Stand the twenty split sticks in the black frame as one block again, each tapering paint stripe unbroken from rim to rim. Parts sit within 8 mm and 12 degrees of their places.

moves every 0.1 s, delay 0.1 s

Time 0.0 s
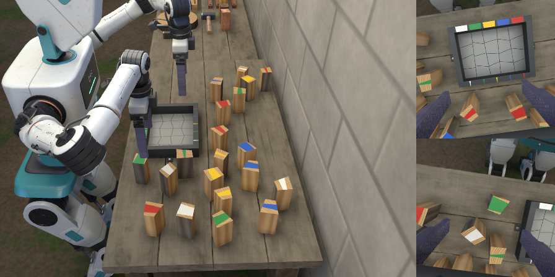C541 R450692469500600500496500600128e431637397 L474680530500600500496500600128e442631595

hold
R500497500 L500497500
R500491500e500491500 L500491500e500491500
R500483500e500482500 L500483500e500482500
R500477500e500478500 L500477500e500478500
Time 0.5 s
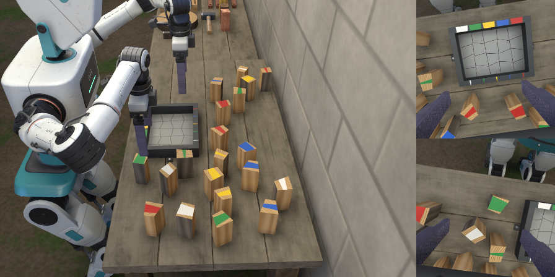C541 R450689469500600500496500600128e431635397 L474677530500600500496500600128e442630595

R500474500e500478501 L500474500e500477499
R500477500e500478501 L500476500e500478499
R500480500e500479500 L500480500e500479500
R500480500e500480500 L500481500e500480500
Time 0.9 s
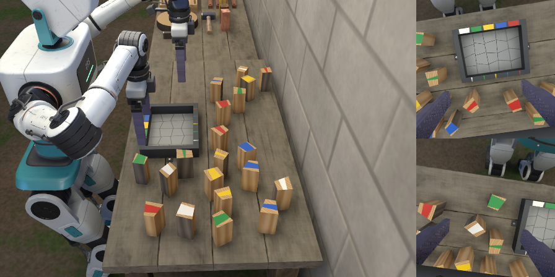C541 R450679469500600500496500600128e430625397 L474666530500600500496500600128e441620595

R500483500e500481500 L500484500e500482501
R500491500e500487499 L500491500e501487501
L500498500
hold
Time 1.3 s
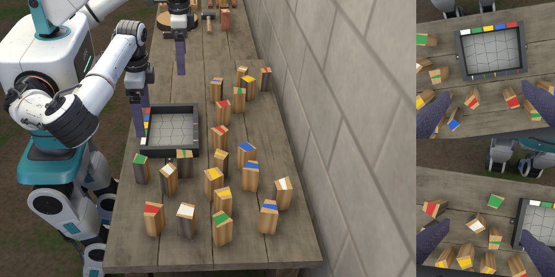C541 R450673469500600500496500600128e431617397 L474660530500600500496500600128e442612595

hold
hold
hold
B495500500
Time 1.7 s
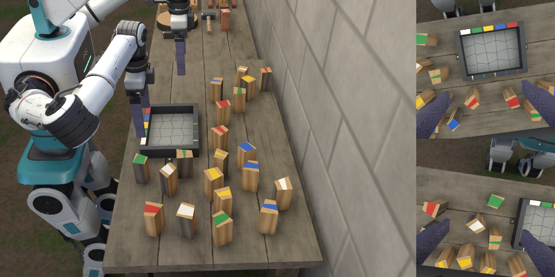C541 R450673469500600500496500600128e431617397 L474660530500600500496500600128e442612595

B484500500
B469500500
B456500500
B448500500
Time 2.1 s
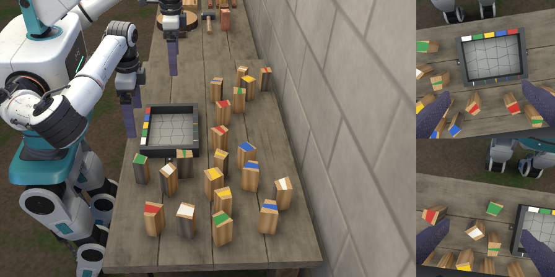C541 R438673468500600500496500600128e418617397 L462661529500600500496500600128e429612594

B445500499
B447500499
B455500500
B467500500
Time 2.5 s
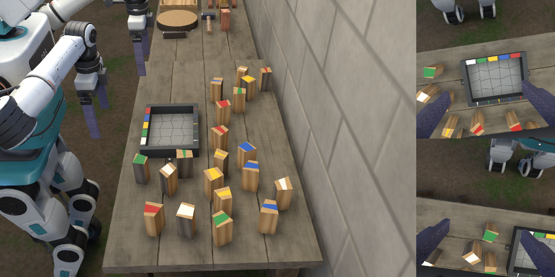C541 R416673467500600500496500600128e400617396 L441660528500600500496500600128e411612594

B482500500
B496500502
B505500510
B510500522
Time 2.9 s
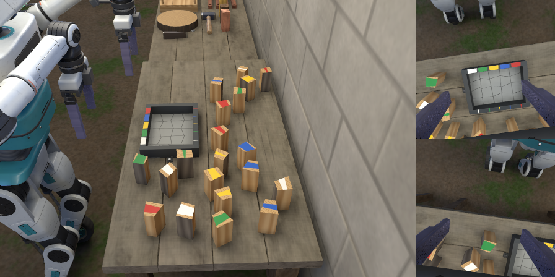C541 R410673467500600500496500600128e390617395 L434660529500600500496500600128e401612593

L500500501 B513500535
R500500501 B516501545
L500500501 B519501554
R501500502 B522501563
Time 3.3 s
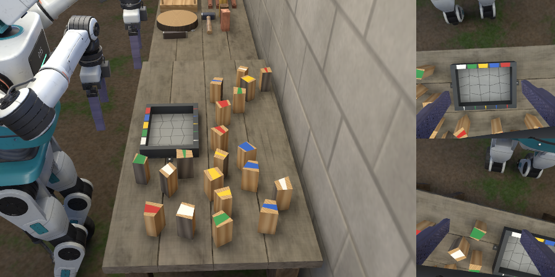C541 R421673478500600500484500599128e407617403 L437660542500600500484500599128e398612601

L500500501 B524502569
B526502573
B526502575
B526502575
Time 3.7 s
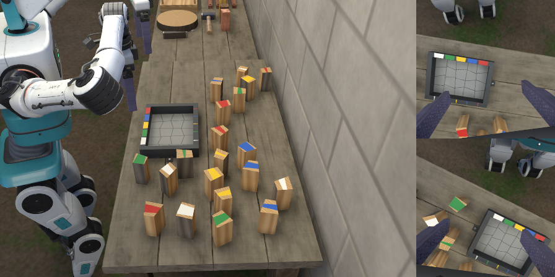C541 R436673501500600500463500593128e438617424 L438660567500600500463500593128e388612616

B526502572
B525502568
B522501562
B519501555
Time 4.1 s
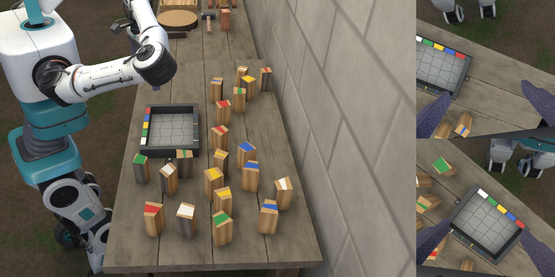C541 R446673527500600500444500583128e465617453 L434660592500600500444500583128e373612629

B516501546
R500500499 B512500535
R500500499 B508500523
L501500498 B504500510
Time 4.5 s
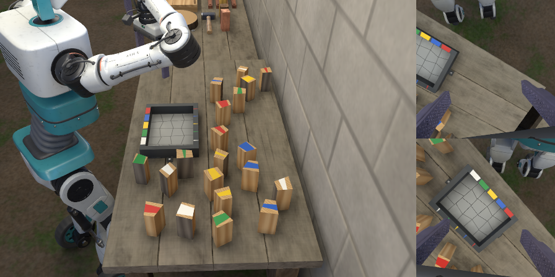C541 R449673543500600500433500574128e479617474 L429660606500600500433500574128e362612635

R500500498 B503500496
R500500499 B508500480
B515500463
R502501500 L503500500 B522499449
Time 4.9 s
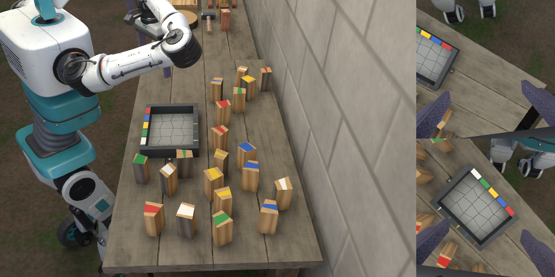C541 R451673542500600500436500577128e480618475 L433660605500600500436500576128e365612636

B526498440
L501500499 B527498436
B526499438
B524499444
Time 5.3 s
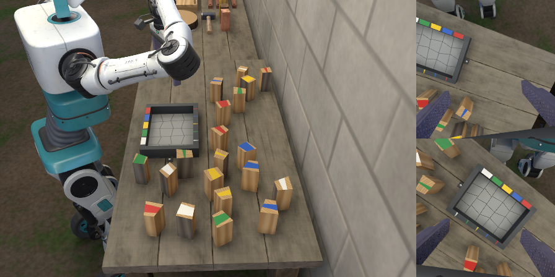C541 R463673531500600500451500587128e479618460 L457660596500600500451500587128e394612639

B519499455
B512499470
R499499500 B505500487
R498499501 L498499501
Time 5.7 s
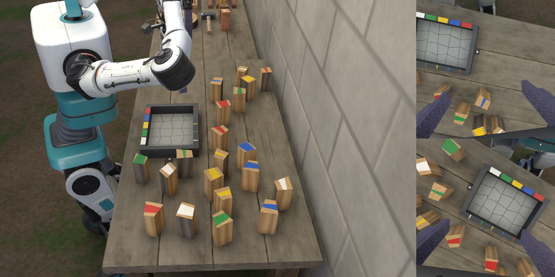C541 R470673523500600500462500592128e476618449 L472661588500600500462500592128e418612638

hold
hold
hold
L500500500
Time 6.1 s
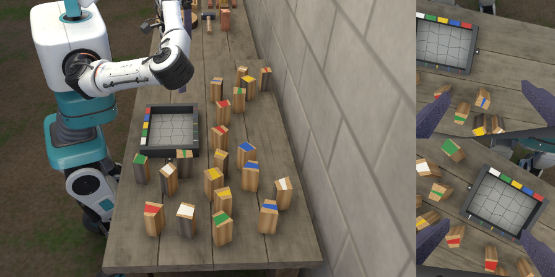C541 R469673523500600500462500592128e476618449 L471660589500600500462500592128e418612639

hold
hold
hold
R507500493500501500460 L508500501500498500460
R516500485500502500460 L516501503500494500460
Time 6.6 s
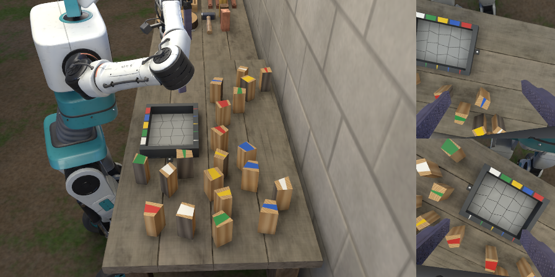C541 R469673523500600500462500592128e476618449 L471660589500600500462500592128e418612639

R529501474500508500460 L524504503500484500460
R540501465500515500500 L530506504500473500500
R545502460500523500460 L531509505500466500462
R546503459499528500477e486511476 L529512505500463499500
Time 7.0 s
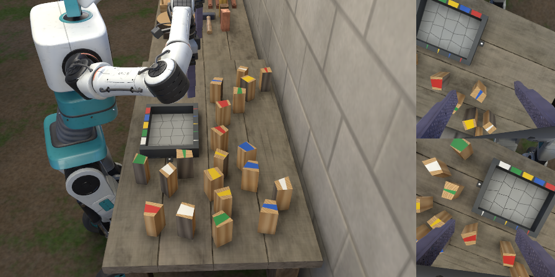C541 R481673513500600501474499596099e472623440 L481662591500600500440500580092e422613634

R546504459499530499500e487508481 L526516505501462499500
R546504459499530499500 L524518504501462499500
R546506458499530499500 L521521503500462499500
R546507459499530499500 L519523503500462499500
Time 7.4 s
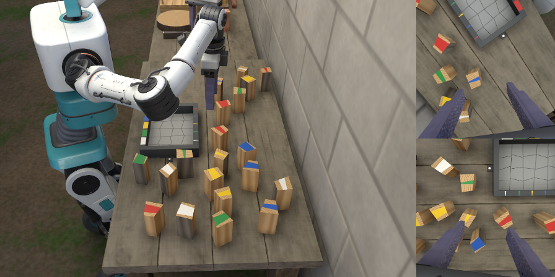C541 R502675495499600500518500598076e467628431 L493668593500600500406500534076e428615627

R546509460499531499500 L516525503500461500500
R546511460500531499500 L514527502500461500500
R546514460500530499500e504500504 L512528502500462499500e505508496
R546516461499530499500 L510529502500462499500
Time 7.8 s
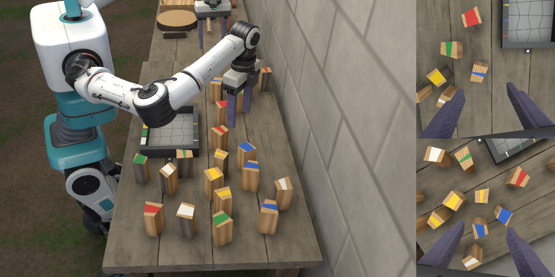C541 R524680474499600501565500576076e467631430 L501681594499600500405499468076e432621623

R545519462499530499500 L508529502500461499500
R543525463499530499500 L506529501500461500500
R540531467499529498500 L505529500500462500500
R535536472499527498500 L504530500500463499500
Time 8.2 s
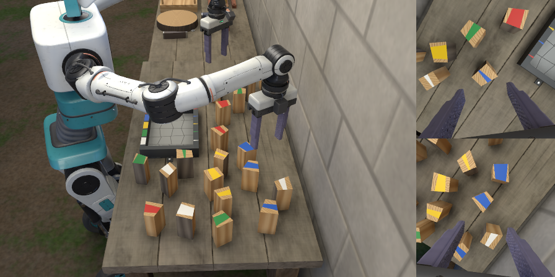C541 R541688459498600501589501545076e472632435 L504693595500600500434500425076e434625622

R526539479499520499500 L503530501500468499500
R518540487499513499500 L502529501500476500500
R511531494499507498500 L501522500500486500500
R505520498 L500515500500494500500
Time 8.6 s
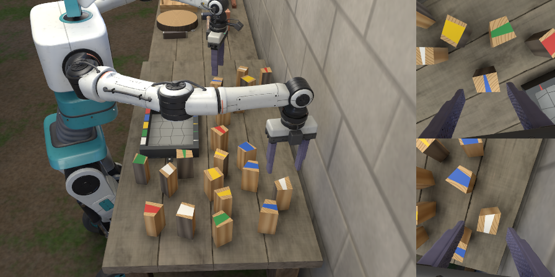C541 R553705449499600500599501515076e479639444 L505706595500600500476500403076e435630622

R501509500 L499507500
hold
R501500501500500500500 L500500500500500500500
R501500500
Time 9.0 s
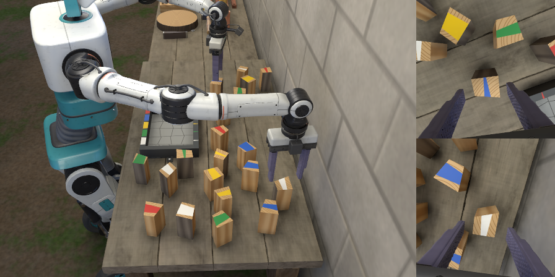C541 R554710449500600500599500513076e479641444 L505710595500600500481500402076e436632622

hold
R499501500
R499505500
R499511500
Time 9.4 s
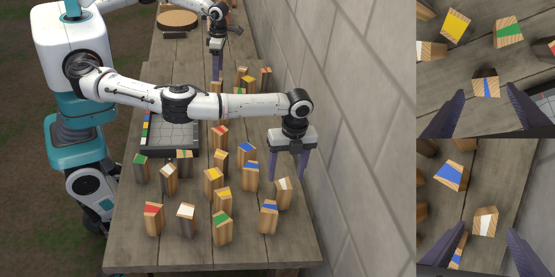C541 R554710449500600500599500513076e479641444 L505710595500600500482500402076e436632622

R499515500
R499517499
R499516499
R500512500
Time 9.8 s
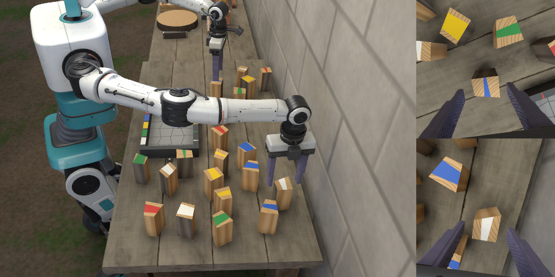C541 R553716449500600500599500513076e479643444 L505710595500600500481500402076e436632622

R500508501
R501505501
hold
R500501499
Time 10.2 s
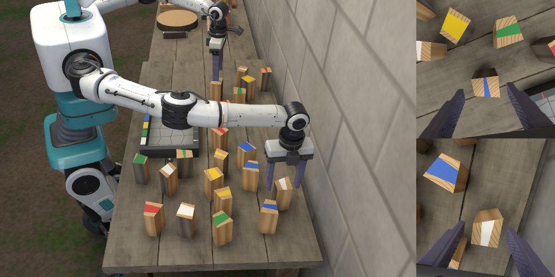C541 R553721449500600500599500513076e479645444 L505710595500600500481500402076e436632622

hold
hold
R500500500500501500460
R500500500500501500460
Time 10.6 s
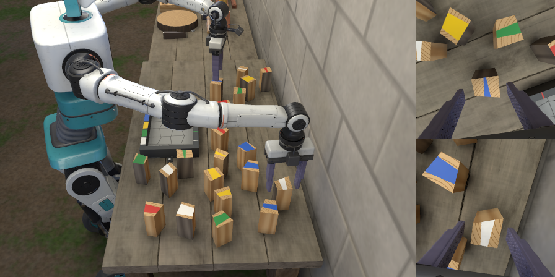C541 R553721449500600500599500513076e479645444 L505710595500600500481500402076e436632622

R500500500500500500460
R500500500500500500460
R500500500500500500460
R500500500500500500490
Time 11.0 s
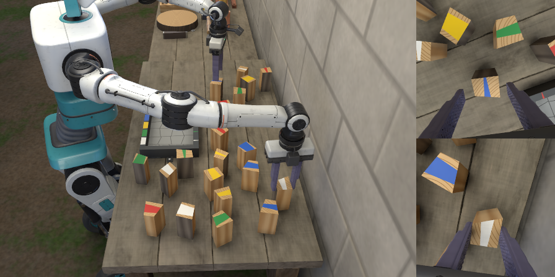C541 R553721449500600500599500512047e479645444 L505710595500600500481500402076e436632622

R500498500500500500490
R500491500500500500490
R499479501500499500500
R495462504500496500500
R490449508500491500500
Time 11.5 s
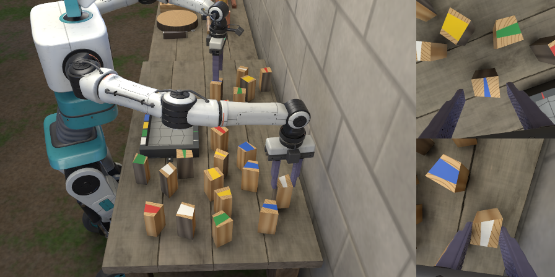C541 R553717449500600500599500513047e479643443 L505710595500600500481500402076e436632622

R481446515500485500500e486477483
R472452522500479501500e483480481
R462465529500476501500e479489477
R455479535501475501500e480497477
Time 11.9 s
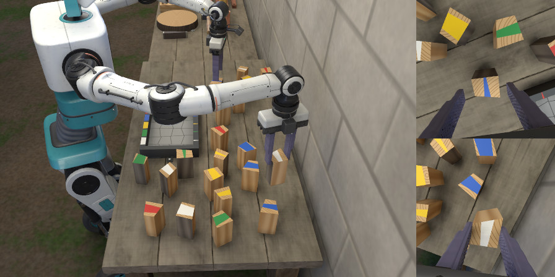C541 R545694455501600499594500534047e473634436 L505710595500600500481500402076e436632622

R451490537501475501500
R450497538500475501500
R450500540500475501500
R450500540501475502500
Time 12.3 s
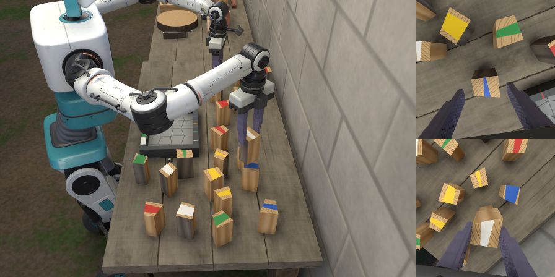C541 R524688470501600499574499567047e464635426 L505710595500600500481500402076e436633622

R449500540501475502500
R449501539500475502500e500497500
R450501540500475501500e504492505
R450500540501475501500
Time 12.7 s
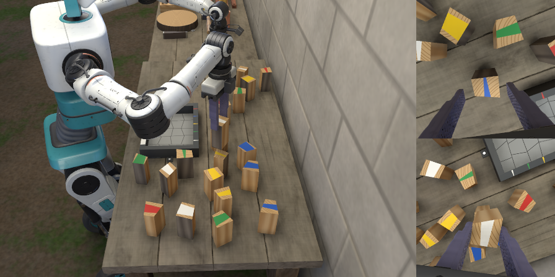C541 R502688487501600499544500590047e463635425 L505710595500600500481500402076e436632622

R449500540501476502500
R450501540500477502500
R454502537500482501500
R460503531501489501500e515487523
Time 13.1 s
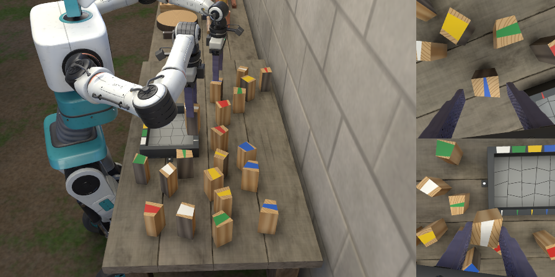C541 R480688504501600499509501600047e468630431 L505710595500600500481500402076e436632622

R472504522501494502500e511490518
R484505513
R492504507
hold
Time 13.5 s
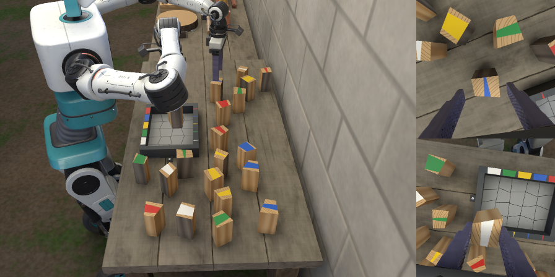C541 R468690513501600499497501600047e473626439 L505710595500600500481500402076e436632622

hold
hold
R500510500 L500505500
R500522500 L499511500
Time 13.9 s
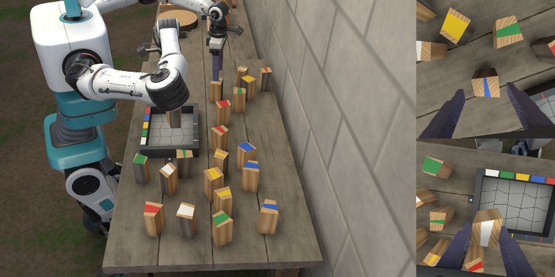C541 R467691514500600500498500600047e473626440 L505710595500600500481500402076e436632622

R501533500 L499516499
R501540500 L500518500
R499540500e504514501 L500516500
R499536500e503511500 L499512500
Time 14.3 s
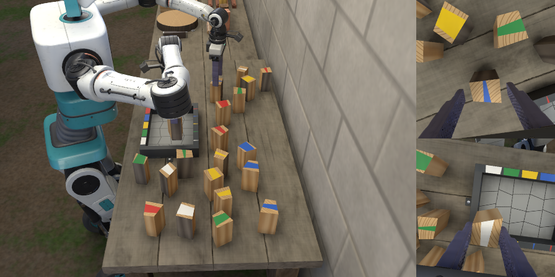C541 R467707514500600500498500600047e475633440 L505717595500600500481500402076e436636622

R500528500 L500508500
R500520500 L500505500
R500512500 L500503500
R500506500
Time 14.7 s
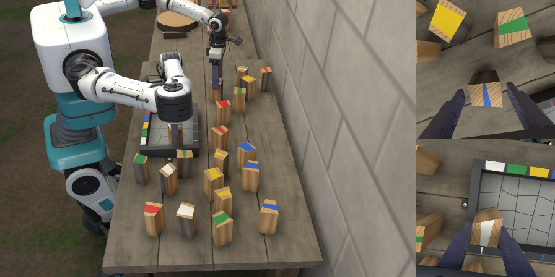C541 R467718514500600500497500600047e477637441 L505720595500600500481500402076e436638622

R500502500
hold
R500500500
hold
R500500500500500500529 L500499500500500500460
L500500500500500500460
L500500500500500500460
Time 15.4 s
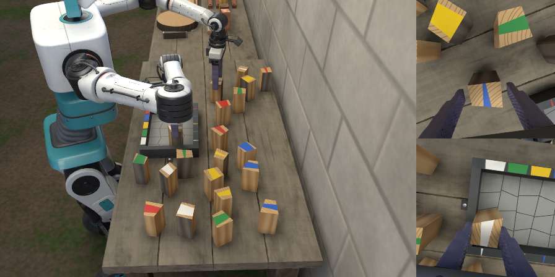C541 R467719514500600500497500600047e477638441 L505721595500600500481500402076e436638622

hold
hold
L500500500500500500460
L500500500500500500490
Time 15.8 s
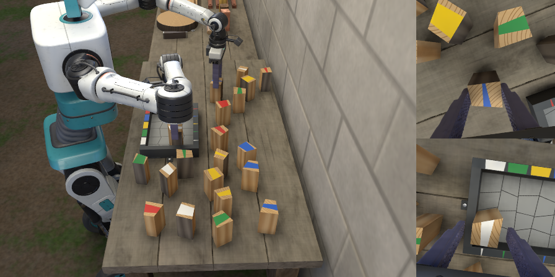C541 R467719514500600500497500600076e477638441 L505721595500600500481500402054e436638622

L500500500500500500490
R500499500 L500499500500500500490
R500491500 L500493500
R501483499 L499485499
R511479492500501500500 L497472496500498500500e497480500
R524479483500502500500 L495460492500497500500
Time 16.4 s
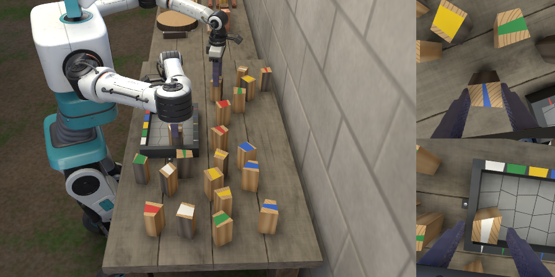C541 R468714514500600500498500600076e475636439 L504716594500600500482500402054e436634622

R537486472500504500500 L490455485500496500500
R547494465500505500500 L485456477500494500500
R552499462500506500500 L479462469500493500500
R553500461500507500500 L475471462500494501500
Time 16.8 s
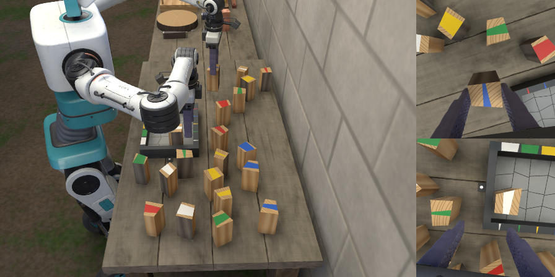C541 R483709503500600500503500600076e468637429 L500699588500600500488500401054e434624622

R553500462499507499500 L472480459500494501500
R553501462499507499500e497499498 L471486457499494500500
R553501462499506499500 L471492457499494500500
R552500462499506499500 L471496458499494501500
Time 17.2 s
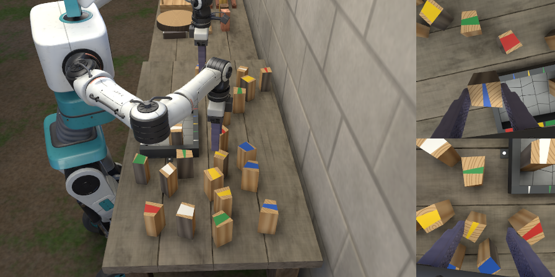C541 R506709486499600501513500599076e464639425 L489689570501600500498500400054e431615619

R547501465499506499500 L475500463500495501500
R541502471499504499500 L480502470
R530503480499502499500 L487504481e501495490
R518503489 L493505490499499500500
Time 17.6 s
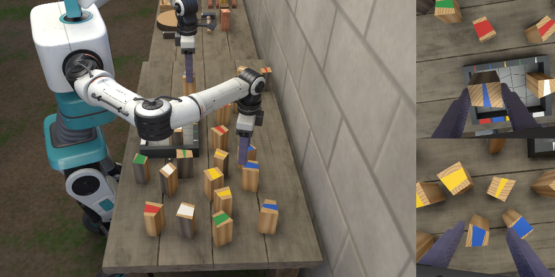C541 R527709471499600501521500598076e466639428 L478689554500600501505501400054e432612612

R508502495 L497503496
R503501499
hold
hold
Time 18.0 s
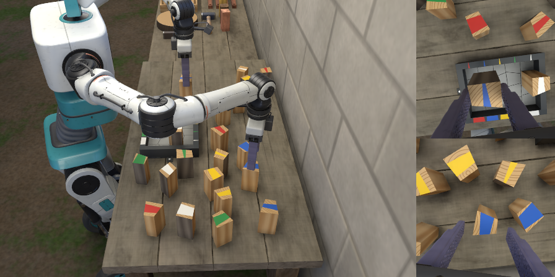C541 R532710468499600500522500598076e468639429 L476691551500600500506500400054e432611611

R500505500 L500509500
R499511500 L500521500501501500500
R499516500 L500533500
R500518500 L500540500
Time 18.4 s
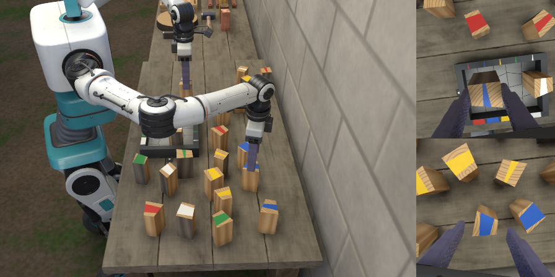C541 R532713468500600500522500598076e468640429 L476695551500600500505500400054e433613611

R500516500 L500540500
R500513500500500499500 L500536500
R500509500 L500528500
R500505500 L500520500
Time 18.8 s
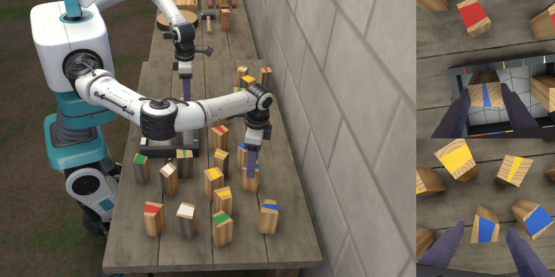C541 R532720468500600500522500598076e468642429 L476712551500600501505501400054e436621610

L500512500
L500506500
L500502500
hold
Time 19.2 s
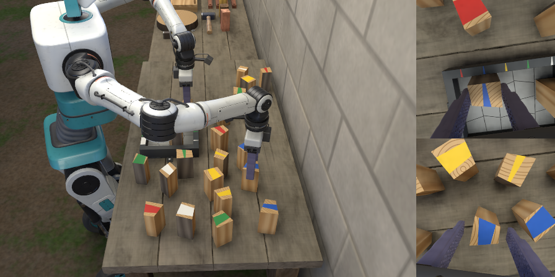C541 R532721468501600500522500598076e468642429 L476719551500600501505501400054e438624609

L500500500
hold
R500500500500500500460 L500500500500500500523
R500500500500500500460
R500500500500500500460
R500500500500500500460
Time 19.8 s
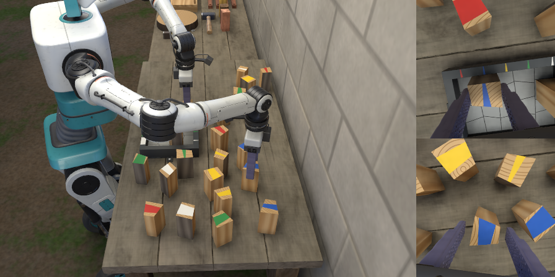C541 R532721468501600500522500598062e468642429 L476719551500600501505501400055e438624609

R500500500500500500490
R500500500500500500490
R500499500500500500490 L500499500
R500491500 L500495500
R499478501 L500490501
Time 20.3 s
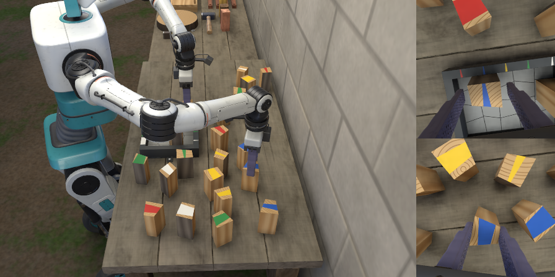C541 R532720468500600500522500598046e468642429 L476719551500600501505501400077e438624609

R497460504 L499482502
R494445507500499500500 L498477506
R486442514500497500500e499482501 L496477517500502500500
R478449524500496501500 L494482528500505500500
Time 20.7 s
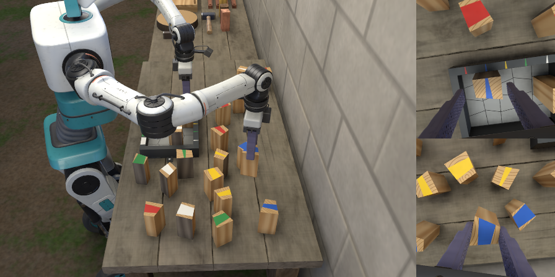C541 R530701471501600500521500598046e467638428 L475711553500600501504501400077e436620611

R469466535500495501500 L492488537500507500500
R461483543500495500500 L491494542500508501500
R457494546500495500500 L491498544500509501500
R455499548501495501500e507492509 L491500544500509500500e479498534
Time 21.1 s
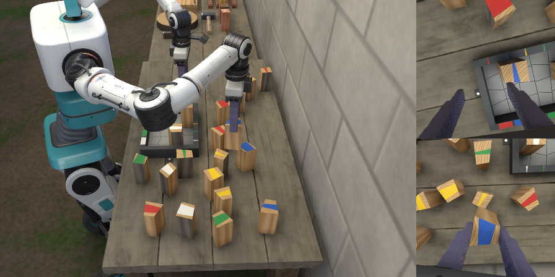C541 R515688487502600499513500599046e467633429 L472706570500600500493500400077e429617625

R454501550501495501500e509489513 L491500544500509500500
R454500550501495501500 L491500544500509501500
R454500550500496501500 L491500545501509501500
R455501550500496501500 L491501544501509500500
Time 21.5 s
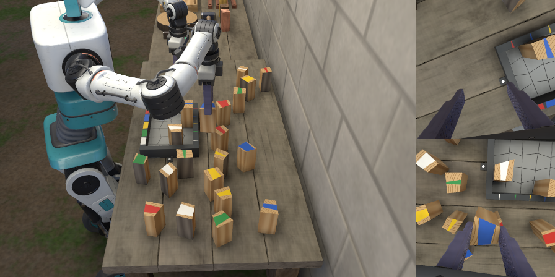C541 R494688508501600500506500600046e471629435 L467706590500600500479500402077e419617641

R455501550501495501500e518484538 L491500541500508500500
R454500551501495501500e517481543 L492500538500507500500
R454500550501495501500e516483550 L493500532500505500500
R455501550501495501500e513485554 L495500525501503500500
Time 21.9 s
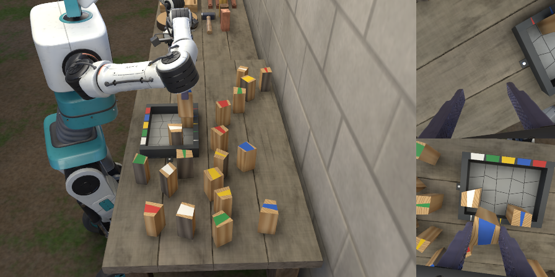C541 R474688529502600499499501600046e479622452 L463706607500600499468500405077e408619652

R458502546e509487553 L497500517
R464502539501498501500e505491548 L498500510
R475504528e502495534 L499500504
R486506517
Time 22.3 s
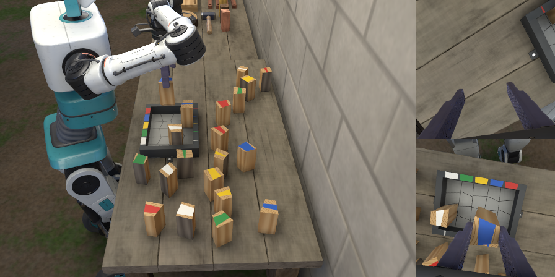C541 R457689547501600499494501600046e482616475 L462706614500600500466500406077e402620656

R494504507
hold
hold
R500500501
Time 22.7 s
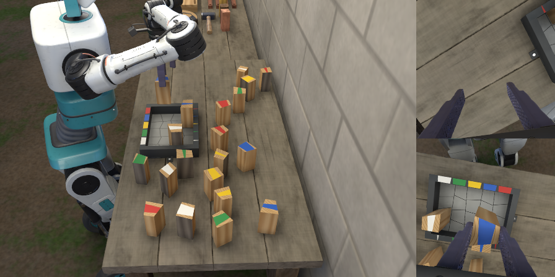C541 R454690550501600500494500600046e483616480 L462706614500600500466500406077e402620656

R500502501
R500510501
R500520500
R501531500
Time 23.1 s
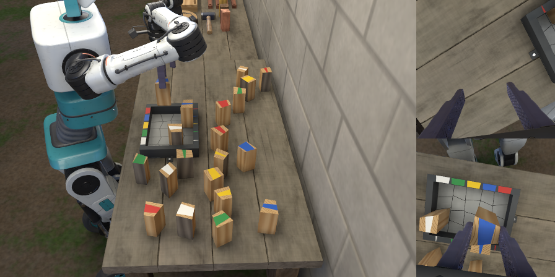C541 R454695550501600500494500600046e484618482 L462706614500600500466500406077e402620656

R500540500
R500540500e506518506
R500536500e504515507
R500528500
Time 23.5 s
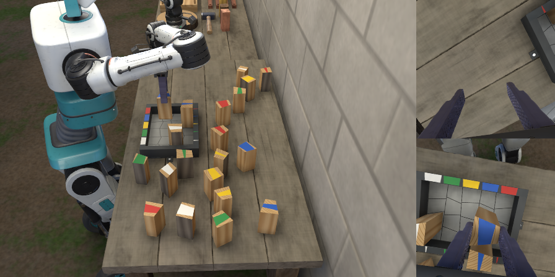C541 R455711550500600500494500600046e486624484 L462706614500600500466500406077e402620656

R500520500
R500512500
R500507500
hold
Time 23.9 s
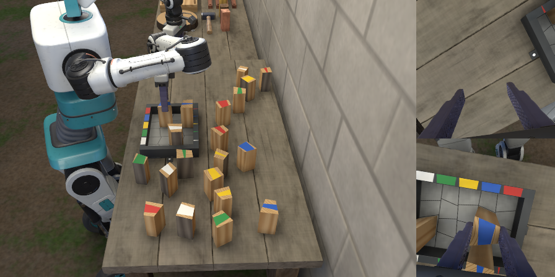C541 R455719550500600500494500600046e487629486 L462706614500600500466500406077e402620656

R500500500
hold
hold
R500500500500500500530
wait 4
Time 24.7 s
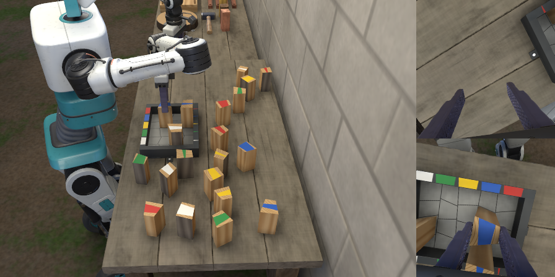C541 R455719550501600500494500600058e487630486 L462706614500600500466500406077e402620656

hold
R500495500
R500486500
R508480500500502500500
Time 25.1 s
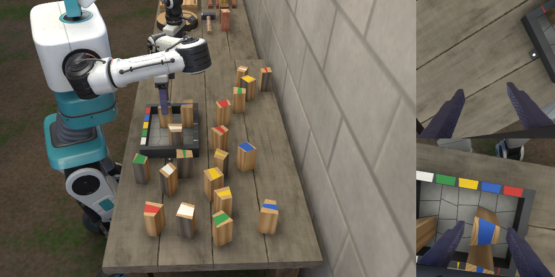C541 R455719550500600500494500600076e487629486 L462706614500600500466500406077e402620656

R522479498500507500500
R536483498500517500500
R544491497500530500500
R547497497500538500500e498496487 L500497500
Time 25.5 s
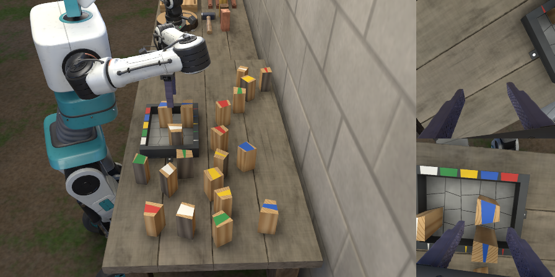C541 R464710550501600500507500600076e486626480 L462706614500600500466500406077e402620656

R547499497500540500500e499498491 L500492500
R547499497500541500500e500501494 L503494492500502500500
R547501497500541500500 L510503477500505500500
R547501497500540499500 L517507461500508501500
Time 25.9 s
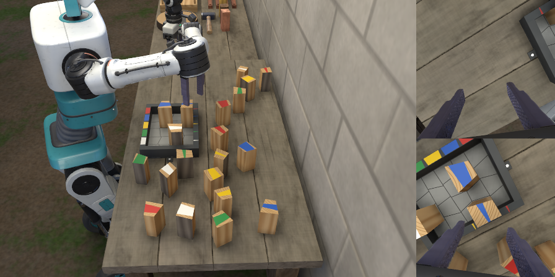C541 R484709549499600500563500577076e486626475 L462704613500600500465500406077e403619655

R547500497500540499500 L523505448500510500500
R546500497500540499500 L525502441500512500500e541499459
R546500497500540499500 L526500439500514500500e539501454
R546500497500540499500 L526500439499514499500e535505453
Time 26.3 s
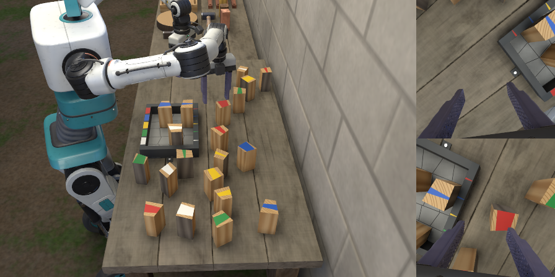C541 R505709548499600500597501525076e486628476 L472706591499600501451500413077e420620641

R546500498500541499500 L525500441499513499500e530507452
R546500498500537499500 L522501448500511499500
R545501497500530499500 L518502459500508499500
R537502498500521499500 L512505474499504499500
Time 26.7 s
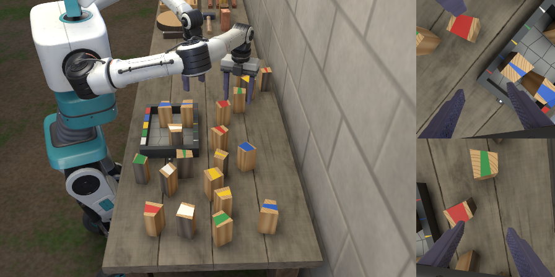C541 R526709547499600500594501465076e487630484 L483706566499600501435500424077e434623620

R526503499500510499500 L505510490499502500500
R514502500500503499500 L502510499
R505501500
L500501500500500499500
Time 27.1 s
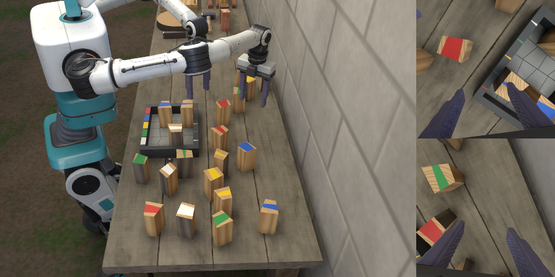C541 R538710546499600500585501447076e487634492 L486710559499600500432499427077e437626613

hold
hold
B500500497
B500500489
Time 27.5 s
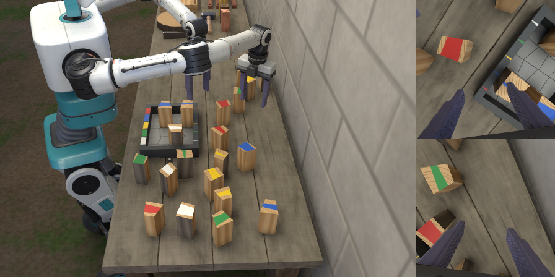C541 R538710546500600500585500447076e487634491 L486710559500600500432500427077e437626613

B500500477
R501500499 L500500499 B500500465
B500500454
R500500499 L500500499 B500500444
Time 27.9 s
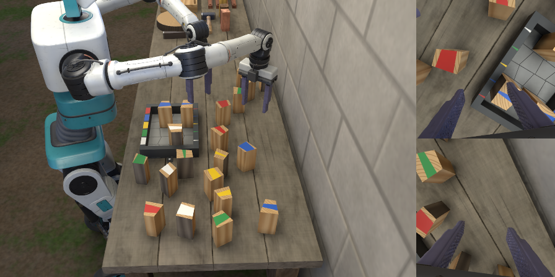C541 R539710535500600500581500441076e484634484 L488710552500600500427500432077e442626609

R499500499 L500500499 B500500437
B500500431
R500500499 L500500499 B500500427
B500500426
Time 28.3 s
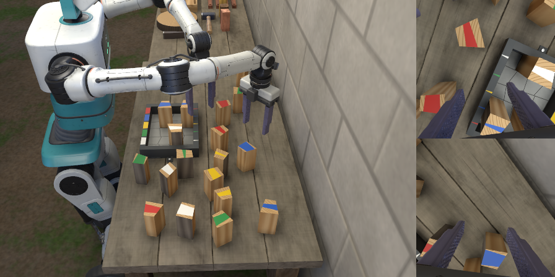C541 R536710504500600500568500427076e473634464 L489710530500600500415500447077e456626595

B500500426
B500500428
B500500432
B500500438
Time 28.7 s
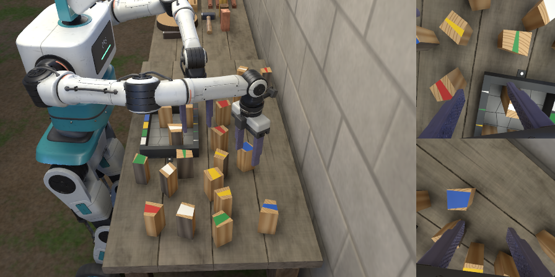C541 R525710468500600500550500413076e455634444 L486710504500600500405500468077e468626575

B500500446
B500500456
L500500501 B500500467
R501500501 B500500479
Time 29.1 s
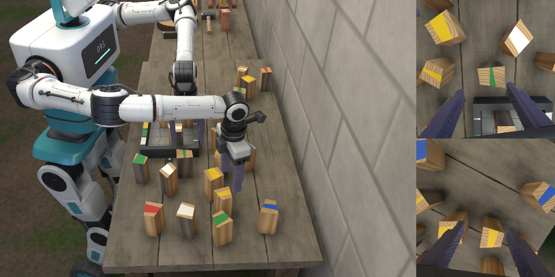C541 R512710443500600500535500406076e439634432 L479710486500600500401500484077e474626559

L501500501 B500500490
R501500502 L501500501
hold
hold
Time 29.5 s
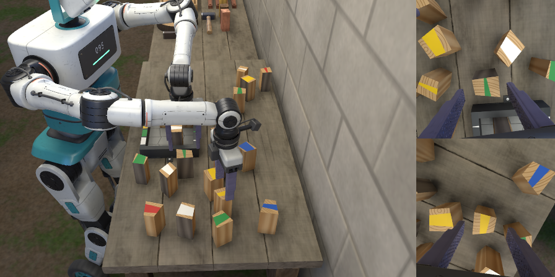C541 R509710438500600500531500405076e435634430 L477710482500600500401500488077e475626555

hold
L499506500
L498512500
L498516500
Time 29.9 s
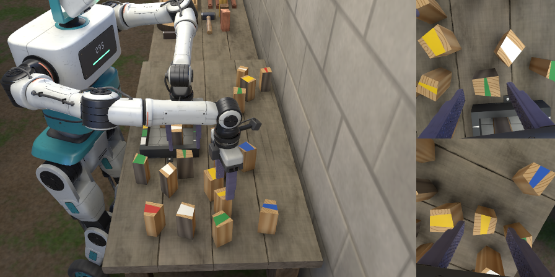C541 R509710439500600500531500405076e435634430 L477711482500600500401500488077e475627555

L499517500
L500516499
L500513500
L500509500
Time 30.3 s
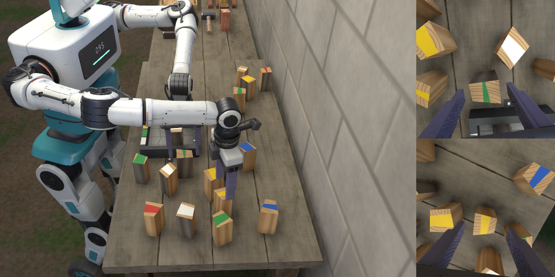C541 R509710439500600500531500405076e435634430 L477718482500600500401500488077e476630554

L500505500
hold
hold
hold
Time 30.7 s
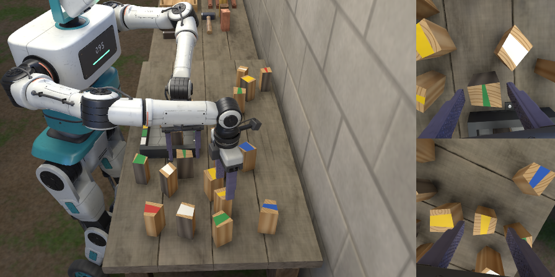C541 R509710439500600500531500405076e435634430 L477721482500600500401500488077e476632554

L500500500500499500460
L500500500500499500460
L500500500500500500460
hold
L500500500500500500460
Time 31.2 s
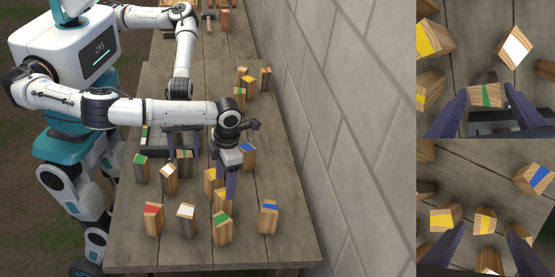C541 R509710439500600500531500405076e435634430 L477721482500600500401500488053e476632554

L500500500500500500490
L500494500500500500490
L500484501500499500490
L500471504500490500500
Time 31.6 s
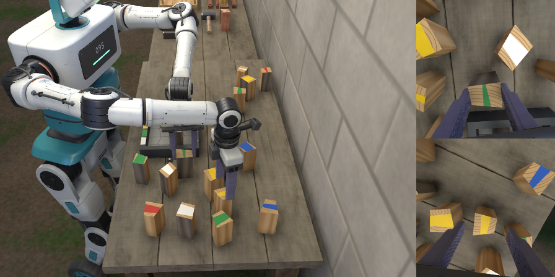C541 R509710439500600500531500405076e435634430 L477720482500600500401500488053e476631554

L500458509500477500500
L501453516500467500500
L501456525500461500500
L500463534500459501500e497466534
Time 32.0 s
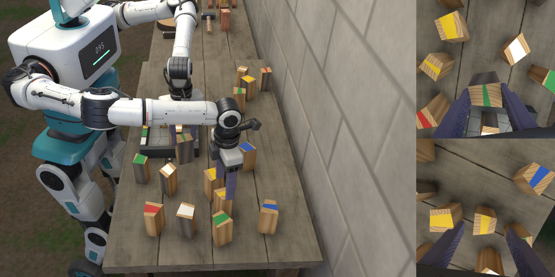C541 R509710438500600500531500405076e435634430 L477703486500600500410500457053e475621560

L500471542501459501500e497470540
L501480547501459501500e496476544
L501488549501459501500
L501494549501461500500
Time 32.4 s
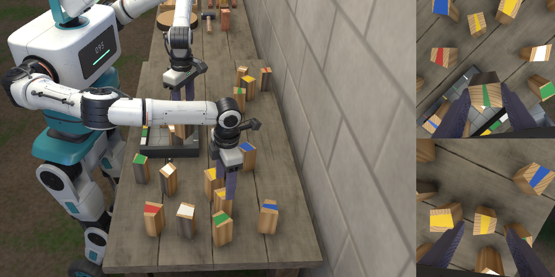C541 R509710439500600500531500405076e435635430 L477690503500600499452499412053e474608578

L501498547501466500500
L501502538500475501500
L501506526501487501500
L501506514501496500500
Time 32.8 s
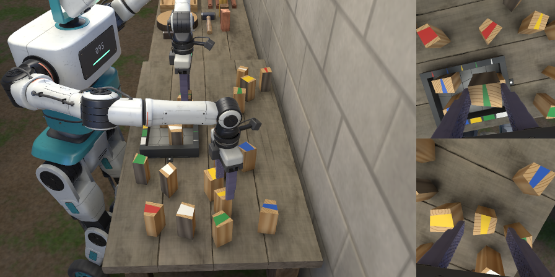C541 R509710439500600500531500405076e435635430 L477689523500600499501499400053e470603597

hold
hold
L500500500
hold
R500503501 L499503500
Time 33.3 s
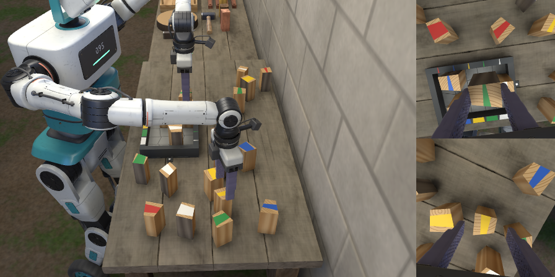C541 R509710438500600500531500405076e435635430 L477691527500600500504500400053e470603599

R499508501 L499507500500499500500
R499514501 L500512500
R500517501 L500515500
R500517501 L500520500
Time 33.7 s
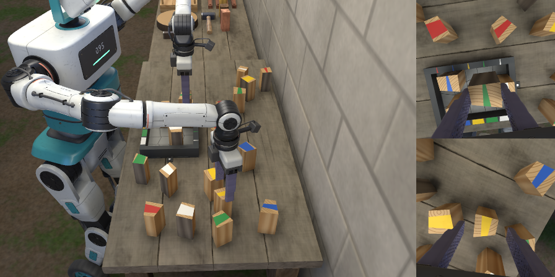C541 R509713439500600500531500405076e435636430 L477694527500600500505500400053e471605599

R500514500 L500528500
R500510500 L499535500e508510490
R500507500 L500537500
R500504500 L500533500
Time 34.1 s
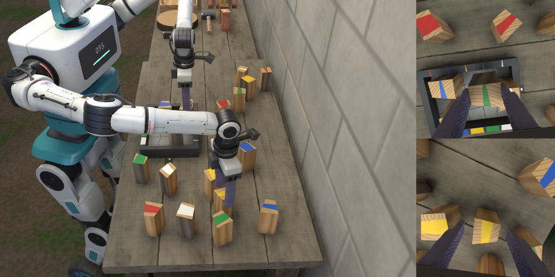C541 R509720439500600500531500405076e435639430 L477706527500600500505500400053e474609596

L500526500
L500517500
R500499500 L500510500
L500505501
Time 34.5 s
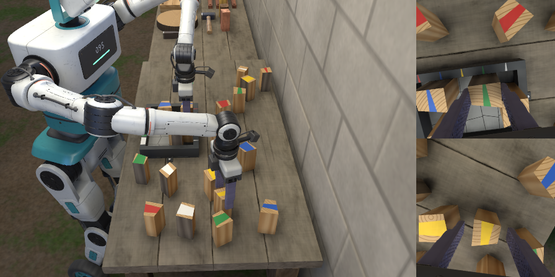C541 R509721439500600500531500405076e436640430 L477718527499600500505500400053e477614593

L500501500
hold
hold
R500500500500500500460 L500500500500500500524
R500500500500500500460
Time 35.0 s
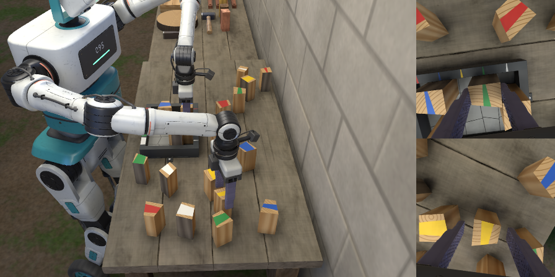C541 R509721439500600500531500405076e436640430 L477719527500600500505500400053e477614592

R500500500500500500460
R500500500500500500460
R500500500500500500460
R500500500500500500490
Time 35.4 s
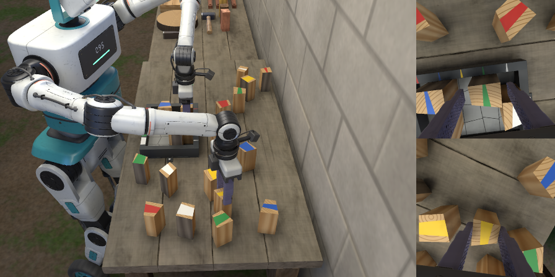C541 R509721439500600500531500405045e436639430 L477719527500600500505500400077e477614592

R500495500500500500490 L500497500
R500486500500500500490 L500492500
R500471501500497500500 L501486502
R499454502500490500500 L503481505
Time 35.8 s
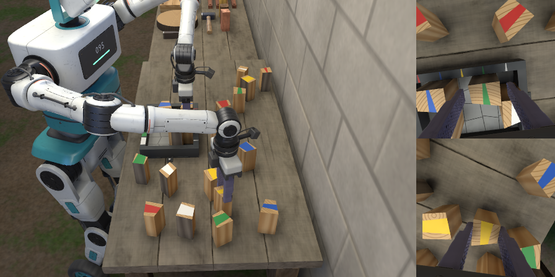C541 R509717439500600500531500405044e435638430 L477717527500600500505500400077e477614593

R496446507500480500500 L510481512500499500500
R494448514500471500500 L519485523500497500500
R490458523500465500500 L526491531500494500500
R486472534500463501500 L530496535500492500500
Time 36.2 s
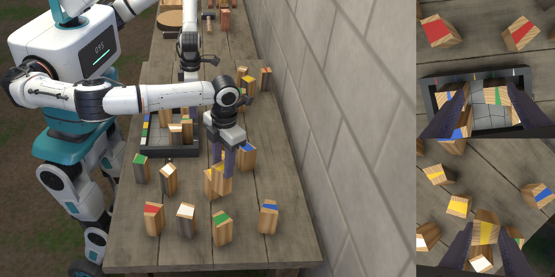C541 R507694444500600500562500422044e433628429 L483710534500600499509500400077e475611601

R483485541500462501500 L532499537501490500500e496515534
R482494545500462501500 L532500537501489500500e496521534
R481499546501462500500e500494503 L532501538501489500500e495521531
R480500547501462501500 L532501538501489500500
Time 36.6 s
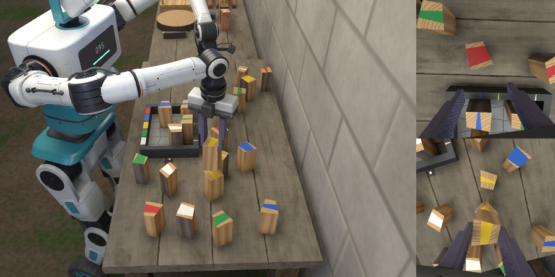C541 R499689462500600499595500470044e431623429 L497709551499600500524500403077e472617617

R480499547500463501500 L532500537500489499500
R481500546500463500500 L531500537500490499500e493514520
R481500546501462500500 L532500537501490500500e495515516
R481500546500462501500 L532500537501489500500e496510511
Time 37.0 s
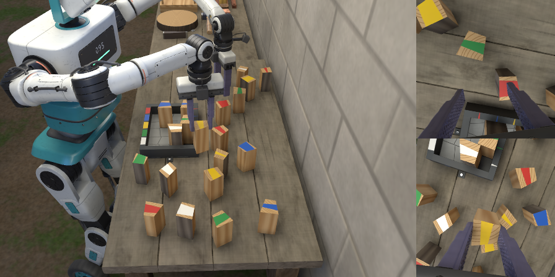C541 R490688483500600499596500528044e433621433 L511709568499600500539500408077e469624627

R481500547500463501500 L532500537500489499500e496505508
R481500547500463500500 L531500538500489499500
R481500546500462500500 L531499536501490499500
R481500546500462501500 L530500535501491500500
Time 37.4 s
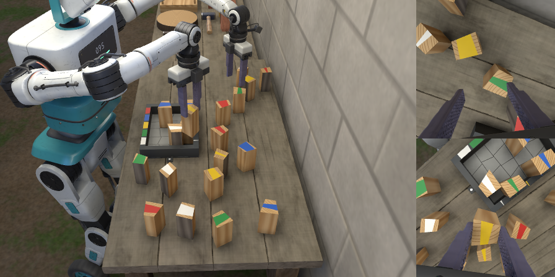C541 R481689503501600499565501576044e437621441 L525709585499600499554500416077e467628631

R480500547501463501500 L527501531501493500500
R480500548501463500500e509499530 L522502526500496499500
R480500546500468500500 L516502518500498499500
R481501544500477500500 L510502511
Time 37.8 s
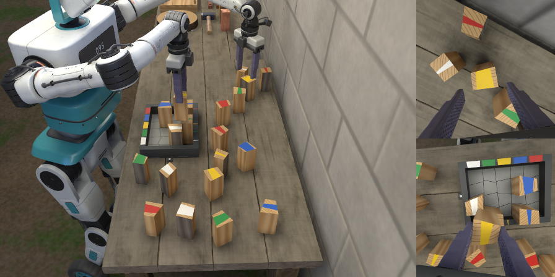C541 R472689524501600499513501599044e442622454 L535710598499600499562500421077e469630630

R485503536501486500500 L506501505
R491505523501494500500 L503500502
R496504512
R499502504500500500500
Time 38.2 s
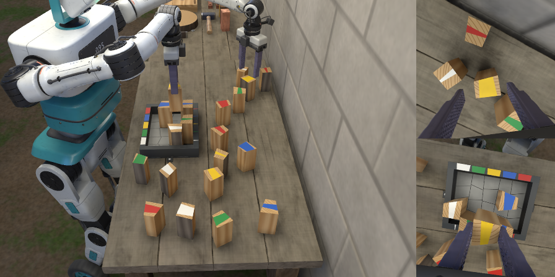C541 R466690538501600499494501600044e444622466 L538710600499600500562500422077e470631629

hold
hold
R499505500 L500505499
R499510501 L499511497
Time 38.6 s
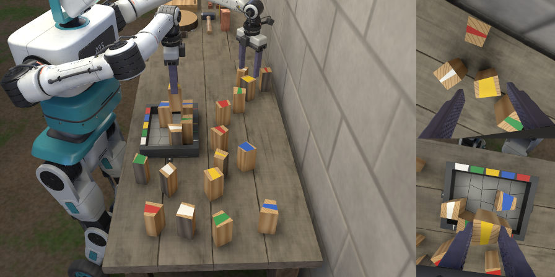C541 R466691538501600499494501600044e444623467 L538710600500600500562500422077e469631629

R500514501 L499516497
R500517500 L500518499
R500524500 L501516500
R500532500 L500512500
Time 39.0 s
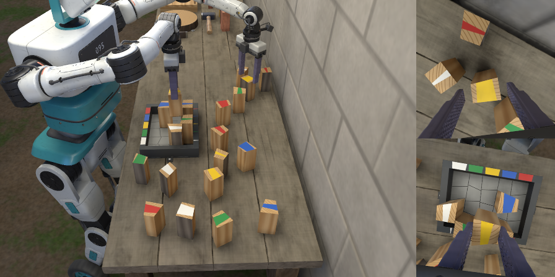C541 R466698539501600499494501600044e445625467 L537717599499600500562500422077e470633629

R500536500 L500508500500501499500
R500536500 L500506500
R500530500 L500503500500500500500
R500522500
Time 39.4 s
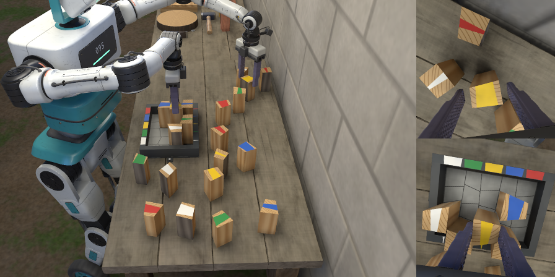C541 R466714539501600499494501600044e447633467 L537721599500600500561500421077e471635629

R500513500
R500506500
R500502500
hold
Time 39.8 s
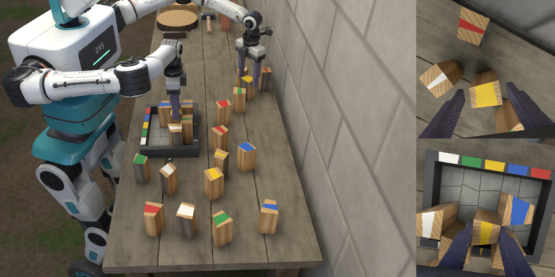C541 R466719539501600499494501600044e447637468 L538721599500600500562500421077e471635629

hold
R500500500500500500532 L500500500500500500460
L500500500500500500460
L500500500500500500460
hold
L500500500500500500460
L500500500500500500490
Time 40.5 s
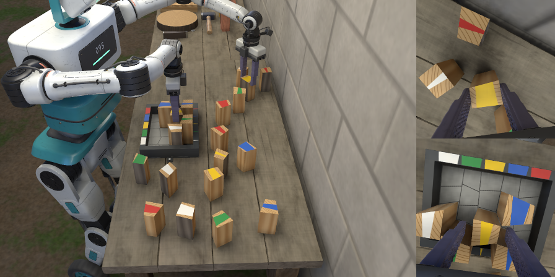C541 R466719539501600499494501600076e447637468 L538721599500600500562500421052e471635629

R500496500 L500494500500500500490
R500488500 L499485500500500500490
R500481493 L498469498500501500500
R502478481 L495452496500502500500e493479503
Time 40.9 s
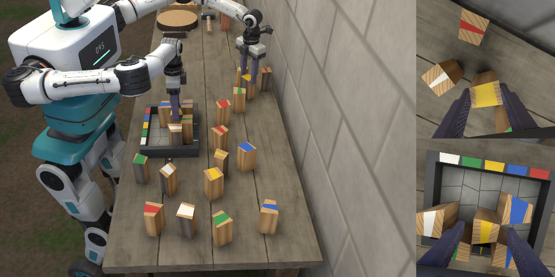C541 R466717539501600499494501600076e447636468 L538718599500600500562500421052e470634629

R504482464500502500500 L487443492500505500500
R506489449500504500500 L477444486500508500500
R507496441500505501500e485493449 L466457478501509501500
R507499438500506501500 L455476471501509501500
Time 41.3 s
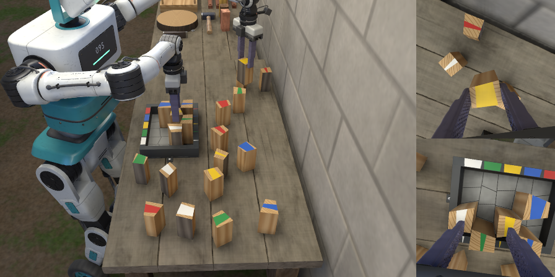C541 R468709524501600499497501600076e444631453 L532695595501600500555499417052e466625632

R508500438500506500500 L448491467500510501500
R508500438499506500500 L445498465499510501500
R507500438499506501500 L444500463499510501500e494495504
R507500438499506501500 L443500463500511501500e497492499
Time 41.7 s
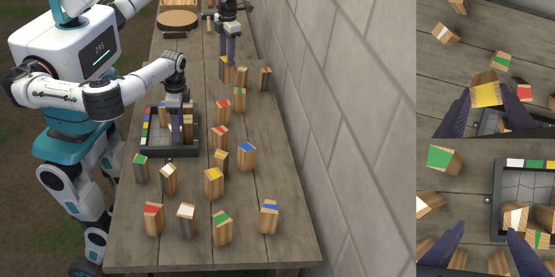C541 R472709496501600500507500600076e435631431 L510689581501600501543500409052e460623638

R508501437500506500500 L443500463500511501500e501491494
R508500438500506500500 L443501463499510502500e505489488
R508500438499507500500 L443501463499510502500e507486484
R508500438499507500500 L443500463499511501500e509483477
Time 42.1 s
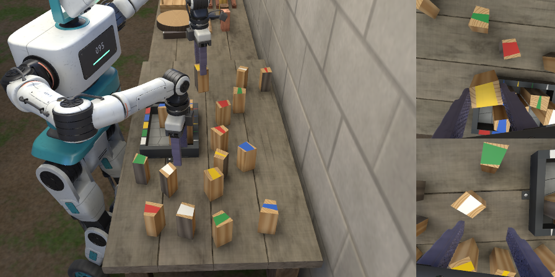C541 R475709468500600500516500599076e422632415 L486688565501600501527500404052e460618635

R507500438499506500500 L443500462500511501500e512480469
R507500438499506500500 L443500462500510501500e512476462
R507501443500505500500 L446501465499508501500
R506501450500503500500 L451502468499506502500
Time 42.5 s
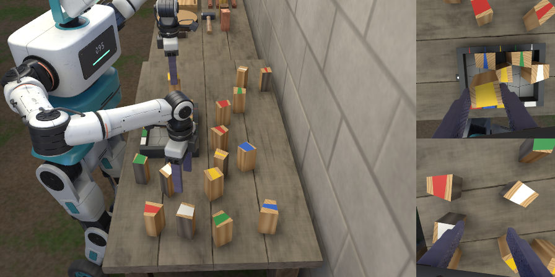C541 R479709441500600500526500597076e412634407 L461688549502600501512501401052e465609622

R505501462499502500500 L462504475
R504502475 L475506484
R502502487 L486505492499501501500
R501501496 L495503496
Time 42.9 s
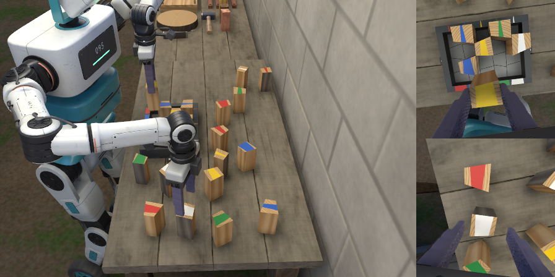C541 R481710423500600500529500596076e409636405 L445690538501600501506501400052e467602606

hold
hold
L500499500
R500503500 L499502500
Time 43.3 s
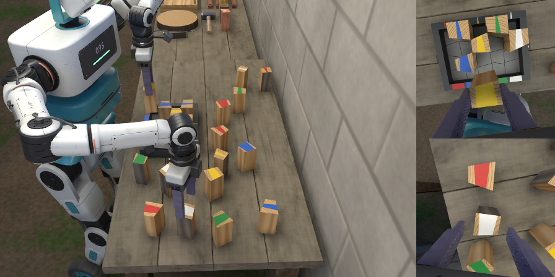C541 R482710422500600500529500596076e409636405 L444691537500600500505500400052e468602605

R499508501 L499507500
R499513502 L500512500
R500517501 L500515500
R500517501 L500521501
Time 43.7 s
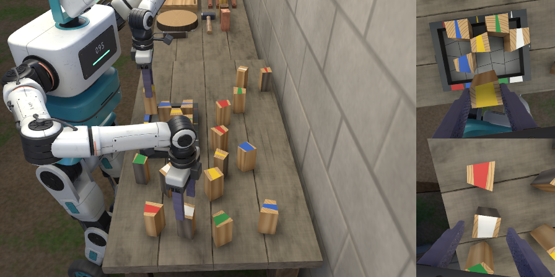C541 R481713422500600500529501596076e409638405 L444694537500600500505500400052e469603604

R499514500 L500528500499500500500
R500510500 L500534500e509510486
R500507500 L500537500
R500504500 L500533500
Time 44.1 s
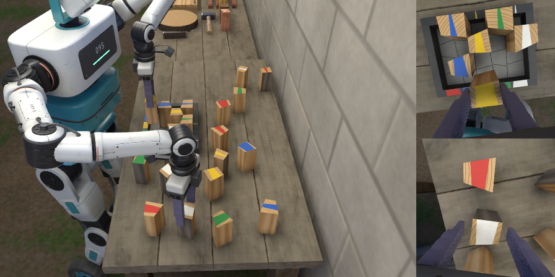C541 R481720423500600500529500596076e409640405 L444706537500600500505500400052e472607599

L500525500
L500517500
L500510500
L500504500
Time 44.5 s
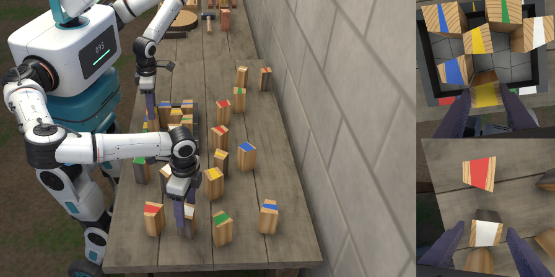C541 R481721423500600500529501596076e410641405 L444718537500600499505499400052e476612593

hold
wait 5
R500500500500500500460 L500500500500500500525
R500500500500500500460
R500500500500500500460
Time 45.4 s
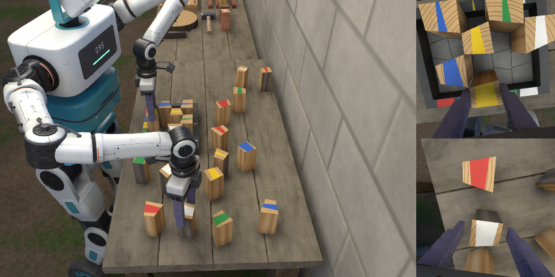C541 R481721423500600500529500596076e410641405 L444719537500600499505499400052e477613593

hold
R500500500500500500460
R500500500500500500490
R500496500500500500490 L500498500
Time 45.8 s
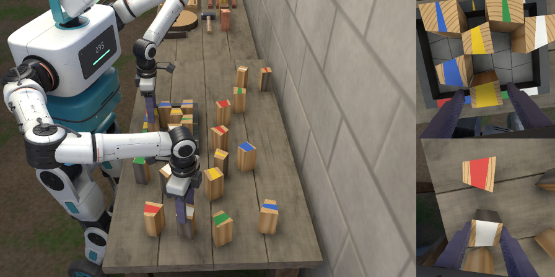C541 R481721423500600500529500596050e410641405 L444719537500600499505499400077e477613593

R500488500500500500490 L500491500
R499475503 L502485499
R496459510500499499500 L508480496
R493450519500497500500 L518480491500502500500
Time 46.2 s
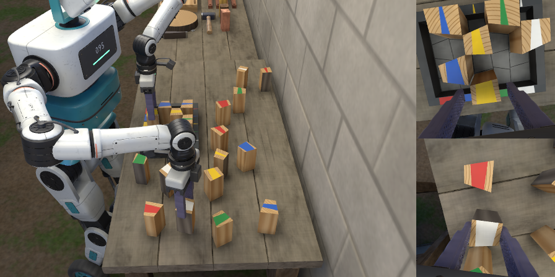C541 R481713424500600500529500596050e409639404 L445715537500600499505499400077e476611595

R488451531500495501500 L531486483500505500500
R484460542500495500500 L542493476500508500500
R481470550500494500500e502483505 L545497472501510500500
R479480556501494501500e507484508 L545499470500512500500
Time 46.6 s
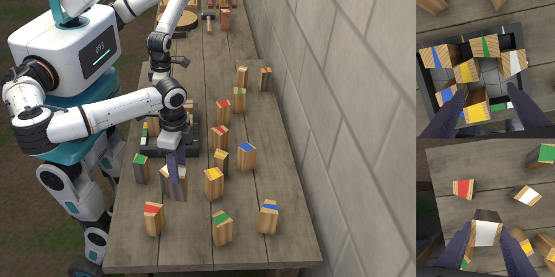C541 R475693439501600499522501598050e407630405 L460709529500600500496500400077e476612597

R478489559501494501500e512487511 L544500468500512499500
R478494560501494501500e515489513 L543501466500512499500
R477497560501494500500 L541501464500512499500
R477500560501494500500 L540500462499512499500
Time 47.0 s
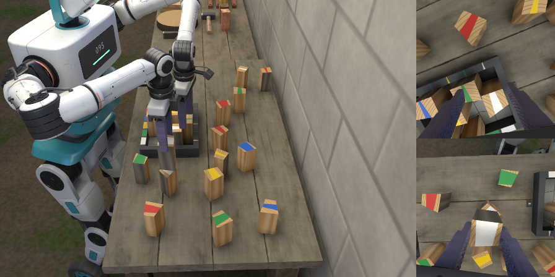C541 R465688465500600499513501599050e412624410 L479709514499600501478501402077e479618587

R477501560501494501500 L538500460499512499500
R477500561501494501500 L537501459499511499500
R478500560501494500500e527487535 L535501458500511499500
R478500558501494500500e526487538 L531500459500510498500
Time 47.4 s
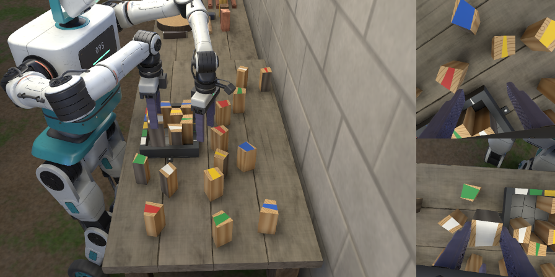C541 R454689491500600499503501600050e423620420 L496709497499600501461500408077e480625571

R480501552501496500500e523491537 L525501464499507498500
R485503541501498500500e518495533 L519502472499504499500
R490505527e511498521 L512503481499502499500
R495504514 L506503488
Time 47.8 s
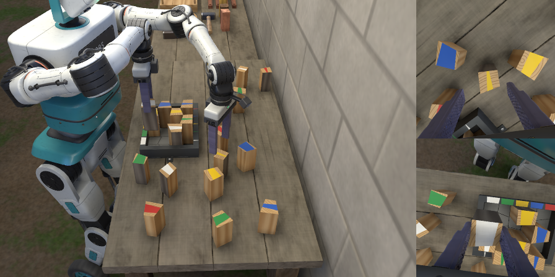C541 R446690511501600499498501600050e433615437 L506710483498600501453500412077e475633552

R498502506
R500501502
R501500500500499500500 L501500500500500499500
hold
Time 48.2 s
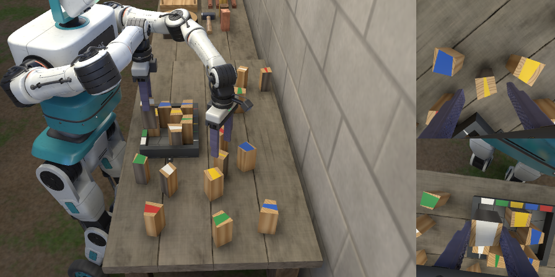C541 R445691514500600500498500600050e434615440 L507710481500600500453500412077e473635548

hold
R500510500 L499505499
R499521501 L499511499
R499532500499500501500 L499515500
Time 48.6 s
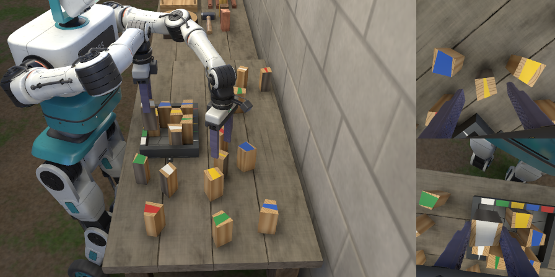C541 R445695514500600500497500600050e435618440 L507713481500600500453500412077e473636548

R500539500 L499515500
R500540500e508517504 L500512500
R500536500 L500508500
R500528500
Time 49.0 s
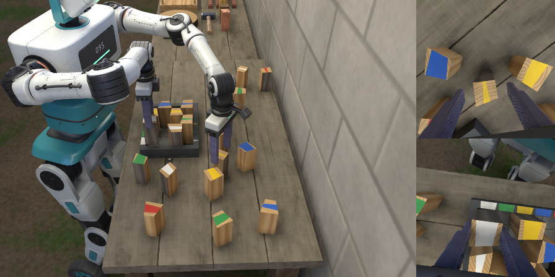C541 R445713514499600499497501600050e439626442 L507718481500600500453500412077e474639548

R500520500
R500512500
R500506500
R500503500
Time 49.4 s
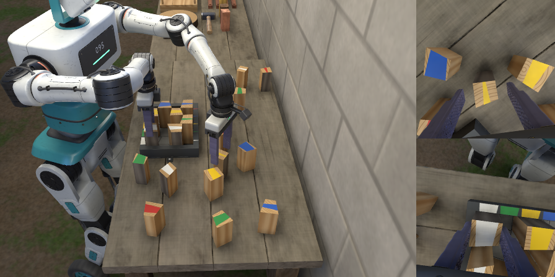C541 R445719514500600499497501600050e440629443 L507718481500600500453500412077e474639548

hold
hold
R500500500500500500526 L500500500500501500460
L500500500500501500460
L500500500500500500460
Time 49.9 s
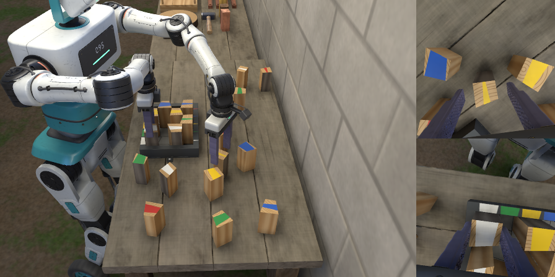C541 R445719514500600499497501600050e441629443 L507718481500600500452500412077e474639548

hold
hold
L500500500500500500460
L500500500500500500460
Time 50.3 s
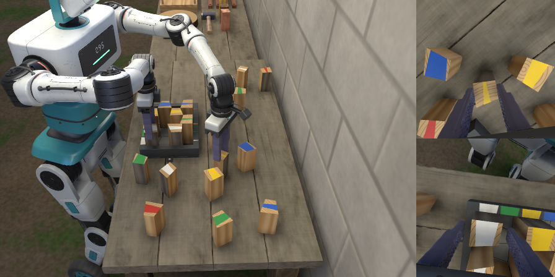C541 R445719514500600499497501600076e441629443 L507718481500600500452500412041e474639548

hold
hold
hold
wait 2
R500495500 L500498500
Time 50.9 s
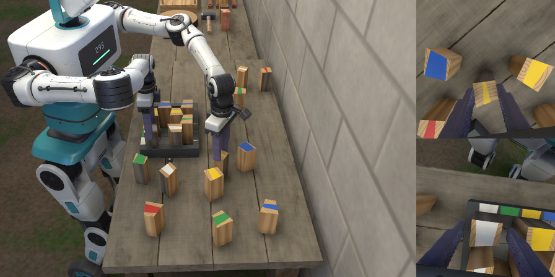C541 R445719514500600499497501600076e441629443 L507718481500600500452500412041e474639548

R500486500 L500495500
R503480492500502500500 L499487500
R508478478500505500500 L498479502500499500500
R513483464500513500500 L498472505500497500500
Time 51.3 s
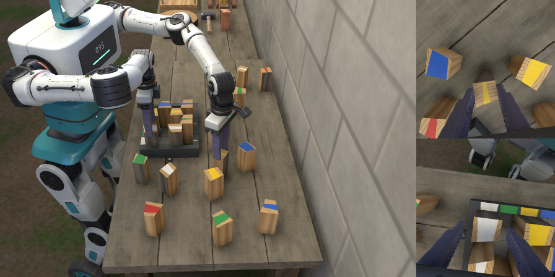C541 R446714512500600499499501600076e439627441 L507715481500600500452500412041e474638548

R518491454500525500500 L496467508500495500500
R520497450500534500500e473497464 L493464513500493500500
R521500451500538500500e474497469 L490466519500492500500
R522500453500539500500 L488470525500491501500
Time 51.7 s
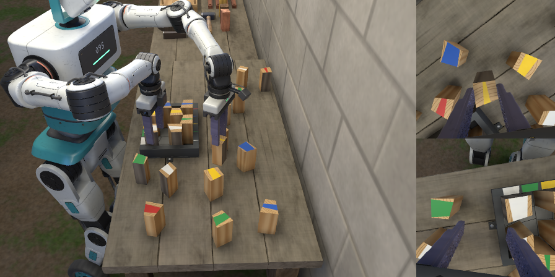C541 R453709493499600500533500594076e429625425 L505701485501600500459500409041e475628554

R523500454499539500500 L486475529501490501500
R524500454499539500500 L484480531501490501500e502478533
R525500454499539500500 L483485533501491501500e500479536
R525500455499538500500 L482489535500491501500
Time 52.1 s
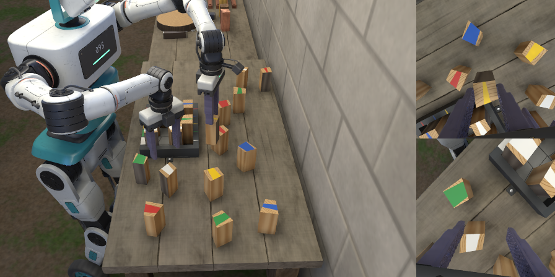C541 R464709473499600500581500559076e419626415 L498690497501600500472500404041e477617569

R527500456499538499500 L482492536500491501500
R528500456499539499500 L481495537501491501500
R529500457499539500500e500500500 L481497537501490501500
R529500458499538500500e504500503 L482499536501490501500
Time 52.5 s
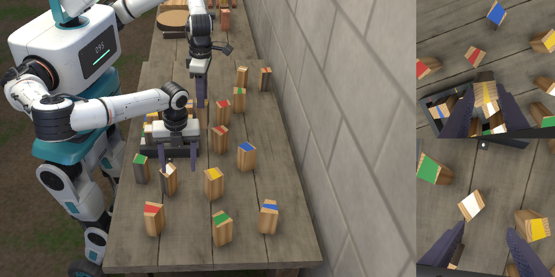C541 R476709453499600500600501502076e415627411 L490686513500600500486500401041e476611586

R531500459499538499500e507503505 L482500536501491501500
R532501458499538499500e511504508 L482501535500492501500
R533500459499538499500 L484501532500493501500
R533499461499534499500 L487501526501495501500
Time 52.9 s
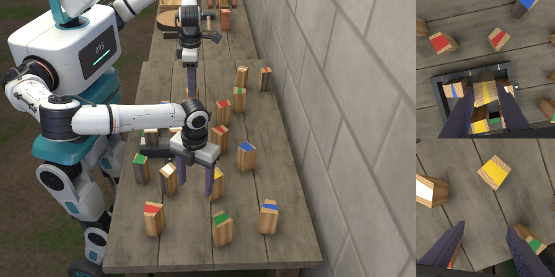C541 R490709434499600501584501445076e419629414 L482686528500600500500500400041e473609603

R532501464499525500500 L490503520501497500500
R527502470499516500500 L493503514
R519503480499507499500 L495504509
R512502489 L497503505
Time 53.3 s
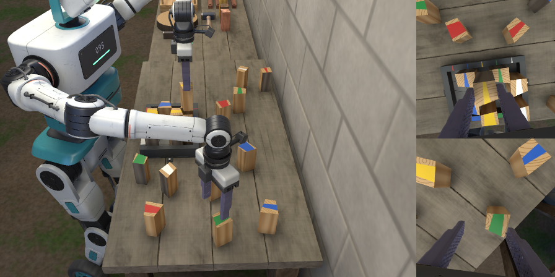C541 R503710418498600501554501416076e429634422 L477687538500600500505500400041e470609612

hold
hold
hold
L500500500
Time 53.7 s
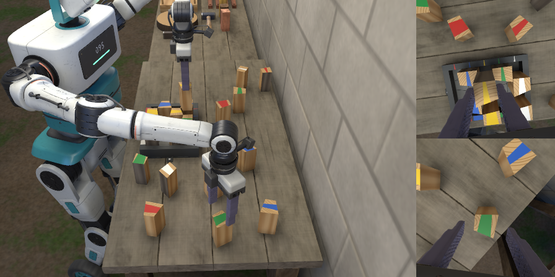C541 R506710416499600500554500416076e432636426 L476688539500600500505500400041e470609613

R500503500 L500503500
R500508500 L501507501
R500513501 L501511501
R500517501 L500514500
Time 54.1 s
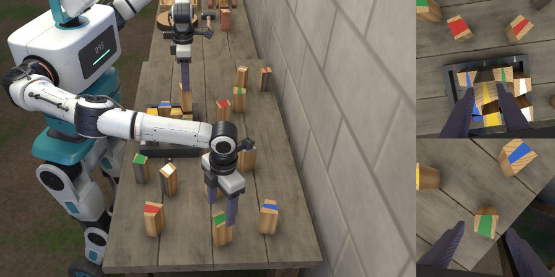C541 R506712416500600500554500416076e432637425 L476689539500600500505500400041e470610613

R500518501 L500518500
R500515500 L500526500e505507496
R501510500 L500533500e506509494
R500507500 L500535500
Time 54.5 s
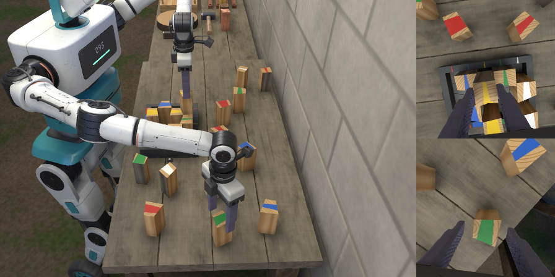C541 R506719416500600500554500416076e433641425 L476700539500600500505500400041e473614611

R500504500 L500532500
L500525500
R500500500 L500517500
L500510500
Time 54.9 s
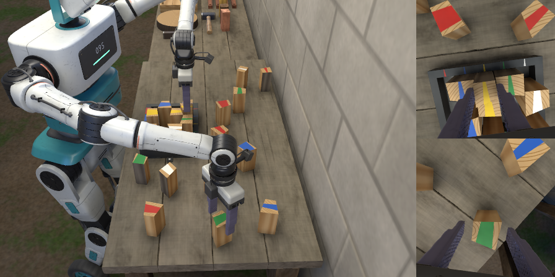C541 R506721416500600500554500416076e433642425 L476712539500600500505500400041e475619609

L500505500
hold
hold
hold
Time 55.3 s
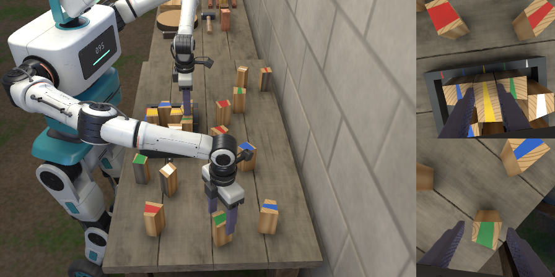C541 R506721416500600500554500416076e433642425 L476715539500600500505500400041e476620609

R500500500500501500460 L500500500500500500536
R500500500500501500460
R500500500500500500460
hold
R500500500500500500460
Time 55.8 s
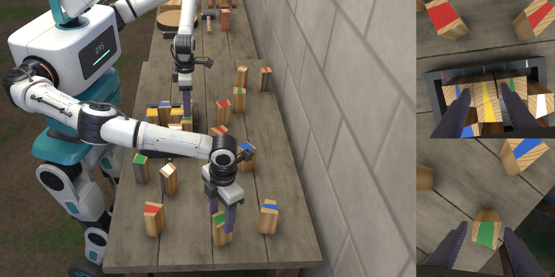C541 R506721416500600500553500415055e433642425 L476715539500600500505500400066e476620609

R500500500500500500490
R500496500500500500490 L502496502
R500488501500500500490 L505489505
R499475504 L513485514500506501500
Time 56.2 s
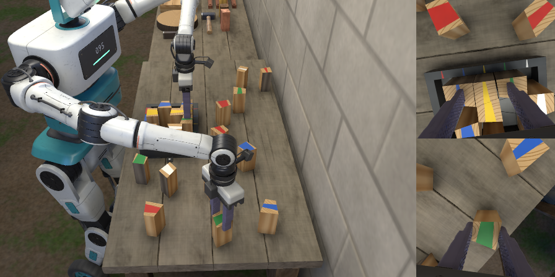C541 R506720416499600500553500415045e433641425 L477715539500600500505500400077e476620609

R496459509500501500500 L527487527500518501500
R492451518500503500500 L536492535500528502500
R487452529501505500500 L536497535501536502500e492509523
R482460539501507500500 L533499533502541502500e494507516
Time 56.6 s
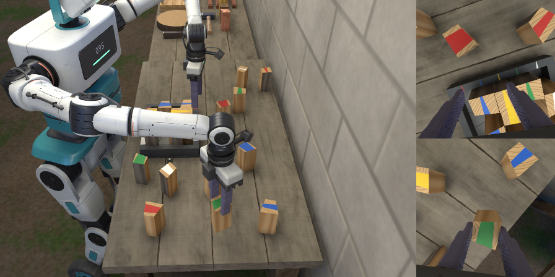C541 R504704420500600500551500414045e429632423 L487709550498600500481500402077e472622621

R478469547501508501500e485471495 L533499533502542502500e495508512
R476479552500508501500 L534500534502542502500e497508510
R475487555500508501500 L534501534502543501500e498507507
R475494557501508501500 L534501533503543501500
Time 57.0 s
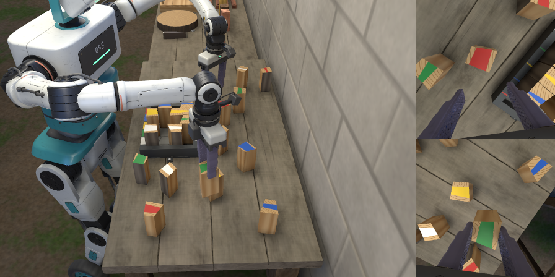C541 R495690440500600499541499409045e422619420 L502709565495600504427500432077e470626627

R475498557502508501500 L534500533503542500500
R475499557501508501500 L535499533503542500500
R474500558501508500500 L535500533503543499500
R475500558501508500500 L535500533503543499500
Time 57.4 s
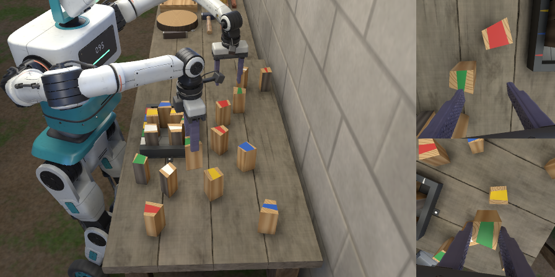C541 R484689465500600500530500405045e422613423 L517709580499600510401500490077e469629629

R475500557501508501500e509485523 L535500532503542499500e498502504
R475499557500508501500 L536500532503542498500e497500504
R475500556500508500500 L536499532503542497500
R475500556501507500500 L536499531502542497500
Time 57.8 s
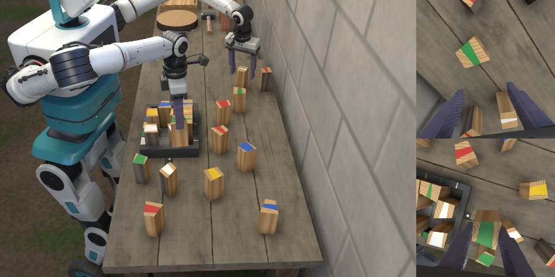C541 R472689490500600500518500402045e425607433 L533709595507599512415500552077e468630631

R475499556501507500500 L536500531502543497500
R476500553501507500500 L536500532502539497500
R479501547 L535500532502531498500
R484502536501502500500 L530501527501521498500
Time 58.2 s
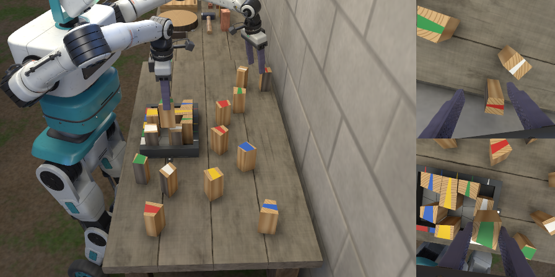C541 R460689515500600500507500400045e430602448 L548709609517598506461501592077e468634633

R490505522 L522502518501511499500
R495505511 L513501510501504499500
hold
hold
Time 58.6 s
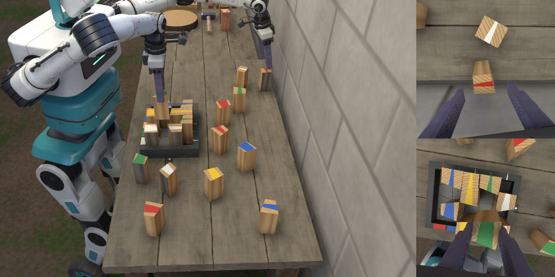C541 R455691526500600501505501400045e432601457 L558709618519598503481500598077e471637628

hold
R500500500
R500502500 L500503500
R499507501499501501500 L500508498500498500500
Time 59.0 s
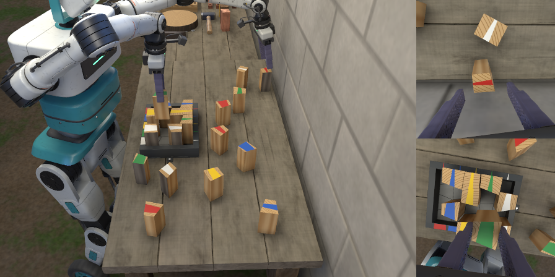C541 R455691526500600501505501400045e432601457 L559709618520598504481500598077e471637628

R499512501 L500514497
R500515500 L500518497500498500500
R500519500 L499518498
R500527500 L500515499
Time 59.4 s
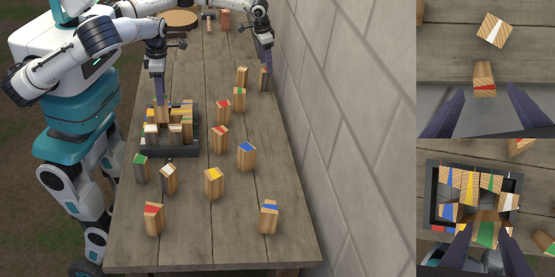C541 R455695526499600500504500400045e434603459 L558715617520598504478500598077e472639628

R500534500 L500512500
R500537500e509513510 L500508500
R500534500 L500504499
R500526500
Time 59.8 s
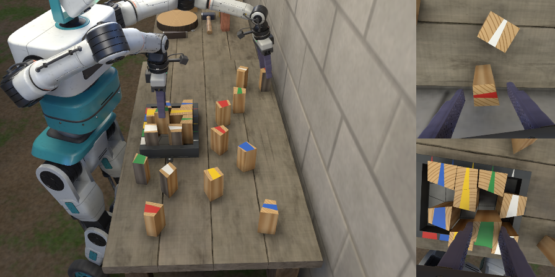C541 R455710526499600500504500400045e437608462 L558720617520598504478500598077e472641627

R500518500 L500500500
R500510500
R500505500
hold
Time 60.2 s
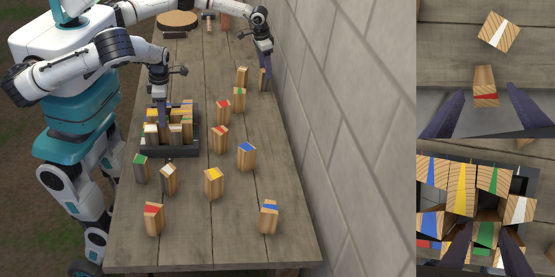C541 R455719526499600500504500400045e440612464 L558721617520598504478500597077e472641627

hold
R500500500500500500531 L500500500500500500460
L500500500500500500460
L500500500500500500460
hold
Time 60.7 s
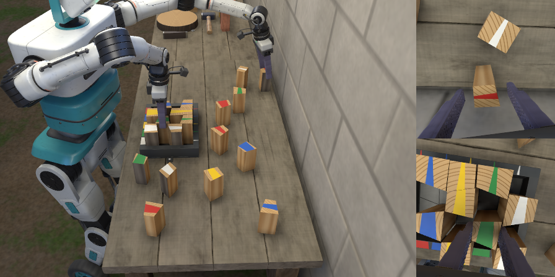C541 R455719526499600500504500400048e440612464 L558721617520598504478500598077e472641627

L500500500500500500460
L500500500500500500460
L500500500500500500490
L500500500500500500490
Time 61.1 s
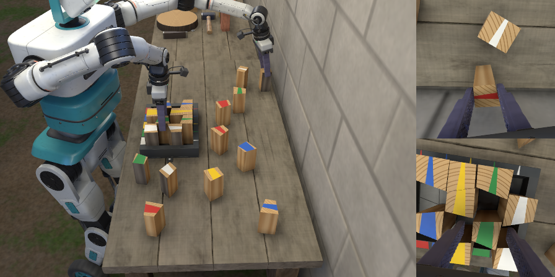C541 R455719526499600500504500400076e440612464 L558721617520598504478500598041e472641627

R500499500 L500499500500500500490
R500495500 L500491500
R500491500 L498480499500499500500
R500485497 L493464495500495500500e495480505
R501481493500501500500 L486451491500489500500
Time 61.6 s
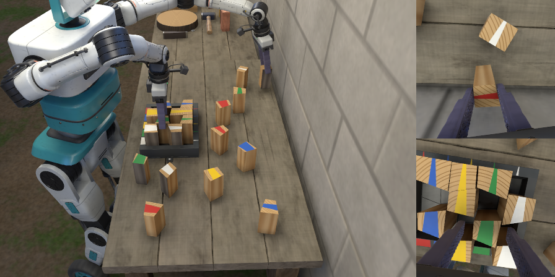C541 R455717526499600500504500400076e439611463 L558715617519598505476500597041e472640628

R502482483500504500500 L475449485500482500500
R504487471500509500500 L465456479500476501500
R506493462500515500500 L457466474500472501500
R506497458500519500500 L451476470500471501500
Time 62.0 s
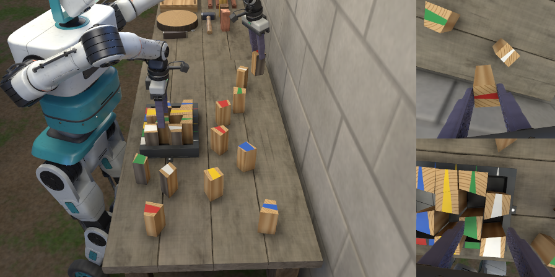C541 R457710517500600501494501400076e436607455 L546694609518598510448500585041e466629633

R506499457500520500500 L447486468500472501500
R506500457499520500500 L446493467499472501500e494491503
R506500457499520500500 L446498466499471501500e497490499
R506500457500521500500 L445500465500471501500
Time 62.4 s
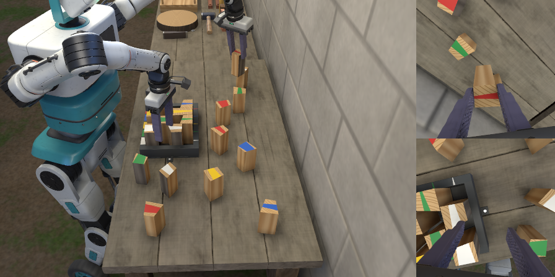C541 R460709497500600501464501407076e429605441 L523688595512598517417501555041e462624637

R507500457500521500500 L445500465500472501500
R507500457499520500500 L445500465499472501500
R506500460499519500500e484505477 L445500465499472501500
R505500462499517500500e485514473 L446501465499472501500e507485483
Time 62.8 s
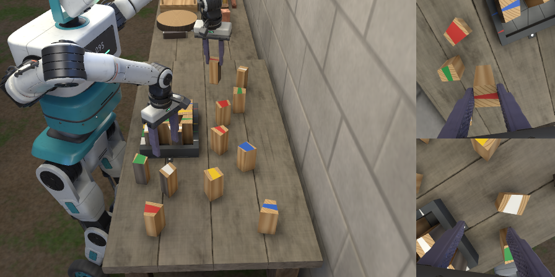C541 R463709478500600501437501423076e421605429 L499688579504598520401501515041e463621634

R505501467499513500500e488518474 L450501466500478501500e507485481
R504502474500508500500e490517479 L455502470500485501500e507488481
R502502482e493514486 L468505479499491501500e505493486
R502502489499501500500e496510491 L481506487
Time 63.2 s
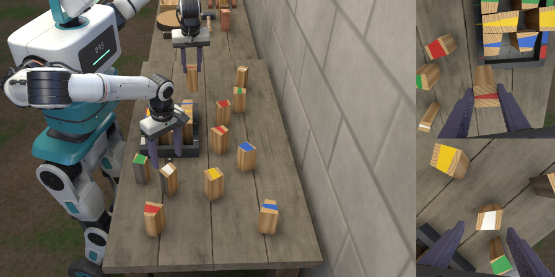C541 R465710465500600501424501435076e415611418 L479689566499598521401502486041e466614626

L491504494
hold
L499501499500500501500
hold
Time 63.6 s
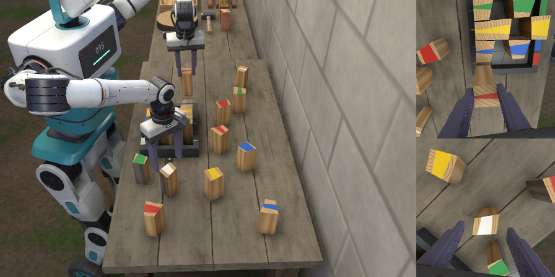C541 R465710463500600500424500435076e414614416 L475691564497598520401500484041e467614624

hold
R500505500 L500504501
R500511500 L500510501
R500514501 L501514501
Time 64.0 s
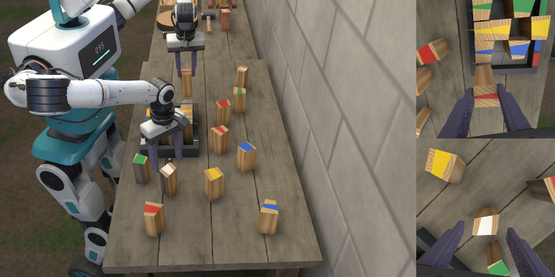C541 R465712463500600500424500435076e414614416 L475692564497598520401500484041e467614624

R500515501 L501516500
R499512500 L500523500
R500508500 L499532500
L500536500e508512495
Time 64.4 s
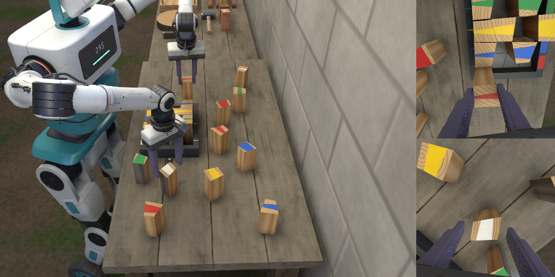C541 R465717463500600500424500435076e416617416 L475701564497598520401500484041e469618623

L500537499e508511495
L500531499
L500523500
L500514500
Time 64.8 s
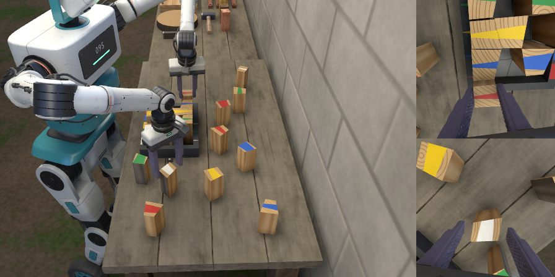C541 R465718464500600500424500435076e417617416 L475716564497598520401500484041e473623620

L500507500
L500502500
hold
hold
R500500500500500500460 L500501500500500501535
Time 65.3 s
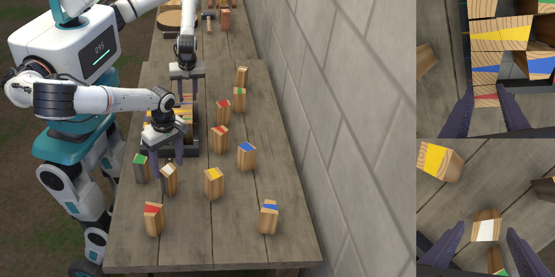C541 R465718464500600500424500435076e417617416 L475719564497598520401500484041e474625620

R500500500500500500460
R500500500500500500460
R500500500500500500460
R500500500500500500460
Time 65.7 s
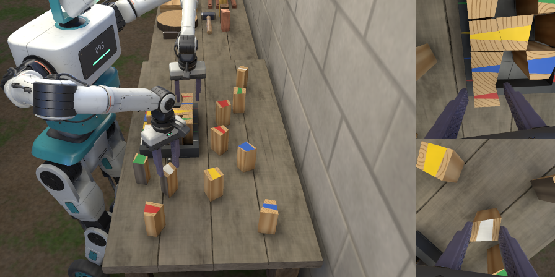C541 R465718464500600500424500435049e417617416 L475720564496598520401499484075e474625620

R500500500500500500490
R500496500500499500490 L500496500
R500488500500499500490 L500488500
R499475504500496500500 L502481496
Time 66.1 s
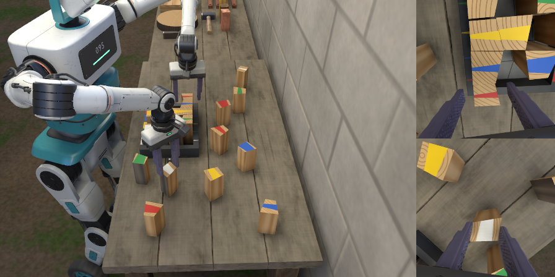C541 R465717464500600500425500434048e417617416 L475718564496598520401499484076e473625620

R499459509500489500500 L507478488499499499500
R497451518500482500500 L516481475498495499500
R495452530500477500500 L525489460496489499500e510493472
R493460541500475500500 L530495451494484498500e512497465
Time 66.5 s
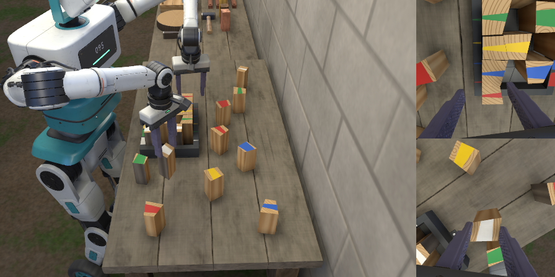C541 R464698470500600500439500420048e413611417 L480710556496598518402500479076e474622617

R493470549500474501500 L532499448493483497500e511501464
R491480555500474501500 L533500447493483497500e510504463
R490489558501474500500 L534501447493483496500e509506461
R491495556501476500500 L532501449494484496500e506506463
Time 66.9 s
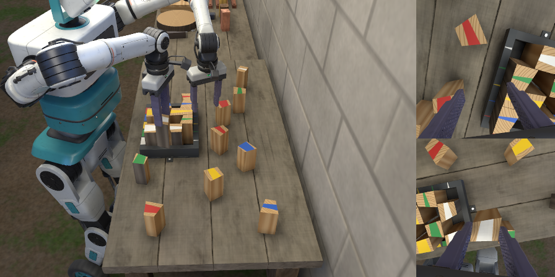C541 R460687492500600499476499403048e420604428 L495709533496600507411500454076e479622600

R492499550501481500500 L528501456495487496500
R494502539501487500500 L522502466496491497500
R496505525501494500500 L515503478
R498505513501498500500 L508503488499499499500
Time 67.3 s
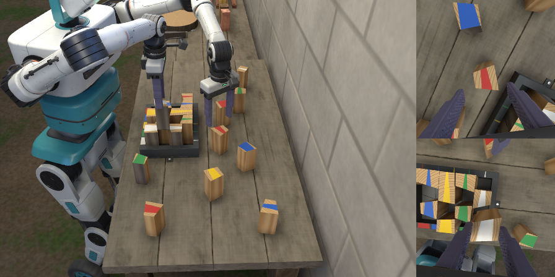C541 R456687513499600500502500400048e429603445 L507710515499600501420500439076e481626583

R499503504
L501501499
hold
hold
R500504500 L499505500
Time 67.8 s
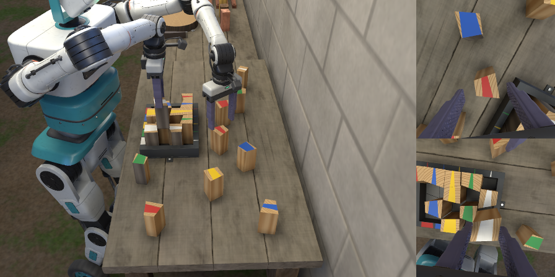C541 R456688514500600500502500400048e430604445 L508710513500600501420500439076e482626581

R500510501 L499511500499499499500
R500514501 L499516501
R500516500 L500518501500499500500
R500523500e505505503 L500516500
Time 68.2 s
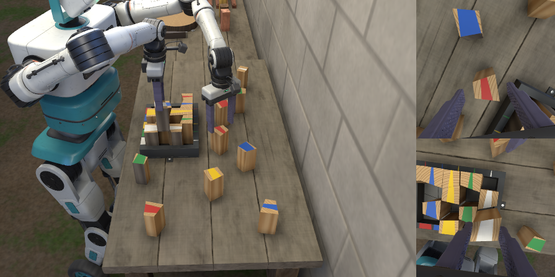C541 R456693514499600500502500400048e432606446 L507715514500600500421500439076e482629582

R500530500 L500513499
R500534500 L500508500
R500535500 L500505500
R500528500 L500503500
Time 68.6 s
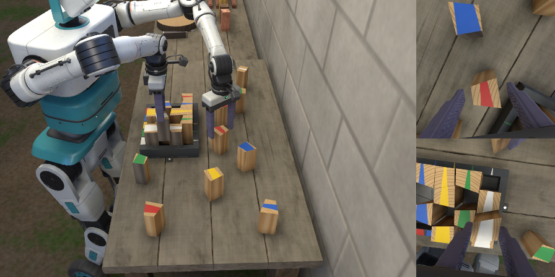C541 R456704514499600500502500400048e435609447 L507720513500600500421500438076e483631581

R500520500 L500501500
R500513500
R500507500
hold
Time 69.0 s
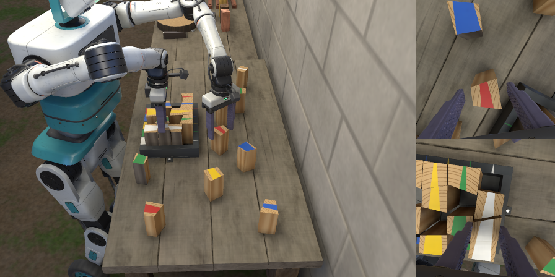C541 R456714514499600500502500400048e437614449 L507721513500600500421500438076e483631581

R500500500
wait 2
R500500500500500500528 L500500500500500500460
L500500500500500500460
L500500500500500500460
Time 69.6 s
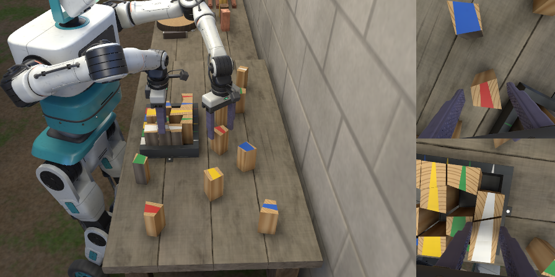C541 R456715514499600500502500400048e438614449 L507721513500600500421500438076e483631581

R500499500 L500500500500500500460
L500500500500500500460
L500500500500500500490
R500496497 L500500500500500500490
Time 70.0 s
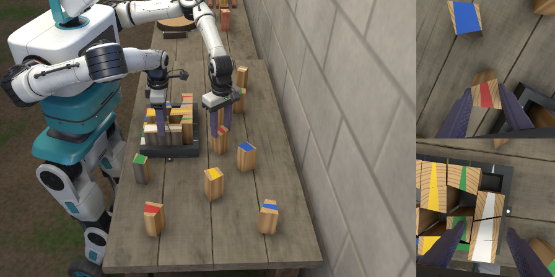C541 R456715514500600500502500400076e438614449 L507721513500600500421500438046e483631581

R501489493500499500500 L500500500500500500490
R502486482500491500500 L500495500
R505488466500479500500 L499486500
R509492456500470500500 L498471502500496500500
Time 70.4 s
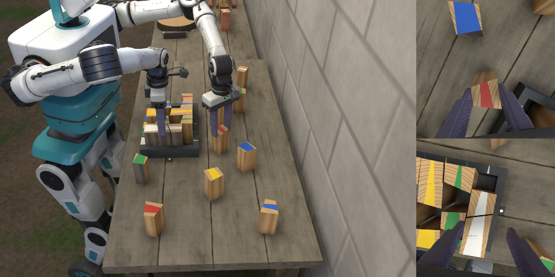C541 R457710506500600500518500402076e434613440 L507718514500600500421500438046e482630581

R511497455500463500500 L495456506500490500500
R514499457500460500500 L489448513500484500500
R518500459499460500500e486511474 L481448522500479500500e488466526
R523500461499459500500e489510481 L473457531500476501500e485468535
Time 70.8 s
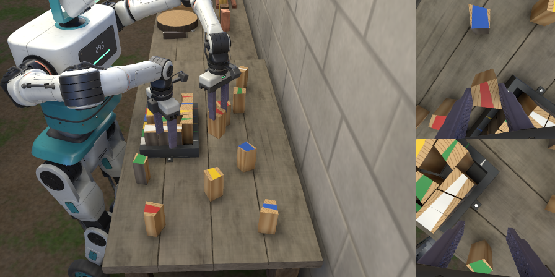C541 R463709488500600501563501423076e428618427 L503700518501600500434500425046e480621587

R526500463499459500500e492512485 L467471540501476501500e484475542
R530500466500459500500e496513490 L463484545501476501500e482483547
R533500469500459500500 L460493547501475501500e481489549
R536500473499459499500 L459499548501475502500e479495549
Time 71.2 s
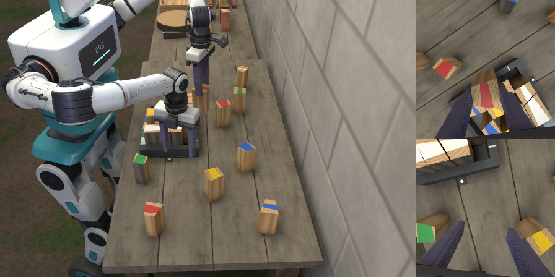C541 R475709472499600501597501474076e424623420 L488689535501600500466500406046e473610605

R538500476499459499500 L459501548500475502500e476500549
R539501479499462499500 L461501545500478501500e475504546
R539501483500468499500 L466502540501483501500e477508540
R533501487500478499500 L474504531501489501500e482511530
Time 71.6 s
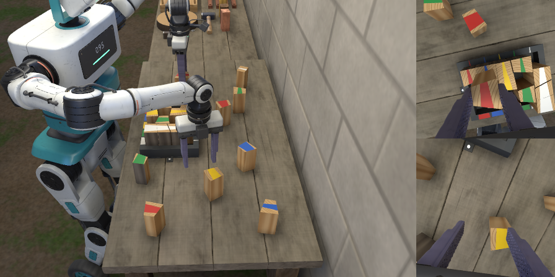C541 R492709462499600500595501532076e428629423 L471689555501600499500499400046e462609627

R524502492499489499500 L483506520501495501500e489509519
R514503496 L491505510
L497502503
hold
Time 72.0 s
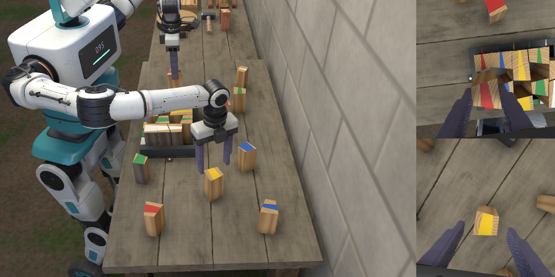C541 R501710459499600500589501546076e434632428 L464691563500600500507500400046e456613636

L500500500
R500499500500500500500
hold
hold
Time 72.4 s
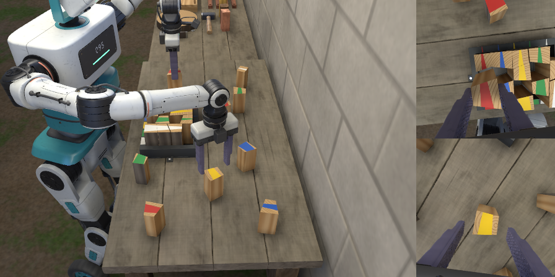C541 R501710459500600500589500546076e434632428 L464691563500600500507500400046e456613636

R500506501 L500505501500499500500
R500512501 L500510501
R499516501 L500514500
R499515501 L500517500
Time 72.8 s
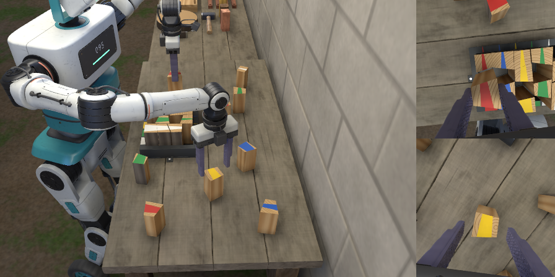C541 R501713459500600500589500546076e434633429 L464694563500600500508500400046e457614637

R500511500 L500524500
R500508500 L500531500e510517500
L500536500e513525499
L500536500e512525500
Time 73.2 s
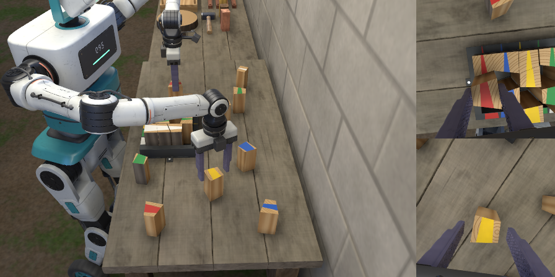C541 R501718459500600500589501546076e434636429 L464706563500600500508500400046e460619636

L500530500
L500522500
L500513500
L500506500
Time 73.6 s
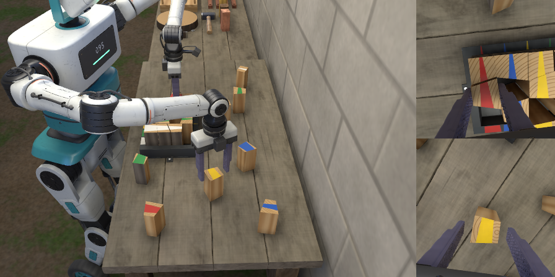C541 R501718460500600500589500546076e434636429 L464718563500600500508500400046e465627634

L500502500
hold
hold
R500500500500499500460 L500500500500500500531
R500500500500499500460
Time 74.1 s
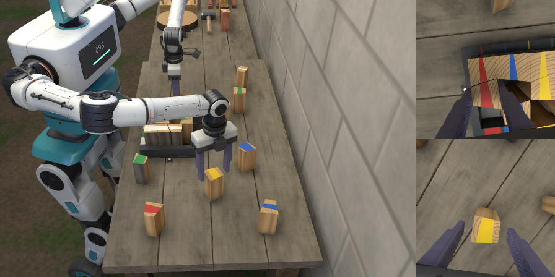C541 R501718460500600500589500546076e434636429 L465719563500600500508500400046e465628634

R500500500500500500460
hold
R500500500500500500460
R500500500500500500460
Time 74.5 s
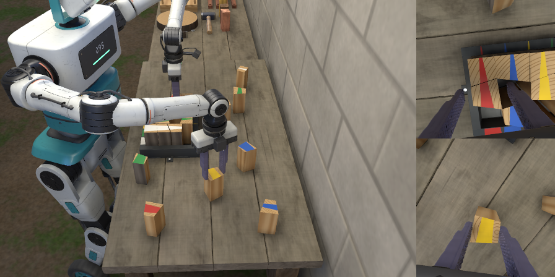C541 R501718460500600500588500547048e434636429 L465719563500600500508500400077e465628634

R500500500500500500490
R500500500500500500490
R500495500500500500490 L500496500
R499486501 L500490500
R497470505500505500500 L503484499
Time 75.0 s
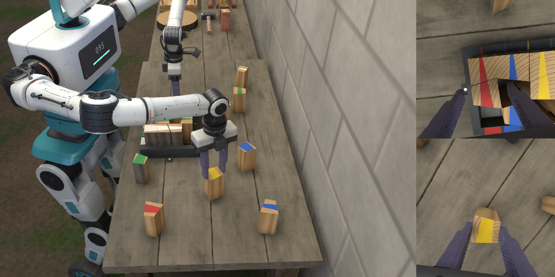C541 R501717460500600500588500547048e434636429 L465718563500600500508500400077e465627634

R494454511500513500500 L509479496500502500500
R489449520500522500500 L520481491500508500500
R483454529500531500500 L532487485500518500500
R479464537500535501500e496471510 L538494480500527500500
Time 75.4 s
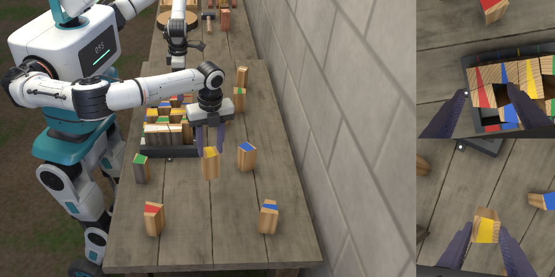C541 R497697466500600499597500523048e432627429 L471710560500600500499500400077e465625633

R476473543501536501500 L539498478500531500500
R473482546500537500500 L538499477500532500500e516499473
R472489548500537500500 L536500475500532500500e515498471
R472494549501537500500 L535500473499533499500
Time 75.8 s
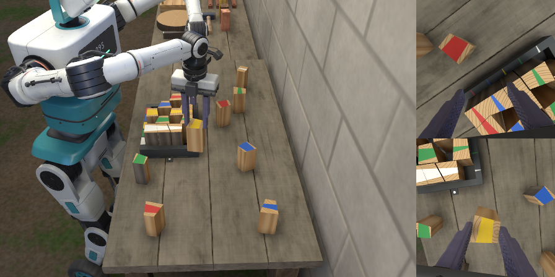C541 R486687485500600499595500468048e431615434 L488709550499600501454500411077e472624622

R472497550501537501500 L534500472499533499500
R471499550501537501500 L533500470499533499500
R471500550501537500500e501480530 L531501468500533499500
R472499549501537500500e499479534 L529501467500532499500
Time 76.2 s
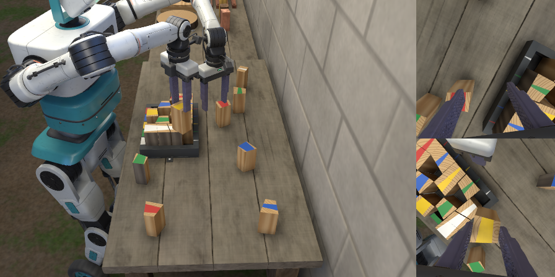C541 R471686510500600500557500418048e432605448 L505709535499600501413500450077e480626604

R472499549501536500500e498480537 L527500467499532499500
R473500548501532500500 L525500468499528499500
R474501545500525500500 L521501470500520499500
R479503536500517500500 L516502475500512499500
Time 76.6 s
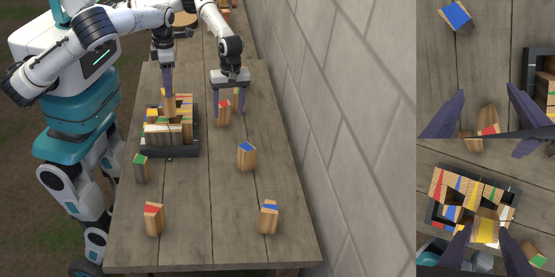C541 R460686529500600501517501401048e431598460 L515709523499600501401499486077e482629591

R487505524501508500500 L511502483499506499500
R494504512 L506502491
R498502504
L500501500500500499500
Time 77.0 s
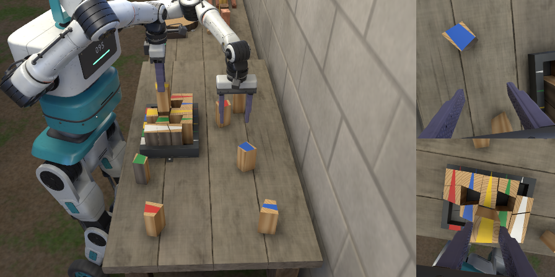C541 R455688538500600501506501400048e430596470 L519710516499600500400499494077e483632581

R500499500
hold
hold
R500505500
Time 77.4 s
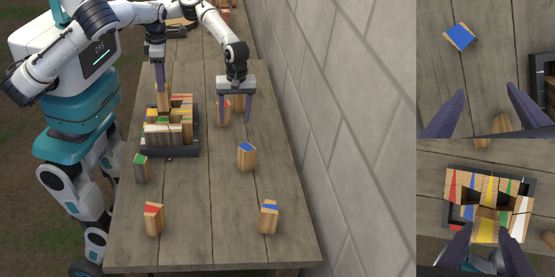C541 R455688538500600501506501400048e430597470 L519710517500600500400500494077e483632582

R500510501
R499513501
R500516500
R500523499
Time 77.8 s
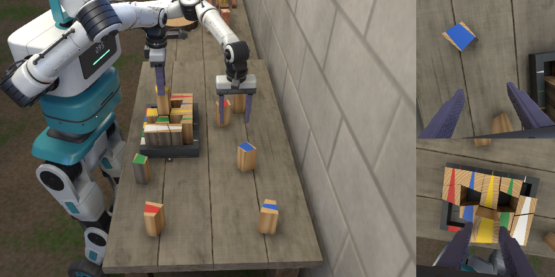C541 R455693538500600501506501400048e431598471 L519710517500600500400500494077e483632582

R500530500
R500534500
R500535500e511518507
R500528500500500500500e512520502
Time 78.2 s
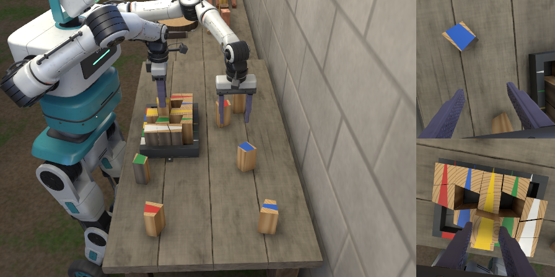C541 R455706538500600501506501400048e435603473 L519710517500600500400500494077e483632582

R500520500e509516501
R500512500
R500507500
hold
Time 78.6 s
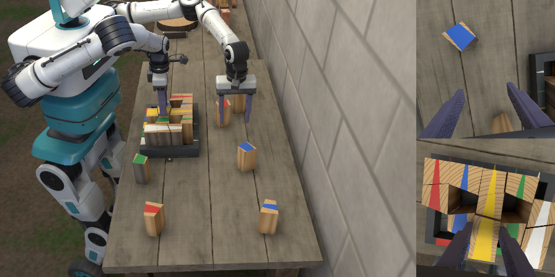C541 R455715538500600501506501400048e439609474 L519710517500600500400500494077e483632582

hold
hold
R500500500500500500528
hold
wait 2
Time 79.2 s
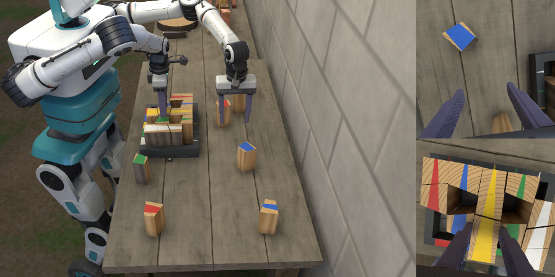C541 R455715538500600501506501400050e439610474 L519710517500600500400500494077e483632582

hold
hold
R500496498
R498489493
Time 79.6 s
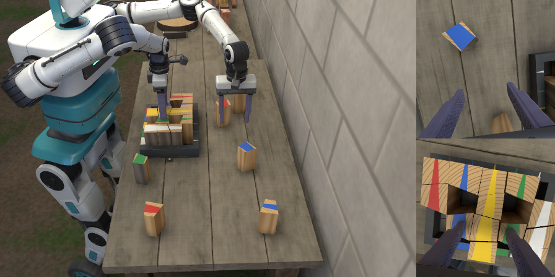C541 R455715538500600501506501400076e439610474 L519710517500600500400500494077e483632582

R494486480500495500500
R489487461499488500500
R485491448500482500500
R483497442500476501500
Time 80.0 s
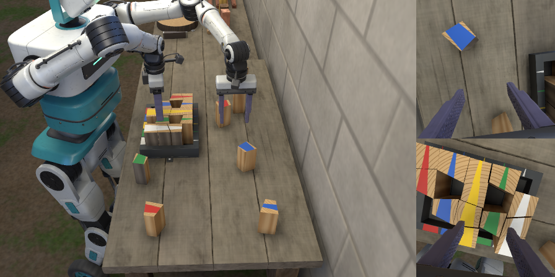C541 R451709526500600501518501402076e436605465 L519710517500600500400500494077e483632582

R482500441499473501500
R483501441499473500500
R483500441499473500500e470503445
R482500440499473500500e463505446
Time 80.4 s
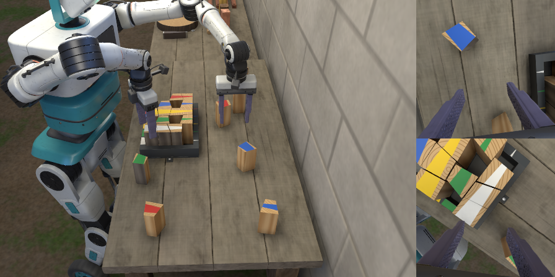C541 R443709496500600501560501420076e424605432 L519710517500600500400500494077e483632582

R482500440499473501500e457510447
R483501440499473501500e451515449
R484501443499476500500e448517456
R485501449499481500500e450525462
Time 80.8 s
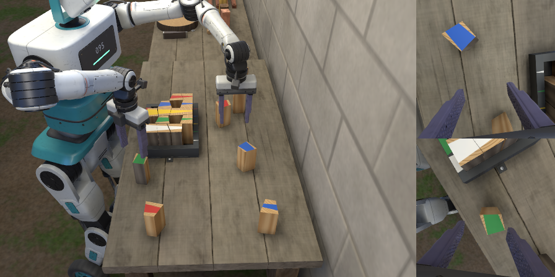C541 R437709473500600501584501446076e408610414 L519710517500600500400500494077e483632582

R489502460498488500500e460527472
R493503473498495501500e475522483
R496502485e489515492
R499501494e497505497
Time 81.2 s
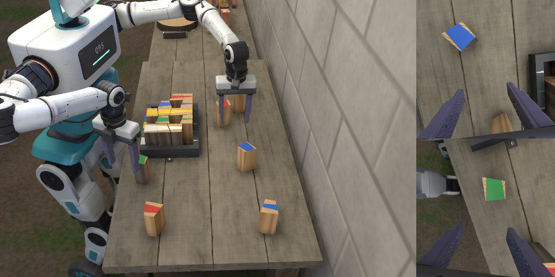C541 R432710458500600501591501460076e390621400 L519710517500600500400500494077e483632582

hold
R501500500500500500500 L500500500
hold
hold
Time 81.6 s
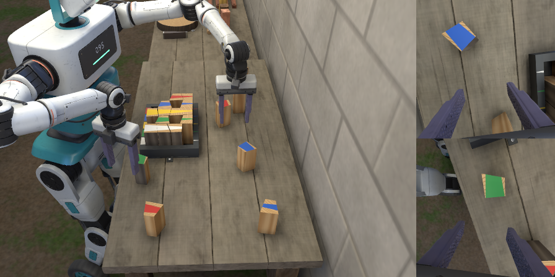C541 R432710458500600500592500460076e389622400 L519710517500600500400500494077e483632582

B499500505
B496500518
B492500536
L500500502 B489500550
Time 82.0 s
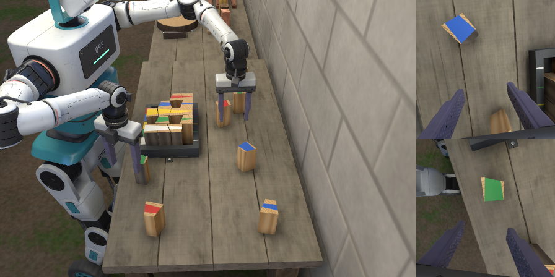C541 R434710460500600500593501463076e391622400 L518710522500600500400500491077e481632584

B488499557
R500500501 L500500501 B488499556
B489499548
B493500533
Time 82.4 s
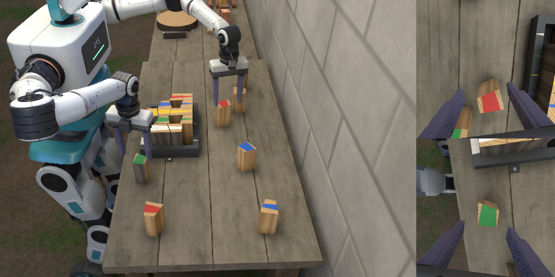C541 R440710472499600500598501479076e408622406 L513710548500600500403500474077e466632602

R500500499 B497500515
L501500497
hold
hold
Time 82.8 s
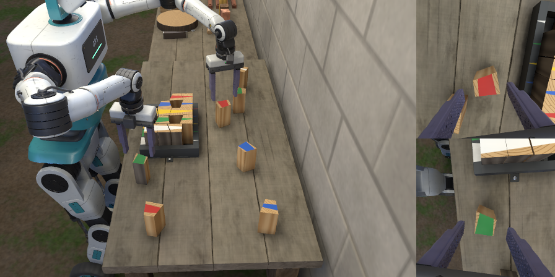C541 R441710475499600500599501484076e414622408 L511710553500600500405500470077e460632608

hold
R500506501 L500500500
R499512501
R499515501
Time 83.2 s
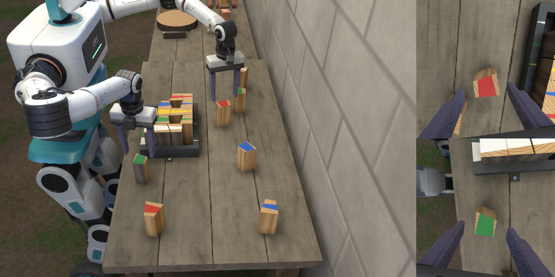C541 R441712475499600500599501483076e414623408 L511710553500600500405500470077e460632608

R500515501
R500511500e503511498
R500507500e502512498
R500504500
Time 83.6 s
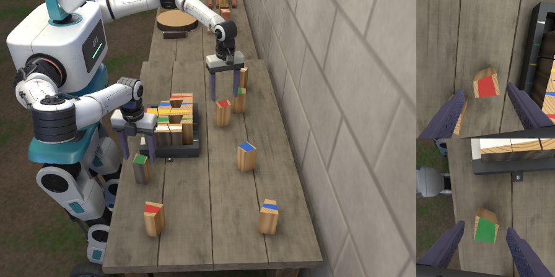C541 R441718475499600500599501483076e416626409 L511710553500600500405500470077e460632608

hold
hold
R500499500500500500460
R500499500500500500460
R500500500500500500460
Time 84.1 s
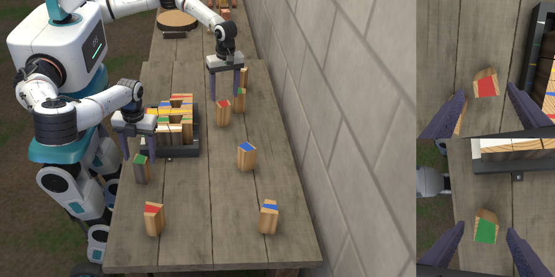C541 R441718475500600500599501483076e417628408 L511710553500600500405500470077e460632608

hold
R500500500500500500460
R500500500500500500460
R500500500500500500490
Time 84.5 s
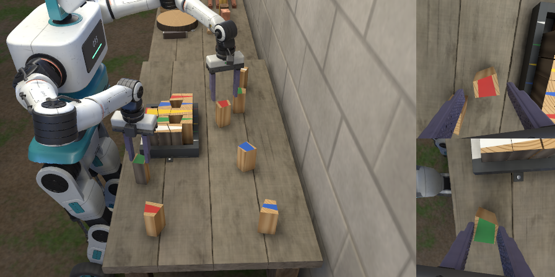C541 R441718475500600500599500483041e417628408 L511710553500600500405500470077e460632608

R500500500500500500490
R500498500500500500490
R500490501
R500478502500503500500
R501464508500514500500
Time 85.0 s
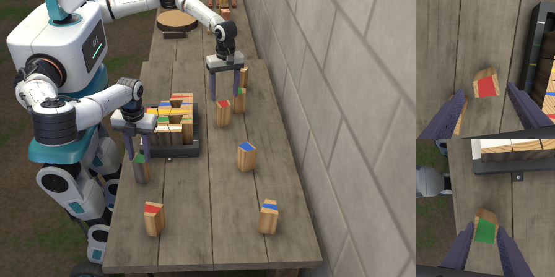C541 R441716476499600500599501483041e416627408 L511710553500600500405500470077e460632608

R502453515500526500500
R503452525500533500500e509467519
R503459535500536500500e516462529
R503468544500538500500e522463538
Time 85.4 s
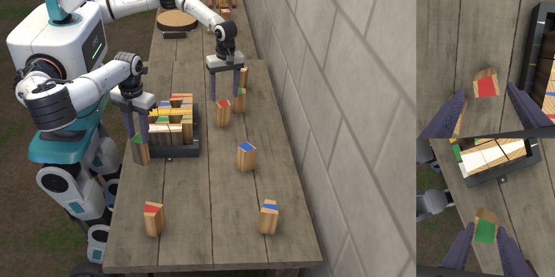C541 R442698482500600500587500451041e417617412 L511710553500600500405500470077e460632608

R504477550501539500500e523466545
R505485554501539500500e522469550
R505492555501538500500e520473554
R505497552501533499500
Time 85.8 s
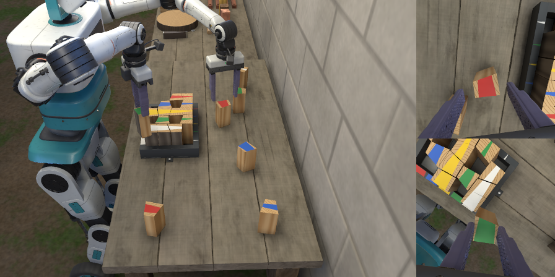C541 R443687504500600500545500411041e427601433 L511710553500600500405500470077e460632608

R504501546501527499500
R503505533501516499500
R503506519501507500500
R502504508
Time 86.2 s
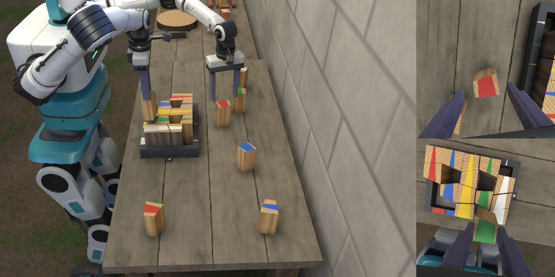C541 R444687524501600500507500400041e433594453 L511710553500600500405500470077e460632608

hold
hold
hold
R500505500 L500506501
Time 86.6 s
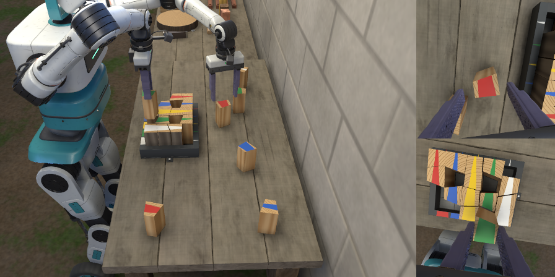C541 R445688526500600501505501400041e434594455 L511710553500600500405500470077e460632608

R500510500 L499511501
R499513500 L499516500
R500516500 L500517500
R500523500 L500516500
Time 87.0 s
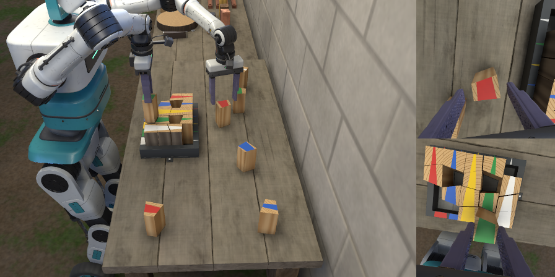C541 R445693526500600501505501400041e435596456 L511715553500600500405500470077e460634608

R500530500 L500513500499499500500
R500534500 L500508500
R500534499 L500505500500500500500
R500528500
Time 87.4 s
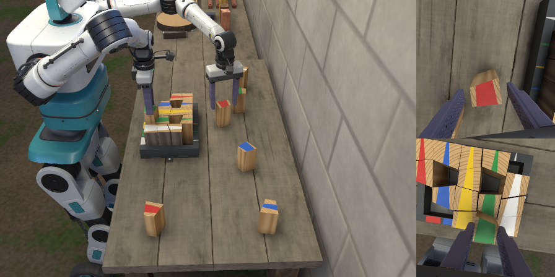C541 R445706526500600501505501400041e439600460 L511720554500600499405500469077e461637608

R500520500501500500500
R500513500e503503505
R500507500
hold
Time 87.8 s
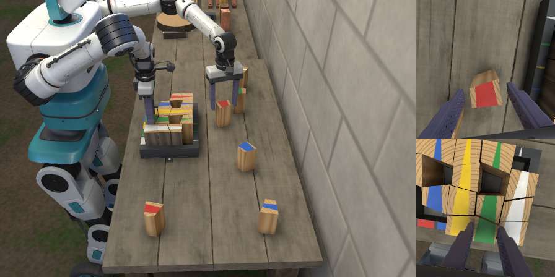C541 R445715526500600502505502400041e442604463 L511721553500600500405500469077e461637608

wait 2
R500500500500500500535 L500500500500500500460
L500500500500500500460
L500500500500500500460
L500500500500500500460
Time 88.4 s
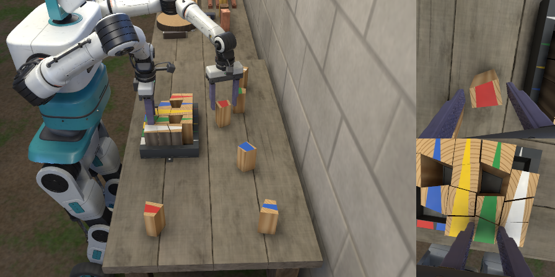C541 R445715526500600502505502400042e443604464 L511721553500600500405500469064e461637608

L500500500500500500460
L500500500500500500490
R500496497 L500496500500500500490
R500489493 L499488500500500500490
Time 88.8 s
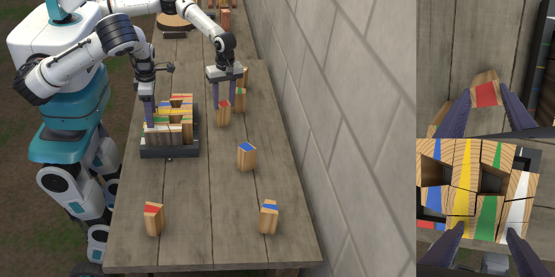C541 R445715525500600502505502400076e442603463 L511720553500600500405500469051e461637608

R502485478 L497474500500496500500
R505487458499502500500 L494459501500490500500
R506493443499504500500 L487451501500483500500
R507497437500505500500 L478451502500477500500
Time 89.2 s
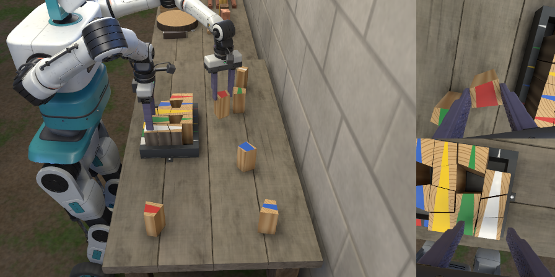C541 R446709512500600501503501400076e438601452 L509707554500600499409500459051e459632610

R507499436500505500500e470521433 L468457504500473500500
R506500436499505500500e467540429 L458467505500471501500e484472521
R507501435499505501500e461551434 L451479506500471501500e483476523
R508501433499506500500e455545446 L447489507500471501500e482482523
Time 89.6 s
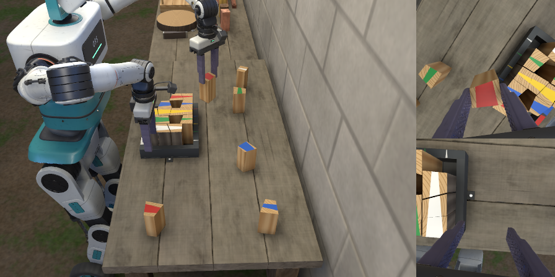C541 R450709484500600502495502400076e425611422 L493690555501600499433500426051e453619618

R508501433498506500500e452539459 L445496507500471501500e483485522
R507500434498505500500 L444499507500471502500e483486519
R507500434498505500500e458530479 L444501507500471502500
R508500434498506500500e463527485 L444501507500471501500
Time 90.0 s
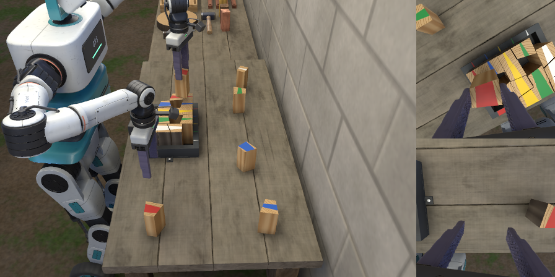C541 R453709455500600502487502401076e404629402 L469688558501600500472500404051e445611628

R507501437498505500500 L448501506500475501500
R507501444499504500500 L454502505500482501500
R506501456 L465504504500489501500
R504502471 L478505503500494501500
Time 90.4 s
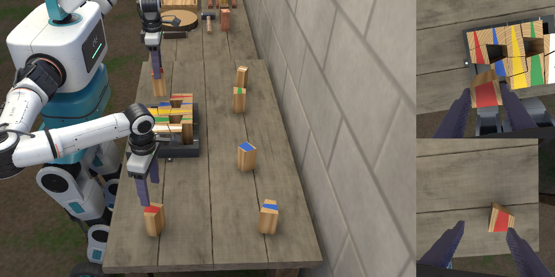C541 R456709430500600502480502402076e389639396 L447689561502600500504500400051e438606633

R502503484 L489504502
L496502500500500501500
R501500499
R501499500499500500500
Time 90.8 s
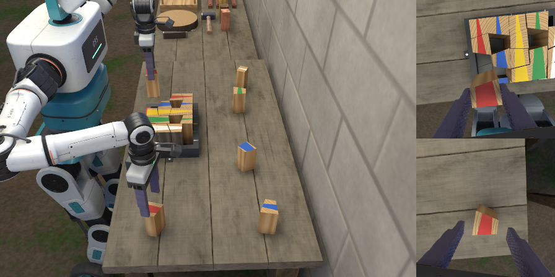C541 R457710424500600501480501402076e387641396 L443690561500600500508500400051e437605634

L500500500
R500503500 L500503500
R500509501 L500508500
R500513501499500500500 L500512501
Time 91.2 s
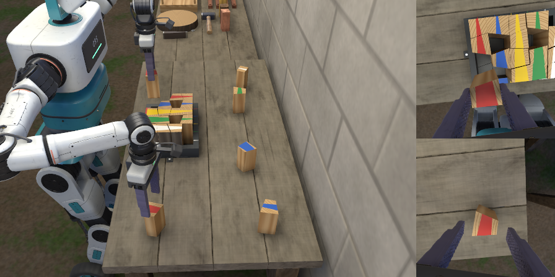C541 R457711424500600500480500402076e387641396 L443691561500600500508500400051e437606634

R500515500 L500515501
R500513500 L500520500
R500509500 L500528500e509508494
R500505500 L500534500e512510492
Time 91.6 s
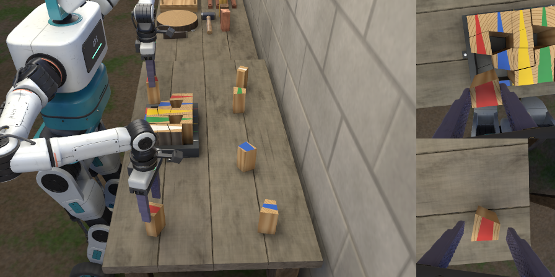C541 R457717424500600500480500402076e388641396 L443700561500600500508500400051e440608633

R500502500 L499537500e514514491
L500533500e513514492
L500526500e510512494
L500517500e506507496
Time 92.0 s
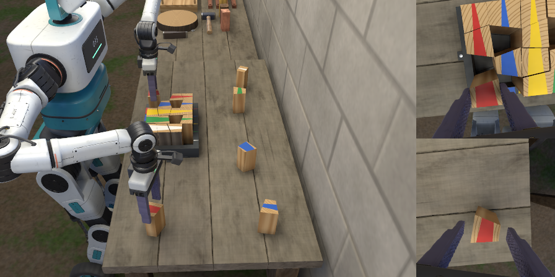C541 R457718424500600500480500402076e388641396 L443715561500600500507500400051e446614629

L500509500
L500504500
hold
hold
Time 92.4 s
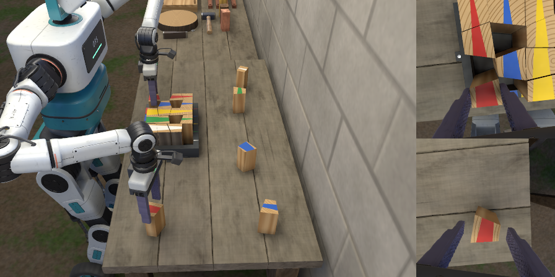C541 R457718424500600500480500402076e388642396 L443719561500600500508500400051e448616628

R500500500500500500460 L500500500500500500526
R500500500500500500460
R500500500500500500460
hold
R500500500500500500460
R500500500500500500460
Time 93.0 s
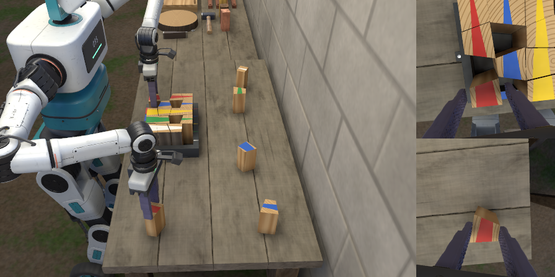C541 R457718424500600500480500402048e388642396 L443719561500600500508500400077e448616628

R500499500500500500490
R500491500500500500490 L500495500
R501480502500499500490 L501490500
R500465508 L503484500
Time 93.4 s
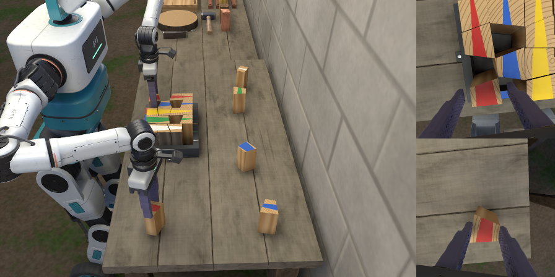C541 R457714424500600500481500402048e388641396 L443717561500600500508500400077e447615628

R500453516 L508481500500498500500
R500450528500498500500e513480504 L519483500500493500500
R499455541500497500500 L530488500500487500500
R499466550500497500500 L537494501500481500500
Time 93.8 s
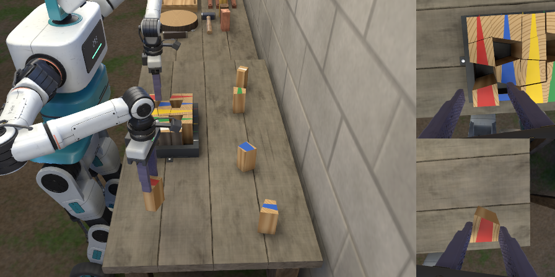C541 R457693436501600499483499401048e393634398 L451710561500600500518500402077e445613630

R499477557500496501500 L540497501500477500500
R500486560501496501500 L540499500500475500500
R499492562501496500500e536472522 L540500500500474500500e505500491
R499497564501497500500e538472527 L540500500500474500500
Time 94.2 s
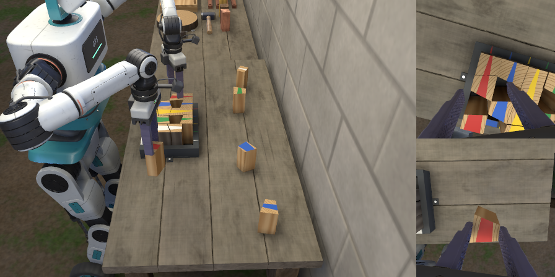C541 R456686459500600499488499401048e404625403 L467709562499600500549500413077e446615629

R499499564501497500500e540475532 L540500500500475499500
R500500564501496500500e540478536 L539501501500475499500
R500500564501496500500e539480542 L539500501500474499500
R500501564501496500500e537483546 L540500500500474499500
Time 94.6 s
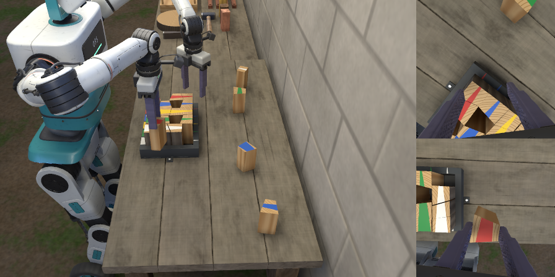C541 R455685487500600498494498400048e421613417 L484709562499600500579500439077e449615624

R500501564501496500500e534486550 L539500500500475499500
R500500564502497500500e530489553 L538500500500477499500
R500500565502497500500e526492555 L536501500500479500500
R500500565501496500500e522495557 L531501500500484500500
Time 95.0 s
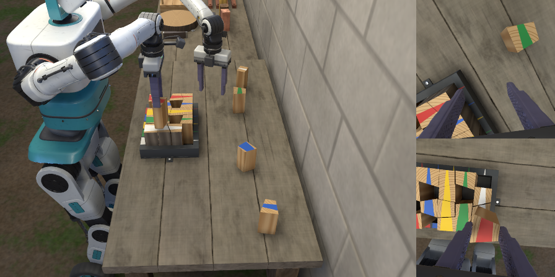C541 R454686514500600498499498400048e436606440 L501709562499600500596501472077e454618617

R500500565501496499500e517498558 L526501500500491499500
R500500564501496499500e512501558 L518501501500496499500
R500500563502497500500e508504557 L511502500
R501501557502498500500
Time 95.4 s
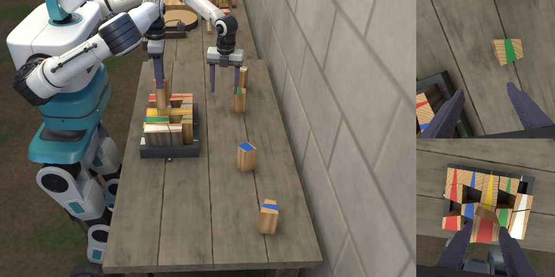C541 R453686543500600498505498400048e444605467 L511710562499600500599501485077e457622610

R502502548 L501500500500500499500
R501504533501499499500
R501505519
R502504508
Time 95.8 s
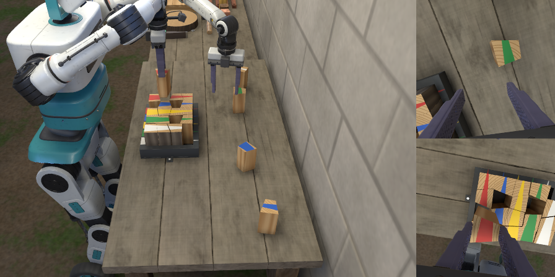C541 R453687561500600499507499400048e444608487 L512710562500600500599500485077e457623610

R502501502
hold
L500500500
R500500500
R500505501501500500500
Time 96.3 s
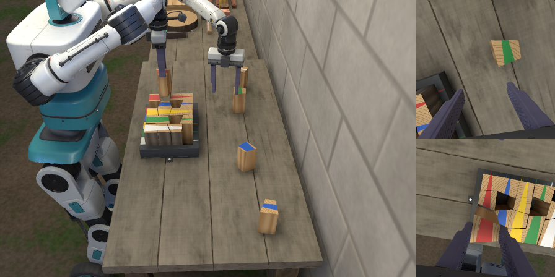C541 R453688562500600499507499400048e444608488 L512710562500600500599500485077e457623610

R500510501
R500513501
R500516501
R500523500
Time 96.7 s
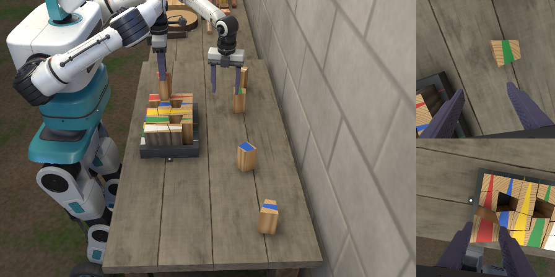C541 R453692562500600500507500400048e445610488 L512710562500600500599500485077e457623610

R500530500
R499534500
R500535500
R500529500
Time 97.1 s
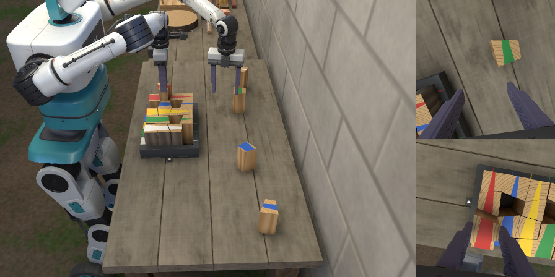C541 R453706562500600500507500400048e447616490 L512710562500600500599500485077e457623610

R500521500
R500512500
R500506500
R500502500
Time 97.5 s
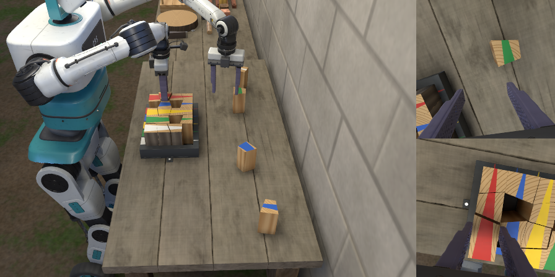C541 R453715562500600500507500400048e449621492 L512710562500600500599500485077e457623610

hold
hold
R500500500500500500528
hold
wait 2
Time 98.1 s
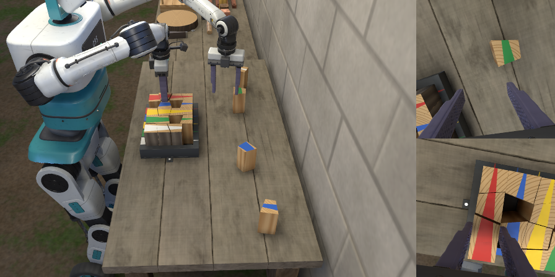C541 R453715562500600500507500400048e449621492 L512710562500600500599500485077e457623610

R500499500
hold
R501499499
R503493496
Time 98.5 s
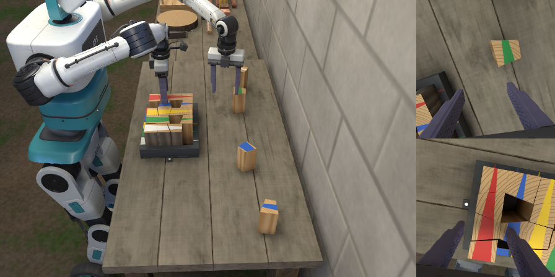C541 R453715562500600500507500400076e449621492 L512710562500600500599500485077e457623610

R506487490500501500500
R515486474500506500500
R524489458500511500500
R530494449500517500500
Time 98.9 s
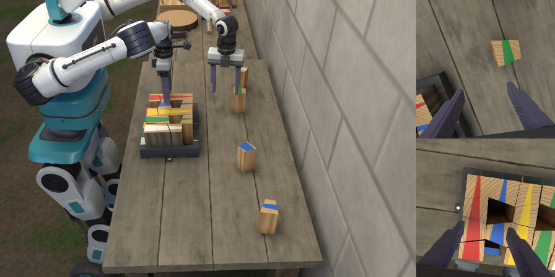C541 R459710554501600500501500400076e449618486 L512710563500600500599500485077e457623610

R531499446500521501500
R531500445500522501500
R532500445499522500500
R532500446499522500500
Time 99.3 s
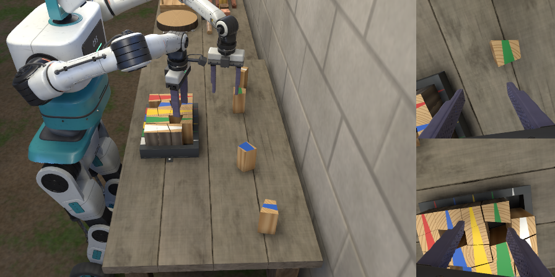C541 R473709530500600501470501405076e449616465 L512710562500600500599500485077e457623610

R532500446499522500500e491499467
R532500446499522500500e491500471
R532500446499521500500e492503474
R532500446500521500500
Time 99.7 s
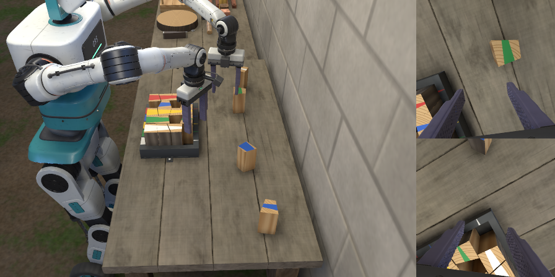C541 R487709506500600501439501420076e446616450 L512710562500600500599500485077e457623610

R531500447500521499500
R528501452499517499500
R524502459499511500500
R517502471499506500500
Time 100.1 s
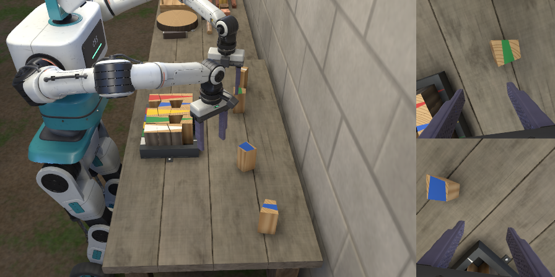C541 R500709484500600501420501441076e443619440 L512710562500600500599500485077e457623610

R511502483
R505502493
R501501498
hold
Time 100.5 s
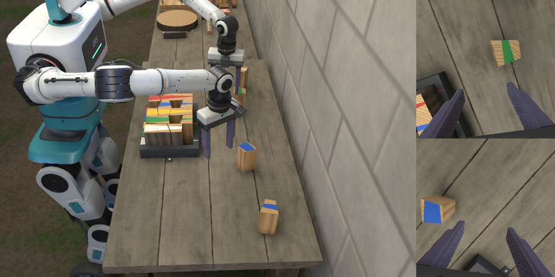C541 R505710477500600500418500443076e443622439 L512710562500600500599500485077e457623610

hold
B501500501
B510500507
B525500518
B538501528
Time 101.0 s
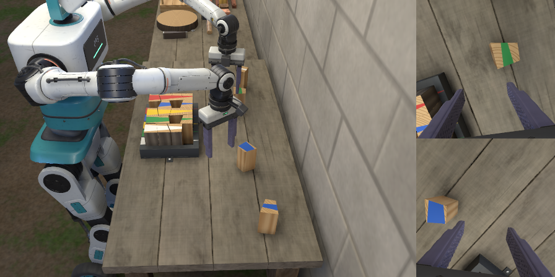C541 R508710479501600500419501442076e446622439 L514709564501600500599499487077e458623611

R503502502 B541501531
R501501502 B535501526
B520500514
R498498498
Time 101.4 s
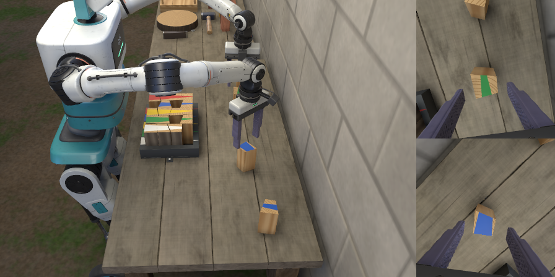C541 R529711491500600500424500435076e470622446 L528710576500600500600500495077e468623618

hold
hold
hold
hold
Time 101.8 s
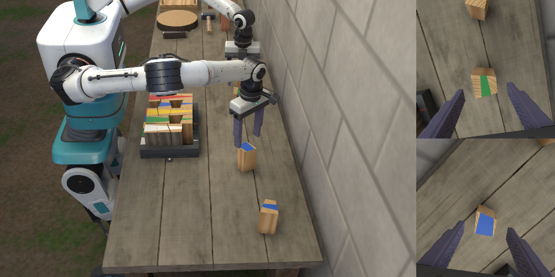C541 R529710491500600500424500435076e472622446 L528710576500600500600500495077e468623618

hold
L499501500
L499506500
L499512501
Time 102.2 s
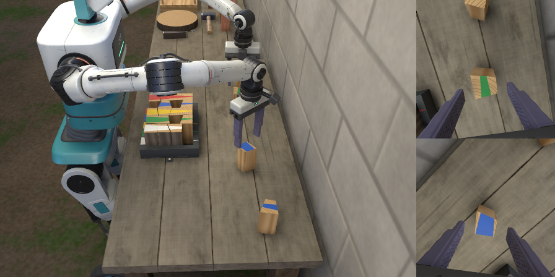C541 R529710491500600500424500435076e472622446 L528710576500600500600500495077e468623618

L499515501
L499515501500499500500
L499512500
L500508500
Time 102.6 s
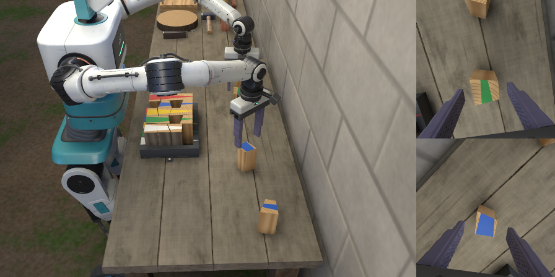C541 R529710491500600500424500435076e472622446 L527717576500600500600500496077e469625618

hold
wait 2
L500500500500500500460
L500500500500500500460
L500500500500500500460
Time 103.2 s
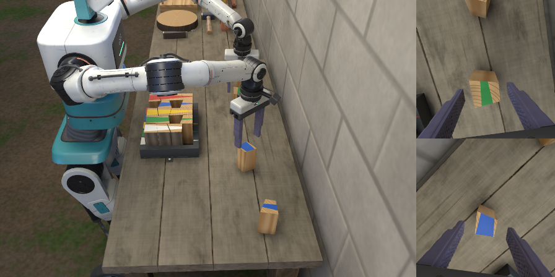C541 R529710491500600500424500435076e472622446 L527718576500600500600500496077e470626618

L500500500500500500460
L500500500500500500460
L500500500500500500490
L500495500500500500490
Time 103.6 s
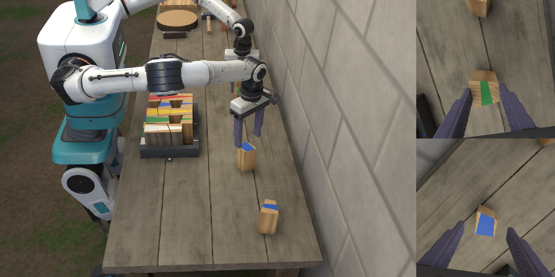C541 R529710491500600500424500435076e472622446 L527718576500600500600500496049e470626618

L499486499500501500490
L496471497500505500500
L491456493500511500500
L483450486500519500500
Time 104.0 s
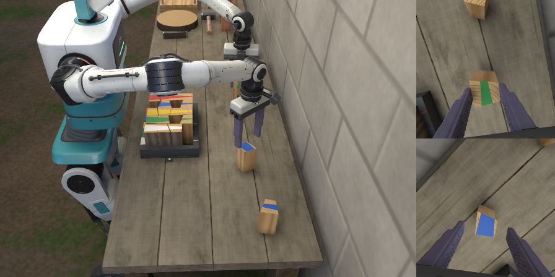C541 R529710491500600500424500435076e472622446 L526709575500600500600500490049e468623619

L474453479500526500500
L466463473500530500500
L460472468500531501500
L457481465500531501500
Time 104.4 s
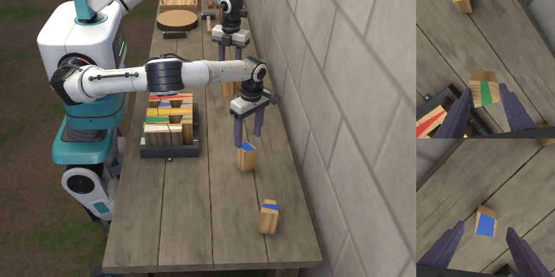C541 R529710491500600500424500435076e472622446 L514691565501600500587499451049e463613620

L455488464500531501500
L454494463500531501500e498490488
L454498463500531501500e500491485
L454499463500531501500
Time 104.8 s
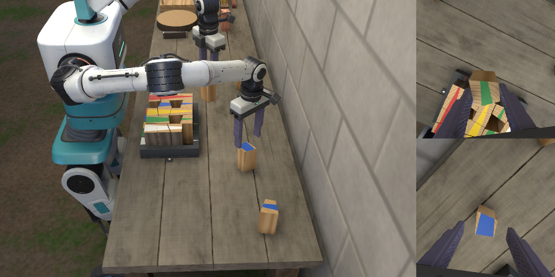C541 R529710491500600500424500435076e472622446 L494686549500600500554500416049e462607617

L454499463500530501500
L456501465499527500500
L460502468499521500500
L469503475499513501500
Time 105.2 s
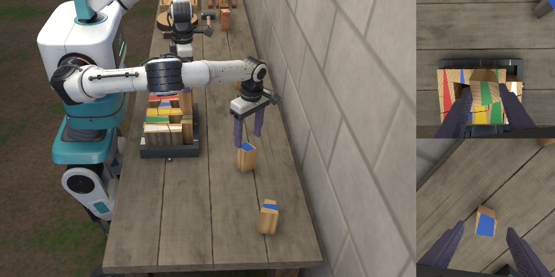C541 R529710491500600500424500435076e472622446 L474686533501600500514500401049e463605607

L480504484500505501500
L490504492500501501500
L497502497
hold
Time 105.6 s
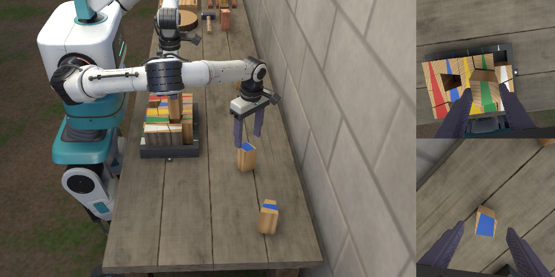C541 R529710491500600500424500435076e472622446 L466688526499600500505501400049e464604600

hold
hold
R500506500 L500504500
R500512500 L500510501
R500515500 L500514501
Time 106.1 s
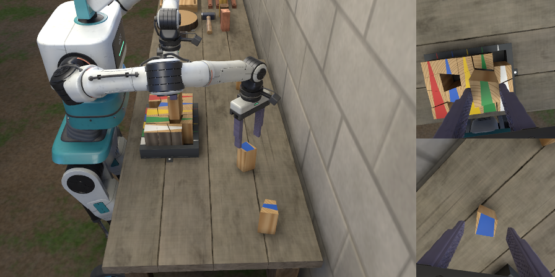C541 R529711491501600500424501435076e472622446 L466689526499600500506500400049e464605600

R500515501 L500516500
R499512500 L500523500
R500507500 L500530500
R500503500 L500534500
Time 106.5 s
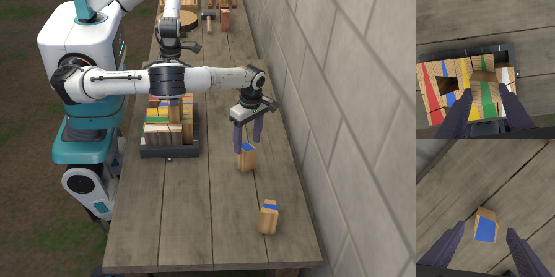C541 R529717491500600500424500435076e473625446 L466697527499600500506500400049e466608598

R500501500 L500534500
L500528500
L500520500
L500512500
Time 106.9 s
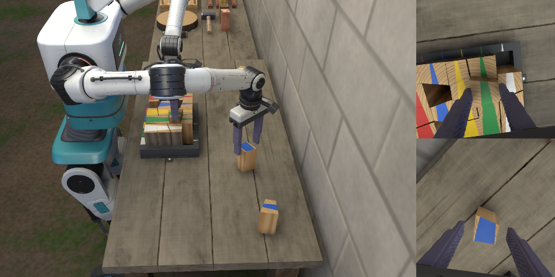C541 R529718491500600500424500435076e473626446 L466711526499600500505500400049e469615596

L500507500
hold
hold
hold
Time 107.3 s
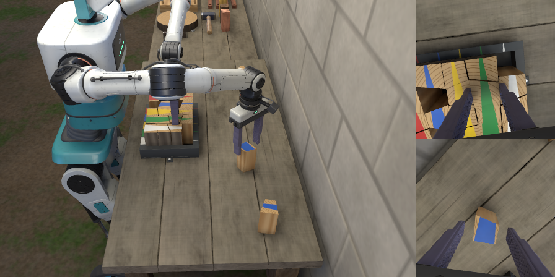C541 R529718491500600500424500435076e473626446 L466715526499600500506500400049e470616595

R500500500500501500460 L500500500500500500527
R500500500500501500460
R500500500500500500460
R500500500500500500460 L500499500
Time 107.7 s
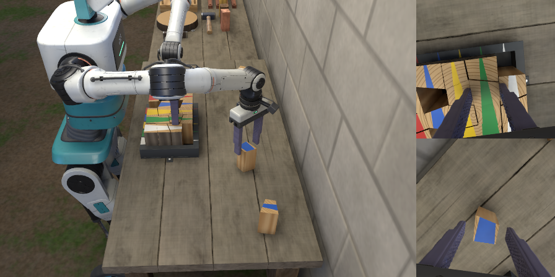C541 R529718491500600500423500436062e473626446 L466715526499600500506500400061e470616595

R500500500500500500460
R500500500500500500490
R500495500500500500490 L501496502
R499486501500500500490 L504489506
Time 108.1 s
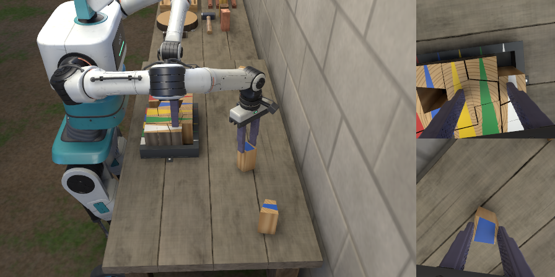C541 R529718491500600500423500436042e473626446 L466715527499600500506500400076e470616595

R495470504500498500500 L512486517500501500500
R489453508500495500500 L523487533500503500500
R480447515500491500500 L532492545500505500500e493499545
R468452523500486501500 L536497550500507500500e491503547
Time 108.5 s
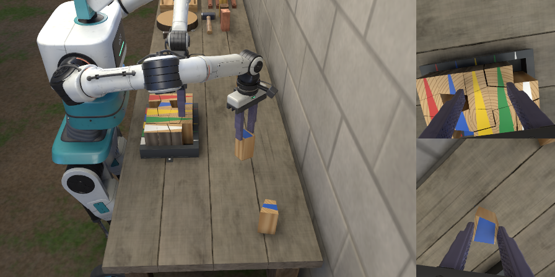C541 R525702493501600500427501432042e470619445 L474709537499600500502500400076e469615604

R459462529499483501500 L537499552500508500500
R453473533500482501500 L537500552500509500500
R448483537500482501500e491481505 L538500552501509500500
R446491538500483501500e494483510 L537500552501509499500
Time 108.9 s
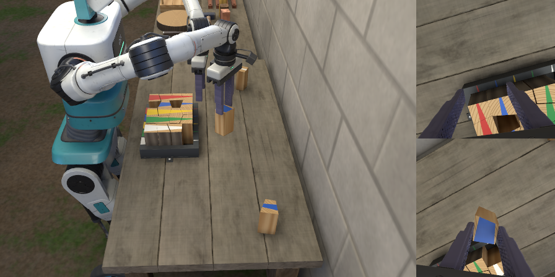C541 R506687506501600500447500415042e465609444 L490709560499600499490499401076e464618625

R446496538500483501500e498487514 L537500552500509499500
R446499539501483501500e500490517 L538500552500509500500
R446500539501482501500e501490523 L538500552501509500500
R446501539501482501500 L537501552501509499500
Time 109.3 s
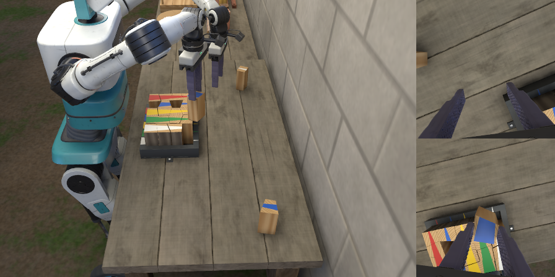C541 R482686523501600500471500404042e463602451 L507709584499600499476499403076e459623637

R445500539501482501500 L537500552501509499500
R446500539500483501500 L538500551501509499500
R449501537500485501500 L536500548501508499500
R453502533501489501500 L532501542500506499500
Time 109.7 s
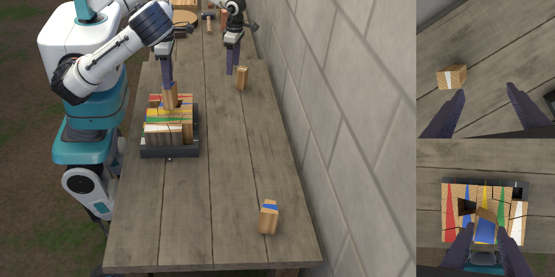C541 R458686539501600500498500400042e463597465 L523709607499600500464499407076e457628641

R464503526501494501500 L525501532
R478504517 L516502520501501499500
R489504509501499501500 L509502509501501499500
R496502504 L504501502
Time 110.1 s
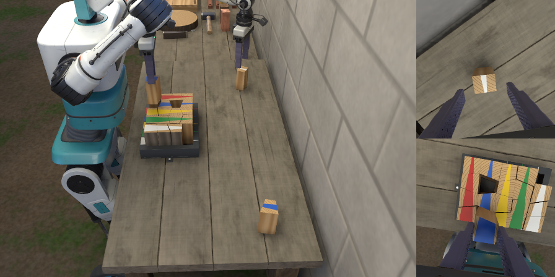C541 R444687549500600500506500400042e462595479 L532710620499600500460499408076e460632639

hold
R500500500
hold
R500502500500501500500 L501502499
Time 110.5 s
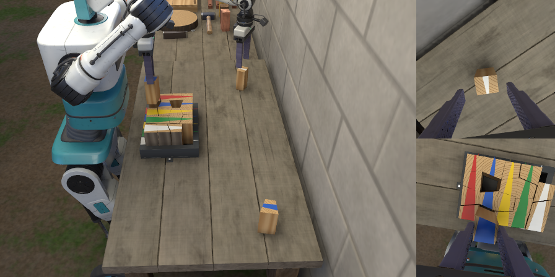C541 R444688549500600501506501400042e462595480 L532710620500600500459500409076e460633639

R500507500 L501508498
R500512500501501500500 L501513497
R501514501 L501515498500501500500e503503497
R500519500 L501513499
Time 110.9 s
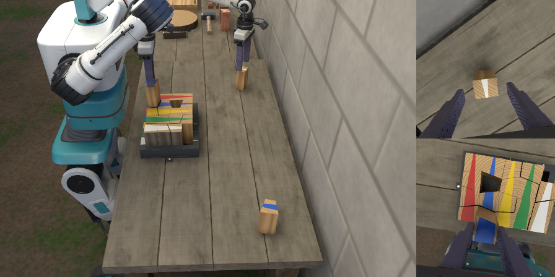C541 R444692549500600501505501400042e462596481 L533714619500600500459500409076e461634639

R500527500 L500510500
R500533500 L500506500
R500535500
R499532500
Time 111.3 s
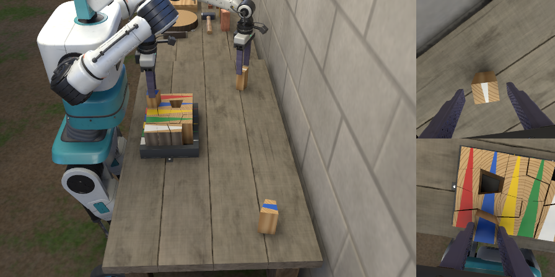C541 R444704549499600501505501400042e465600485 L533718619500600500459500409076e462635638

R500525500
R500516500
R500509500
R500504500
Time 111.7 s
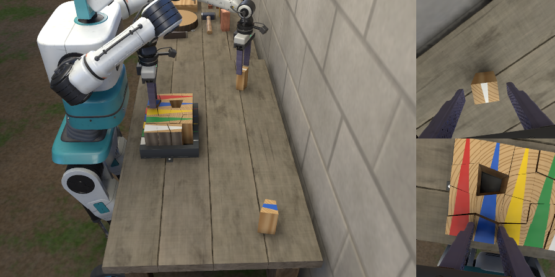C541 R444714549500600501505501400042e466604491 L533718619500600500459500409076e462635638

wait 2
R500500500500500500534 L500500500500500500460
L500500500500500500460
L500500500500500500460
L500500500500500500460
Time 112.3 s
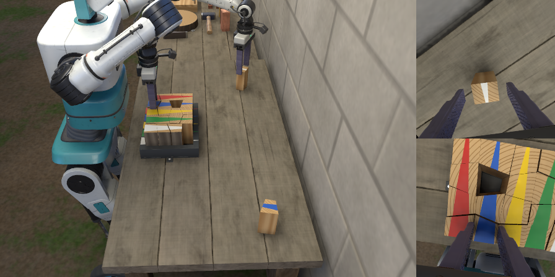C541 R444715549500600502505502400042e467604491 L533718619500600500459500409066e462635638

L500500500500500500460
L500500500500500500490
R501499499 L500499500500500500490
R503493496 L499491500500500500490
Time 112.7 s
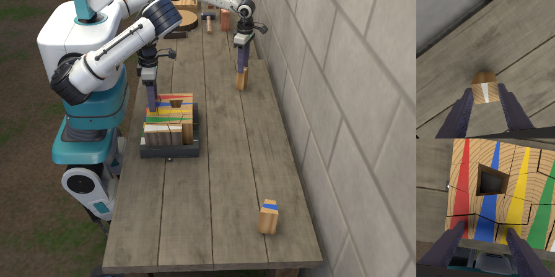C541 R444715549500600502505502400076e467604491 L533718619500600500459500409045e462635638

R507486491 L499480498500501500500
R518486477 L496464493500505500500
R529490461499501500500 L493452486500512500500
R536494453499502500500 L488452477500522500500
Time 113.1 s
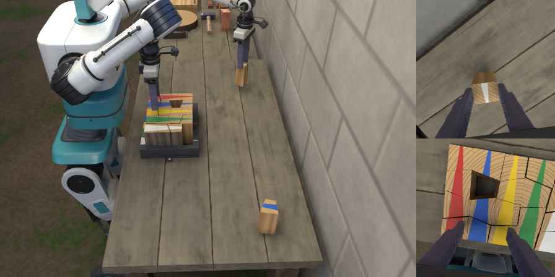C541 R448711544500600502505502400076e467602483 L532709618500600500456500410045e460631639

R538498450500503500500e496502443 L483459469500530501500
R539500450500503500500 L480469463500534501500
R539500450499503499500 L478477459500536500500
R539500449499504499500 L476484457500536500500
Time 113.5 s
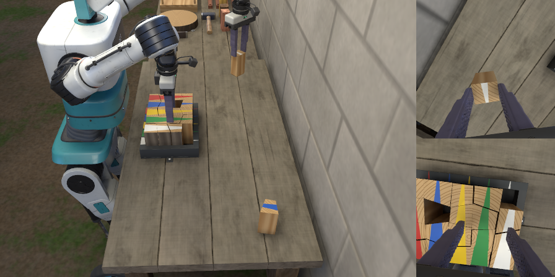C541 R465709523499600502501502400076e466604457 L525691605500600500423500437045e458623638

R540500450499504499500 L476490455500536501500e502490491
R540500450499503500500 L476494454500536501500
R540500449499503500500e486523461 L475498454500535501500
R540500450499504499500e487531462 L475499454499535501500
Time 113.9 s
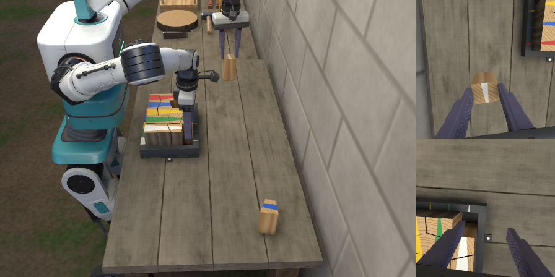C541 R483709501499600502496502400076e460610435 L515686585500600501401500488045e459618635

R540500450499504499500e488527470 L475499453499535501500
R540500449499503499500e490516481 L475500453500536500500
R539500450499503499500 L475501454500536500500
R539500450499504500500 L475500455500535501500
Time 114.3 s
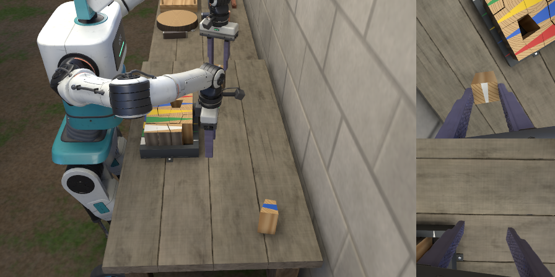C541 R500709478500600502490502400076e455621422 L504686564500600501409500542045e463617627

R540500450499503500500e500516494 L475499455500535501500
R540500450499503499500e503516497 L476500454499536500500
R540500450499504499500 L475500453499536500500
R540499451499503499500 L475500453500535500500e507499463
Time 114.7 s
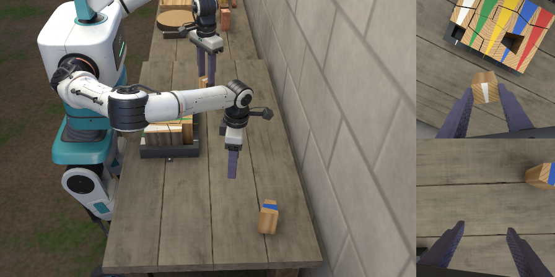C541 R518709456499600501485501401076e454627419 L493686544500600501445500584045e468618614

R540499452499502499500 L475500454500532500500e505499461
R536500457499502499500 L476500456499525500500e503500462
R531501464 L479502461499516500500
R523502476499501498500 L485504472500508500500
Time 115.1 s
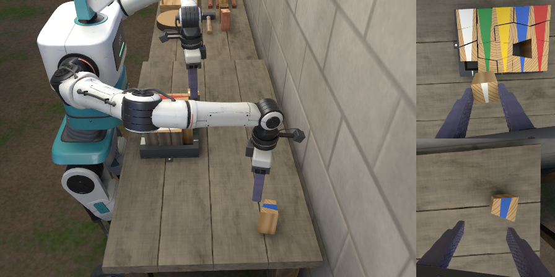C541 R534709435499600501481501402076e461632424 L482686523501600501490499599045e470618597

R515502487 L492505484500503500500
R508501495 L497503494
hold
hold
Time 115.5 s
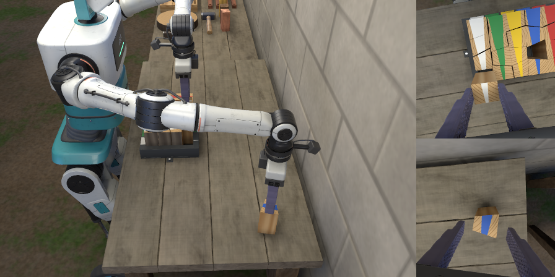C541 R541710427500600501480501402076e466635430 L478688514501600501498499600045e471618589

hold
R500505500 L500505500
R500511500500499500500 L500510500500500501500
R500515500 L499513499
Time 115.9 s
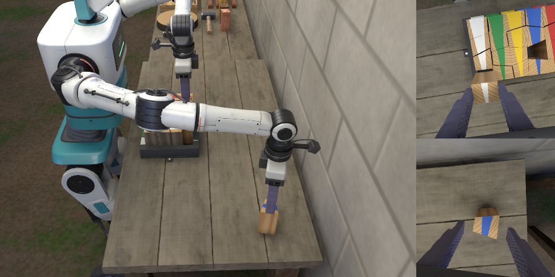C541 R541711427501600500480500402076e466636430 L478689515501600500498500600045e471619589

R500515500499500500500 L500516499
R500511500 L500523500
R500507501500500500500 L500531501
L500535500
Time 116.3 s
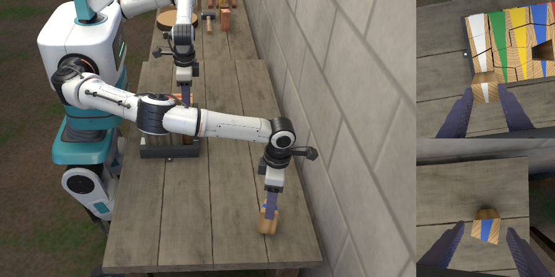C541 R541717427500600499481500402076e467638430 L478696514500600500498500600045e472623589

R500501500 L500535500
L500528500
R500500500 L500520500
L500513500
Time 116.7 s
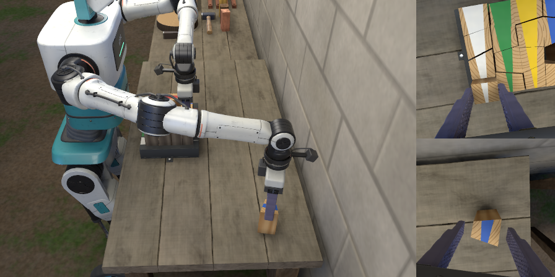C541 R541718427500600500481500402076e467639430 L478711514500600500498499600045e474630588

L500507500
hold
L500500500
hold
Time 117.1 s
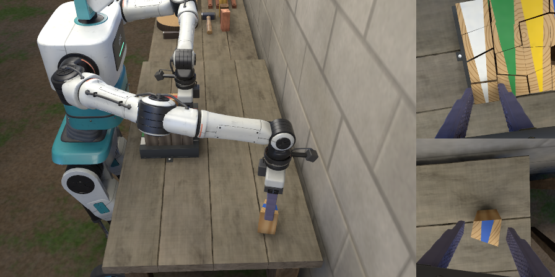C541 R541718427500600500481500402076e467639430 L478715514500600500498500600045e474632588

hold
R500500500500500500460 L500500500500500500531
R500500500500500500460
R500500500500500500460
hold
R500500500500500500460
R500500500500500500460
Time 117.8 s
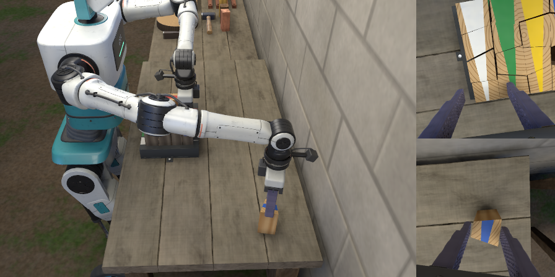C541 R541718427500600500481500402050e467639430 L478715514500600500498500600076e474632588

R500500500500500500490
R500500500500500500490
R500495500500500500490 L500497500
R500486501 L500493501
R498471505500497500500 L502488505500499500500
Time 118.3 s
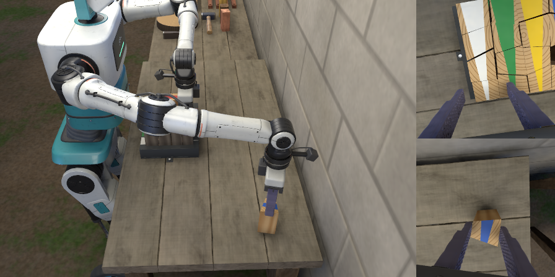C541 R541716427500600500481500402050e467638430 L478714514500600500498500600076e474632588

R493454511500492500500 L505483510
R488448519500484500500 L511482519500498500500e499489519
R482454529500474500500 L517486529500497500500e498489529
R478465536500467501500 L521493535500496500500
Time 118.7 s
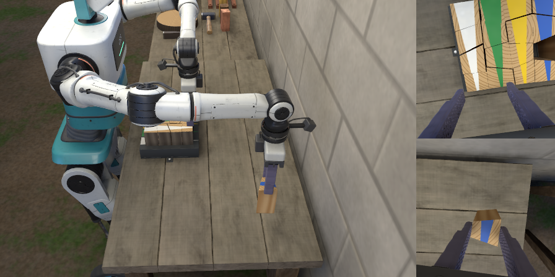C541 R537697433501600500500500400050e463629427 L481707521500600500495500600076e474628593

R476474540500464501500 L522497537500496500500
R475482542501462501500e489487494 L522499538500496500500
R474489544501462501500e492490496 L522500538500496500500
R473494545501462501500e495494498 L522500538501495500500
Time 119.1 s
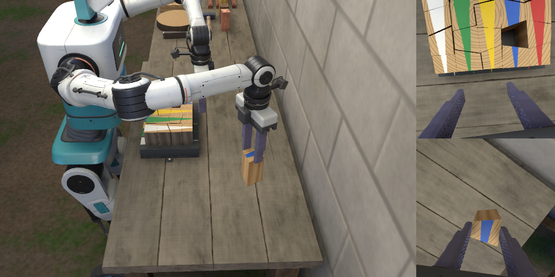C541 R526687451501600500553499415050e457622423 L491706537500600500489500599076e472627608

R473497546501462501500 L523500538501495500500
R473499546501462501500 L523500538500496500500
R472500546500462501500 L522500538500496500500
R472500546500462501500 L522500538501495500500
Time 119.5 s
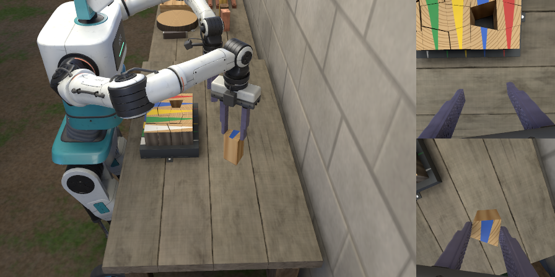C541 R514686471501600500591499459050e456620423 L501706555500600499482500598076e469629621

R473500545501462501500e508495511 L522500537501495499500
R473500545501462501500e510494514 L521500536500496499500
R473500546501462501500e512495517 L520500534500496500500
R473500545500463501500 L518500530
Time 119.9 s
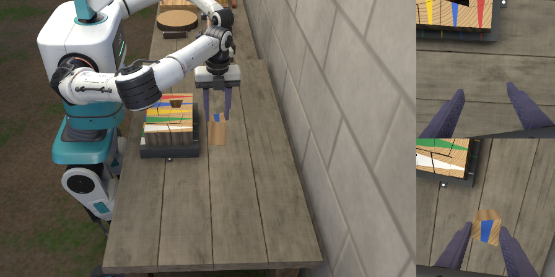C541 R502686491500600500598500517050e459618428 L510706571500600499475501597076e465630630

R473500544500463500500 L514501523501499500500
R473500545501462500500 L510500516501499499500
R472499545501462501500 L506500511
R473499545500463501500e515496533 L504500506
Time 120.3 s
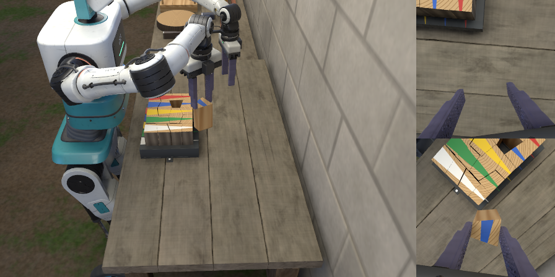C541 R489686511500600500572500569050e466616438 L516706580500600500473500596076e464631634

R473500545500463500500e514496536 L501500502
R473500546501463500500e513498538
R472500547501464501500e512500542
R472500546500470501500e509500544
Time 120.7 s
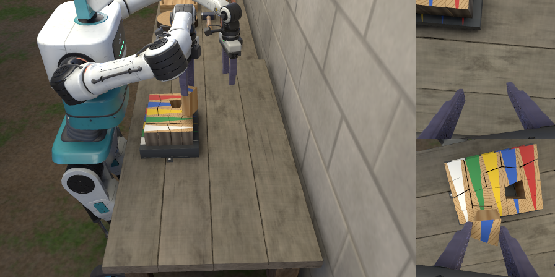C541 R477686532499600499523501597050e472615455 L516706581500600501473500596076e463631634

R474501544500479500500e505499544
R479502535501488500500
R486504522501495500500
R493505511
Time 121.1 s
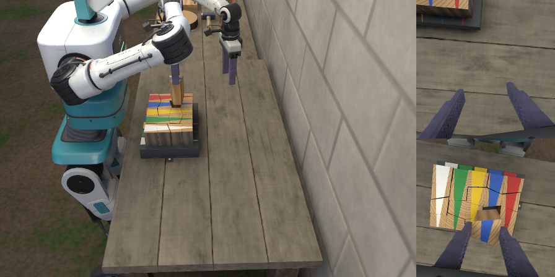C541 R466687549499600499494501600050e474615474 L516706582500600500473500596076e463632634

hold
hold
hold
hold
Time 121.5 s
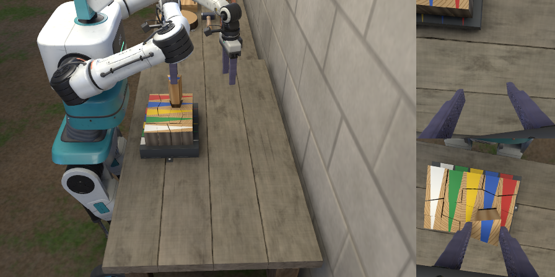C541 R465688550499600499494501600050e475615476 L516706581500600501473500596076e463632634

R500505501
R500510502
R500513501
R500516500
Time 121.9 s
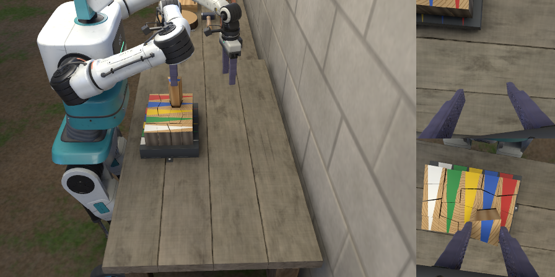C541 R465691551499600499494501600050e475616477 L516706581500600500473500596076e463632634

R500523500
R500530500
R500535500
R500535500
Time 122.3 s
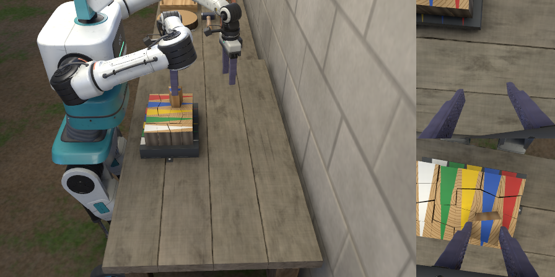C541 R465702551499600499494501600050e477621478 L516706581500600500473500596076e463632634

R500528500
R500520500e501505504
R500513500e500501503
R500507500e501503501
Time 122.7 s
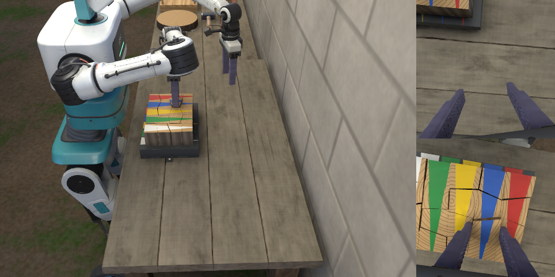C541 R465714551499600499494501600050e478627480 L516706581500600500473500596076e463632634

hold
hold
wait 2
R500500500500500500527
hold
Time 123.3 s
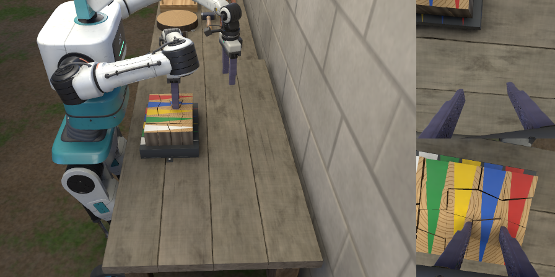C541 R465715551499600499494501600050e479628480 L516706581500600500473500596076e463631634

hold
R500499500
hold
hold
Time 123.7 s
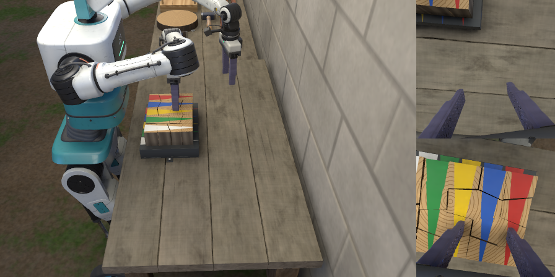C541 R465715551499600499494501600077e479628480 L516706581500600500473500596076e463631634

R500496500
R500488499
R505476497
R514464492
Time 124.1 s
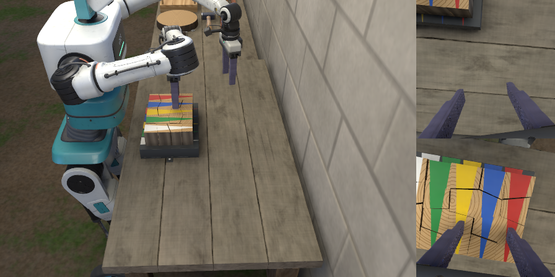C541 R465711551499600499494501600077e478627479 L516706581500600500473500596076e463631634

R526462485
R538468478
R546477474
R550486472
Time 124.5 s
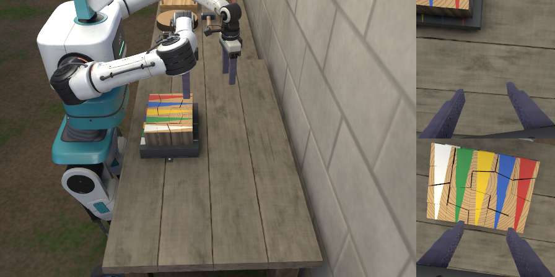C541 R479696543499600500494500600077e477621470 L516706581501600500473500596076e463631634

R551493471
R552497470e498503484
R553499470
R553500470
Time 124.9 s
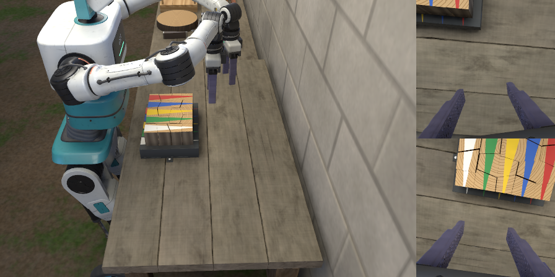C541 R502693530499600500494500600077e476623461 L516706581501600500473500596076e463632634

R548501472
R542500476
R532500482
R521500489
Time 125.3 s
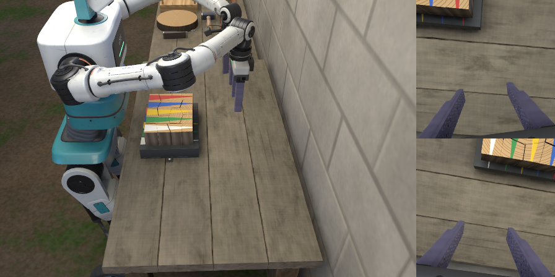C541 R522693519498600500494500600077e477627459 L516706581501600501473500596076e463631634

R511501495
hold
R501500500
hold
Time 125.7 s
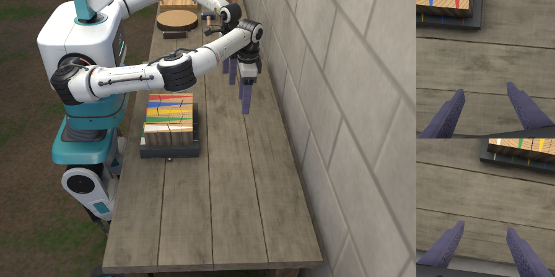C541 R526693517499600499494501600077e477628461 L516706581500600500473500596076e463632634

hold
hold
hold
hold
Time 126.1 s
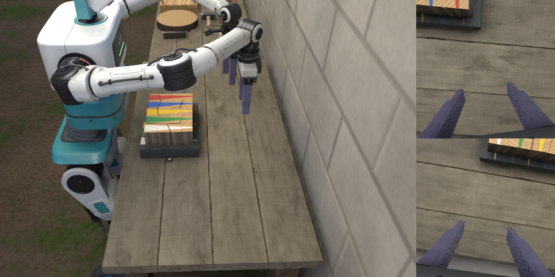C541 R526693517499600499494501600077e477628461 L516706581500600500473500596076e463632634

hold
hold
hold
hold
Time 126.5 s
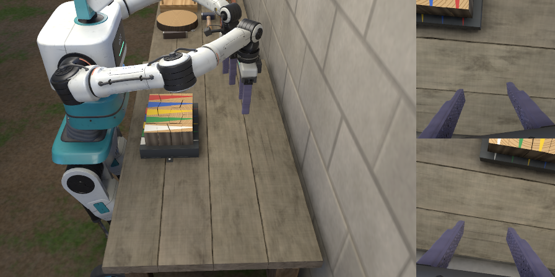C541 R526693517499600499494501600077e477628461 L516706581500600500473500596076e463632634

done
